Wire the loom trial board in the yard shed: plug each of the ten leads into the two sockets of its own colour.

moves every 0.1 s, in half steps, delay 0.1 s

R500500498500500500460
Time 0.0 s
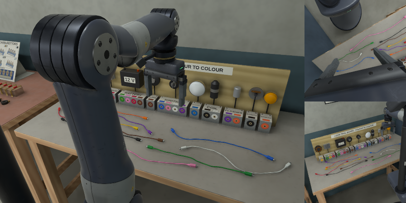C529 R505585412501600500419500559110e472521334

R505518505507500496460
R513546515520500486460
R519564523528500480460
R520572526530500479460
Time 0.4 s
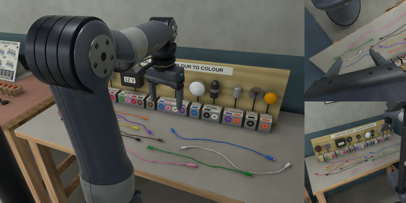C529 R507591414507599510419500559082e471522333

R520572526532500479460
R522574526532500477460
R522572526530500477466
R519568525530500479500
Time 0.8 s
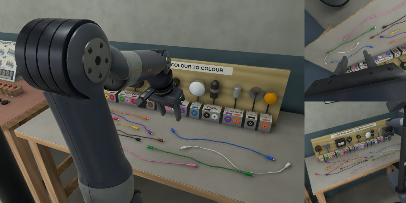C529 R512607420523592531419500559046e470522329

R512548517522500485500
hold
R502504500
hold
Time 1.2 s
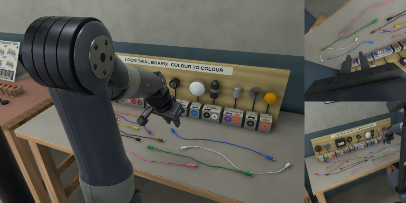C529 R514615423531585542419500559026e471522331

hold
hold
hold
R502498499
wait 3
B503503502
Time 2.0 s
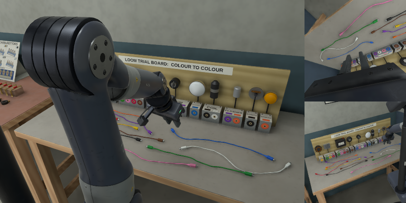C529 R514615423531585542419500559026e471522331

B510511508
B519522516
R499502504 B527532524
B533539530
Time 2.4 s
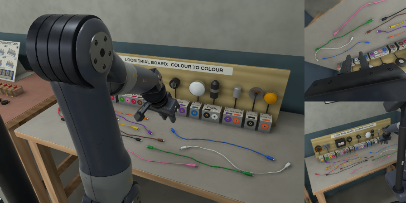C529 R509615433529585543417500556026e469522337

B537544533
B539547535
B538545534
B535541531
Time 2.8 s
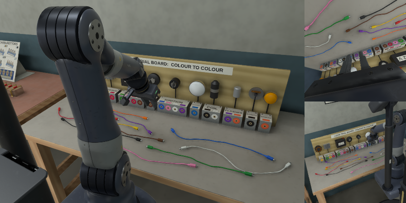C529 R491615461525585546412500548026e462522361

B530535526
B522525519
B513515512
hold
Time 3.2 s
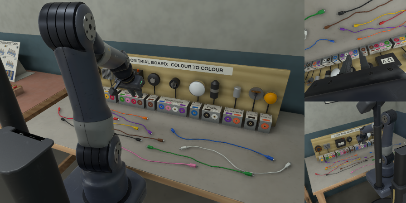C529 R477616480522585547409501541026e454522380

hold
hold
hold
hold
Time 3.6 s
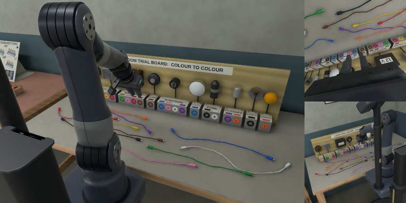C529 R477615480522585547409500541026e453522381

hold
hold
R525516498498488501500
R550534496495478503500
R565544495493472502500
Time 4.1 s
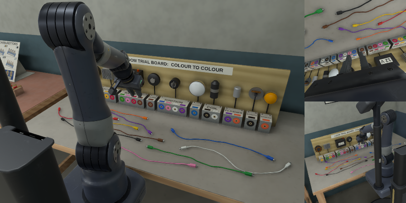C529 R478617480520586547407500538026e453522383

R567546496494468501500
R569548494492466500500
R569548494492466500500
R571550495492466500500
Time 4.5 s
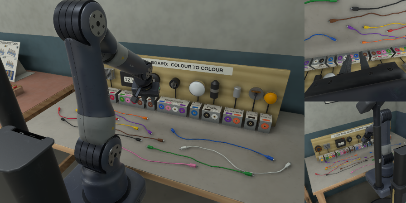C529 R493627479508589546401500516026e458522395

R569550494492466500500
R567554496492466498500
R563556497492466498500
R553562494492466498500
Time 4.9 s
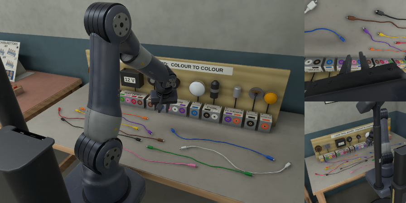C529 R508638478496591541400500491026e471526408

R545566494492468498500
R528560497495472497500
R511550499495478497500
R500528498
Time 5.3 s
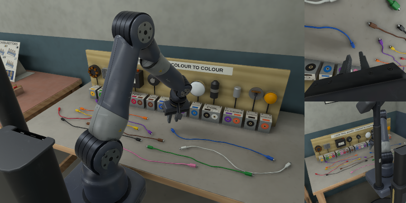C529 R517652478489593534405500468026e485533419

hold
hold
hold
R500500500
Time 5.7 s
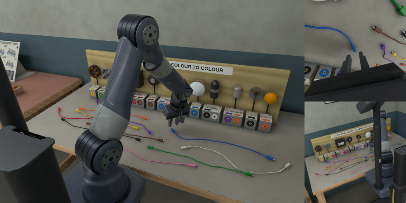C529 R517655478488594532407500464026e487535421

hold
R500510498500498500494
R500530498500496500500
R500540498
R502536499
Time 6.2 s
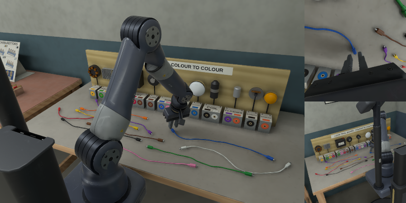C529 R518660478487594531407500462020e489537423

R500524498
R500510498
hold
hold
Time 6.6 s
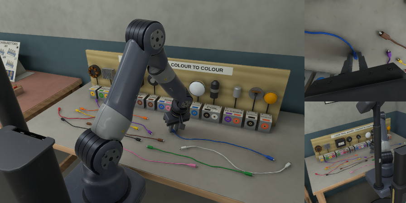C529 R518664478487594531407500462020e492539425

R500500500502500500480
hold
hold
hold
R500482498
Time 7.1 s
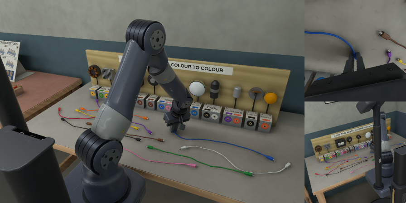C529 R518664478487594532407500462010e492539425

R500454498
R499450498
R498474500
R500494500
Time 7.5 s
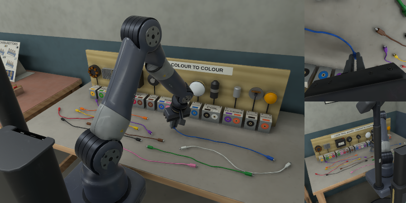C529 R518657477487594532407501462010e489536422

hold
hold
hold
R490474516500516500500
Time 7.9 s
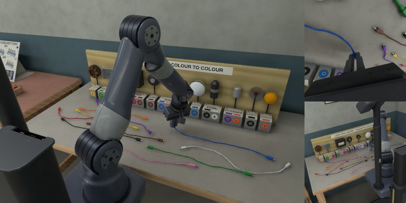C529 R518657478487594532407500462010e488536422

R479450536500532500500
R467452552500538498500
R461470558500538498500
R456484563500540500500
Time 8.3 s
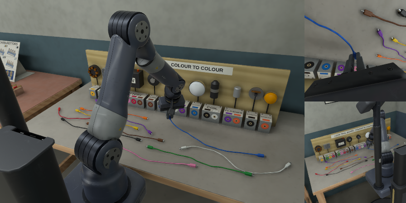C529 R513649486495594534401501483010e481532420

R453492565500540500500
R453502565500540500500
R457508568502540500500
R470524563501540502500
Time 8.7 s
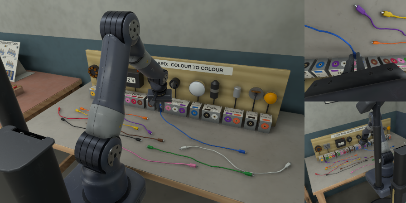C529 R503648501506594534401501513010e474533426

R486536556500538502500
R502538550500530500500
R511528540502522500500
R511514521502512500500
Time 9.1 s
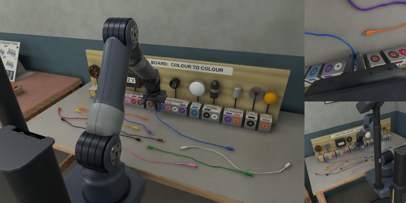C529 R501655513513594531407501537010e472539437

hold
hold
hold
hold
hold
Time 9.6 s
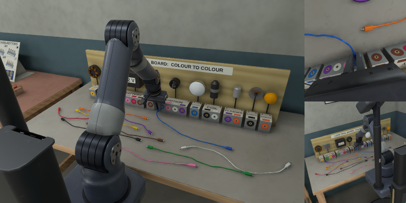C529 R502656515514594532408501540010e473541440

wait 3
R503496505
R507496514
R509498515
R508500510
R506500510
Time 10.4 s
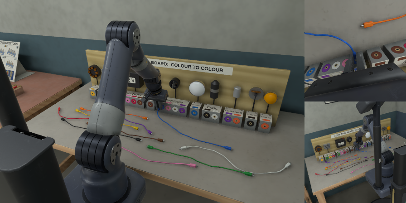C529 R503656517514594532408501540010e474542441

R506498516
R512498528
R516498535
R513498530
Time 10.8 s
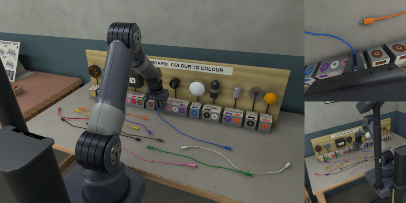C529 R504656519514594530408501540010e474544443

hold
hold
R511496523
R509496521
R506496510
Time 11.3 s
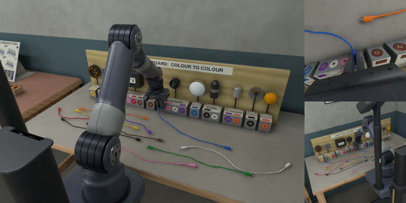C529 R504656520513595528408501540010e475545444

R500496500
R499496498
hold
R500496498
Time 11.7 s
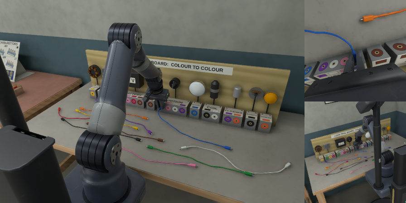C529 R504656520514594531408501540010e475544443

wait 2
R499496496
hold
R498496493
hold
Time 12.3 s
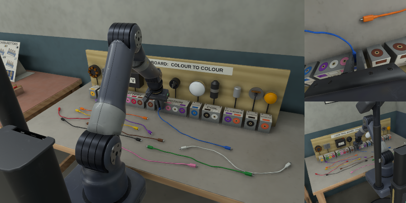C529 R504656520514594532408501540010e474544443

hold
R499496496
R499496498500500500516
hold
hold
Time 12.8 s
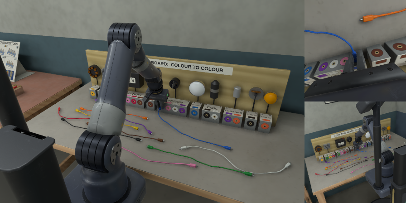C529 R504656520515594532408501540016e474544443

hold
R501496496500502500500
R500470490500508500500
R501442480500516500500
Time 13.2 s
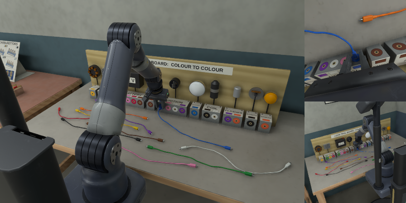C529 R504655520515594532409501541026e474544443

R510434467500526500500
R523444456500534500500
R540460448500536500500
R549474444500536500500
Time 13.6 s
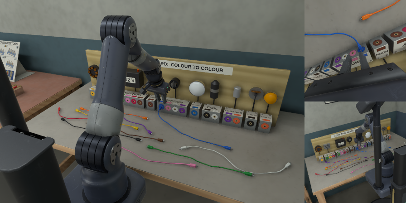C529 R507643512521594528419500559026e471537434

R553484443500538500500
R555492444500538500500
R558496442500538500500
R556500442500536500500
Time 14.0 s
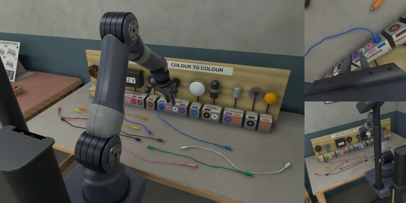C529 R519640500528594522439500579026e473534428

R556500442500536500500
R557498444498538500500
R557498444498538500500
R555500444500536500500
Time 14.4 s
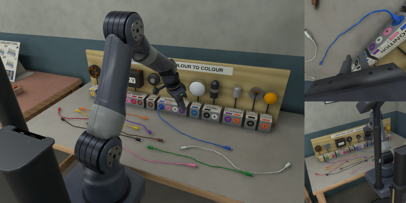C529 R531640488532594513463500593026e477533424

R555500444500536500500
R555500444500538500500
R557500444500538500500
R557498444500536498500
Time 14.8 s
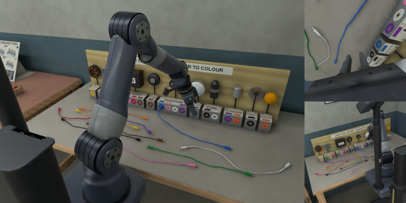C529 R543640476534594504490500599026e481533422

R558498442499536498500
R556498442498538500500
R555500445500538500500
R555500445500536500500
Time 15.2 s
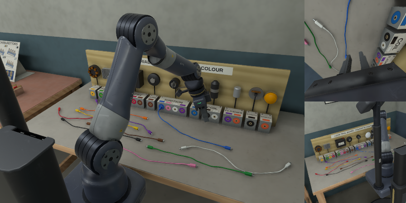C529 R556640463534594494518500598026e487534420

R555500444500536500500
R555504444500536500500
R555512445500538500500
R549522450498536500500
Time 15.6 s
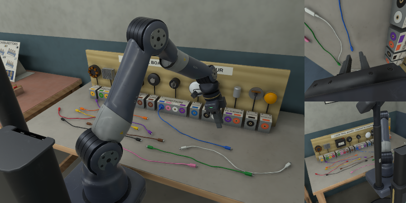C529 R568641451531594485544500590026e494537418

R536534463499532498500
R518542478500526498500
R506526493500514500500
R500508498
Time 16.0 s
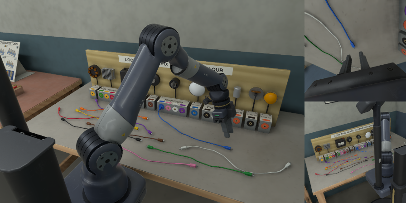C529 R574648445527594479563499578026e502542419

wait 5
R498500500
hold
hold
R498498500
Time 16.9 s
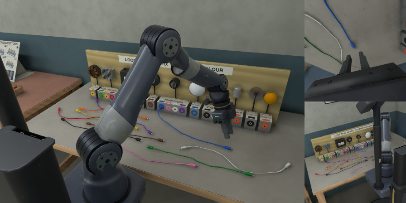C529 R574649445527594478563500578026e503543420

hold
R499512498500496500494
R498536493500488498500
R496552491500482498500
R498552493502480500500
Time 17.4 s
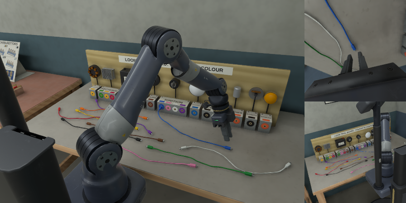C529 R574654444529594480558499581020e504544420

R499544496502484500500
R499536498
R498524500
hold
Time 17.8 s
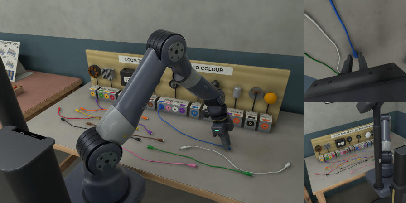C529 R574663444530594483551499586020e507547421

hold
R500500498500500500480
hold
hold
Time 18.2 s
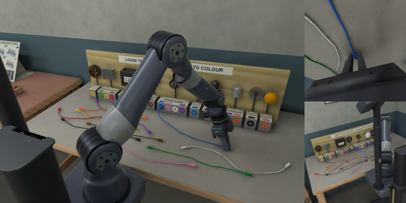C529 R574664444530594483551499586012e508548422

R498498500
R498494500
R498470500
R498448500
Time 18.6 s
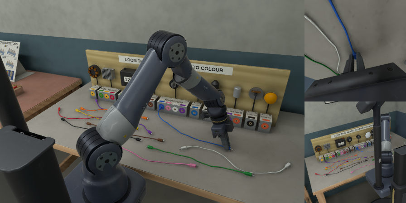C529 R574663444530594483551499586010e507548422

R498456500
hold
hold
R500500498
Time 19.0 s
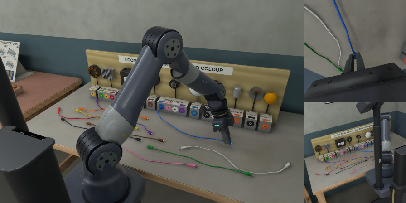C529 R574656444530594483551499586010e504544420

hold
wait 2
R493480511500484500500
R484464525500468500500
R476460531500460500500
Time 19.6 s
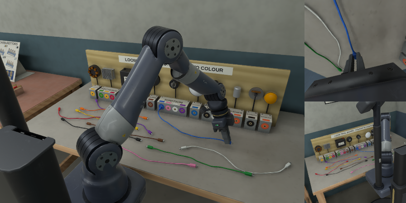C529 R573655445531594484547499588010e503543419

R473468535500460500500
R472476538500460500500
R470482540500462500500
R469486542500462500500
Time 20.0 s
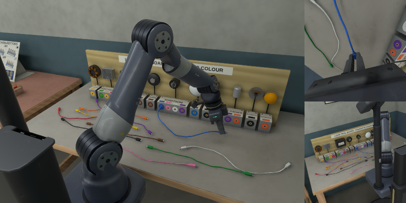C529 R568648452534594494519500598010e496538418

R467490543500462500500
R467494543502460500500
R465496543502460500500
R465498541500462500500
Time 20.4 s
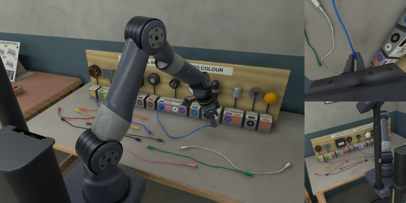C529 R561646462535594504490500599010e492536419

R467498541500462500500
R467498541502462500500
R465500541502462500500
R465500541500460500500
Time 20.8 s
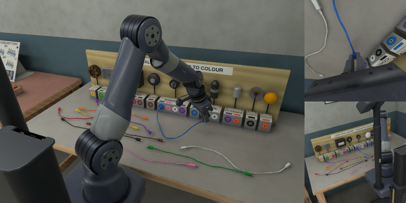C529 R554646471532594514462500592010e489535420

R467502543500460500500
R469504544500462500500
R469506544500462500500
R473510545500460500500
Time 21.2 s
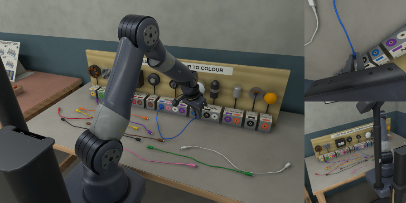C529 R547646481527594522437500577010e487536422

R477516542502460500500
R489528538502460500500
R500536533500462500500
R509532531500470500500
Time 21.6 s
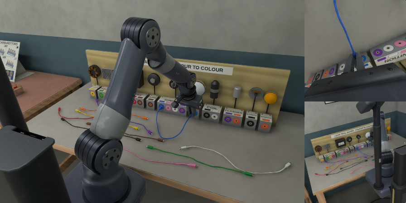C529 R542651490520594529417500555010e489539427

R511524530500478500500
R508512516500488500500
R503502505
hold
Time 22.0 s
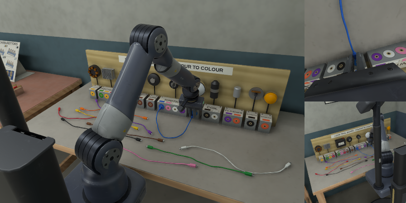C529 R544656496514594532408500540010e494544432

hold
R503498505
R505498512
R505500514
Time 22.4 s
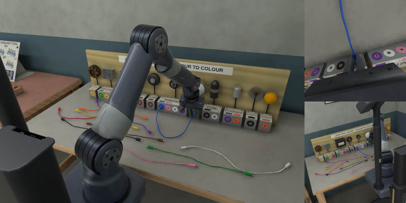C529 R545656497514594532408500540010e494544432

R505498512
R505498512
R507498514
R509498521502500499500
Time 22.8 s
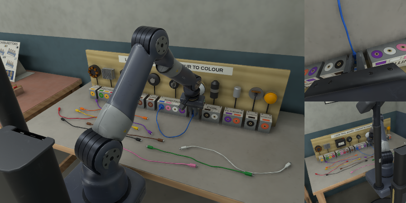C529 R546656499514594531408500540010e495546433

R512498526
R509498521
hold
hold
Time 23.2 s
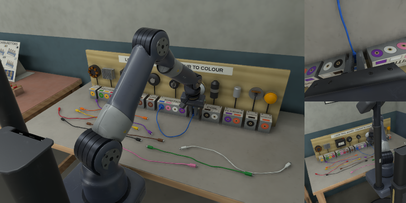C529 R546656501513595529408500540010e496547435

R504498509
R500500500507500496516
R499500498505500497500
hold
hold
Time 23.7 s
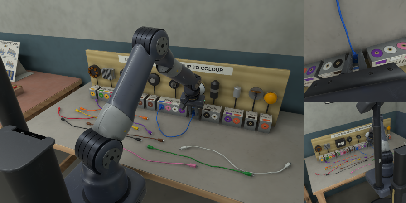C529 R546656501514594531408501540022e495547434

R499492496
R494472490500508500500
R485452486500518500500
R468452488500528500500
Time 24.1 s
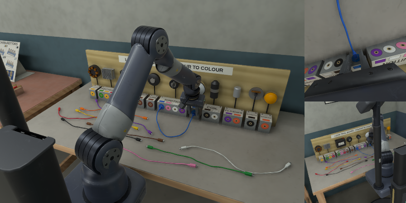C529 R546654500515594531409501542026e494545433

R454462493500534500500
R449474500500538500500
R446482503500540500500
R441490504500540500500
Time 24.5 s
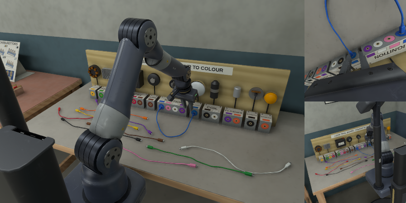C529 R537646499523594527422501563026e485538429

R441494506500538500500
R440498508500540500500
R442498508502540500500
R440498508502540500500
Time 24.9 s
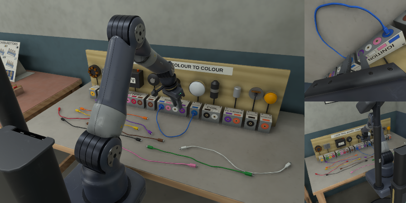C529 R524644500530593520443501582026e477536431

R443498507500540502500
R442500508500540502500
R443500507500538500500
R441500506500538500500
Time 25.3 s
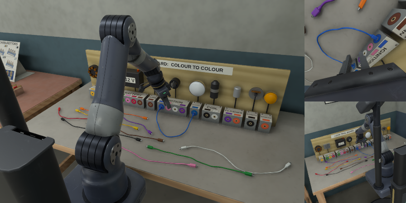C529 R512644503534594511470500595026e470537434

R442500508500540500500
R442502508500540500500
R442502508502538500500
R443506507501538502500
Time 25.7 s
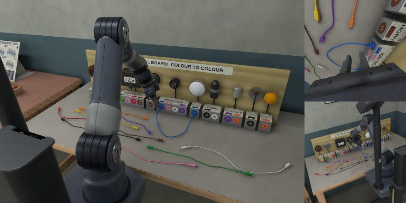C529 R499645505536593501499500600026e465539439

R443510507500540502500
R447520506500540500500
R455530506500538500500
R470540503500536500500
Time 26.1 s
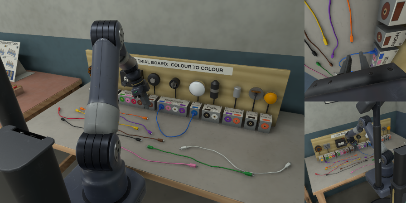C529 R487647507534594491528499596026e460542444

R485544501500534500500
R496528499502520500500
R500508498
hold
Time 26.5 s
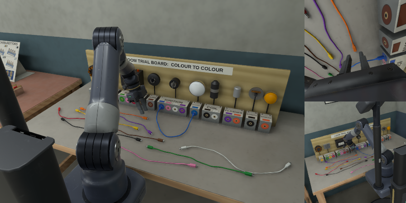C529 R482655508531594484549499587026e459548451

hold
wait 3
R503500497
hold
hold
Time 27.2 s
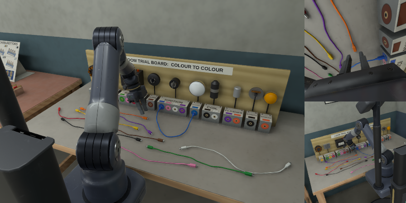C529 R483655507531594484549499587026e459548451

hold
R500518500500504502494
R500538500500506502500
R500540500
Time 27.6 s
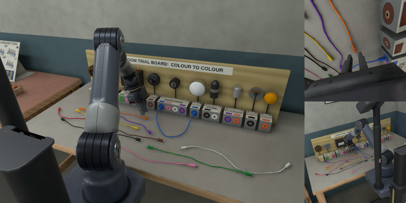C529 R483658508530594483550499587020e459549452

R500530498
R500516498
hold
hold
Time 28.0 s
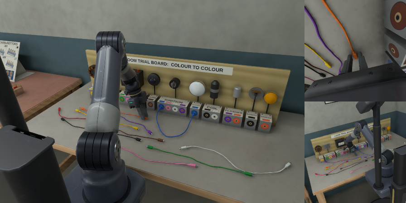C529 R483664508530594483551499586020e460553455

R500498498500500500480
hold
hold
hold
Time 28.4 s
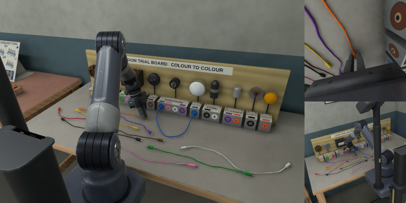C529 R483664508530594483551500586010e460553455

R500494498
R500470498
R500448498
R500458498
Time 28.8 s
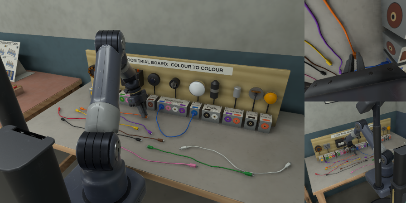C529 R483660508530594483551499586010e460552454

R500482498
hold
hold
R534478488500488502500
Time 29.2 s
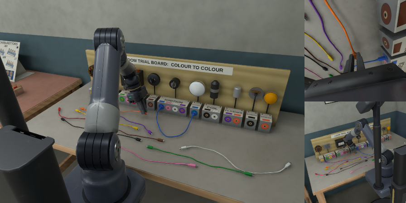C529 R483656508530594483551500586010e459549452

R568458475498476501500
R587454466498470501500
R595460464498466501500
R600470463496466501500
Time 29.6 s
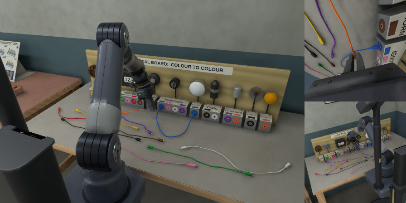C529 R497649503531594487535501594010e464544446

R603478459496466501500
R603488457496464499500
R601494457496464499500
R603498457496466499500
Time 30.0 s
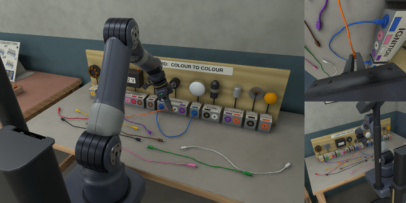C529 R519645494534594492509505599010e473539437

R603498457496466499500
R603498457496464499500
R601498459496466499500
R601500457497466497500
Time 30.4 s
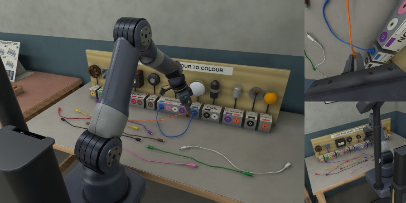C529 R541645485535594498483508598010e482538431

R601500457497466497500
R601498457497466497500
R601498459497466497500
R603498459497464497500
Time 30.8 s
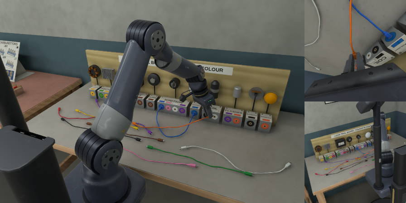C529 R563645476536593505460511591010e492540426

R601498459497464497500
R599498458497466497500
R599498456497466497500
R599498458497466497500
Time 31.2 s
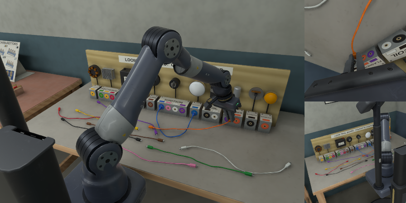C529 R585645467535593511438514577010e504545422

R601500459497464495500
R600504461497466495500
R599510467497466495500
R584532486497466495500
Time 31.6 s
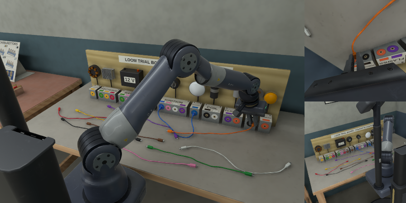C529 R607645458534593518421517559010e516553417

R565550504499468496500
R540546522499478496500
R521532530499486498500
R507514522
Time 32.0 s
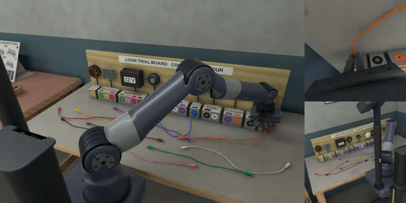C529 R620655460531592523411520542010e528568417

R501504506500498498500
hold
hold
hold
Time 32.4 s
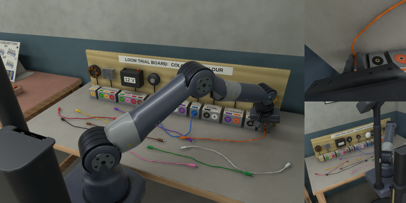C529 R620656462532592523411521540010e529572418

hold
R498496501
R496496501
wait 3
R502498507500498500500
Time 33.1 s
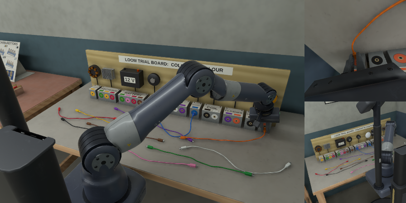C529 R620656462532592523411521540010e529571418

R505498514
R504500516
R503498511
R503498511
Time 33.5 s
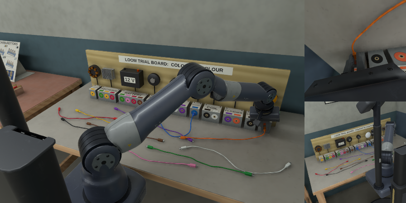C529 R621656464531592524410521539010e530573419

R506496516502500499500
R510498525
R512500528
R509500521
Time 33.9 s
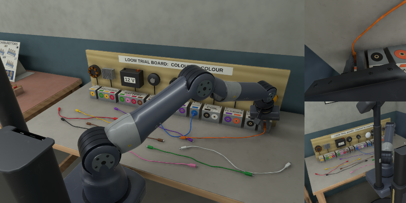C529 R622656466531592523410520539010e530576421

R509500521
hold
hold
R504500509
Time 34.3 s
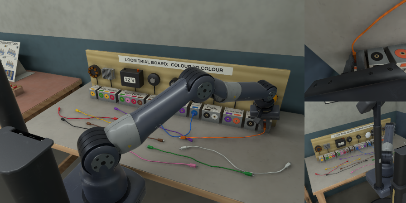C529 R622656466530593522410520539010e531578421

R500500500505498497516
R499500498
R497500495502500499500
R499498498
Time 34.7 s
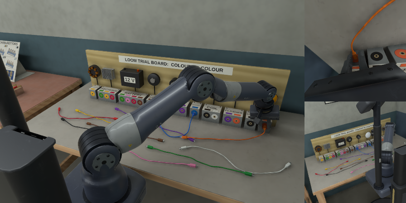C529 R622656467531592524410520539024e530576421

R497494497
R490472491500492500500
R479448485502482500500
R463446483501474502500
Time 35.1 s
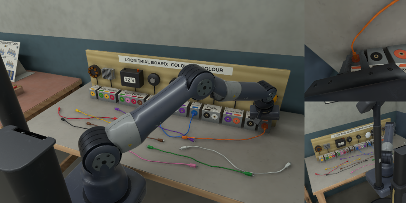C529 R621654466531592525409520537026e530574420

R446458487501466504500
R432472492501462504500
R429482495501462504500
R429492497501464504500
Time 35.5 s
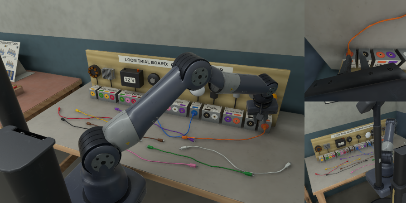C529 R611645463522592532403518515026e524562415

R427496496499462504500
R427498496499462504500
R426498498499462504500
R426498498499462506500
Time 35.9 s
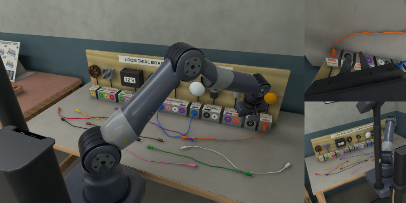C529 R595644463510593536402515487026e519554413

R426498498499462506500
R426500498499462504500
R428498499499464504500
R428498499499464506500
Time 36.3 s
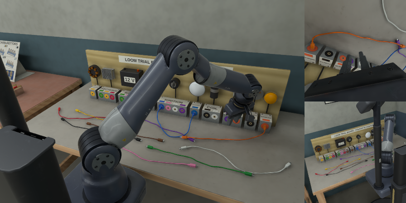C529 R580644463497593536409512460026e514549413

R428498499497462503500
R426500498497462503500
R429500497497464503500
R429500497497462503500
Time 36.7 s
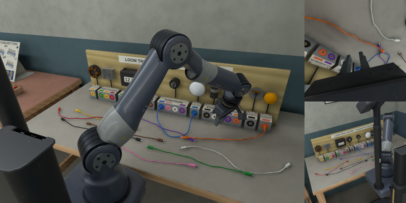C529 R565645463485594532423509437026e509545413

R428498499497462503500
R428498499497464503500
R429500497497464503500
R427504496496462501500
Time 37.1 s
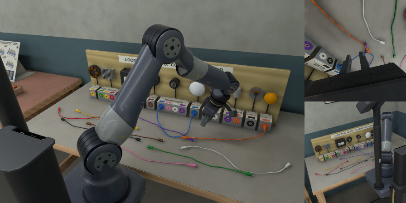C529 R549645463475594524443506418026e503541415

R429508497496462501500
R432520500495462503500
R441530498495464503500
R461542499498466501500
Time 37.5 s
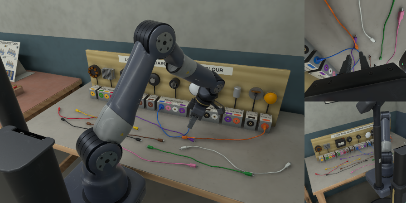C529 R534647462469594513469502405026e498539418

R482546498498472500500
R494532499498484501500
R498508500500494500500
hold
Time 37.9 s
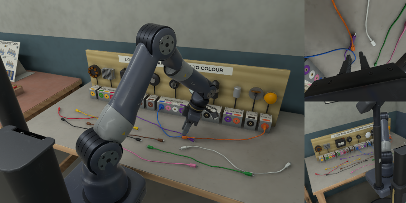C529 R529656462466594504488500401026e500543423

R500498498500500500500
hold
hold
hold
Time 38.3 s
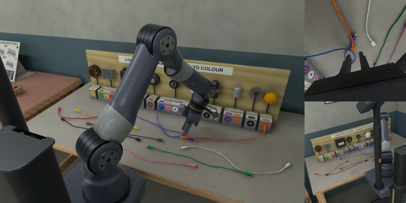C529 R529656462466594504489500401026e500543423

hold
R507498498500514500494
R516500496500526498500
R516504496500532498500
R513510497502530500500
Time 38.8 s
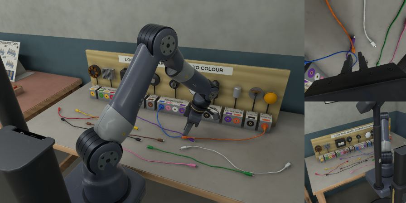C529 R531656462468594508477500403020e501542422

R509518496500520500500
R505522497
R500516500
R500506500
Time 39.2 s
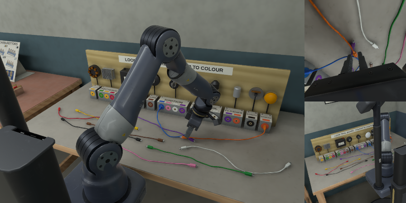C529 R533660462469594512465500406020e503544421

hold
R500498498500500500480
hold
hold
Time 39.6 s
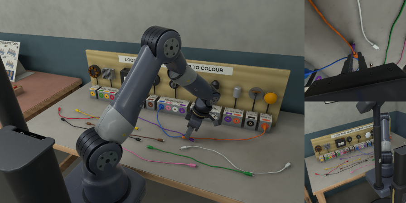C529 R533660462469594512465500406014e503544421

hold
R498494500
R498470500
R499448498
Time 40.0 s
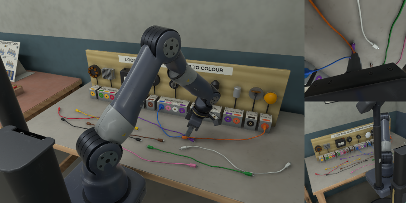C529 R533659462469594512465500406000e503544421

R500458498
hold
hold
R498500500
hold
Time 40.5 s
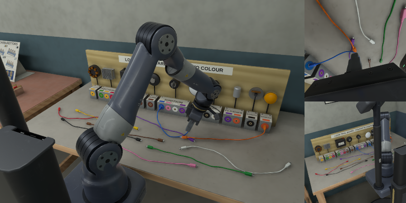C529 R533653462469594512465500406000e500541419

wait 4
R500500500502500500526
hold
R499500498500500500500
hold
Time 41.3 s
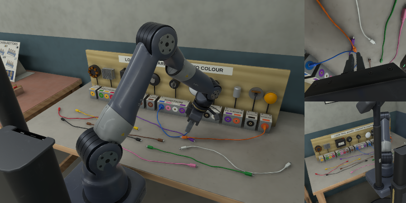C529 R533653462469594513465501406015e500541419

hold
hold
R500508500500500500494
R500526498
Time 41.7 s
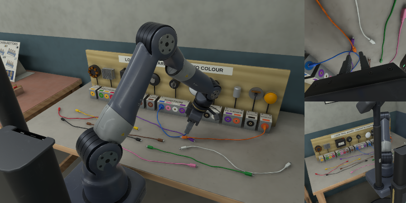C529 R533653462469594512465501406025e500541419

R500534498
R500530498
R500520498
R500510498
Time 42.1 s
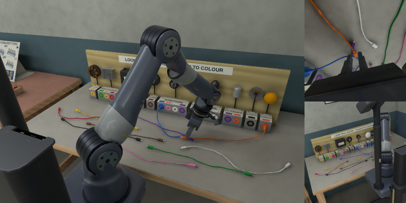C529 R533659461469594512465501406020e503544421

hold
hold
R498498500500498500480
hold
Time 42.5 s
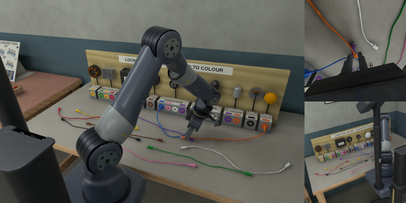C529 R533660461469594512465501406019e503544421

hold
hold
hold
hold
R500484498
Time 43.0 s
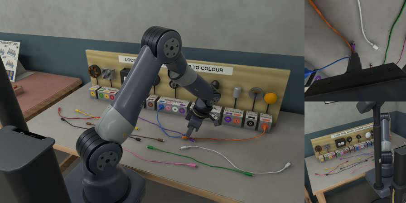C529 R533660461469594512466501406000e503544421

R500456498
R500450498
R498472500
hold
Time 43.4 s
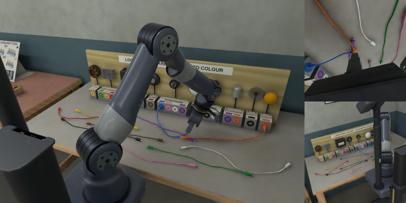C529 R533653461469594512466501406000e500541419

hold
hold
R500500498502500500526
hold
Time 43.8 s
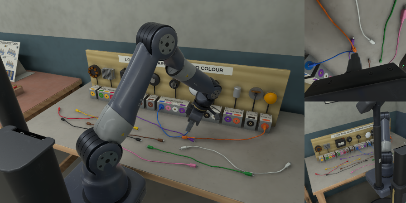C529 R533653461469594512466501406000e500541419

hold
R498498500
hold
hold
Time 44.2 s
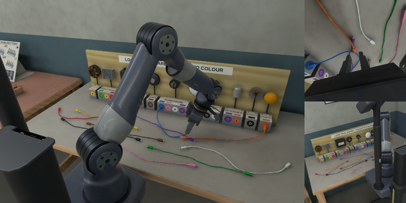C529 R533653461468594513466501406026e500541419

R499508498500500500494
R499526498
R499536498
R499532498
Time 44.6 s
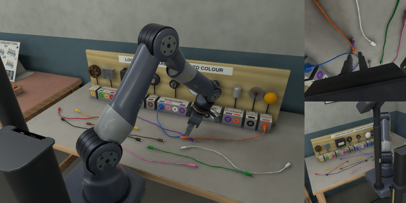C529 R533656461468594513466501406020e501542419

R499522496
R499508498
hold
R498498500500500500480
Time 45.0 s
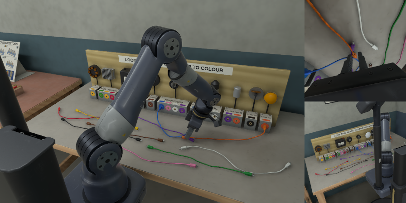C529 R533660461468594513466501406020e503544421

hold
hold
hold
R500494498
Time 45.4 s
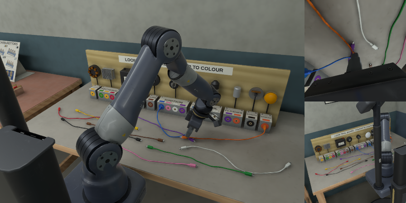C529 R533660461468594513466501406000e503544421

R500470498
R500448500
R498460500
R498484500
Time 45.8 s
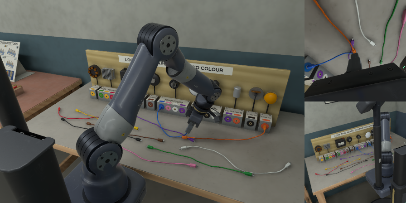C529 R533653461469594513466501406000e501541419

hold
hold
R500500498500500500526
hold
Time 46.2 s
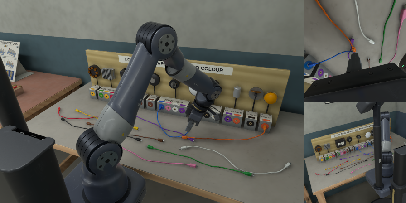C529 R533653461468594512466501406000e500541418

hold
hold
hold
hold
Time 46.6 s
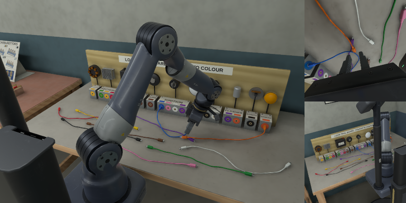C529 R533653461468594512466501406026e500541418

R498502500500500498494
R499516498500502498500
R500530498498502500500
R502534499
R500528498
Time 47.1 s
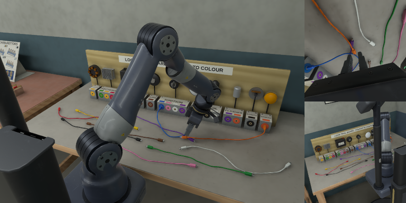C529 R533656461469594512465501406020e501542419

R499514498
hold
hold
R500500500500500500480
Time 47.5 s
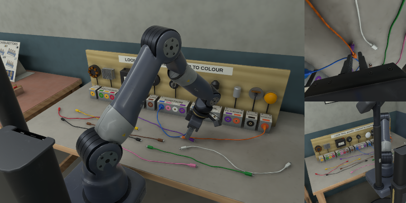C529 R533660461469594512465501406020e503544421

hold
hold
hold
R499494498
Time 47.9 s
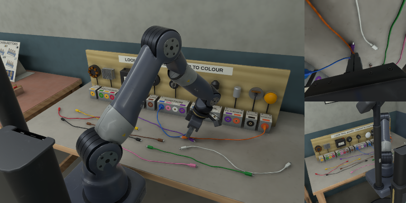C529 R533660461469594512465500406000e503544421

R499468498
R500448498
R500458500
hold
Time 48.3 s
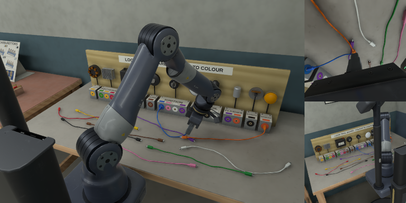C529 R533654461469594512465500406000e501541419

hold
hold
R500500498500500500526
hold
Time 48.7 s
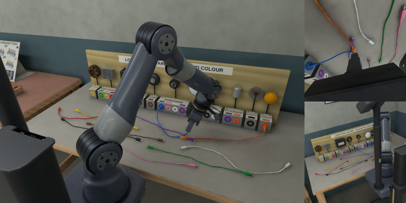C529 R533652461469594512465500406000e500540418

hold
R498498500
hold
hold
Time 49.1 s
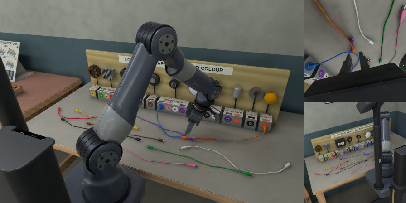C529 R533652461469594512465500406026e500541418

R495510503500500500494
R487528509502498500500
R485538511502496500500
R488538507500496500500
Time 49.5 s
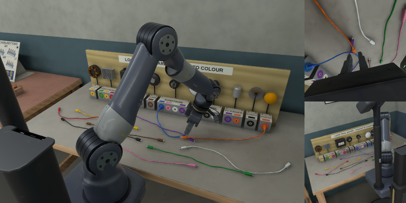C529 R532655462469594512466501406020e501542420

R493534504
R498530501
R498520500
R499508498
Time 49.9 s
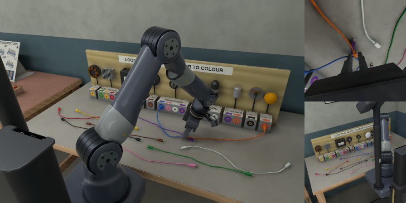C529 R530663463468594511467501405020e503545423

hold
hold
R500500500500500500480
hold
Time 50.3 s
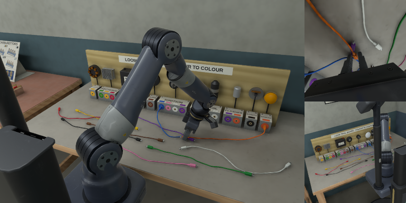C529 R530664463468594512467501405020e504546423

hold
R499498498
hold
hold
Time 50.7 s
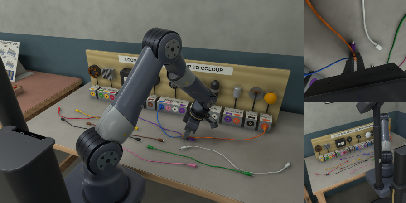C529 R530664463468594512467501405010e504546424

R499484498
R498456500
R500450500
R500472498
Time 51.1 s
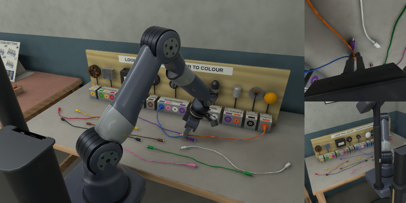C529 R530660463468594512467501405010e502544422

hold
hold
hold
R516482504502516500500
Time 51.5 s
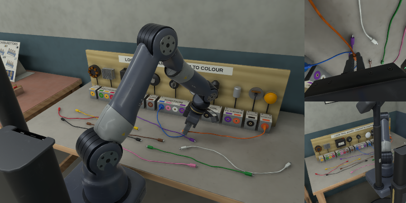C529 R530657463468594511467501405010e500542421

R532466506502532500500
R544464505501538502500
R548472506501538502500
R552482505501538502500
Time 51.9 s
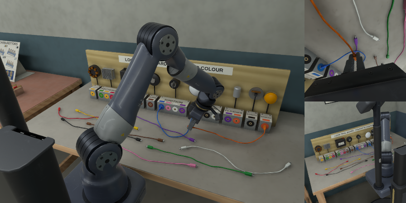C529 R537651464471594519447501415010e501541418

R552486505501538502500
R555490503502538500500
R555492503502538500500
R555496503502538500500
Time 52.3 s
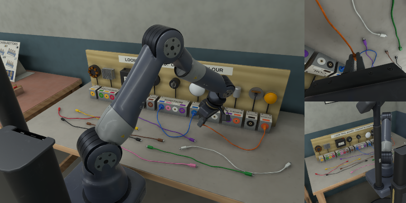C529 R549648465476593528425501433010e504542416

R557496504502538500500
R555498501502538500500
R555500501502538500500
R555498503502538500500
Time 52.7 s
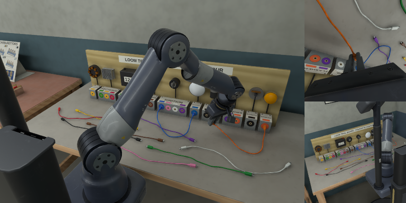C529 R561648466484592535410501457010e508545414

R555498503502538500500
R555500503502538499500
R555502503502538499500
R554502505502538499500
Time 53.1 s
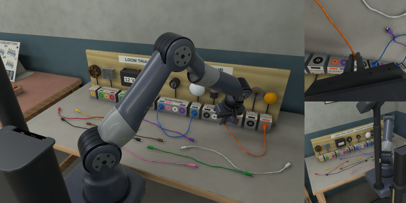C529 R573648467495592540401501484010e512548414

R554506505502538500500
R551510509504538499500
R549518512504538499500
R537528517502538499500
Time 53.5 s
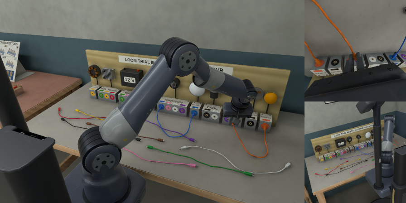C529 R585650468507591542401501513010e516551414

R523536522500536498500
R516534529500530498500
R513524530502522499500
R507512520502512499500
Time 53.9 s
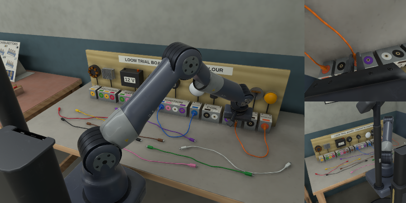C529 R591657474517590540407501537010e518556418

hold
R499496498500500500500
hold
hold
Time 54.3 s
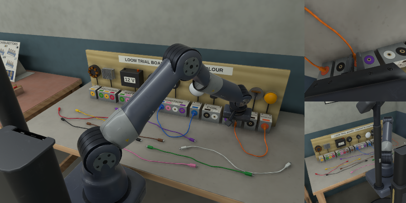C529 R592658475519590540408501540010e519558420

R502498507
R507498514
R504498516
R503498513
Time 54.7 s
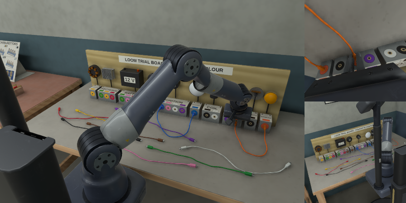C529 R593658477519590540408501540010e519559421

R503498511
R507498514
R509500521
R510500525
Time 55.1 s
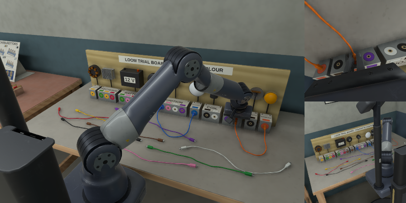C529 R593657480518590539408501540010e520560422

R509500523
hold
hold
R504500509
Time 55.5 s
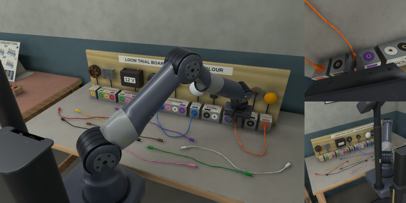C529 R594658480517591538408501540010e520562423

R500500500505500497516
R499500498
hold
hold
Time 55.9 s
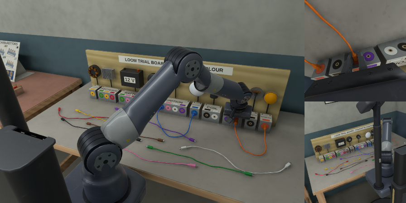C529 R593658480518590540408501540023e520561423

R499492496500502500500
R494472490500508500500
R489454485500518500500
R480450483498528500500
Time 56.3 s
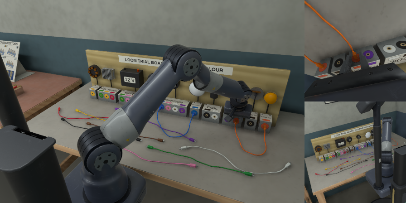C529 R593654479520590539410501544026e519559422

R469458482498534501500
R461468482498538501500
R457476481498538501500
R453484480500538502500
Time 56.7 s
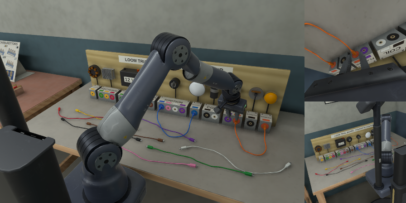C529 R586646475528591531424501565026e510549420

R451488482500540502500
R451492482498540501500
R450496484498538501500
R451498482500538502500
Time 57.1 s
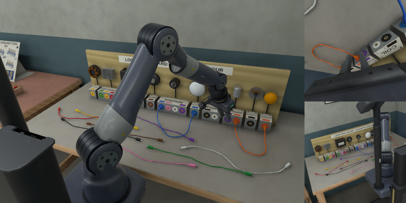C529 R576644471535591522446501584026e501542419

R451498482499540504500
R450498484499540504500
R450500484500538502500
R450500484500540502500
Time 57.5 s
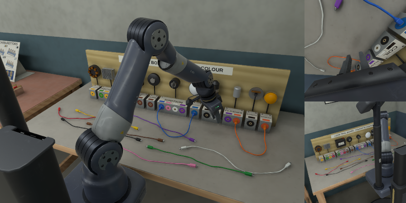C529 R566644468538592511473500596026e494538420

R449500483500540502500
R450500484501540502500
R451500482501538504500
R451502482499538504500
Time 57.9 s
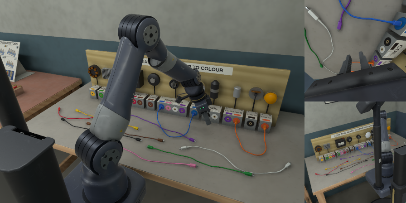C529 R555644465539592500501500600026e488535420

R450504484500540502500
R450508484501540502500
R452512484501538502500
R456522485501538502500
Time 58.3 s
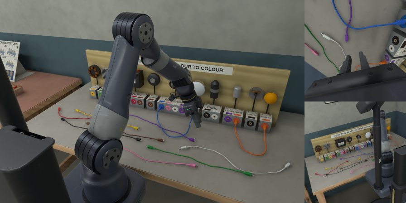C529 R544646462535593490530499595026e484534421

R464530487500538502500
R478538490500538502500
R489542495501536502500
R496528499501522502500
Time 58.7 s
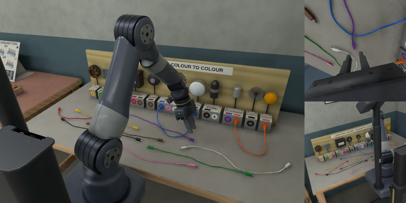C529 R538653459530593481555500583026e484536425

hold
hold
hold
hold
R500520498500502500494
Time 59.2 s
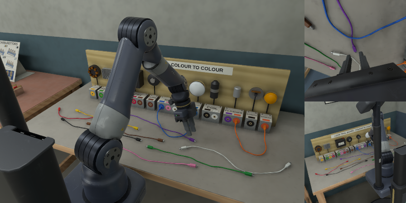C529 R538655460528594479561500580026e486538428

R500540498500506498500
R502544499
R500532498
R500518498502500500500
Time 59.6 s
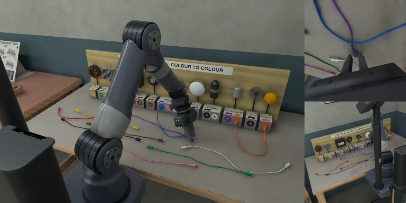C529 R538663460528594479563499578020e489541431

hold
hold
R499498498500500500480
hold
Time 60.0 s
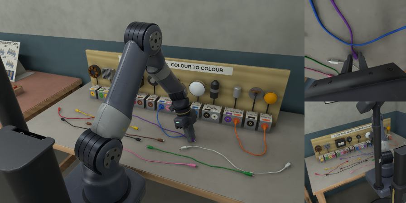C529 R538664460528594479563499578020e490542432

hold
hold
R500494500
R500470500
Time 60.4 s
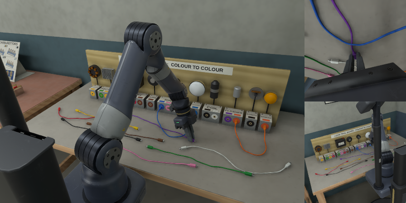C529 R538664459528594479563499578010e490542432

R500448500
R500458498
hold
hold
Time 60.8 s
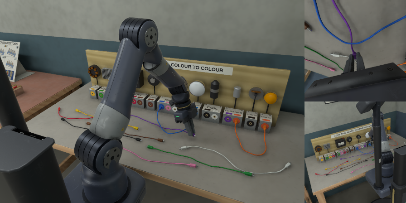C529 R538657459528594479563499578010e487538428

hold
hold
hold
R508484502500484500500
R517470506500468500500
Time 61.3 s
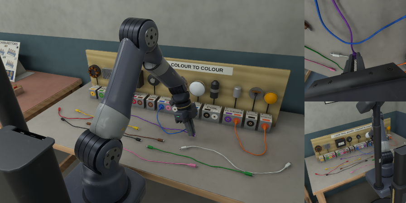C529 R538657460528594479562499579010e487538428

R525468508500460500500
R529474509500460500500
R533478510500462500500
R535480509500462500500
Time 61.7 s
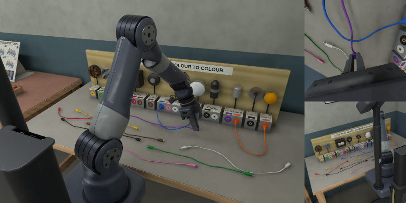C529 R544650462533594488537499593010e486536424

R537486509500462500500
R539488510500462498500
R538492511500460498500
R539494510500460500500
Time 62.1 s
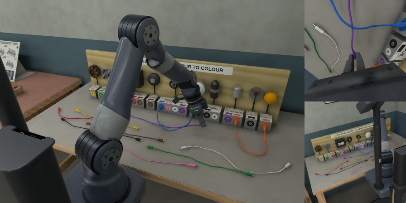C529 R552647464535594497509499600010e487535422

R539496510500462500500
R539498510500462500500
R539498510500460500500
R539498510500460500500
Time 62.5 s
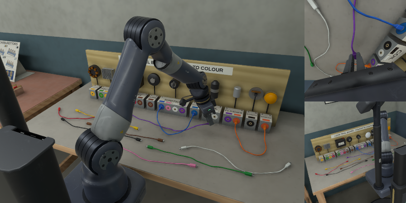C529 R560647466534594507480500598010e492537420

R539500510500460500500
R539500510500462500500
R538502511500462498500
R538504511500460498500
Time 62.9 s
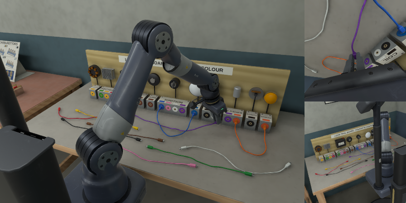C529 R569647468531594516452500588010e497539420

R536506513500460500500
R536506513500460500500
R532512514500462500500
R529518515500460500500
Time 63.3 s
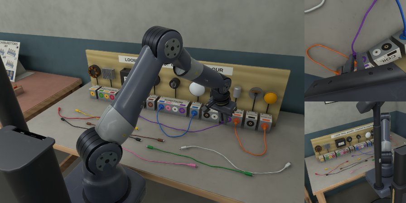C529 R577649471525594524429501570010e504544420

R520526519500460500500
R514528520500462498500
R510524525502470499500
R508518525500478500500
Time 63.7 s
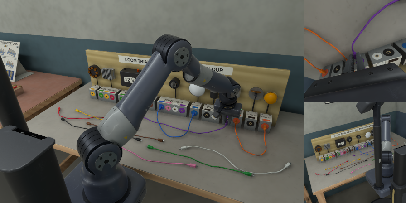C529 R581654476517594530412501547010e511551422

R504508516500488500500
R501500506
hold
R498498500500500500500
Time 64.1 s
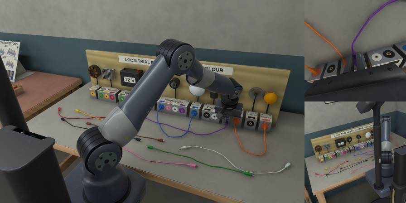C529 R583656479515594532409501540010e514555424

R500498500
R502498507
R505498512
R505498514
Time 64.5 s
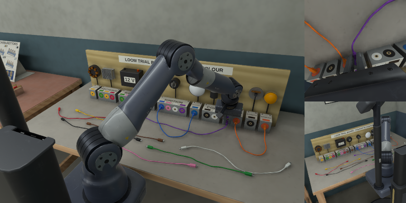C529 R583656480514594531408501540010e514555424

R503498511
R503498511
R507498514
R509498521
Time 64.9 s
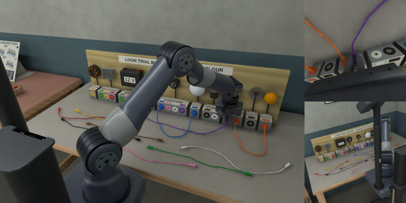C529 R584656482514594531408500540010e515557426

R512500528
R509500523
hold
hold
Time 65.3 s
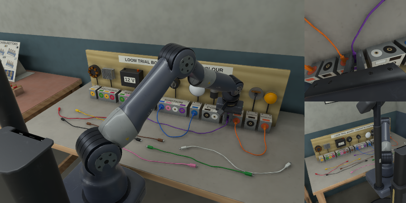C529 R584656483513595529409500541010e516559427

R504500509
R500500500505500497516
R499500498
hold
hold
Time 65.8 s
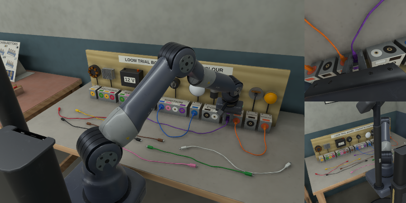C529 R584656484514594531409501540022e515558427

R497492497500498498500
R488466491500492498500
R472442489500486500500
R441442496500476500500
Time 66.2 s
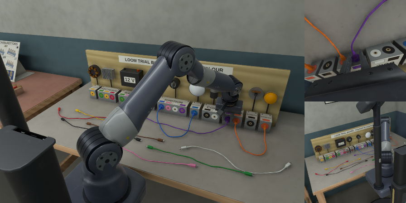C529 R583654483514594531408501538026e514556425

R413458510500468500500
R396476522500464500500
R395490526500464502500
R392496529500462502500
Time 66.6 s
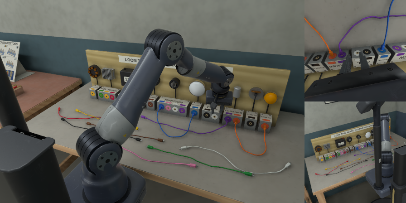C529 R567645485507594534402501518026e504546423

R394498529500464500500
R392500529500464500500
R394500528501464502500
R394498528501462502500
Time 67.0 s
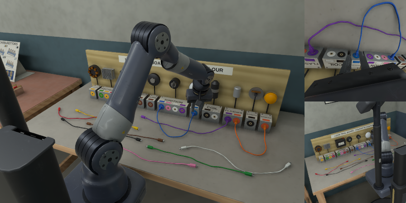C529 R544644491498594534400501490026e495541425

R394498528500464500500
R394498529500464500500
R394500529500464500500
R396498528500464500500
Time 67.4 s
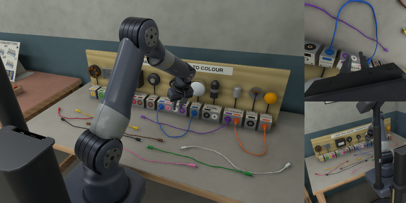C529 R521644498489594532407501463026e486538427

R396498528500464502500
R394502528500464502500
R396506528502464500500
R403518526502464500500
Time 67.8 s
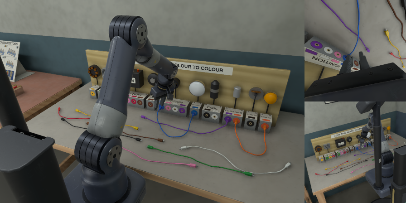C529 R498645505481594527420501440026e478537431

R416532523500468502500
R445546515500472502500
R478548505500480500500
R496530499502490500500
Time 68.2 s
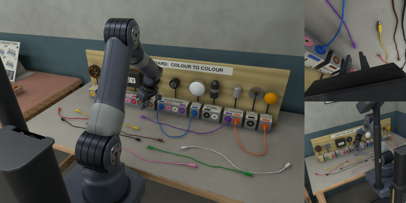C529 R481651510474594522437501422026e474540438

hold
hold
R500498498500500500500
R500502498500500500494
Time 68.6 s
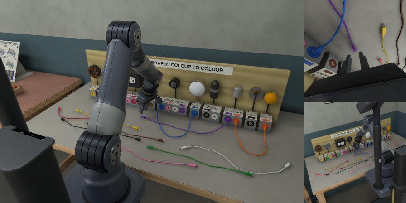C529 R480655510473594521441501419026e474542441

R500520498
R502538499
R502540499
R500530498
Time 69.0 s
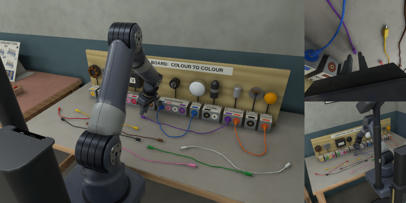C529 R480660510473594521441501419020e475544443

R500516498
hold
hold
R500498498500500500480
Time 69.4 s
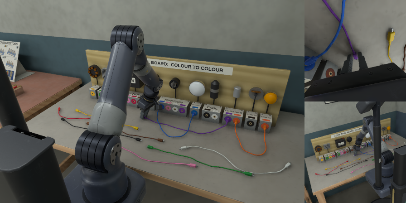C529 R480664510473594521441501419020e476546445

hold
hold
hold
R500494498
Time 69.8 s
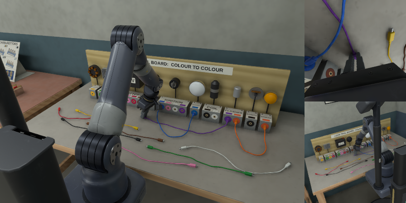C529 R480664510473594521441501419010e476546445

R500470498
R500448498
R500458498
hold
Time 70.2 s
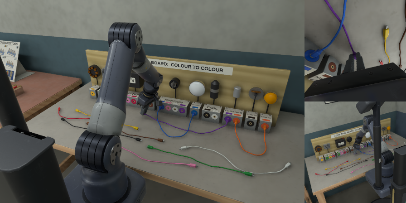C529 R480657510473594521441501419010e475544442

hold
hold
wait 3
R501498496
hold
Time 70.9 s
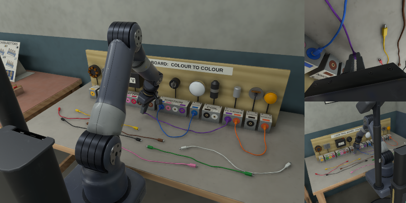C529 R480657510473594521441501419010e475543442

hold
hold
R508496477500516500500
R513494454500532500500
R516492442500538500500
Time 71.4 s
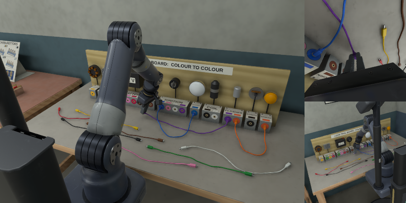C529 R481657509474594522437501422010e475542440

R518494445500538500500
R522494446500538500500
R524494446500538500500
R527492449498538500500
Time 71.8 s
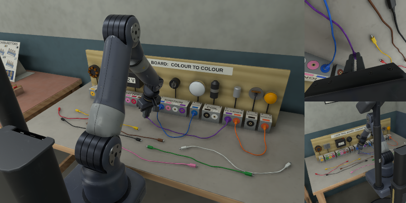C529 R485655497481594529418501443010e474535431

R532490454498538500500
R535490457500538500500
R541490461500538500500
R545488468500536500500
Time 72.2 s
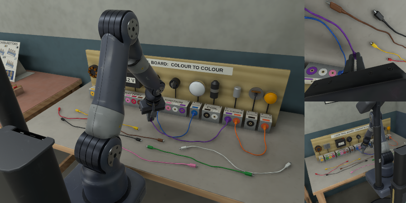C529 R492654487490594533405501469010e474531423

R549486475500538500500
R552486482500538500500
R554486489500538500500
R554486497500538500500
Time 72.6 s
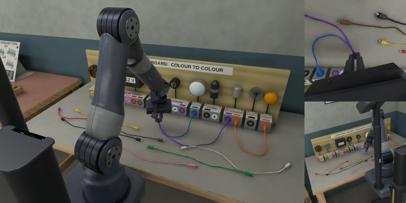C529 R502651481499594535400500497010e474529418

R552488505500538500500
R552490515499538498500
R551490527499536498500
R549494545500528500500
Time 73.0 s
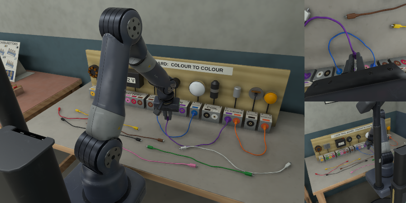C529 R513649482509594534403500525010e476530418

R550500558502522500500
R546522563
R540540563
R530542555500500500500
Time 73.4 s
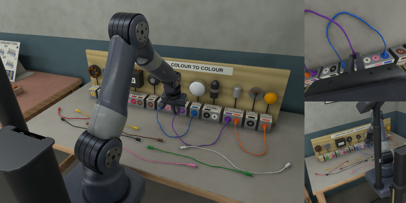C529 R524649494514594532409500540010e481535426

R519528540
R509512521
R503502505
hold
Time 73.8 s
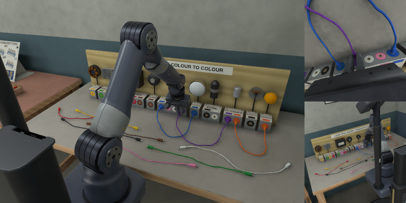C529 R529656503514594531409500540010e487542435

hold
hold
R503498505
R505498514
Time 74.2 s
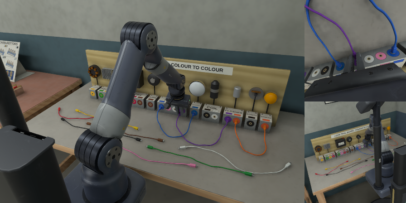C529 R529656503514594532409500540010e487542435

R505498514500500498500
R505498512
R505498512
R507498514
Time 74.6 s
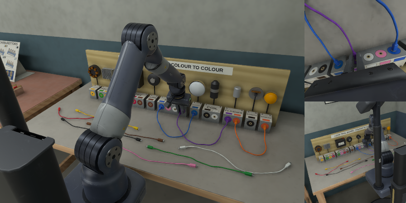C529 R530656506515594531409501540010e487544436

R509498521
R512500528
R511500523504500499500
hold
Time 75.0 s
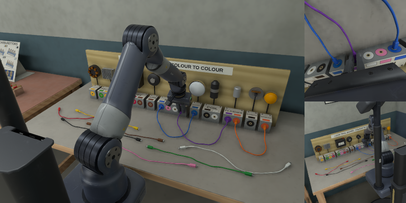C529 R531656507514595529408501540010e488545438

hold
R504500509
R500500498507500498516
R499500498
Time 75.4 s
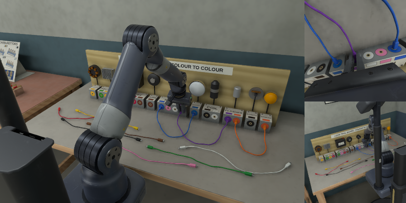C529 R531656507514594531408501540011e488545438

R499500496
hold
R497494495500502500500
R488470489500508500500
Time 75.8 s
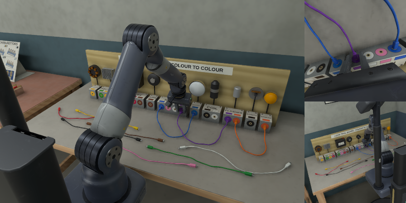C529 R531656507514594532408500540026e488544437

R475444484500516500500
R450442484500528498500
R429458489500536500500
R417478496500536500500
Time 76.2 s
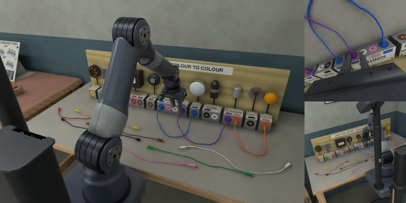C529 R523647505520593530416501554026e481538432

R414488499500538500500
R413496501500538500500
R413498503500540502500
R411498503500540502500
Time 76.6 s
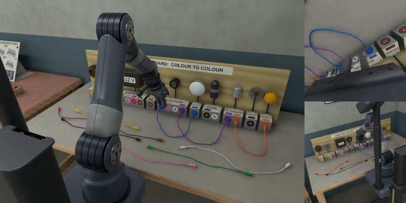C529 R504644505527593523434501575026e470534431

R411498503500540500500
R413500501502538500500
R413500501502538500500
R413500501500538502500
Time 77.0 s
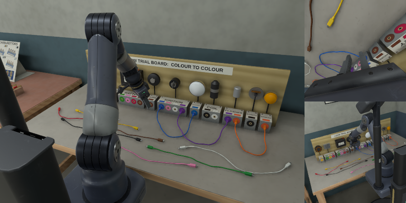C529 R485644506533593515458500591026e460534433

R413500503500538502500
R413500503500540502500
R413500501500540500500
R415502502500538500500
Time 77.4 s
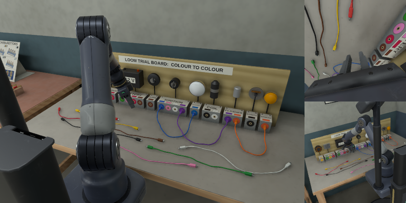C529 R466644507535594505486500599026e451537437

R413506503502538500500
R417518502501538502500
R428532501500536502500
R452544501500532502500
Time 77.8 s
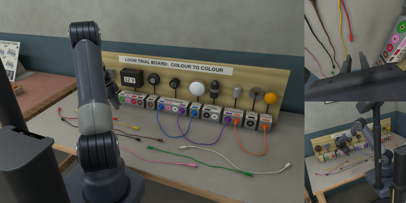C529 R447647508534594496515499599026e442542443

R479548501500526500500
R494532499500516500500
hold
hold
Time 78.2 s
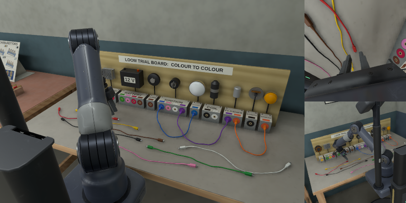C529 R442655508533594490530500595026e438548450

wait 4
R503498497
hold
hold
hold
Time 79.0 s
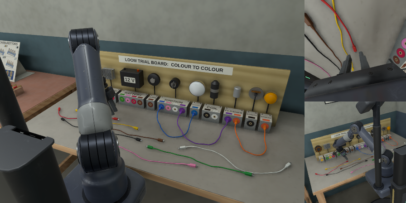C529 R443655508533594490530499595026e439548449

R502520499502502500494
R502540499502504500500
R502542500
R502530500502502500500
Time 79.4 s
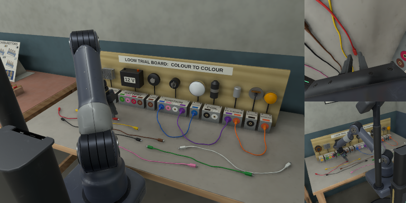C529 R443661508533594490532499595020e438550451

R502516499
hold
hold
R500498498500500500480
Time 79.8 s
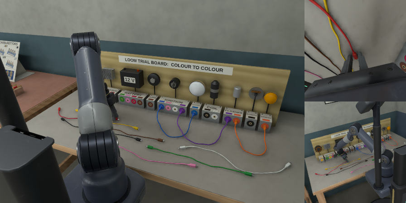C529 R443664508533594490532498595020e438552453

hold
hold
hold
R500494498
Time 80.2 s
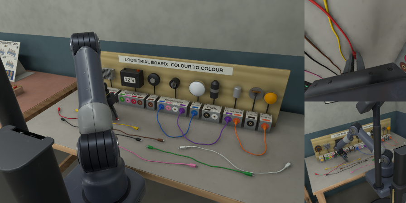C529 R443664508533594490532498595010e438552453

R500470498
R500448498
R500458498
R500484498
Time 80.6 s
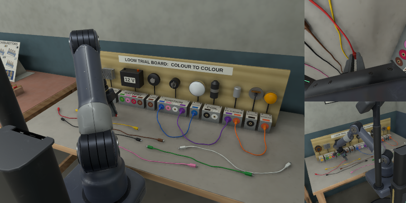C529 R443657508533594491532498595010e439549451

hold
hold
R506486501500484502500
R509474506500468502500
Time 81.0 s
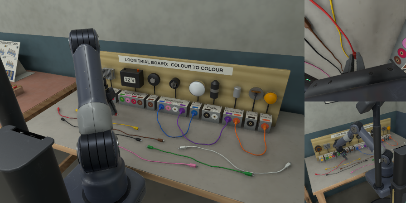C529 R443656509533594491531499595010e439549450

R512470509500464500500
R514474512500464498500
R517478514500462500500
R520480517500462500500
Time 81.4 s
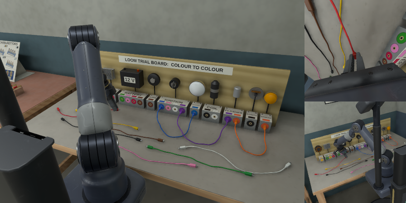C529 R445651511534594500504499600010e440545446

R522486520500464500500
R522490520500462500500
R524492520502462500500
R524494518502464500500
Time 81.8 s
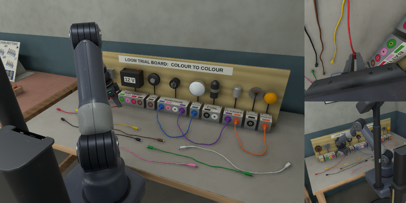C529 R450648516533594509476499597010e443543444

R524498520500462500500
R524500520500462500500
R524502520500462500500
R524504520500462500500
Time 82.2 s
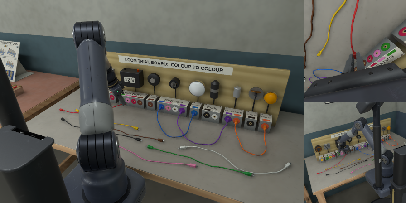C529 R455648520530594518450499587010e446542444

R521506522500462500500
R519510521502464500500
R516514518502464500500
R515518516500462500500
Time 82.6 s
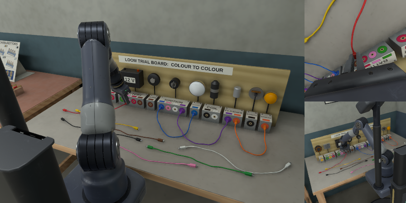C529 R459650525524594525428500569010e449542445

R512520517500462500500
R510520519500464500500
R511516521500470500500
R513512522500478500500
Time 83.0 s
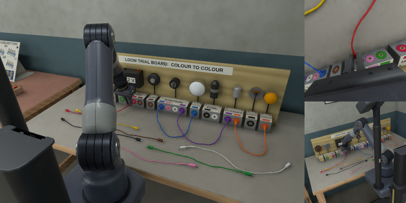C529 R461655530516594530412500547010e452544447

R507506514
R503500505502496500500
R500498498
R501498496500500500500
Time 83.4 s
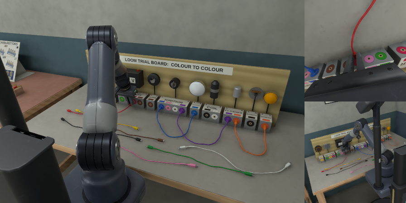C529 R463656533514594532408500540010e454547450

hold
hold
R503496505
R507496512
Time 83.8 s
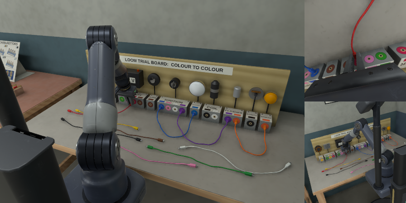C529 R463656533514594532408500540010e454547450

R507498514
R505498512
R506498510
R509498515502500499500
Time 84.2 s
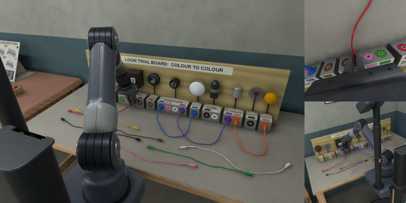C529 R464656535514594531408500540010e455548451

R512498519
R513498524
R511498521
hold
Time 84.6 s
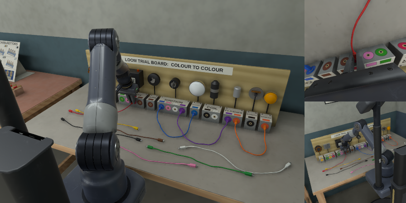C529 R464656537514594530408501540010e455550453

hold
R506498510
R500498498506500499516
hold
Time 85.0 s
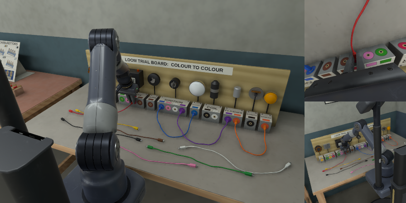C529 R465656537514594530409501540011e455550453

R501500494
R501498496502500499500
R497492495502498499500
R488468489502492500500
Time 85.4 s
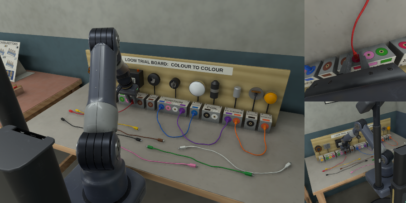C529 R465656537514594532409500540026e455549452

R476444482500484500500
R453444482500474500500
R432460485500466500500
R416478490500462500500
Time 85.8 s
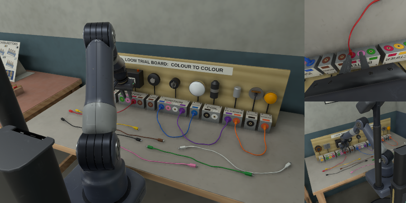C529 R457646534510594534404500526026e453543446

R411488493500462500500
R411494495500462500500
R412496497500462500500
R410498496500462502500
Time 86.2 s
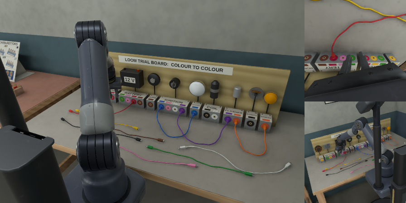C529 R438644533500594535400501498026e447541443

R410498496500464502500
R410498496500462500500
R412500497500462500500
R413500495500462502500
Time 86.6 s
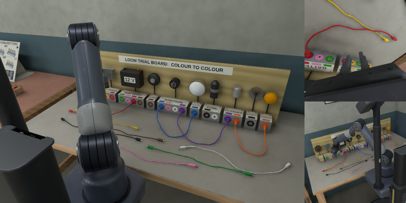C529 R418644533491594534405501470026e441543444

R412498497500462502500
R410498496500462500500
R410498496502462500500
R411500495501462502500
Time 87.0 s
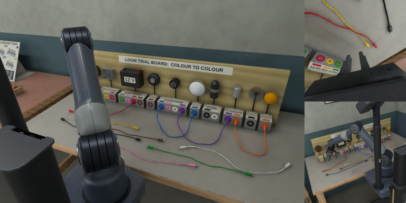C529 R398644532482594529417501445026e434546446

R413506495500464502500
R415518495500462500500
R426530498500464500500
R453542499500468502500
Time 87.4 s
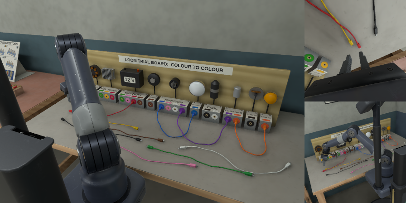C529 R379647532475594523436501424026e426552449

R478548497500474502500
R497530497
R500508498502496500500
hold
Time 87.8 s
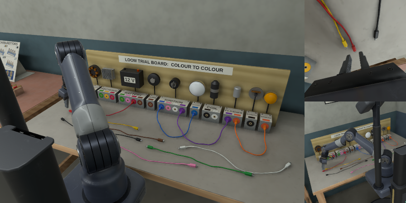C529 R375655532471594519448501415026e423559454

hold
R503520497500502500494
R501540496500504500500
R501544496
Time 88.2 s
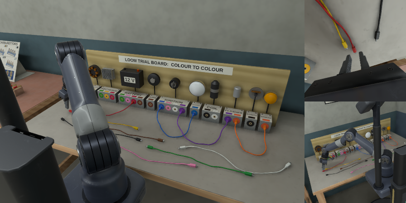C529 R375658532471594519447501415022e423560454

R501532496
R503516497
R502504499500500500500
hold
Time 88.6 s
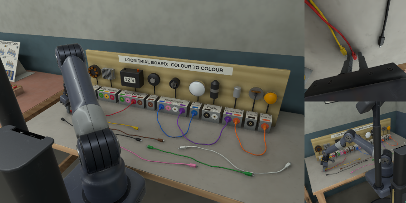C529 R375664531471594519447501415020e421563456

R500498498500500500480
hold
hold
hold
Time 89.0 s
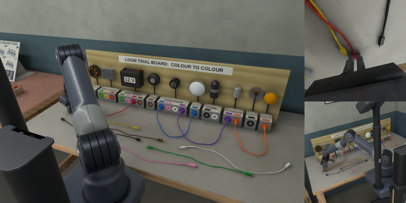C529 R375664531471594519447501415011e421563456

hold
hold
R502482499
R502454499
R500448498
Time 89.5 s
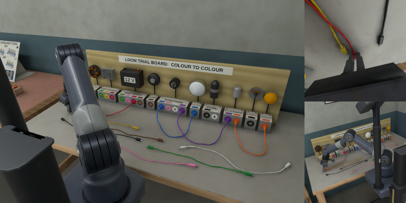C529 R375662531471594519447501415010e422562456

R501472496
hold
hold
R500498498
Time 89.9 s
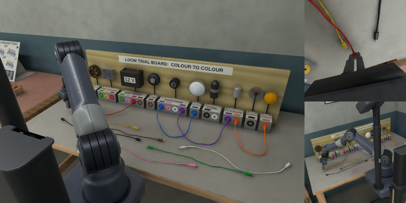C529 R375656531471594519447501415010e423559454

R508488500500508500500
R522470503500522500500
R535460507500532500500
R543464509500536500500
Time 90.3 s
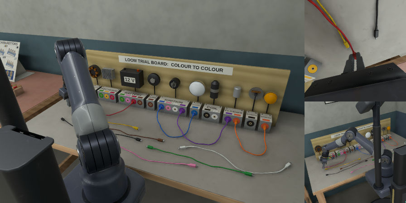C529 R378653532473594522438501422010e423557453

R550472508500536500500
R552478507500536500500
R556484508500538500500
R556490506500536500500
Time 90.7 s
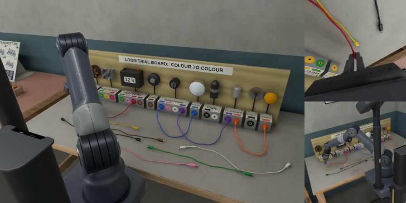C529 R388647534480594528419500441010e428552449

R556492508500536500500
R558494506500536500500
R556498506500536498500
R556498506500536498500
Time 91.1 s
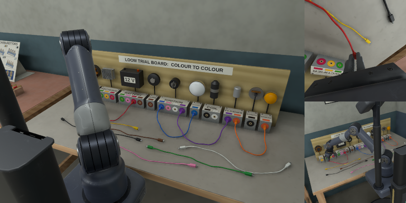C529 R400646536488594533406500465010e432549448

R556498508500536500500
R556500506500536500500
R556502506500536500500
R556504508500536500500
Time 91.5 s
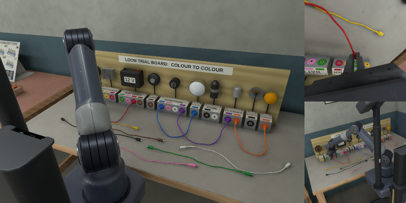C529 R412646538497594535400500492010e435548448

R555508511500536500500
R552512513500534498500
R544520515500534498500
R532532520502536500500
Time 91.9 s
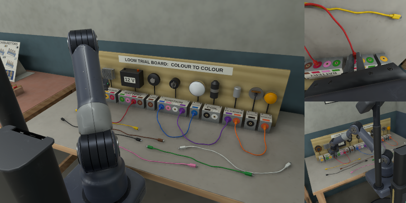C529 R424649540507594534402500518010e437549450

R522536526502532500500
R518528529500524500500
R513516524500516500500
hold
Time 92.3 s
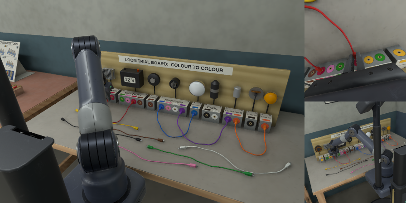C529 R428656546514594532408500539010e437556456

R502498500
hold
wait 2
R503498505
R505498514
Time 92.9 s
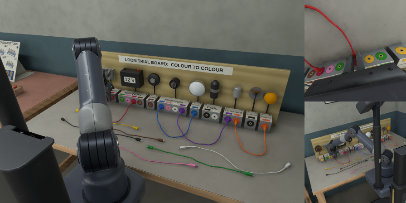C529 R429656547514594532409500541010e437558458

R507498514
R506498510
R508498510
R509496515
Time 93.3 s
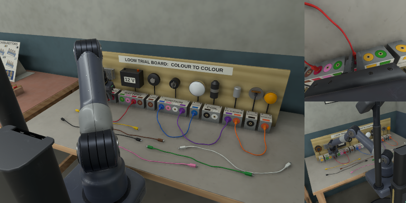C529 R430656550514594532409500541010e438560459

R513498524
R512500526
R510498519
hold
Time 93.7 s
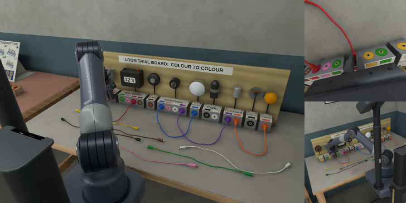C529 R431656552514594530409500541010e438562461

hold
R504500509
R500500498506498499516
R499500498
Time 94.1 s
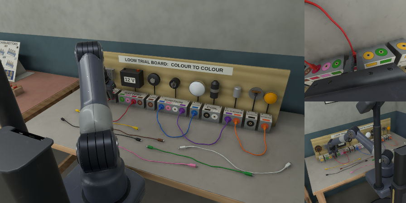C529 R431656552514594531409500541010e438562461

hold
R501498496502500499500
R499494494
R495474488500492500500
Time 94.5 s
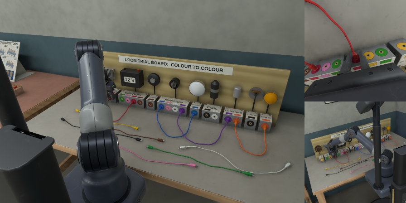C529 R431656552514594532408500540026e438561460

R490454483500484500500
R481450479500474500500
R468462478500468500500
R462474478500464500500
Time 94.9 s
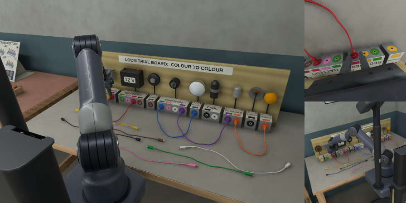C529 R427648548510594534404500527026e438555456

R456480479500462500500
R454484478500462500500
R454490478500464502500
R453492480500464502500
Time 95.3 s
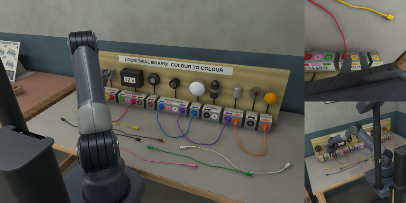C529 R417645544500594535400501499026e437551452

R451496480500464500500
R451498480500464500500
R451498480500464500500
R451498480500462500500
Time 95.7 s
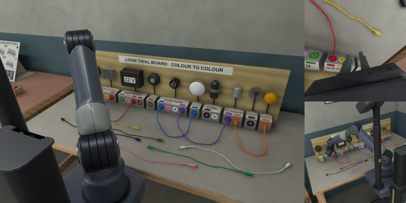C529 R407644540491594534404501472026e435549450

R451498480500462500500
R453500482500464502500
R451504482500464502500
R453508480500464500500
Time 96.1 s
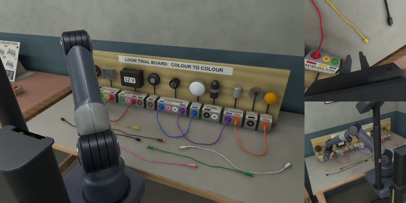C529 R396644537482594530416500446026e432550449

R455512481500464500500
R459520484500462500500
R465528485500462500500
R480536491500466502500
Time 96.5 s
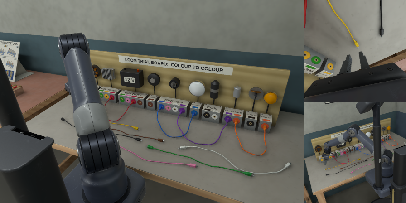C529 R386648533475594523434501425026e429552450

R491538496500470502500
R499526498500480500500
R501508496
hold
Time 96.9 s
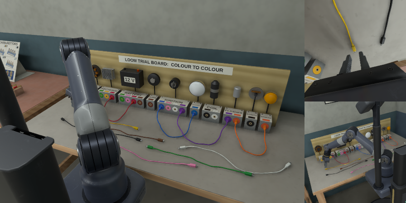C529 R384655533471594518449501414026e427557454

hold
R502518499502502500494
R504538499502504500500
R504542499
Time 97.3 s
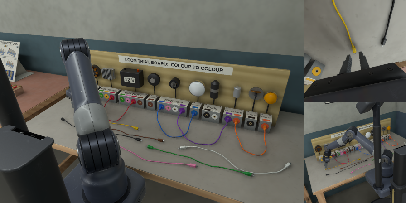C529 R384658532471594519448501415021e427557454

R504530499
R502516499
hold
hold
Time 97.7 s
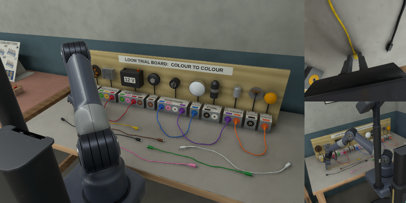C529 R384664533471594519447501415020e427561457

R500498498500500500480
hold
hold
hold
R502492499
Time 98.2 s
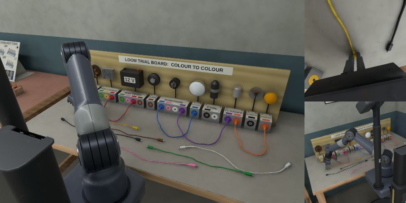C529 R384664533471594519447501415010e427561457

R502468499
R500446498
R500458498
R501484496
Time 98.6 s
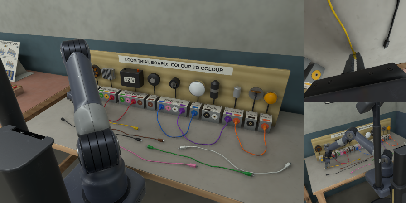C529 R384658533471594519447501415010e427558455

hold
hold
R503488505498516501500
R506476510497530503500
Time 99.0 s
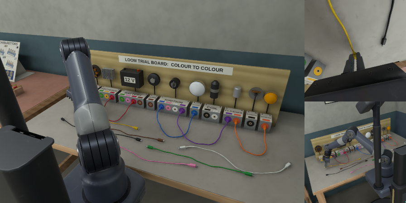C529 R384656533471594519447501415010e428557454

R507470514497536503500
R508474516497536503500
R507478520497536503500
R509480523497536503500
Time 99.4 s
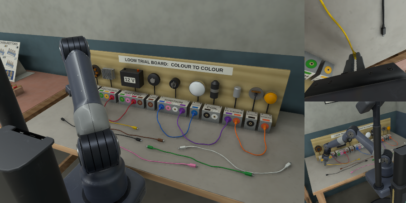C529 R386651536474594523428497430010e428556453

R511484523497536503500
R512488526499536506500
R512494526499536506500
R512496528499536504500
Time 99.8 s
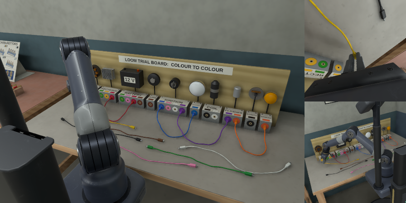C529 R388648541478593528412493452010e428556454

R512498528499536504500
R512498528499536506500
R512502528499536506500
R512504528499536504500
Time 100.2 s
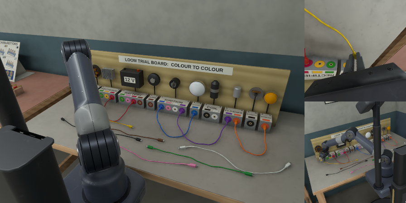C529 R390648548482593532403489478010e428559456

R512506526501536504500
R511510523501536504500
R511514521501536506500
R510518519501536506500
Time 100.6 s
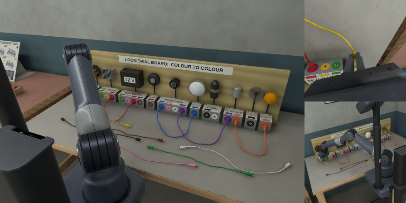C529 R393650554488593536401486505010e427564459

R510520519503536505500
R508522516503536505500
R509516521503530505500
R511510521501520502500
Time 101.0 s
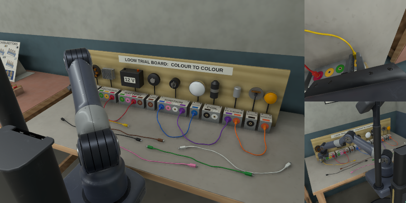C529 R394654558495592539407481531010e425569462

R509504515
hold
hold
R501496496500502500500
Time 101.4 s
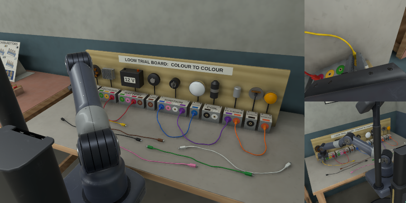C529 R396656562497592540410480539010e425573464

hold
R500498498500500500500
R502498500
R505496505500498500500
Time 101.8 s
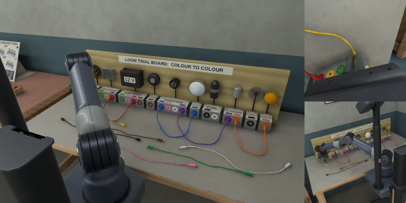C529 R396656562497592540411480540010e425573464

R507496512
R507498514
R505498512
R506496510
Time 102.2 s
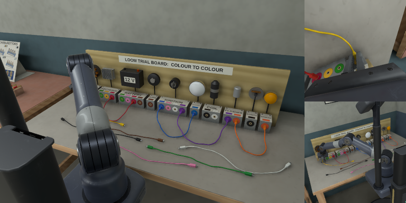C529 R397656564497592540410480539010e426575465

R509496515
R513496524
R517498533
hold
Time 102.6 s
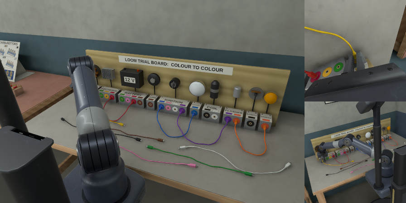C529 R398656566497592538410481540010e426578467

R509498521
hold
hold
R504498509
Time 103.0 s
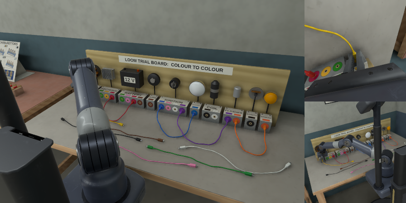C529 R398656566497593537410481539010e426580467

R500498500508500500516
R500498498
R501500496
hold
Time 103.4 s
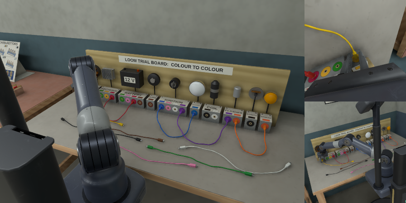C529 R398656566497592539410480539026e426578467

R501492496500502500500
R499468489500508500500
R498444481500516498500
R507438471499526498500
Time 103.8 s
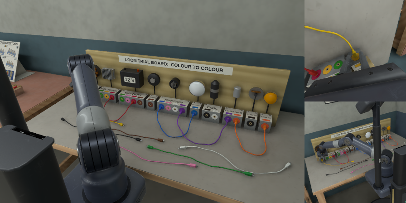C529 R398652565498592540412480542026e426576466

R518444461499534498500
R528458451497536495500
R536470445497536495500
R542482445497536497500
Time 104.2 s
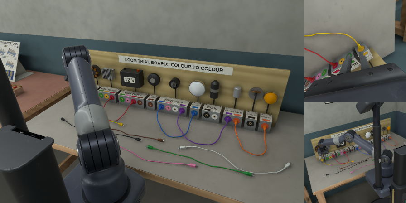C529 R402642556510592537424483563026e425565459

R547488442497538497500
R547494442497538497500
R545498443497536497500
R546498445497536497500
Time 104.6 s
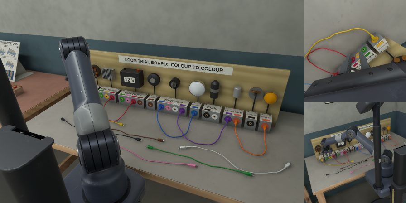C529 R411640544521593531444485582026e427556453

R546498445496536499500
R547498444496536499500
R547498444494538499500
R547498444494538499500
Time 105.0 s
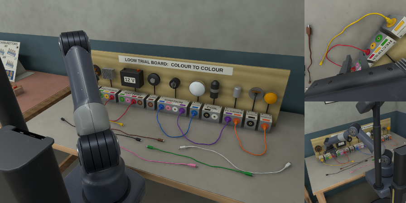C529 R421640533529593522468488594026e430550449

R547500444496536499500
R547498444496536499500
R547498444496536499500
R545498443496536499500
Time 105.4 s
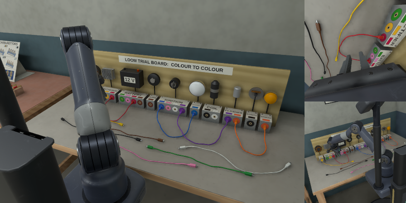C529 R431640521534593510496491599026e434545445

R544498445496536501500
R546498445496536501500
R547500444496538501500
R547502444496538501500
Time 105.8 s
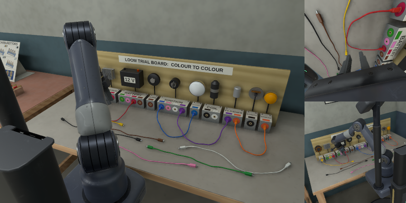C529 R441640509535594498523494597026e438541441

R544504445496536501500
R546512445496536501500
R542520448495536503500
R529534464495534503500
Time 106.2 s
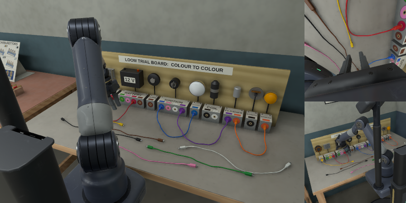C529 R450643498531594486548497587026e444538439

R517540482498528501500
R508528492498516500500
hold
hold
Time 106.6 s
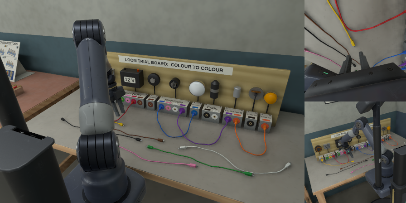C529 R454649494527594479562499578026e446540442

hold
R498526500502496500494
R496550501502490500500
R494556501500488500500
R496548501502490500500
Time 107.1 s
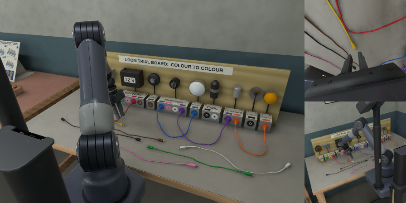C529 R453654494528594480560499580020e445542444

R498540501502494500500
R498532500
R499516498
R500504498
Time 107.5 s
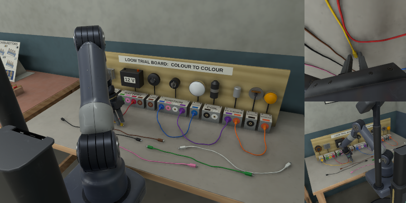C529 R452664495529594482556499583020e444547449

hold
R500498498500500500480
hold
hold
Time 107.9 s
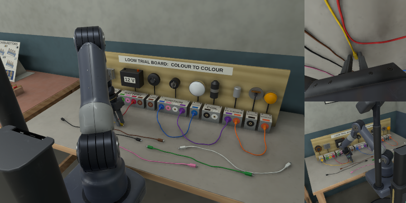C529 R452664495529594482556499583017e444547449

hold
R502494499
R502470499
R502448499
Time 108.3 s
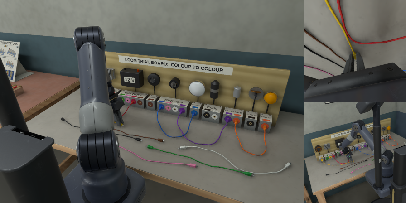C529 R452664495529594482556499583010e444547449

R501460496
R500484498
hold
hold
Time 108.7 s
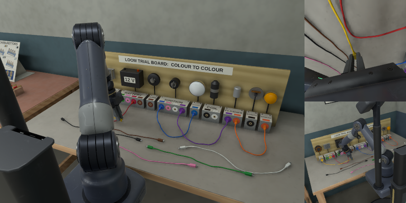C529 R452657495529594482556499583010e444543445

R494480509500484500500
R486462521500468500500
R480460530500464500500
R479468534500464500500
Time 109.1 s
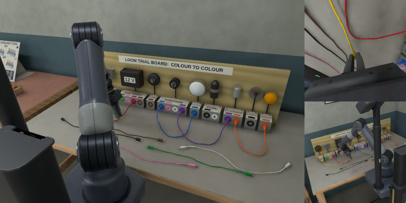C529 R450653497531594486546499589010e443542444

R474474539500462502500
R472480540500462502500
R472486540500464500500
R470490540502464500500
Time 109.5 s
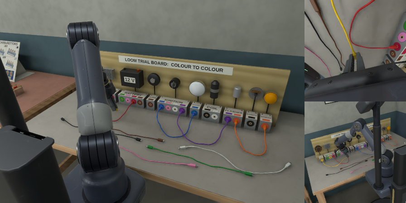C529 R444647506533594494520500598010e441542443

R470492540502462500500
R469494542500462500500
R469498542500462500500
R469500542502464500500
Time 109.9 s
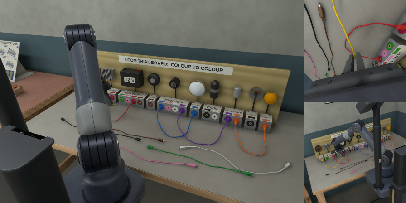C529 R438646515534594503492499600010e437544445

R470498540502464500500
R468498539500462500500
R467498541500462500500
R469498542500464500500
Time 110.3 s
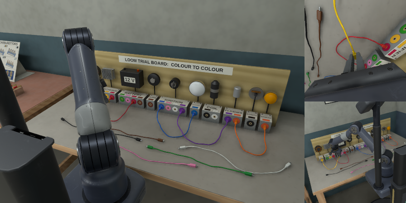C529 R431646524532594513464500593010e434548448

R469500542500464500500
R469500542501464502500
R469504542501464502500
R471506542500462500500
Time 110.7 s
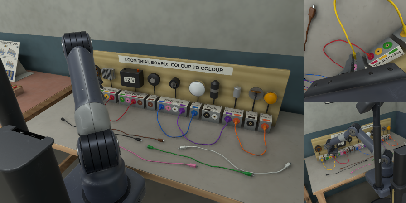C529 R424646534528594521440500580010e432552451

R475512543500462500500
R482518541502462500500
R493528535502464500500
R503536530500466500500
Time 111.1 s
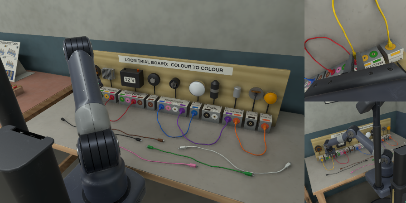C529 R418649543521594528420500560010e430557455

R511532530500470500500
R514522528502478500500
R510510517
R503502505
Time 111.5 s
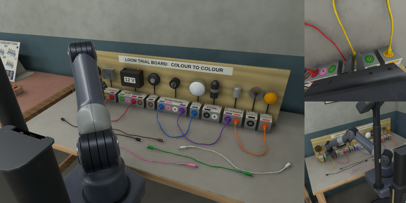C529 R420655550515594532409500542010e432562460

R500496498500500500500
hold
hold
R502498507
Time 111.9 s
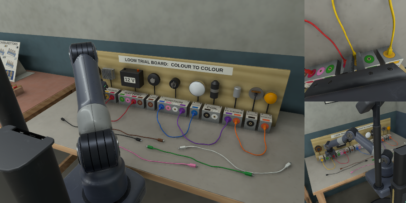C529 R420656551514594532409500540010e432563460

R505498514
R507500512
R508498510
R508496510501500502500
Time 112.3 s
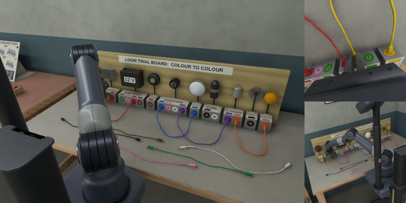C529 R421656554514594531409500541010e433565461

R508496516
R511500521
R513500524502500499500
R511500521
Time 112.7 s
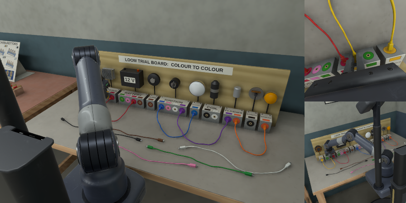C529 R422656555513594530409500541010e434567463

hold
hold
R504500509
R500500500506500499516
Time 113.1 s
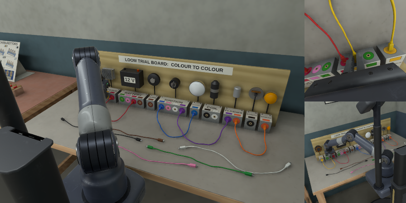C529 R422656555513595529409500540010e434568464

R500500498
R501500496
hold
R499492496
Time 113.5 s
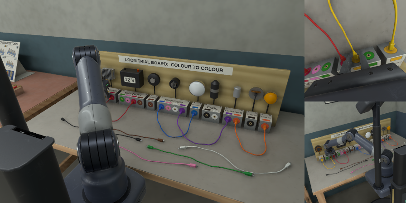C529 R422656556514594531409500541026e434566463

R497474489502492500500
R493454478502484500500
R492452467500474500500
R492462459500466500500
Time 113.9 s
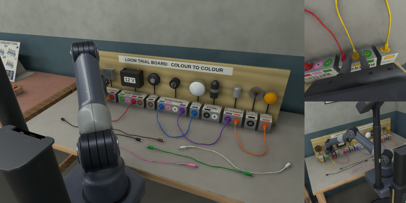C529 R421650553511594533406499533026e434562460

R491472452500462500500
R492480451500464500500
R491486446500462500500
R491490446500462500500
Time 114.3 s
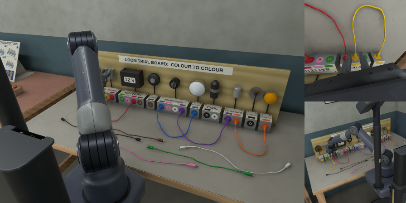C529 R418645543502594535400500506026e436551452

R491494446500464500500
R491496446498464500500
R491498444498462500500
R491498444500462500500
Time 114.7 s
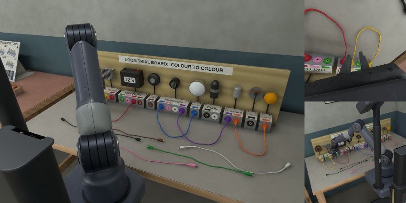C529 R416644532493594534403500478026e438544444

R491498446500464500500
R491498446500464500500
R491500446500462502500
R491500446500462502500
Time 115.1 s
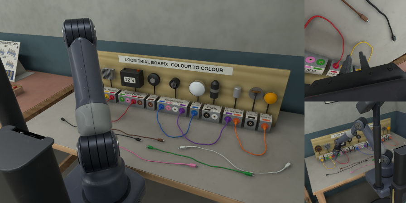C529 R413644520484594531413501452026e440539438

R491500446500464500500
R491504444500462500500
R493506447500462500500
R492512449498462500500
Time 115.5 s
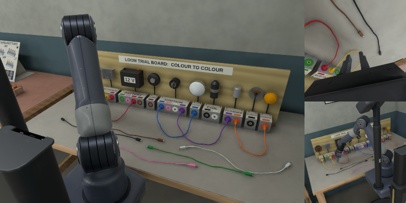C529 R411645509476594525429500429026e442535433

R491520452498462500500
R494530459500464500500
R497538472500464500500
R499540487500468500500
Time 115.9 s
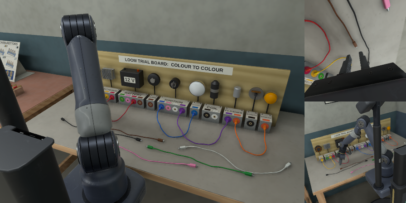C529 R409651499470594517452500413026e442535432

R501526496500480500500
R502508499
hold
hold
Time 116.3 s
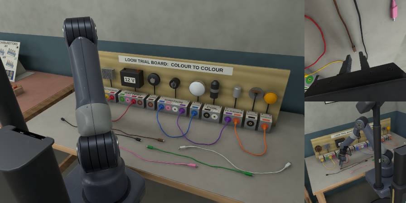C529 R409656499469594513463501407026e441537437

R502518499500500500494
R502538499
R504542499502500500500
R502532499
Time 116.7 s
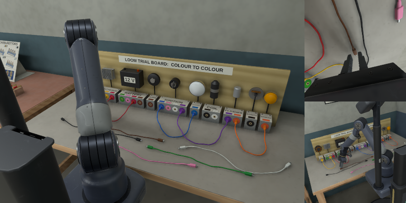C529 R409661499469594513463500407020e441539439

R502516499
hold
hold
R500498498500500500480
hold
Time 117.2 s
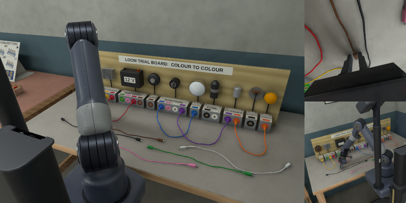C529 R409664499468594514463501407020e440541442

hold
hold
R502494499
R502470499
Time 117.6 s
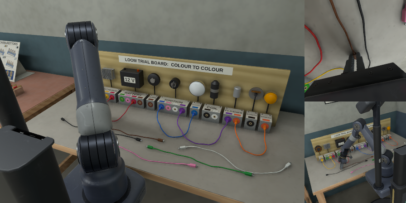C529 R409664499468594514463501407010e440542442

R502448499
R501458496
R500484498
hold
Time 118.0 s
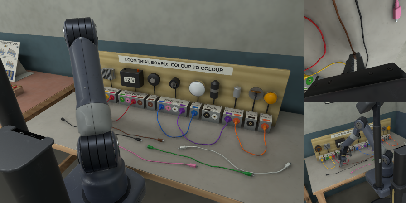C529 R409657499469594514463501407010e441538437

hold
R517478506500516502500
R532460512500532502500
R544458515500538500500
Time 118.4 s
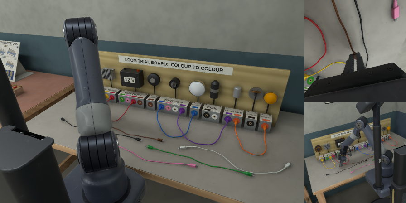C529 R410655500469594515459501409010e442537436

R547466518500538498500
R551474519500536500500
R555480520500536500500
R557488518500536500500
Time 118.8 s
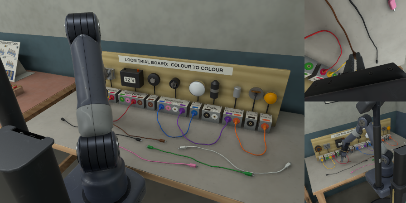C529 R420648503474594523435500424010e446533431

R559490519500538500500
R559494519500538500500
R557496520500536498500
R557498520500536498500
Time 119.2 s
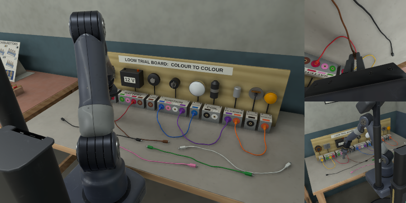C529 R433646508481594529417500445010e450532430

R557500518500536500500
R559500519500538500500
R557498518502538500500
R559498519502538499500
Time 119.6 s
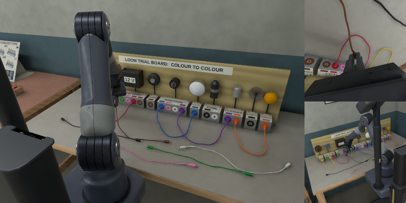C529 R445646512490594533405500470010e453533431

R559500519500536498500
R557504520500536500500
R556506522500538500500
R554510522500538500500
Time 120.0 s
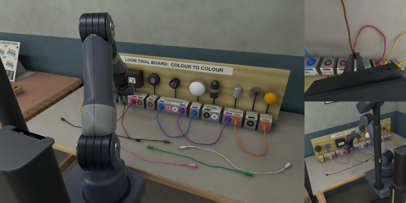C529 R458646517499594535400500497010e456535434

R550516523500536500500
R541530527500536500500
R528540528500536498500
R520536530500530498500
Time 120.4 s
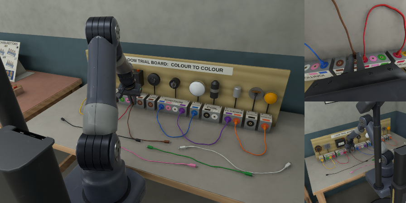C529 R468650522509594534403500525010e458539440

R514524528502520500500
R508512518502510500500
hold
R500498498
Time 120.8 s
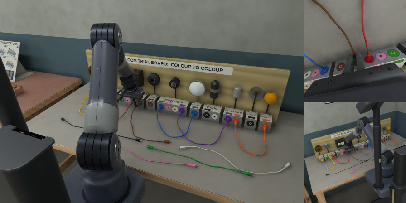C529 R472656528514594532408500540010e458544447

hold
R502498499
R505498505
R505498512498500501500
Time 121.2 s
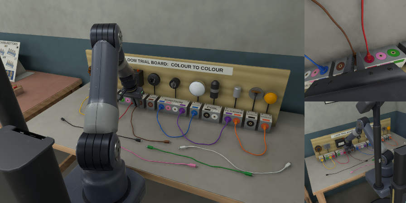C529 R472656529515593533408500540010e458545447

R505498514
R505496512500500500500
R506498510
R509498515
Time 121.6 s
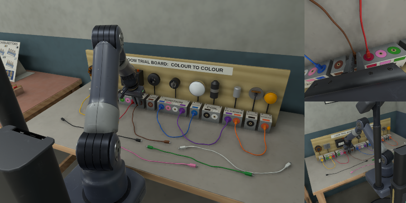C529 R473656531514594531408500540010e459546449

R511498521
R513500524
R511500521
hold
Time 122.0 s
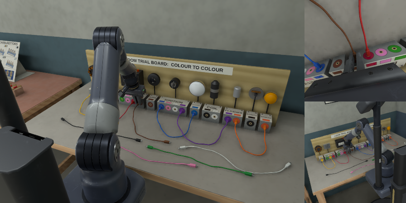C529 R473656533513595529408501540010e460548451

hold
R506500510
R502500499507500498516
R501500496
hold
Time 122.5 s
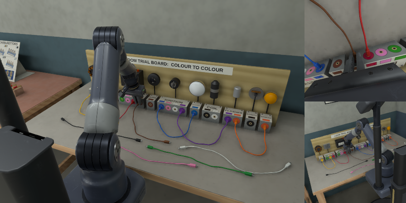C529 R473656533514594530408500540012e460547450

hold
R501492496502502500500
R499468485502508500500
R501446469502516500500
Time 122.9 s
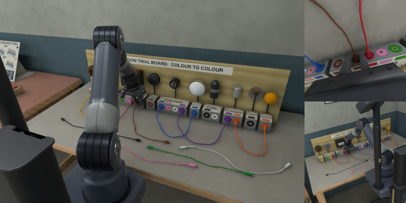C529 R474656533514594531409500541026e460547450

R510446449500526500500
R523458433500534500500
R530474427500538500500
R535486424500538500500
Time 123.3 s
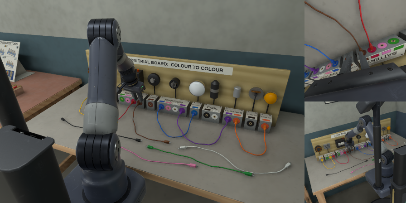C529 R476646523520594529417500556026e458539440

R537494425498538500500
R537498425498538500500
R539500423500538500500
R539498423500538500500
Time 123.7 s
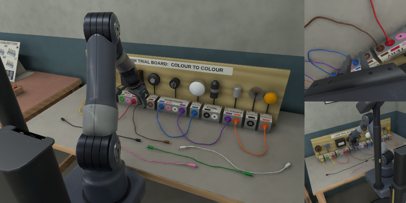C529 R483644507527594522437500577026e459533431

R539498423500536500500
R539500425500536500500
R539500425498538500500
R537500425498538500500
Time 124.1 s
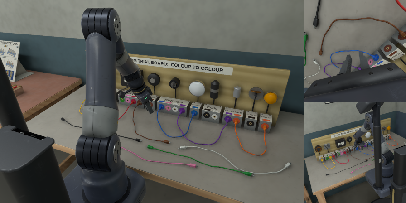C529 R492644491532594515460499592026e461530424

R537498425500538500500
R539500425500538500500
R539502425500536500500
R539508425498536500500
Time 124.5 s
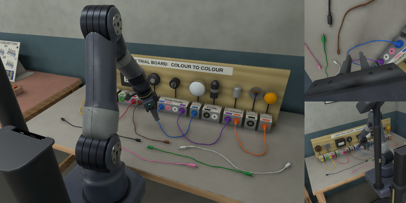C529 R500644475534594505488499599026e463527417

R536518429498538500500
R532532438500538500500
R521544458500532500500
R512548478498526500500
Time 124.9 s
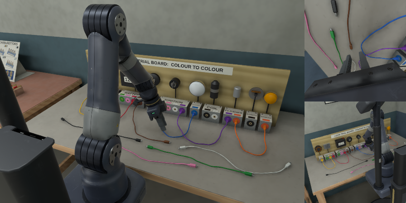C529 R507649460534594496516499599026e467527415

R503530495498514500500
R500510498
hold
hold
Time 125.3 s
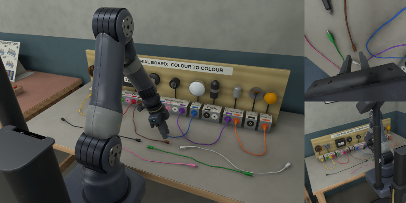C529 R509655457533594491528500596026e470530421

hold
hold
R500500500
hold
hold
R500498500
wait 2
R500522500502502499494
R500542500
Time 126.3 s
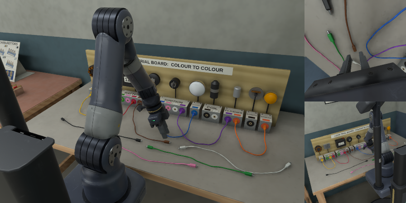C529 R509655457533594491527500596026e470530421

R500542500
R498532500
R499518498
hold
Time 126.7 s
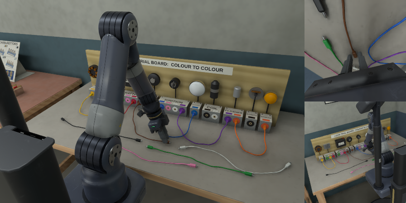C529 R509664458534594491528499596020e473534428

R500500498
R500500500500500500480
hold
hold
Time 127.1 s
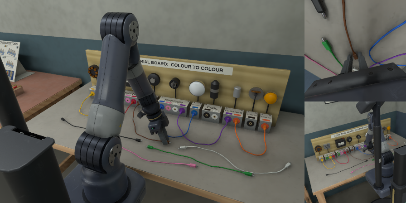C529 R509665458534594491528499596017e473534429

hold
R500494498
R500470498
R500448498
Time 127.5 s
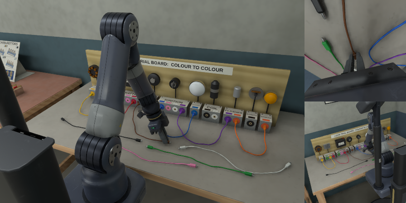C529 R509664458534594491528499596010e473534429

R500458498
hold
hold
hold
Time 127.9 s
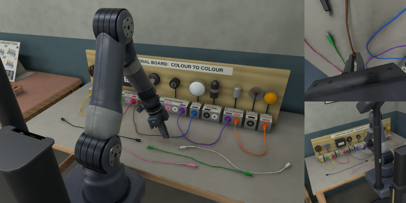C529 R509657457534594491528499596010e470530422

R494478517500486500500
R488458534500470500500
R483456545500464500500
R479466551500464500500
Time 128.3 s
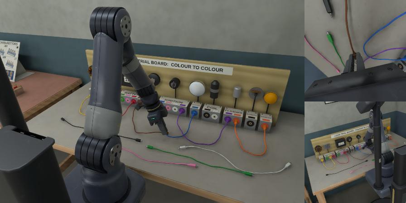C529 R507652461535594495518499598010e468529420

R476476556500464500500
R475482558502462500500
R474488557502462500500
R473492559500464500500
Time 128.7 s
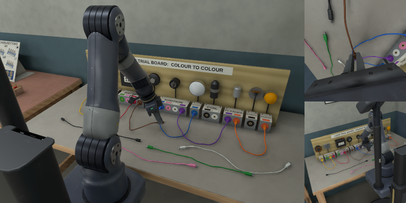C529 R502647473535594504490499600010e464528418

R473498559500464502500
R474500557500464502500
R471498559502464500500
R471498559502464500500
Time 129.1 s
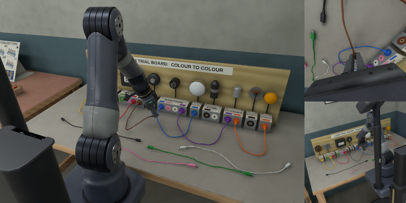C529 R496646486532594513464500593010e463529423

R471500559500462500500
R474502557500462500500
R475502560502464500500
R475504560502464500500
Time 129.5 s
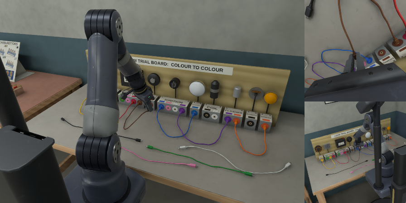C529 R490646499528594521439500579010e462532428

R477510558500464500500
R480516557500464500500
R492530550500464500500
R502540542502464500500
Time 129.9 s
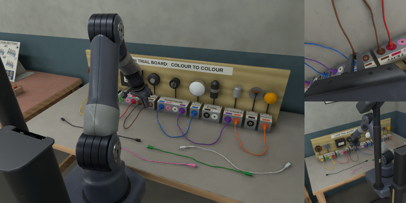C529 R485648512521594528420500560010e462536435

R510538535502472500500
R513526532500480500500
R510512519500490500500
hold
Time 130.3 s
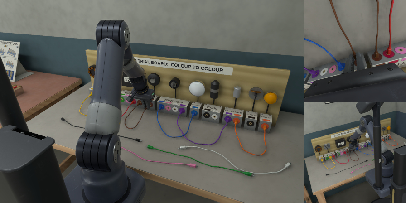C529 R486656521515594532409500542010e465542443

hold
hold
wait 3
R501498496
hold
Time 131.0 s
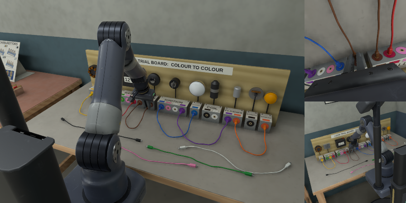C529 R487656522514594532409500541010e466543444

hold
hold
R502498507
R505498514500498500500
R507498514
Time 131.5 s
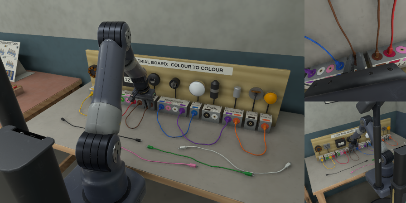C529 R487656523514594532409500541010e466543444

R506498510
R506498510
R509498515
R513498524
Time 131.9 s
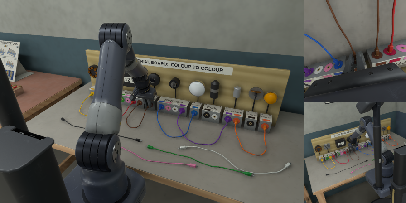C529 R488656525514594531408500540010e467544446

R514500528
R511500523
hold
hold
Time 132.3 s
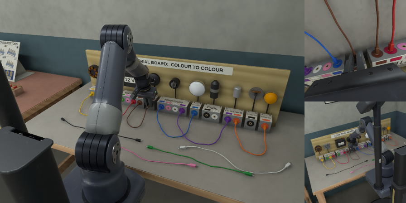C529 R489656526513595529408501540010e467546447

R506498510
R500500500507500498516
R500500498
R501500496504500499500
hold
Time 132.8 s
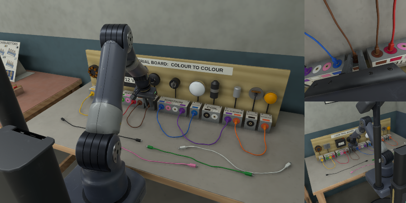C529 R489657526514594531408500540022e467545447

R499492496
R497472487500492500500
R494450474500484500500
R496448456500474500500
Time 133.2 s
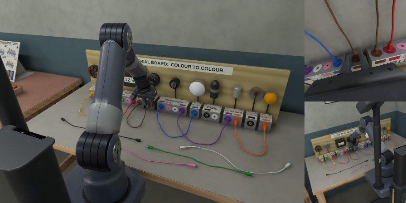C529 R488654525513594532407500538026e467543445

R498462442500468500500
R500474434500464500500
R502482433500462500500
R503490431500462500500
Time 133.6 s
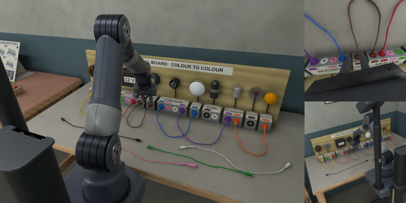C529 R488646514506594534401500516026e467535433

R503496429500464500500
R503498429500464500500
R505498429500462500500
R505498429500462500500
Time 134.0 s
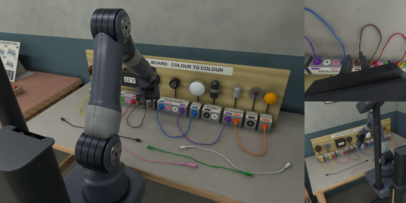C529 R488644499497594535401501489026e468530423

R503500429498462500500
R503500431498462500500
R503500429500462500500
R505500429500462500500
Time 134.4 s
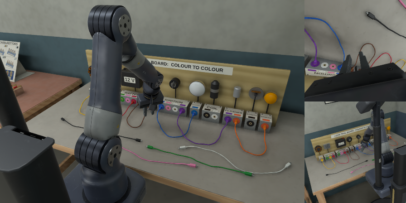C529 R489644484487594532408501461026e469527415

R505500429500462500500
R503500431500464500500
R503502431498464500500
R503504429498462500500
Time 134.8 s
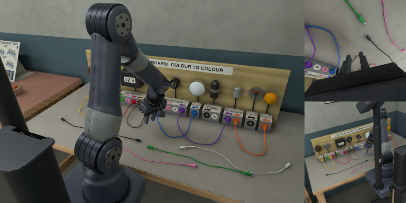C529 R490645469479594528422501438026e470525408

R505510431500462500500
R504522435500462500500
R504532441498464500500
R501542461498466500500
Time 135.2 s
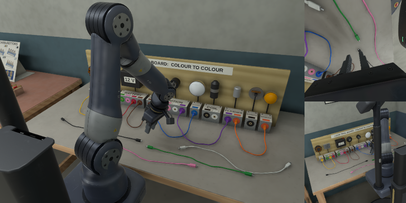C529 R490647454472594521442501418026e471525405

R500546482500472500500
R501530494500482500500
R500510498
hold
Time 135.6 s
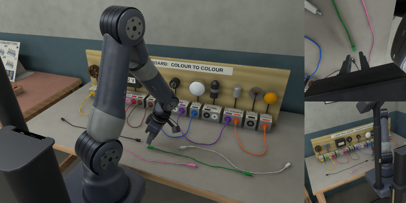C529 R491656449469594514460500408026e478528410

hold
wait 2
R502500500
R501500502
hold
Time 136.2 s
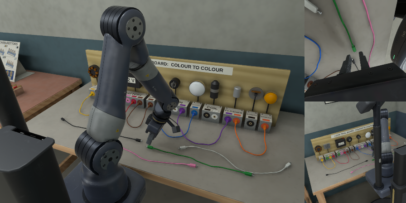C529 R491656449469594514460500408026e478528411

hold
hold
R499520498500502498494
R499540498
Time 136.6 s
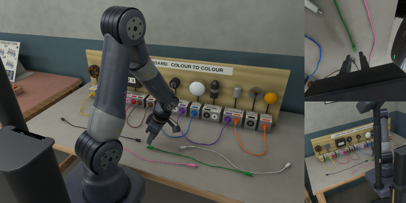C529 R491656449469594514460501408026e478528411

R500542500
R500534500
R500518498
hold
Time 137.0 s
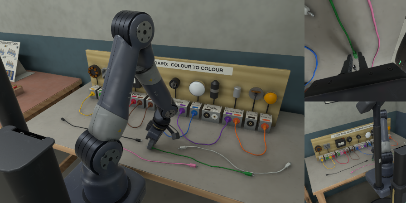C529 R491665449469594514459501409020e484532416

hold
R498500500500500500480
hold
hold
hold
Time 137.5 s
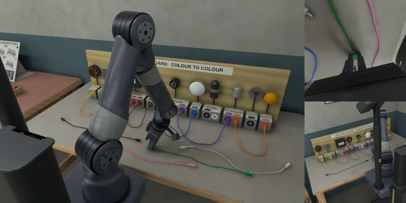C529 R490665449470594514459501409011e485532417

R500494498
R500470498
R500448500
R500460500
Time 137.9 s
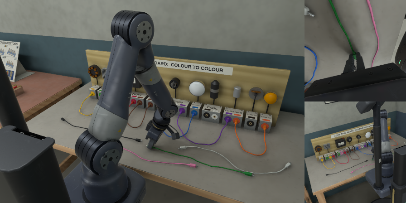C529 R491662449470594514459501409010e483531415

R500486498
hold
hold
hold
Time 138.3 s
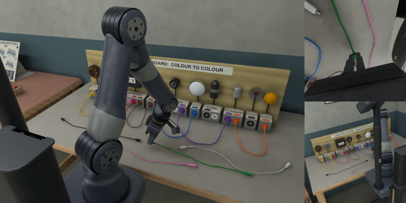C529 R491657449470594514459501409010e479529411

R479478526500512500500
R458456554500526500500
R444452571500532500500
R438460575502534500500
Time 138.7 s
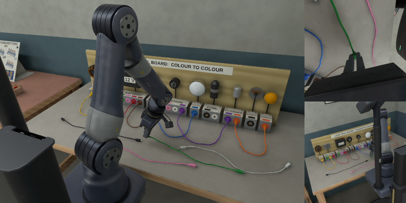C529 R485651456472594518448501414010e473527410

R435470581502534500500
R432480584502536500500
R430490582502536500500
R429496581501534502500
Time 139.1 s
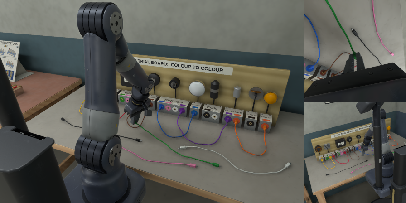C529 R470646474478594525428501430010e464525410

R429500581501534502500
R430500584500536500500
R430500584500536500500
R430500582502534500500
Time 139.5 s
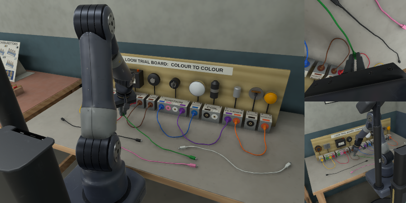C529 R455645492485594530413501451010e458527417

R431498580502534500500
R429498579502534500500
R431498580501534502500
R431498580501536502500
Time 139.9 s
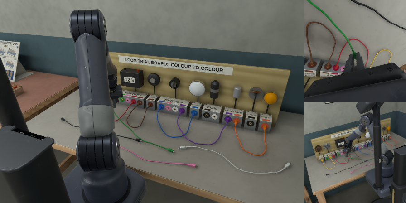C529 R439645510493594533403501475010e451531428

R431500578500536500500
R431500580500536500500
R431498580502534500500
R433498578502534500500
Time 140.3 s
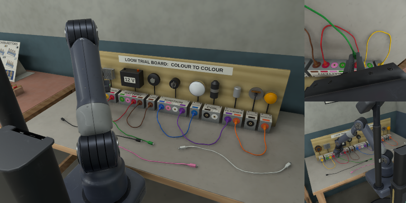C529 R424645527501594534400501501010e441539440

R435504579501534502500
R439514580501534502500
R457532574502534500500
R478548565502530500500
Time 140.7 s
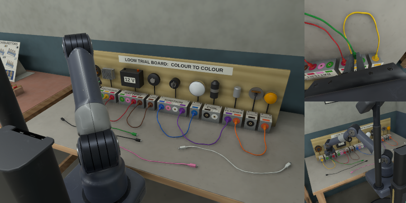C529 R411648545510594533404501526010e431553452

R500544551502522500500
R511530538502514500500
R512512519
R505502505500502500500
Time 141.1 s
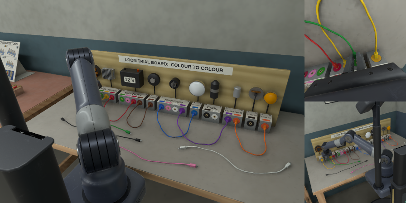C529 R410656555514594532408500540010e428568462

hold
hold
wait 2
R501496496
hold
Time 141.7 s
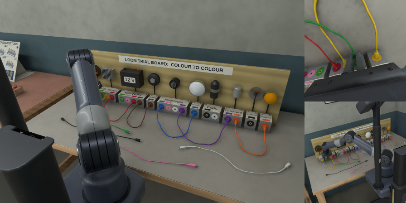C529 R411656555515594531409501541010e428569463

R501496496
hold
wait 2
R505498505502500500500
R509498513
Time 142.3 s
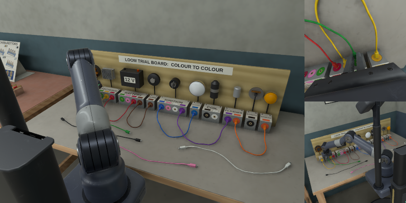C529 R411656555515594531409501541010e428569462

R511498515
R507498512
R506498510
R507498514502500500500
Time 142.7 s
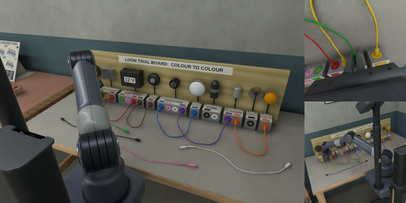C529 R412656558514594532409500541010e428571464

R511500521
R513500524
R512500519
hold
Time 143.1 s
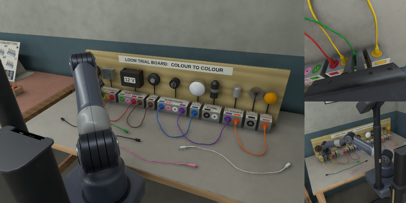C529 R413656560514594531409500540010e429574466

hold
R504500507
R500500498506500499516
R501500496
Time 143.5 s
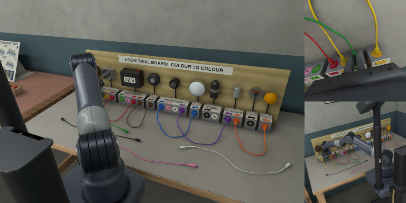C529 R413656560514594531409500540010e429574465

hold
hold
R501492496
R498468491500508500500
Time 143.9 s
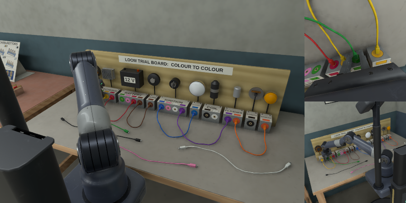C529 R413656560514594532409500541026e429572465

R498442481500518500500
R506434468500528500500
R515444456500534500500
R524460446500536500500
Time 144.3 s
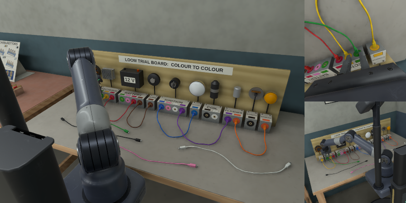C529 R413647556518594531414499551026e429567461

R531470440500538500500
R536482439500538500500
R538488437500538500500
R539494435498538500500
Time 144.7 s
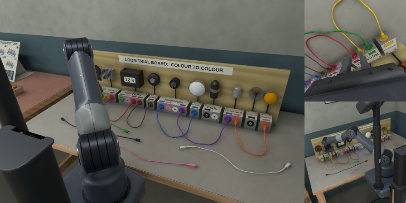C529 R419640544525594525432499573026e430556455

R541498436498538500500
R540500438500538500500
R540498438500540500500
R538498437500538500500
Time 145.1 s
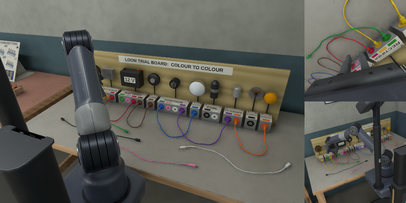C529 R427640531531594517455499589026e433549449

R540498438500538500500
R541498436498538500500
R540498438498538500500
R538498437500538500500
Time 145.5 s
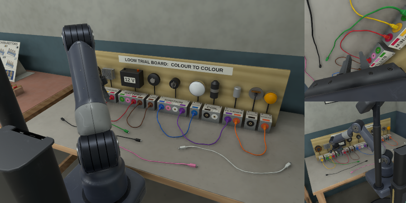C529 R436640518534594507482499598026e437543443

R540498438500538500500
R540498438500538500500
R540498438500538500500
R541498436500538500500
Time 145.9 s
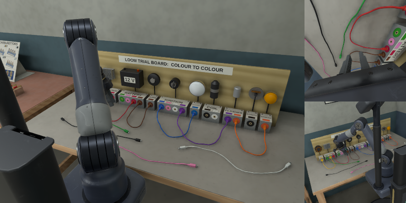C529 R444640504535594498511498599026e441538438

R540500438498538500500
R540502438498538500500
R540506438500538500500
R538510439500538500500
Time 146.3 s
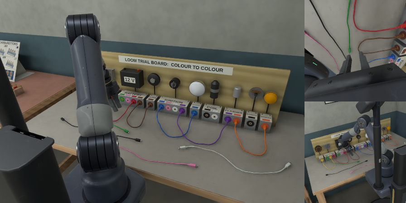C529 R452641491532594488539499592026e445534433

R534520445500536500500
R527534459500534500500
R516540477500530500500
R507528489498518500500
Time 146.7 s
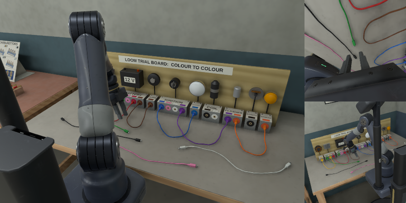C529 R459645480528594480562498579026e449533431

R503510497500506500500
R500500498
hold
R500502498500498500494
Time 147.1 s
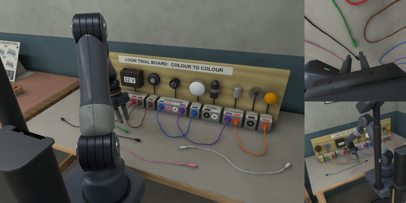C529 R460649479526594478568499573026e450534433

R500524500500496500500
R500548500500492500500
R500554500500492502500
R500548500500492502500
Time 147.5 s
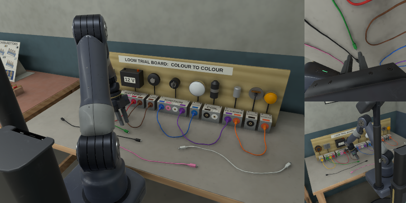C529 R460655479527594478566499575020e449536436

R501538502
R500530500
R500516500
R500506498
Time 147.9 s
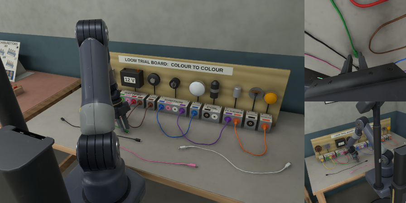C529 R460664480527594479563500577020e449541442

hold
R502498499502500500480
hold
R500498498500500500500
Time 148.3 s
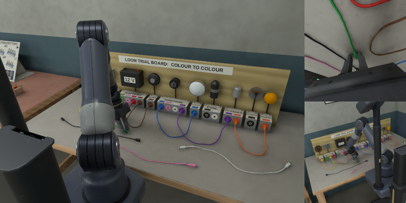C529 R460664480527594479563499577016e449541443

hold
R500494498
R502470499
R502448499
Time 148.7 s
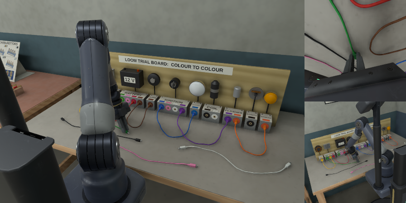C529 R460664480527594479563499577010e449541443

R500458498
hold
hold
hold
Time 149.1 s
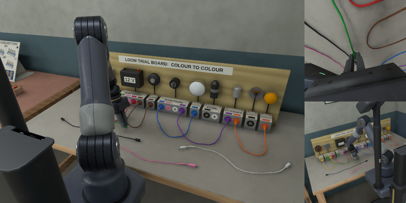C529 R460657480527594479563499577010e449537438

hold
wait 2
R502502499
hold
hold
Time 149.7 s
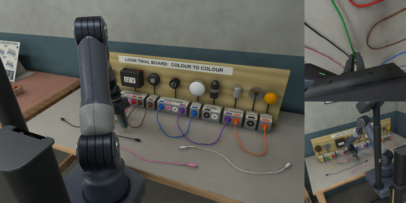C529 R460657480527594479563499577010e449537438

R500498498
hold
R499490506500490500500
R496472517500476500500
R493464527500466500500
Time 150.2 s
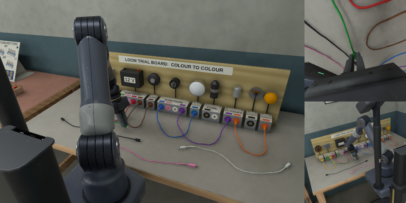C529 R459656481528594480559499581010e449537438

R490464533500460500500
R489472538500460500500
R488478542500462500500
R485482544500460500500
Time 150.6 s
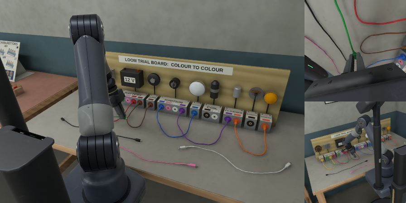C529 R457649489532594489534499594010e447535435

R483486543502460500500
R485490546502462500500
R484494548500462500500
R485496546500462500500
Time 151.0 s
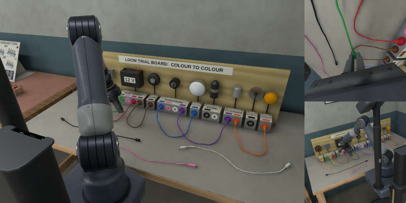C529 R453646499534594499505499600010e445536436

R483498545502462500500
R483498545502462500500
R483498545500460500500
R484498548500460500500
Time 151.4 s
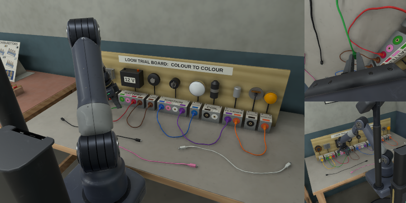C529 R449646509534594509476499597010e443538439

R485500546500462500500
R482500547502462500500
R482500547502460500500
R485502546502460500500
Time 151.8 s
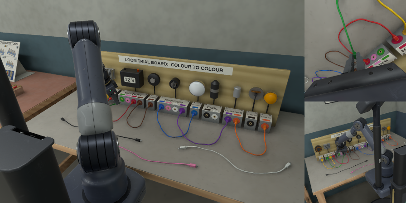C529 R445646520530594518449500586010e442541442

R487504546500462502500
R489510547500462502500
R491514545500460500500
R496524540502460500500
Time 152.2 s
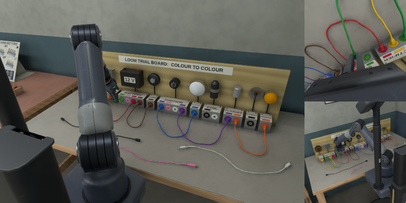C529 R442648530523594526426500568010e442544446

R504532532502462500500
R512534528502466500500
R513526530500472500500
R511516523500482500500
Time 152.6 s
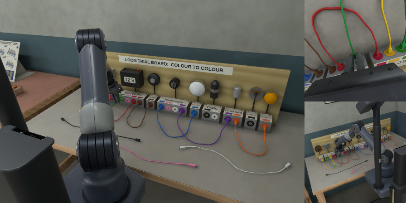C529 R443655538516594531411500545010e444549451

R506506510
hold
hold
hold
hold
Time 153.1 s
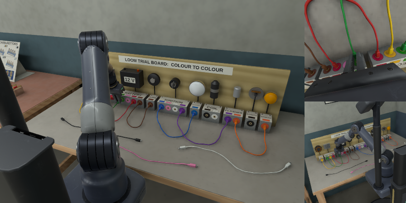C529 R444656540514594532409500541010e445552454

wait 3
R505496503
R508496510
R509498513
R508498510
R508498510
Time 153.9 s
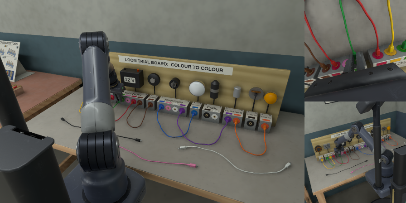C529 R445656543514594532409500541010e445553455

R507496514502498500500
R511498521
R513498524
R512498519
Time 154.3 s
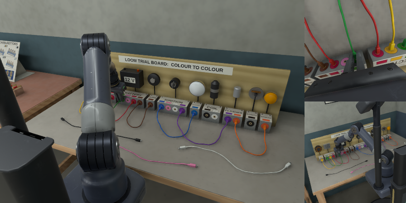C529 R446656545513594531408500540010e446554456

hold
R510498519
hold
R510498517
R506498508
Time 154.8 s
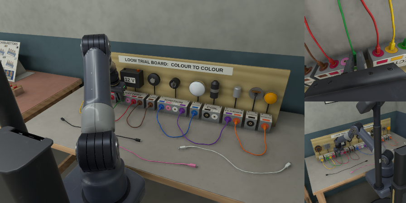C529 R446656545513595530408500540010e446555457

R502498499507500498516
R501498496
hold
hold
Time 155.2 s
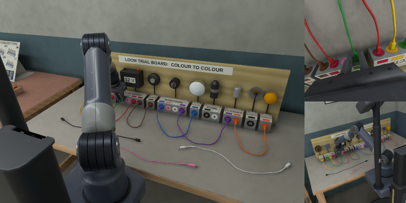C529 R447656545514594532408500540026e446554456

R499494496500502500500
R499470485500508500500
R499448471502516500500
R506444450502526500500
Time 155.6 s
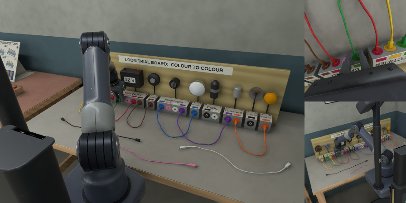C529 R446652543515594532410500544026e446553455

R516458436500532500500
R524474428498536500500
R526486426498536500500
R527492424500536500500
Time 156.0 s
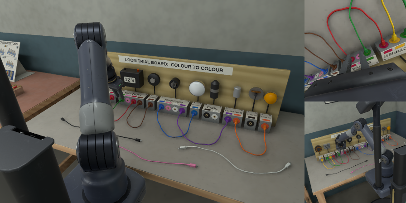C529 R450645529522594527423500564026e446543445

R529496423500538500500
R529498423500538500500
R531500425500536500500
R531498425500536500500
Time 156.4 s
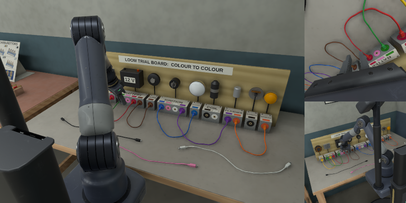C529 R455644513529594521444499583026e447537437

R531498425498538500500
R529498425498538500500
R529500425500536500500
R529500423500536500500
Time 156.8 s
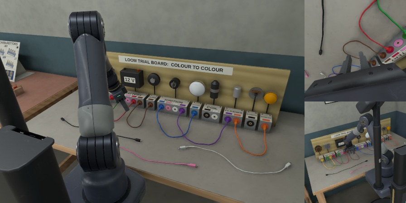C529 R462644498533594512468499595026e449532430

R529498423500536500500
R531498425500538500500
R530500427498536500500
R529504425498536500500
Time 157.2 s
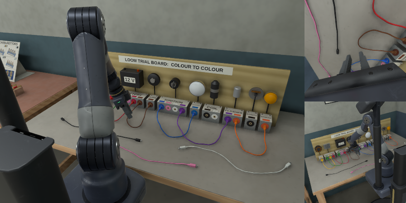C529 R468644481535594503495498600026e451529422

R529508425500538500500
R528520429500538500500
R525532438500536500500
R516544459500532500500
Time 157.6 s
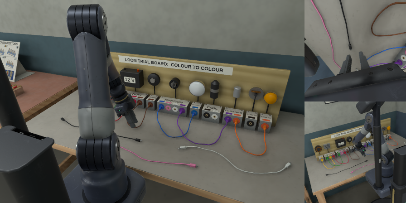C529 R474648466534594493523498597026e453527417

R507546479500526500500
R501530494500514500500
R502508499500504500500
hold
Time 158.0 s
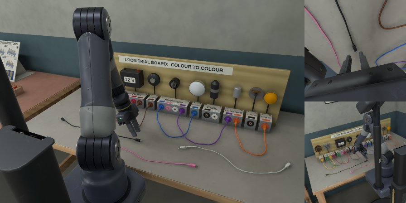C529 R475655462533594488538498593026e455529424

hold
R500500500
hold
R500512500500500502494
R500532502
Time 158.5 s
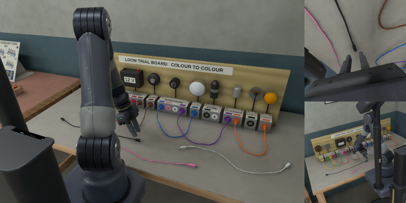C529 R475656462533594488538499593025e455529424

R501542502
R501540502
R500526500
hold
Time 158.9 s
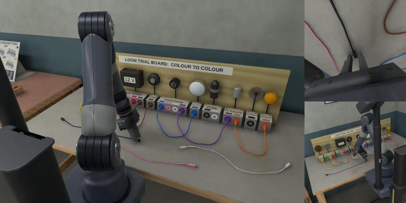C529 R475664463532594488538499593020e455533431

R500502498
R500500498500500500480
hold
hold
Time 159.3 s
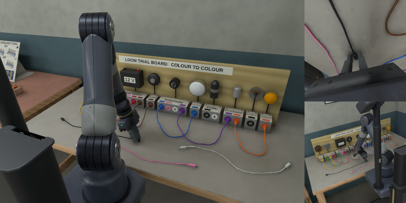C529 R475665463532594488538499593015e455534433

hold
R500494498
R500470498
R500448498
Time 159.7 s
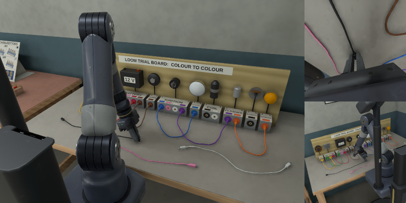C529 R475664463532594488538499593010e455534432

R502460499
R502484499
hold
hold
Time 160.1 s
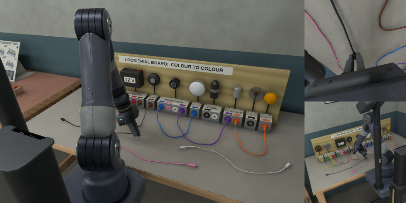C529 R475657463532594488538499593010e455530426

hold
R500500498
R500502500
hold
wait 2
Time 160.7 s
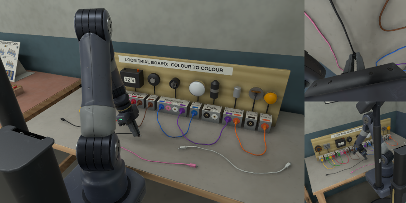C529 R475657463532594488538499593010e455530426

R533478500500488500500
R565456502500474500500
R589450499500468500500
R599458500500466500500
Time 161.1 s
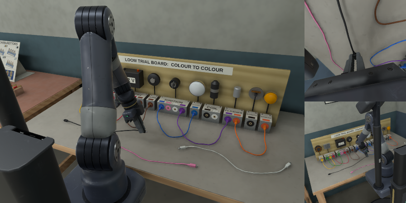C529 R484651463533594492526499597010e458528421

R605470501500466500500
R607480500500466498500
R607490500500464498500
R610494498500464498500
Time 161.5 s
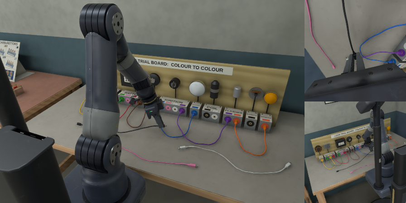C529 R507646463534594500501500600010e464526414

R610498498500466498500
R608500498500466498500
R608500498500466500500
R606500497500466500500
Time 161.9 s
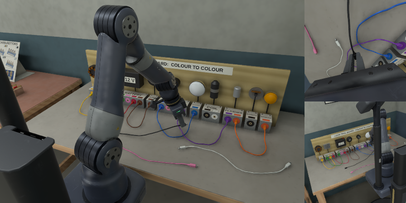C529 R530645462533594508475500597010e474528413

R606500497500466498500
R606500497500466498500
R605500499500466500500
R608500498500464500500
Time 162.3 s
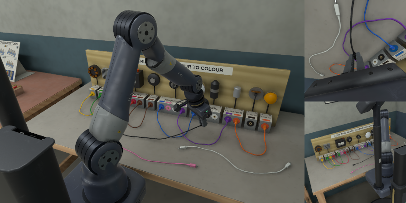C529 R553645461530594516452500588010e486532414

R606498497500466498500
R604498497500466498500
R604500497500466498500
R603500499500466498500
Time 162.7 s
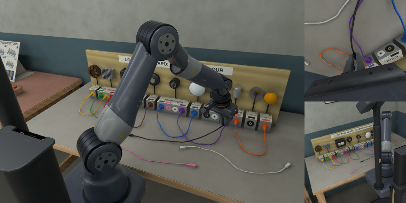C529 R576645461525594523431500573010e500539414

R605504501500466498500
R598514504500466500500
R583534514500466500500
R562548525500470498500
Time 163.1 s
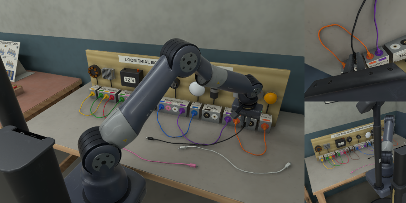C529 R598648461518594529415500553010e516552414

R539544532500478498500
R521530532500486498500
R507514522
hold
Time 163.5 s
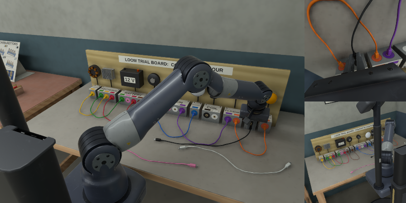C529 R606656468514594531408500540010e526567418

hold
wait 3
R498496500
hold
R496496499
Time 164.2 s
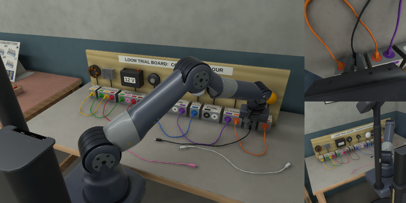C529 R606656468514594531408501540010e527568419

hold
hold
hold
R502498507
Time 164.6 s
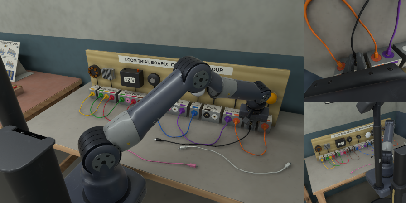C529 R606656468514594531408501540010e526567419

R507498514
R506498516
R503498513
R503496511
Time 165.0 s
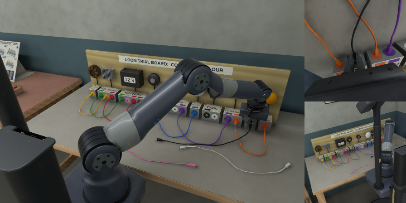C529 R607656471514594531408501540010e527570420

R506496516
R509498521500500498500
R510498525
R511498523
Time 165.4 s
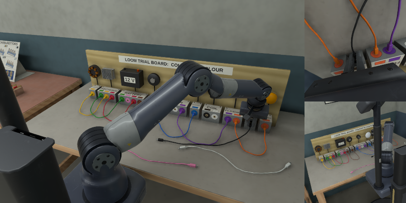C529 R608656472513595529408501540010e528572422

hold
R509498521
R509498521
R508498518
R504498509
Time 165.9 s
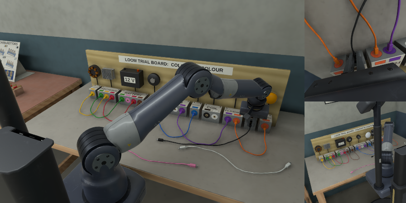C529 R608656473513595528408500540010e528574422

R500498500507500496516
R498498500
hold
hold
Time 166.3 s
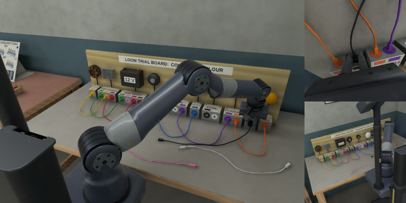C529 R608656473514594530408501540024e528572422

R497494495500498500500
R488470489500492500500
R478444482500484498500
R454442478500474498500
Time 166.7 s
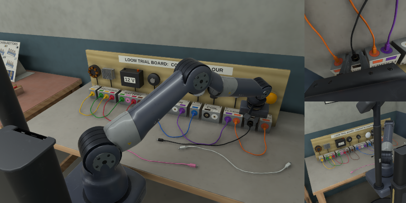C529 R606652472513594531407501536026e527570421

R431458481500466500500
R417474486500462502500
R412486489500462502500
R412494491500462500500
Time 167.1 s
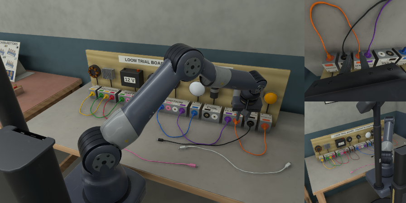C529 R591644468505594533401501512026e519557417

R412496491500462500500
R414498491500462500500
R414498491500462502500
R409498492500462502500
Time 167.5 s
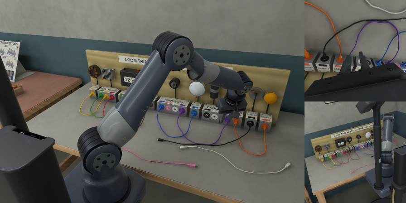C529 R573644466496594534401502483026e511547415

R412500491500464500500
R414500491500464500500
R412498491500462502500
R412498491500462502500
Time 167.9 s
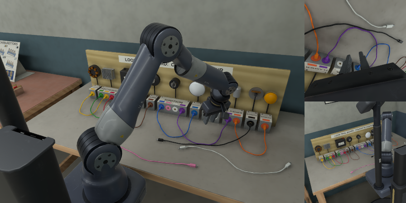C529 R554644465487594531410502457026e503541414

R411498493500462500500
R411500493500462500500
R412500491500462502500
R412498491500462502500
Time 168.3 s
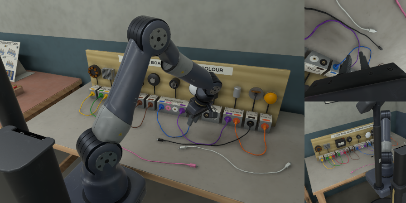C529 R535644463479594526426501433026e495535413

R414498491500462500500
R414502491500462500500
R414508491500462502500
R418518490500462502500
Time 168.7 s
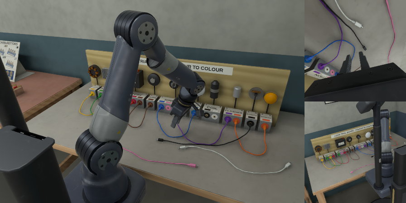C529 R516645462472594518448501415026e486532413

R428532493500464500500
R452544494500468500500
R476548496500474500500
R494530499500486502500
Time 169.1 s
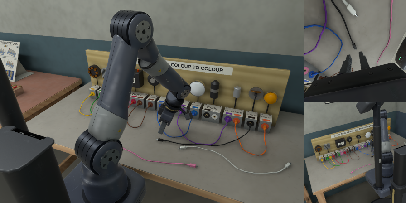C529 R503653461468594510471501404026e483532416

R498510500
hold
hold
hold
hold
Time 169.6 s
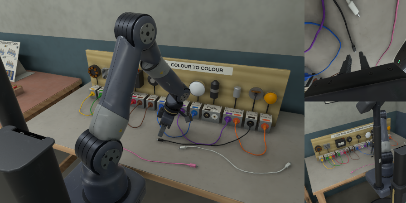C529 R502655461467594509475500403026e486534419

R502500499
hold
R502500500
hold
hold
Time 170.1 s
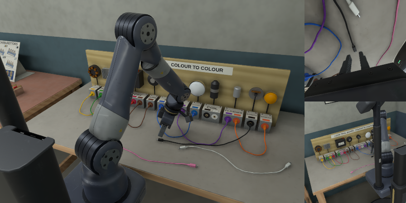C529 R503656461467594509475500403026e486534419

hold
R499520498502502499494
R499540498
R499544498
R499534498
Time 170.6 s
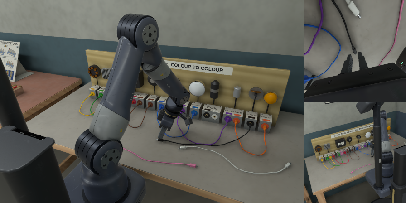C529 R503660461468594510474501403020e488535421

R499518498
hold
hold
R500498500500500500480
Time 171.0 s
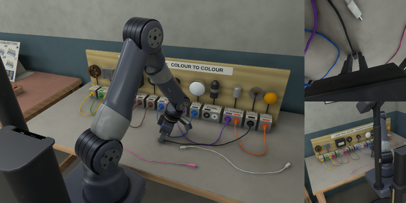C529 R503665461468594510474501403020e490538424

hold
hold
hold
R500494498
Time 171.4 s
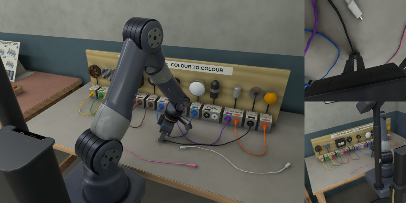C529 R503665461468594510474501403010e490538424

R500470498
R499448498
R499460498
hold
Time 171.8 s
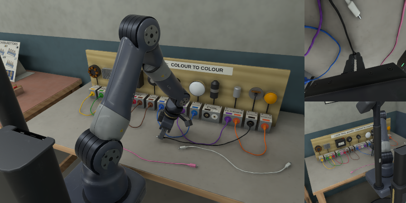C529 R503659461468594510474501403010e487535420

hold
R500500500
R502496500500502500500
R511482505500516500500
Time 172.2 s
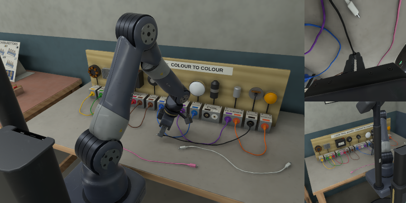C529 R502657461468594510474501403010e486534419

R524468512500530500500
R534464514500536500500
R537468515500536500500
R541476518500536500500
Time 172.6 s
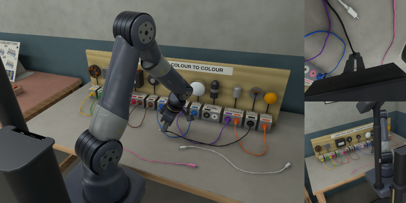C529 R507652463470594515457501410010e485532416

R545482519500536500500
R547486518500536500500
R547490518500536498500
R547492518500538498500
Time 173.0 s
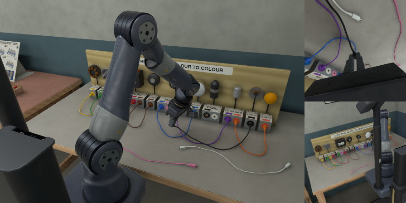C529 R516647467475594523434501425010e486532415

R547496518500538500500
R549498518500536500500
R549498518500536500500
R547498518500536500500
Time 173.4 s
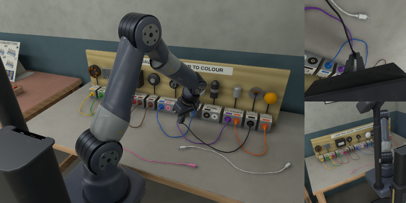C529 R527646471483594529416501446010e489534415

R547500518500536500500
R547500518500536498500
R547498518500536498500
R549500518500538500500
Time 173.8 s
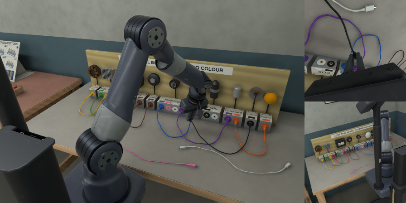C529 R537646475491594532405501470010e492536417

R547502518500536500500
R547506520502536499500
R546508522502536499500
R542512521500536500500
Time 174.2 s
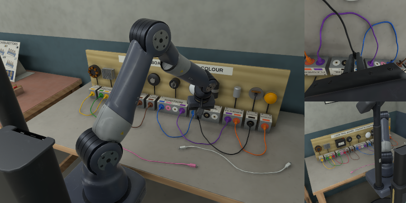C529 R548647479500594534400501497010e496539419

R538518522500536500500
R529528524500538500500
R519534525500536500500
R514532528500528500500
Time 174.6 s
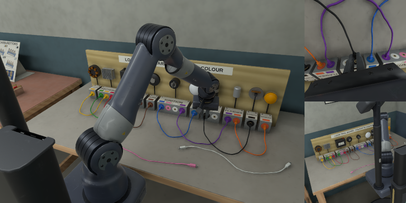C529 R556651484509594533403501525010e500543424

R512522528500520500500
R508510518500510498500
R501502504500504498500
R499498498
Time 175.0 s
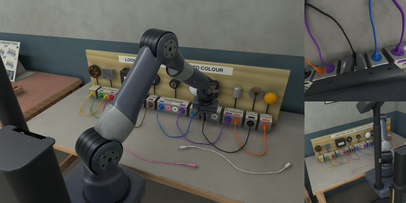C529 R559657490514594531408501540010e502547429

hold
hold
hold
R502498507
R505496514501498502500
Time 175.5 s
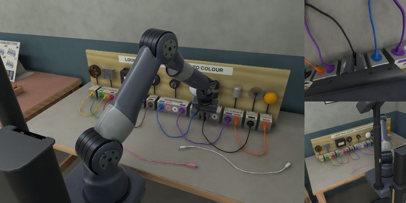C529 R559656490515594531409501540010e502547429

R505498514
R506498510500500500500
R505498512
R506498516
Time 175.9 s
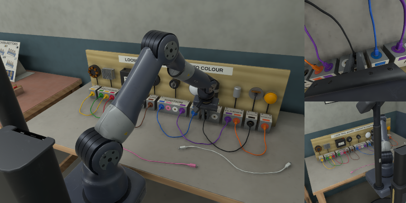C529 R560656492514594531408500540010e503549430

R509500521
R511500523
R511500523
hold
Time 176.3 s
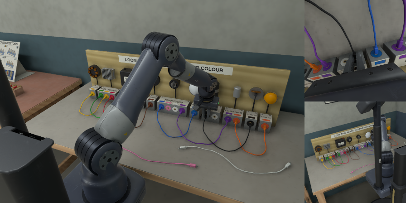C529 R561656494513595529408500540010e503551432

hold
R506500510
R500500500507500496516
R500500498
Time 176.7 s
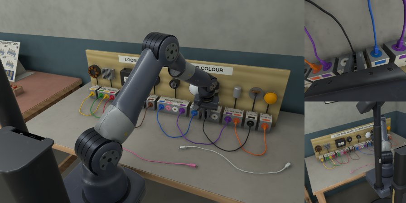C529 R561656494513595530408500540010e503551432

hold
hold
R497494495500498500500
R494478490500492500500
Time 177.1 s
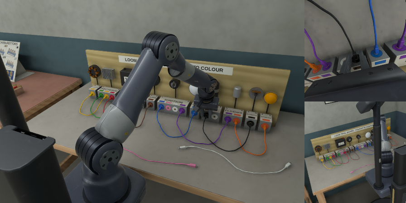C529 R561656494514594531408500540026e503550431

R492460484500484500500
R489458479500474500500
R485466476500466500500
R482476473500462500500
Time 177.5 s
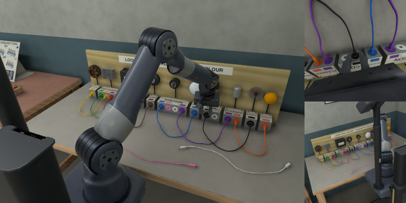C529 R559649491509594533403501526026e501546428

R480480470500462500500
R479484468500464500500
R477488468500462500500
R477492468500462500500
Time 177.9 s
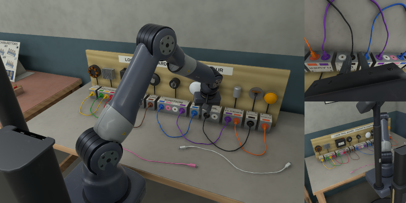C529 R555645484500594534400501498026e500543423

R478494466500462502500
R478494466500462500500
R477496468500462500500
R477498468500462500500
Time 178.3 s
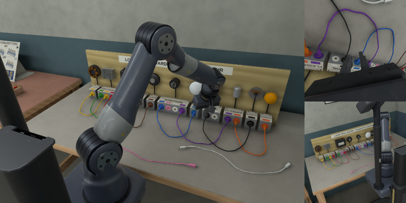C529 R550644477491594532405501469026e499541419

R477498468500462500500
R476498465500462500500
R478498466500464500500
R477500468500464502500
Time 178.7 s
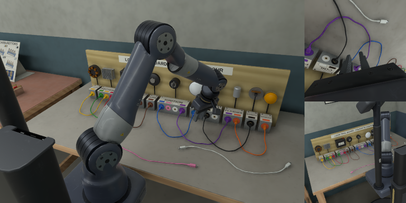C529 R545644470482594528417501444026e499539417

R475500467500462502500
R477500468500462500500
R477498468500462500500
R477500468500462500500
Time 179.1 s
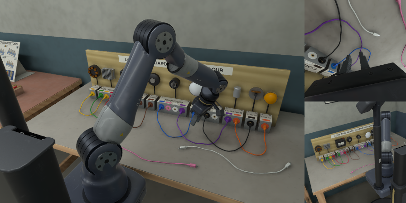C529 R540644464474594522436501423026e499538415

R477500468500464500500
R476502465500462500500
R478502466500462500500
R477506468500462500500
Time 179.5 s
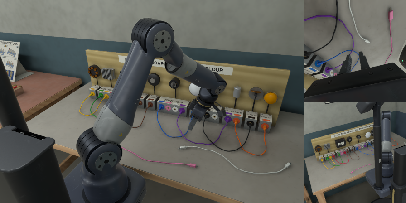C529 R535645456469594514461501408026e497537414

R477508470500462500500
R477510470498464500500
R479514470498464500500
R481522475500462500500
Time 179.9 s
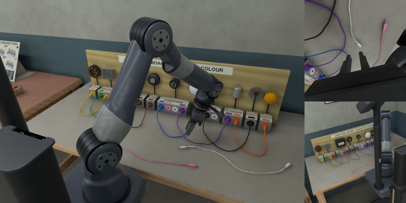C529 R530647450467594504487500401026e496536414

R486528480500462500500
R493534488500462500500
R495534495500464500500
R499520498500480500500
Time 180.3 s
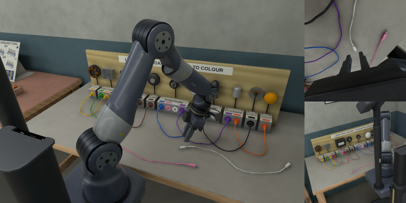C529 R528654447467594494516500401026e498538416

R498506500500494500500
R500500500
hold
R500502498500502500494
R497520497500504500500
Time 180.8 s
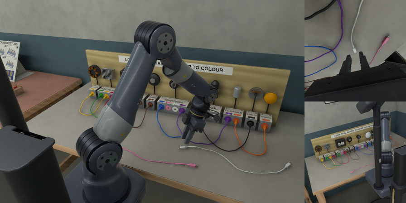C529 R528656447467594492522500402026e499540418

R492538498500508498500
R492542498
R496532499
R498518500
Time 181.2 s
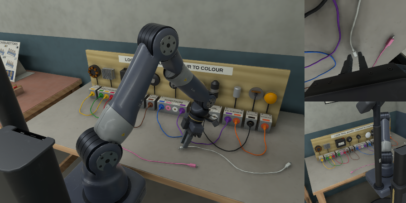C529 R527662446468594494518500402020e501542420

hold
hold
R498498500502500500480
hold
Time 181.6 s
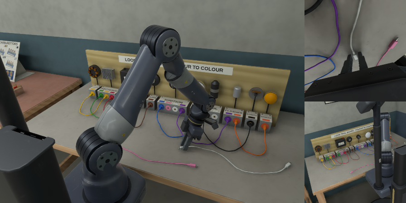C529 R527665446468594494518500402020e503543420

hold
hold
R500494498
R500470498
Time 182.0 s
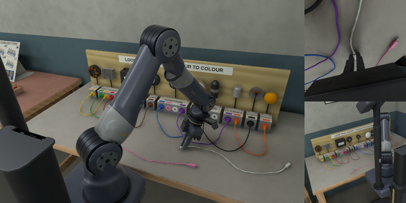C529 R527665447468594495518501402010e503543420

R499448498
R498460500
R498486500
hold
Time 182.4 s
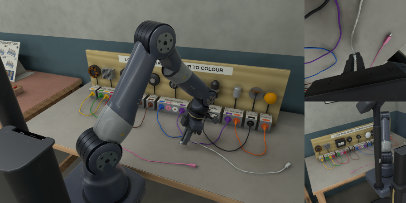C529 R526657446468595495518501402010e499539418

hold
R500486508500516500500
R498472518500532500500
R496468524500538500500
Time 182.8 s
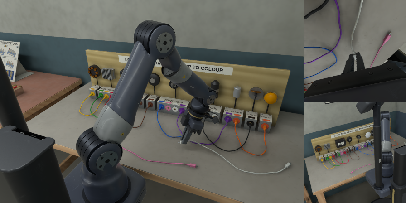C529 R526656447467594496514500401010e498539417

R495474528500538500500
R494476532500538500500
R494480533500536502500
R493484535500536500500
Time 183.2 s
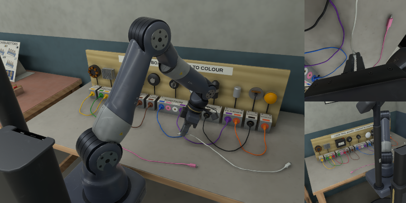C529 R526650453468594505485500401010e495536415

R493488537500536500500
R493490537502538500500
R493492537502538500500
R491494537500538500500
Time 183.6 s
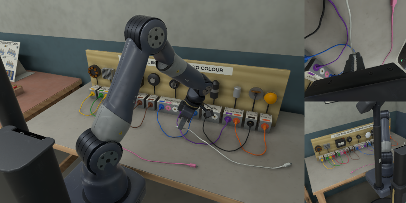C529 R524647461470594514459500409010e492535416

R491496537500536500500
R490496539500536500500
R491498537500536500500
R493498537502538500500
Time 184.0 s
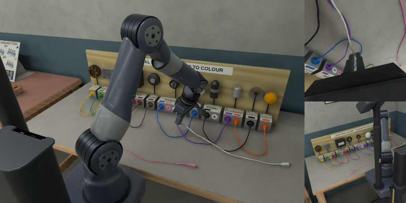C529 R522646470475594522436500423010e490534417

R493498537502538500500
R493498537500536500500
R491500537500536500500
R491500537500536500500
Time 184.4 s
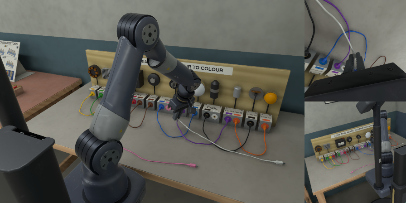C529 R521646478481594529417500445010e487534419

R491500537500536500500
R492500539500538500500
R493502537500538500500
R493504537502538500500
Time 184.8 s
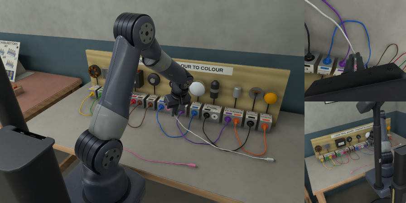C529 R519646487490594533405500470010e484534421

R495504538502536500500
R495506538500536500500
R495510536500536500500
R498516533500538500500
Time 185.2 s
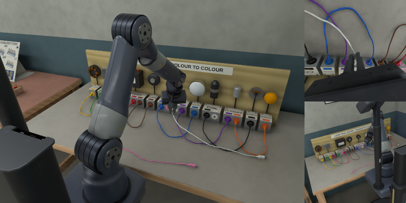C529 R518648495499594535400500497010e482535425

R501522529500538500500
R504526526500538498500
R507528522500536500500
R511524523502530500500
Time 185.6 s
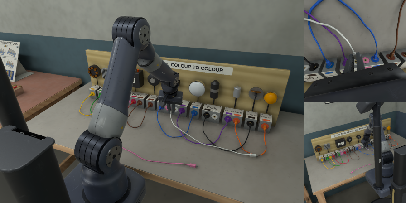C529 R518652502509594533403501524010e481538432

R513518524502522500500
R509508515500512500500
hold
hold
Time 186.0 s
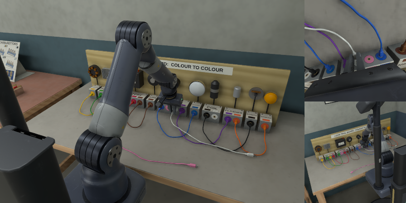C529 R520657507514594532408500540010e482542437

R499498498
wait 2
R502498507
R505496514500500498500
R505498514
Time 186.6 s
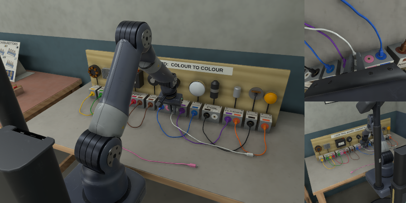C529 R520656508514594532409500540010e482542437

R506498510
R506498510
R507498514
R509498521
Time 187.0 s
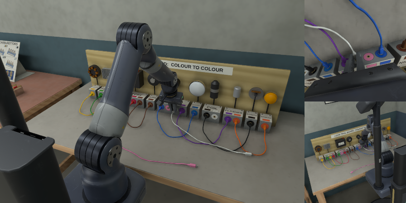C529 R521656510515594531409501540010e483543438

R512498526
R509498521
hold
R509498521
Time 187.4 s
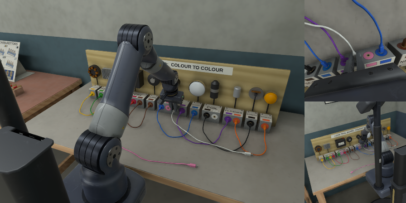C529 R522656511514595529409501540010e483545440

hold
R510498519
R504498509
R500500500507500498516
R500500498
hold
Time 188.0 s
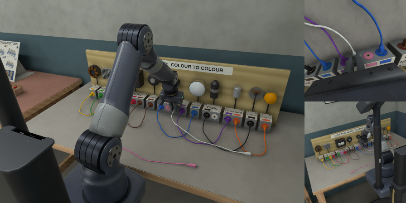C529 R522656511514594530408501540010e483544439

hold
hold
R499498498
R499492496
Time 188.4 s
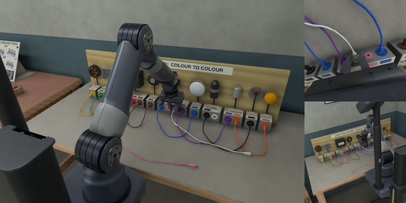C529 R522656512515594532408501540026e483544439

R499464487500508500500
R502436476500516500500
R517428455500526500500
R539438435500534500500
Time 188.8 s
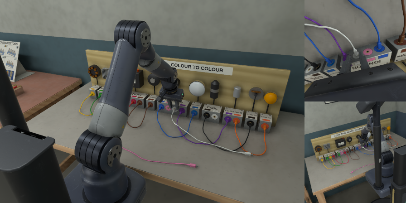C529 R522649509516594531411501546026e481540435

R556462423500538500500
R565480419500540500500
R570492418500538500500
R570498418500538500500
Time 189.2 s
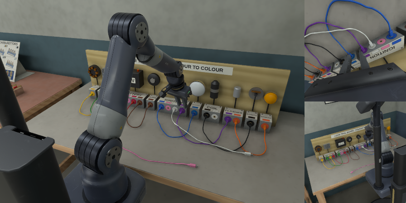C529 R533640494524594526427500568026e480534424

R571500419500538500500
R569498420498538500500
R570498418498540500500
R571500419499540498500
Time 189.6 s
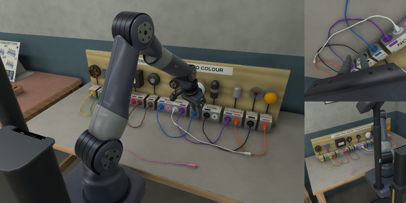C529 R548640476530594518449500586026e484533418

R569500420500538498500
R569500420500538500500
R570498418500538500500
R571498421498538500500
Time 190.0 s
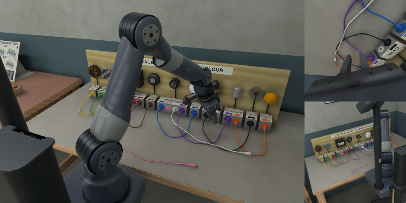C529 R563640459534594509476500597026e490533414

R569500420498538500500
R569504420500538500500
R569510420500538500500
R563522429499536498500
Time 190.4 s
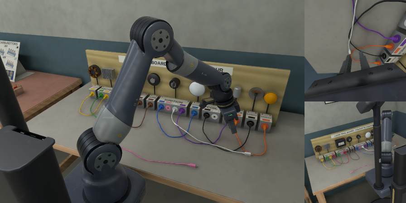C529 R578640441535594499504500600026e498536410

R543536451499532498500
R521542474500524500500
R506528491500512500500
hold
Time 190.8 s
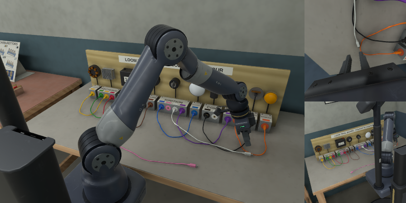C529 R588647430533594490528500596026e507542409

R498500500
hold
hold
hold
R498498500
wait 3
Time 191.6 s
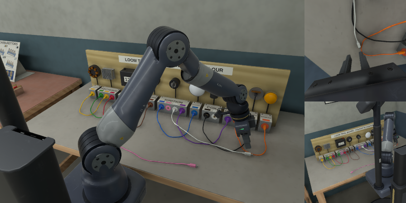C529 R588649430534594490529500596026e507542410

R506524508500496500494
R513548515500494500500
R515556516500492500500
R510548511500492498500
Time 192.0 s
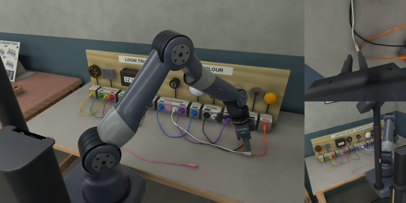C529 R590656432534594491526500597020e511546411

R505538505
R500532502
R498516500
R498504500
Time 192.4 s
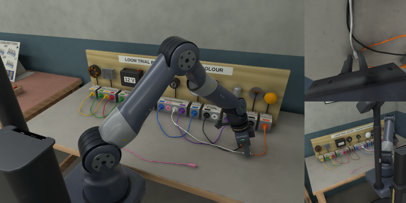C529 R591664433534594492523500597020e515551413

hold
R500498500500500500480
hold
hold
hold
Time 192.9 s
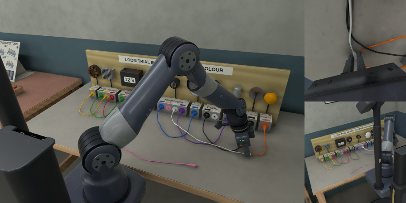C529 R592664433535593492523500597011e515551414

R499494498
R499470498
R498448500
R498460500
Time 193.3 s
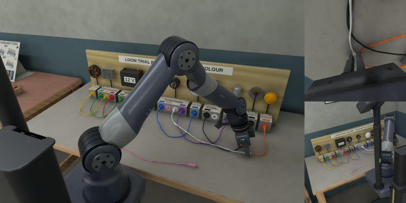C529 R592661433535593492523500597010e514550413

R498484500
hold
hold
hold
R492480515500484500500
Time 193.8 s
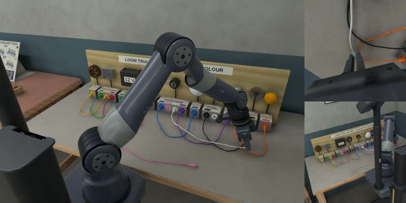C529 R591656433535593492523500597010e512547412

R484460531500466500500
R475456541500460500500
R473468545500462500500
R472478549500462500500
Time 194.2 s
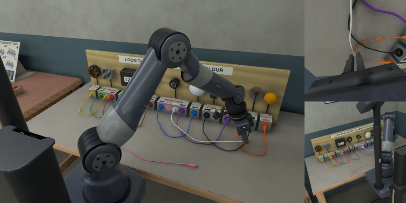C529 R588650439535593498504500600010e508543412

R469484552502462500500
R465490551501460502500
R465492551500460500500
R466496553500462500500
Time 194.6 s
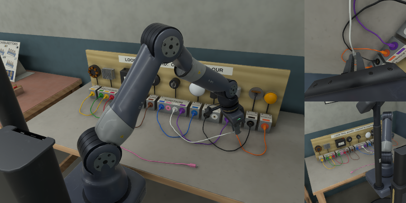C529 R582647450534594509475500597010e503540413

R464500553500462500500
R464500553500460500500
R467500552500462500500
R469500552502462500500
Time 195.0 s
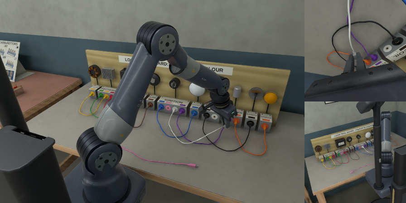C529 R574646462530594518448501585010e500540416

R468504554501460502500
R469510552500460500500
R473516553500462500500
R484526548500462500500
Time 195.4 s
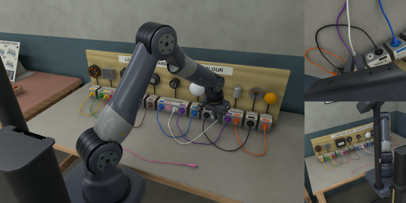C529 R568648473524594525425501567010e500541420

R498536541500462500500
R507536537502470500500
R510526533502478500500
R507514520500488500500
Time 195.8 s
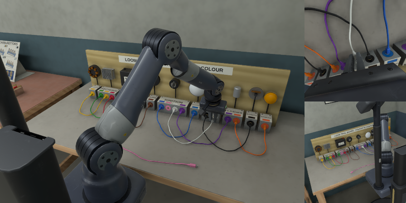C529 R567655483516594531411500545010e505547425

hold
hold
hold
hold
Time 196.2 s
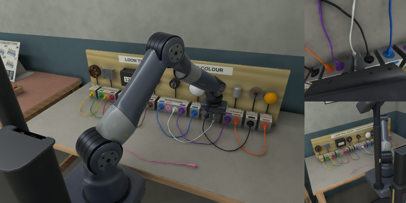C529 R568657486514594531408500540010e506550427

hold
R500498498
hold
hold
R499498498
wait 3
R502498507
R505496514
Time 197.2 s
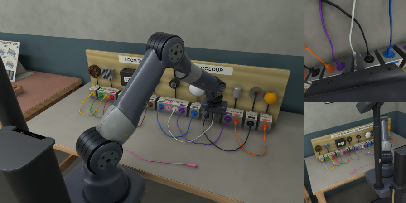C529 R568656486514594531408500540010e506550427

R505498514500500498500
R503498511
R503498511
R506496516
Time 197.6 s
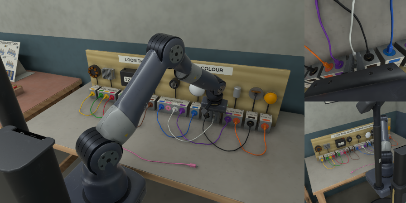C529 R569656488515594531408501540010e507551428

R510498525
R515500532
R511502523
hold
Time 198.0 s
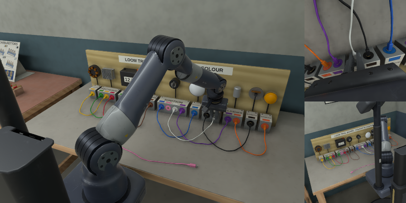C529 R570656490513595529408501540010e508553430

hold
R504500509
R500500498507500498516
R499500498
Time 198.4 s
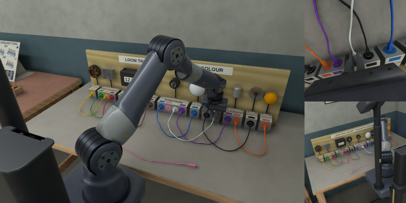C529 R570656490514594530408501540010e508553430

hold
R499498498500500498500
R499492496
R493470486500508500500
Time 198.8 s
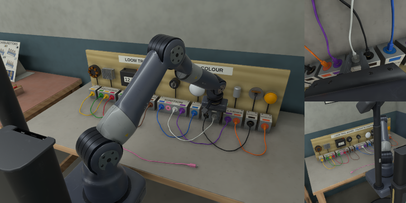C529 R570656490515594532408501540026e507552429

R486448472500516500500
R478446455500526500500
R471460441500534500500
R465474434500538500500
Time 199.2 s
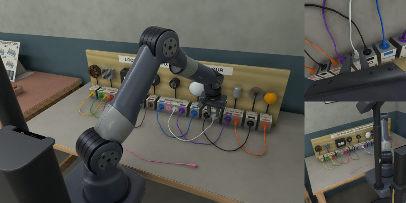C529 R566647483519594529415501553026e502545425

R463484431500538500500
R462492429500538500500
R462496427500538500500
R464498429500538500500
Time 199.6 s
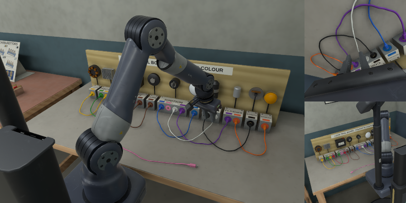C529 R558644468527593523434501575026e493536417

R464498429500538500500
R462500429500538502500
R464500429500536502500
R464500429498536500500
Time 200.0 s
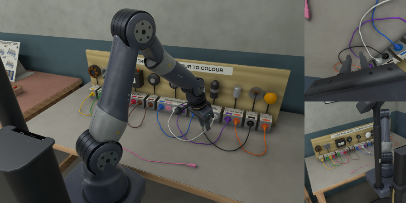C529 R550644453532594515457500590026e485530410

R462500429498538500500
R462500429500540500500
R464500427500538500500
R464502429500538502500
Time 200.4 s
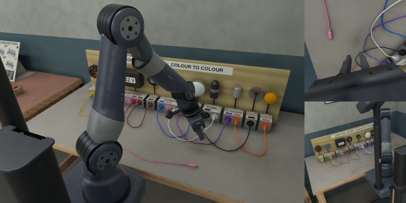C529 R542644438535593506484500599026e478526404

R463508431500538502500
R465520434500538500500
R469532441500538500500
R480544462498534500500
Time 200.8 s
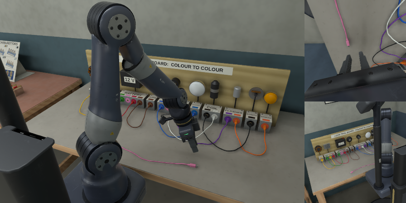C529 R535648423535593496512499599026e473524399

R490548481498528500500
R497532495500516500500
hold
hold
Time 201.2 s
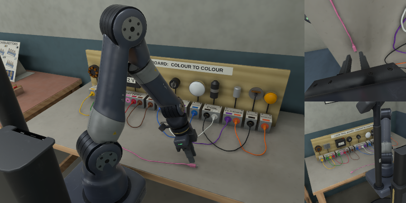C529 R533655420534593490528500596026e479527403

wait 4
R502500500
hold
hold
hold
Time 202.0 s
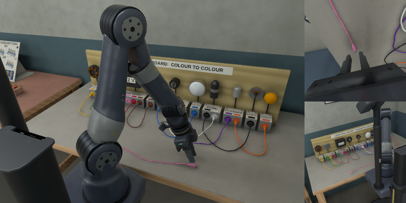C529 R533655420534593490528500596026e479527403

R498522500500500502494
R498542500
R498544500500498500500
R498534500
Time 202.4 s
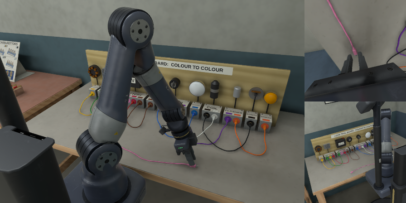C529 R533661420533594490528500596020e484529406

R498518500502500500500
hold
hold
R500498500500500500480
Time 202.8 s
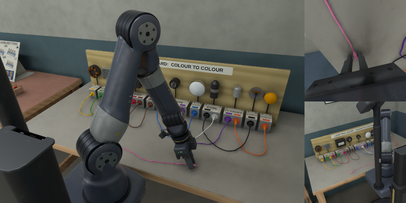C529 R533665420533594491528499596020e488531409

hold
hold
R500500500
R500496500
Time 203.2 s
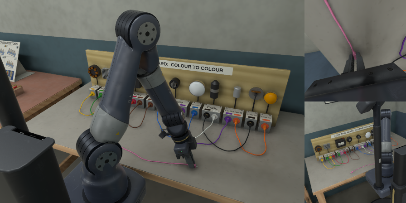C529 R533665420533594491528500596010e488531409

R500470498
R500448498
R500460500
hold
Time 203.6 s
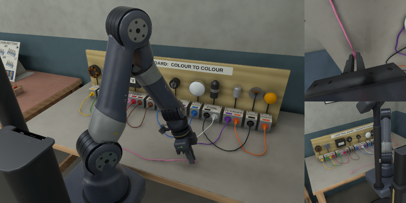C529 R533657420534594491528499596010e482528405

R500500500
hold
hold
hold
R494476525500484500500
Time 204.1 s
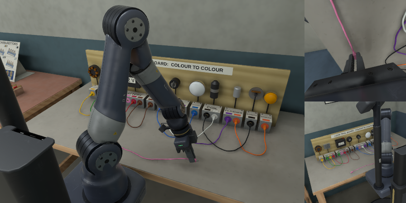C529 R533657420533594491528500596010e481527404

R487452552500470500500
R481450569500464500500
R477462575500464500500
R476474583500462500500
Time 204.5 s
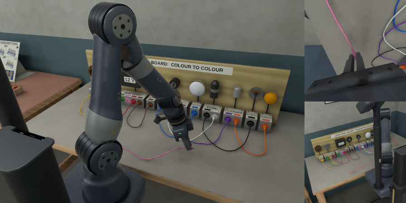C529 R530649431535594497507500600010e473525402

R475484584500462502500
R475492586501462502500
R473496586502462500500
R473498584502464500500
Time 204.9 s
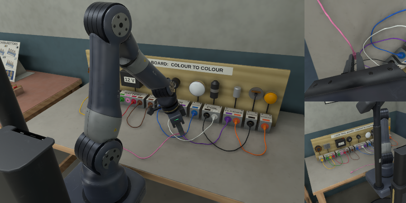C529 R524645450534594507479500598010e470525405

R473500586500464500500
R473500586500462500500
R473500584501462502500
R473500584501462502500
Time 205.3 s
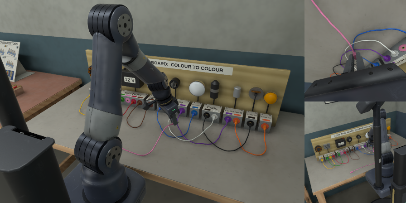C529 R518645469531594515453501588010e470526412

R473500584502462500500
R473500584500464500500
R475502584500464500500
R477508587502462500500
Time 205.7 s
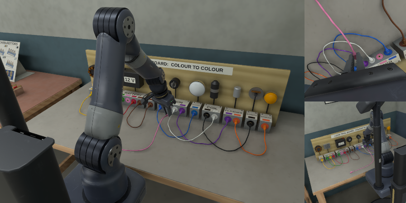C529 R512645487525594523430501572010e471529420

R479514584502462500500
R491532572502464500500
R500548560500466500500
R509544548500474500500
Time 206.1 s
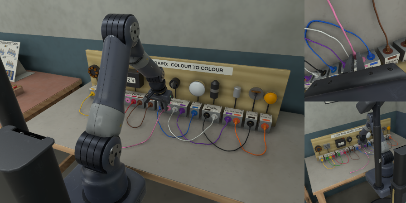C529 R509651504517594529413501550010e474535431

R512530536502482500500
R510514519
R503502503500498500500
hold
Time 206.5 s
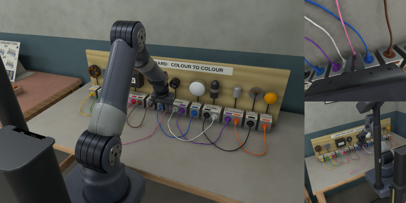C529 R511657511514594531408500540010e478542439

hold
R500500498
hold
R501498502
R506498508
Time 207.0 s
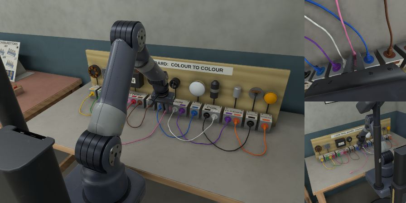C529 R511656511514594531408501540010e478542439

R507498512
R507498512
R506498510
R507498512
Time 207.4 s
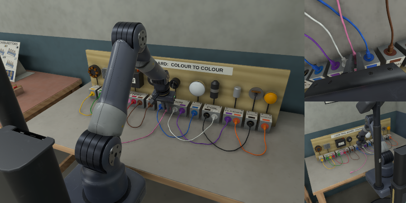C529 R512656513514594530408501540010e478543440

R509498521
R515500531
R515502532
R511500521
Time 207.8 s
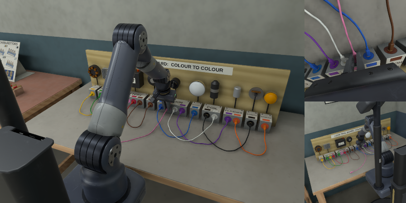C529 R513656515513595528408501540010e479545442

hold
hold
R506500510
R502500500507500498516
R500500498
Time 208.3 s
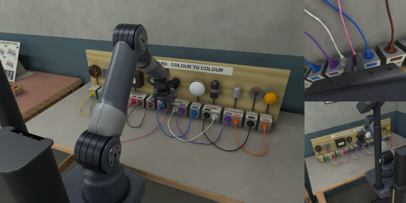C529 R513656515513595528408501540010e479545442

hold
hold
R499494496
R491470487502494500500
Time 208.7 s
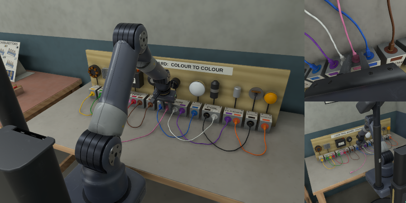C529 R513657516514594530408500540026e479544441

R479446476502484500500
R458442463500474500500
R439456456500468500500
R424474457500464500500
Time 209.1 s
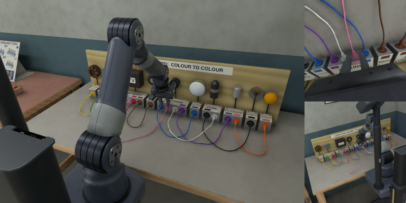C529 R508648511510594532405500530026e476538434

R420486458500464500500
R420496458500464500500
R418498457500464500500
R418498457500464500500
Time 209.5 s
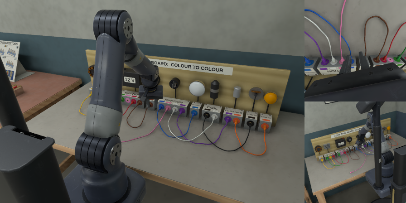C529 R491645502502594534400501503026e468531425

R418498457500462502500
R419500460500462502500
R417500459500464502500
R420500458500464500500
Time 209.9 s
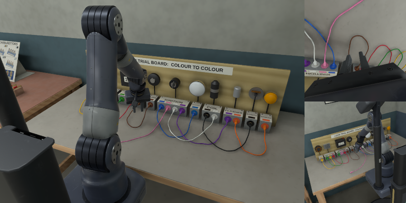C529 R473645493493594533403501476026e463528419

R420498458502464500500
R417498459500464502500
R419500460500464502500
R420500458500462502500
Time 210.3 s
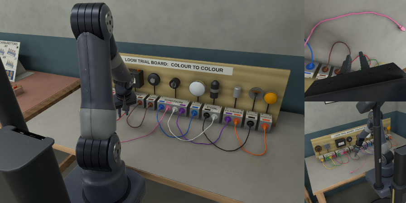C529 R455645485484594530413501451026e457525413

R420498458500464502500
R419498460500464502500
R417500459500464500500
R420504458500464500500
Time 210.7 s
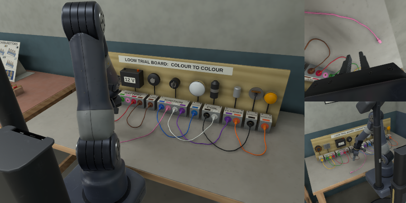C529 R437645476476594525430501429026e453524409

R421506460500464502500
R425518461500462502500
R432532465500464502500
R456544479500470502500
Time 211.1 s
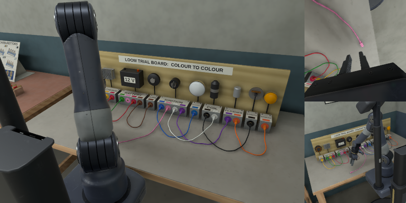C529 R420647467471594517452501412026e449524408

R482548489500476502500
R497532497
hold
R502498499502500500500
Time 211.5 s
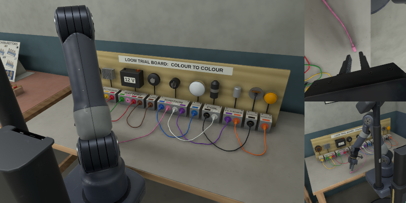C529 R414656465467594511468500405026e445527418

hold
hold
R502520500500500500494
R502540500498498500500
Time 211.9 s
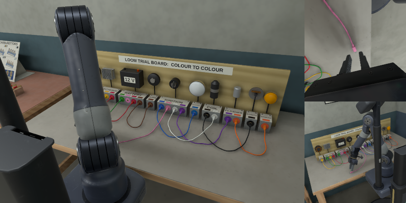C529 R414656464467594512468501405026e445527418

R502542500
R502532499
R502516499
hold
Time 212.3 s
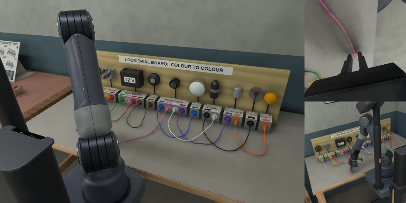C529 R414664465467594511469500405020e442531426

hold
R500500498502500500480
hold
R502498499500500500500
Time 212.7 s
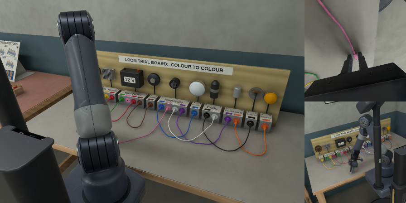C529 R414664465467594511468501405017e442532427

hold
R502494500
R500470498
R500448498
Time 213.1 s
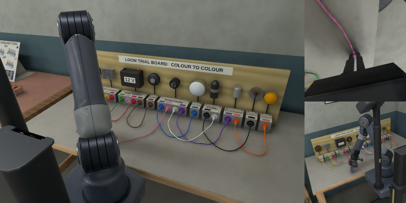C529 R414664465467594511468501405010e442531427

R500460498
R502486499
R502498500
hold
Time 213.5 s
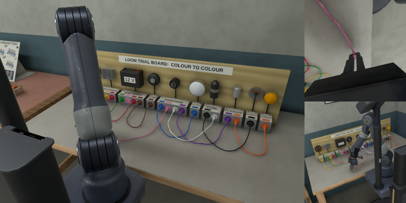C529 R414657465467594512468501405010e444528419

R501496502500502500500
R510478517500516500500
R520460534500530500500
R528456546500538500500
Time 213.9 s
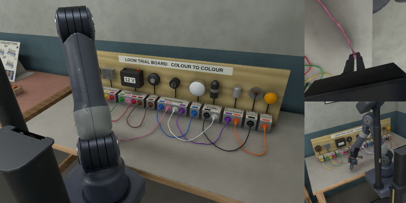C529 R415655466468594513464500407010e445527418

R529464550500540500500
R531474557500538500500
R533482558500538500500
R535488560500538500500
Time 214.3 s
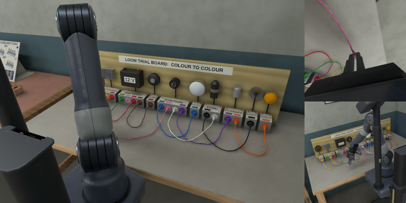C529 R421647477473594521439500421010e448526414

R535492560502538499500
R535496560500538498500
R535498558500538500500
R537498560500540500500
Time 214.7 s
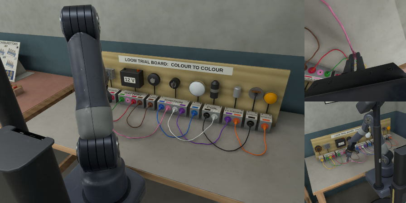C529 R428645490480594528419500441010e449527419

R537498560502540500500
R535498560502538500500
R537500560500538500500
R535500560500540500500
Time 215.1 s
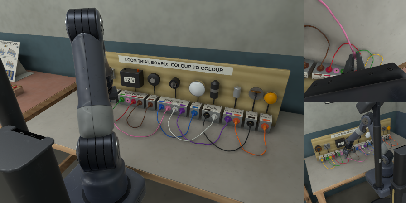C529 R436645504489594533406500467010e449530426

R535500560500540498500
R535500560500538498500
R535504560500538500500
R535510558502538500500
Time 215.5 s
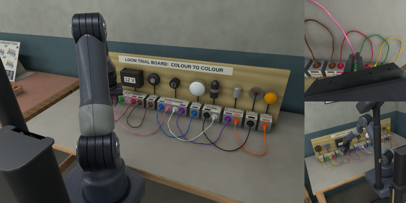C529 R443645517499594534400501496010e450535434

R534516556502540500500
R527530550500540500500
R522542543500536500500
R520540538500530500500
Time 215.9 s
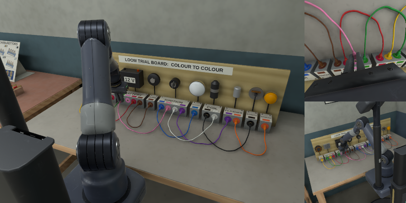C529 R450649529508594533403500525010e450542444

R517528533502522500500
R510514519
hold
hold
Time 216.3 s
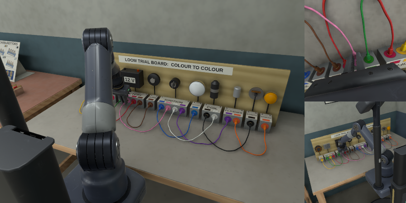C529 R453656537514594531408500540010e450549452

hold
hold
R500498498500502500500
R502498500
R506496508
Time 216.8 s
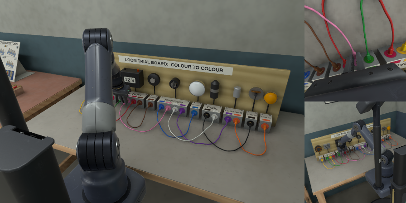C529 R453656537514594531409500541010e450549452

R509496513500500498500
R507498512
R506498510500500500500
R507498512
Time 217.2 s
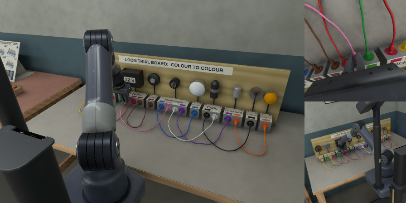C529 R455656539515594531409501541010e450550453

R510498517
R511500523
R511500523
hold
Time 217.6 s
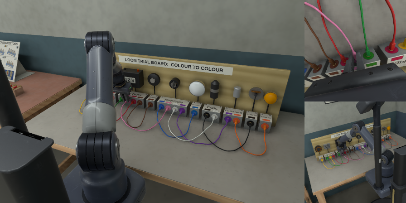C529 R455656541514595529409501541010e451552455

hold
hold
R504500509
R500500498507500498516
R501500496
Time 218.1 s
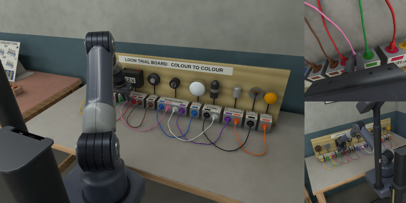C529 R455656541514595529409501541010e451552455

hold
hold
R499492496
R494466484
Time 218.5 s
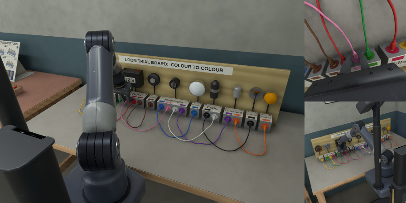C529 R456656541515594531409501541026e450552455

R487436468502500500500
R479418450507500498500
R475420436509500496500
R469422426509500496500
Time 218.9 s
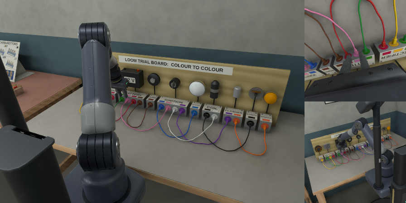C529 R452643533516593534409501541026e449543446

R468428422509500496500
R468434420509500496500
R469438424509500496500
R475448436509500496500
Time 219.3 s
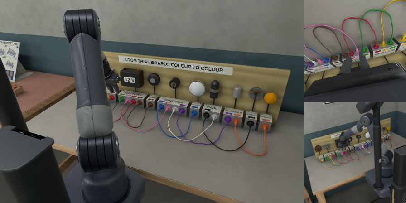C529 R445628517519589541409500541026e447531426

R483462453
R492478475502500499500
R498492491
hold
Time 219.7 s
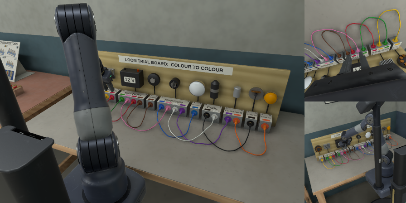C529 R441621508520587545409500541026e447526413

hold
hold
hold
hold
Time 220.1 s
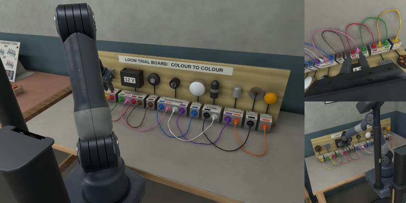C529 R441621508520587545409500541026e447526413

hold
hold
hold
hold
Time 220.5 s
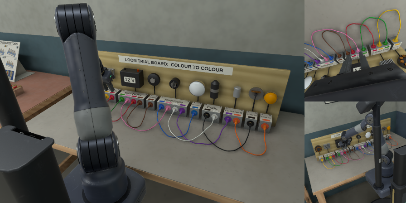C529 R441621508520587545409500541026e447526413

done
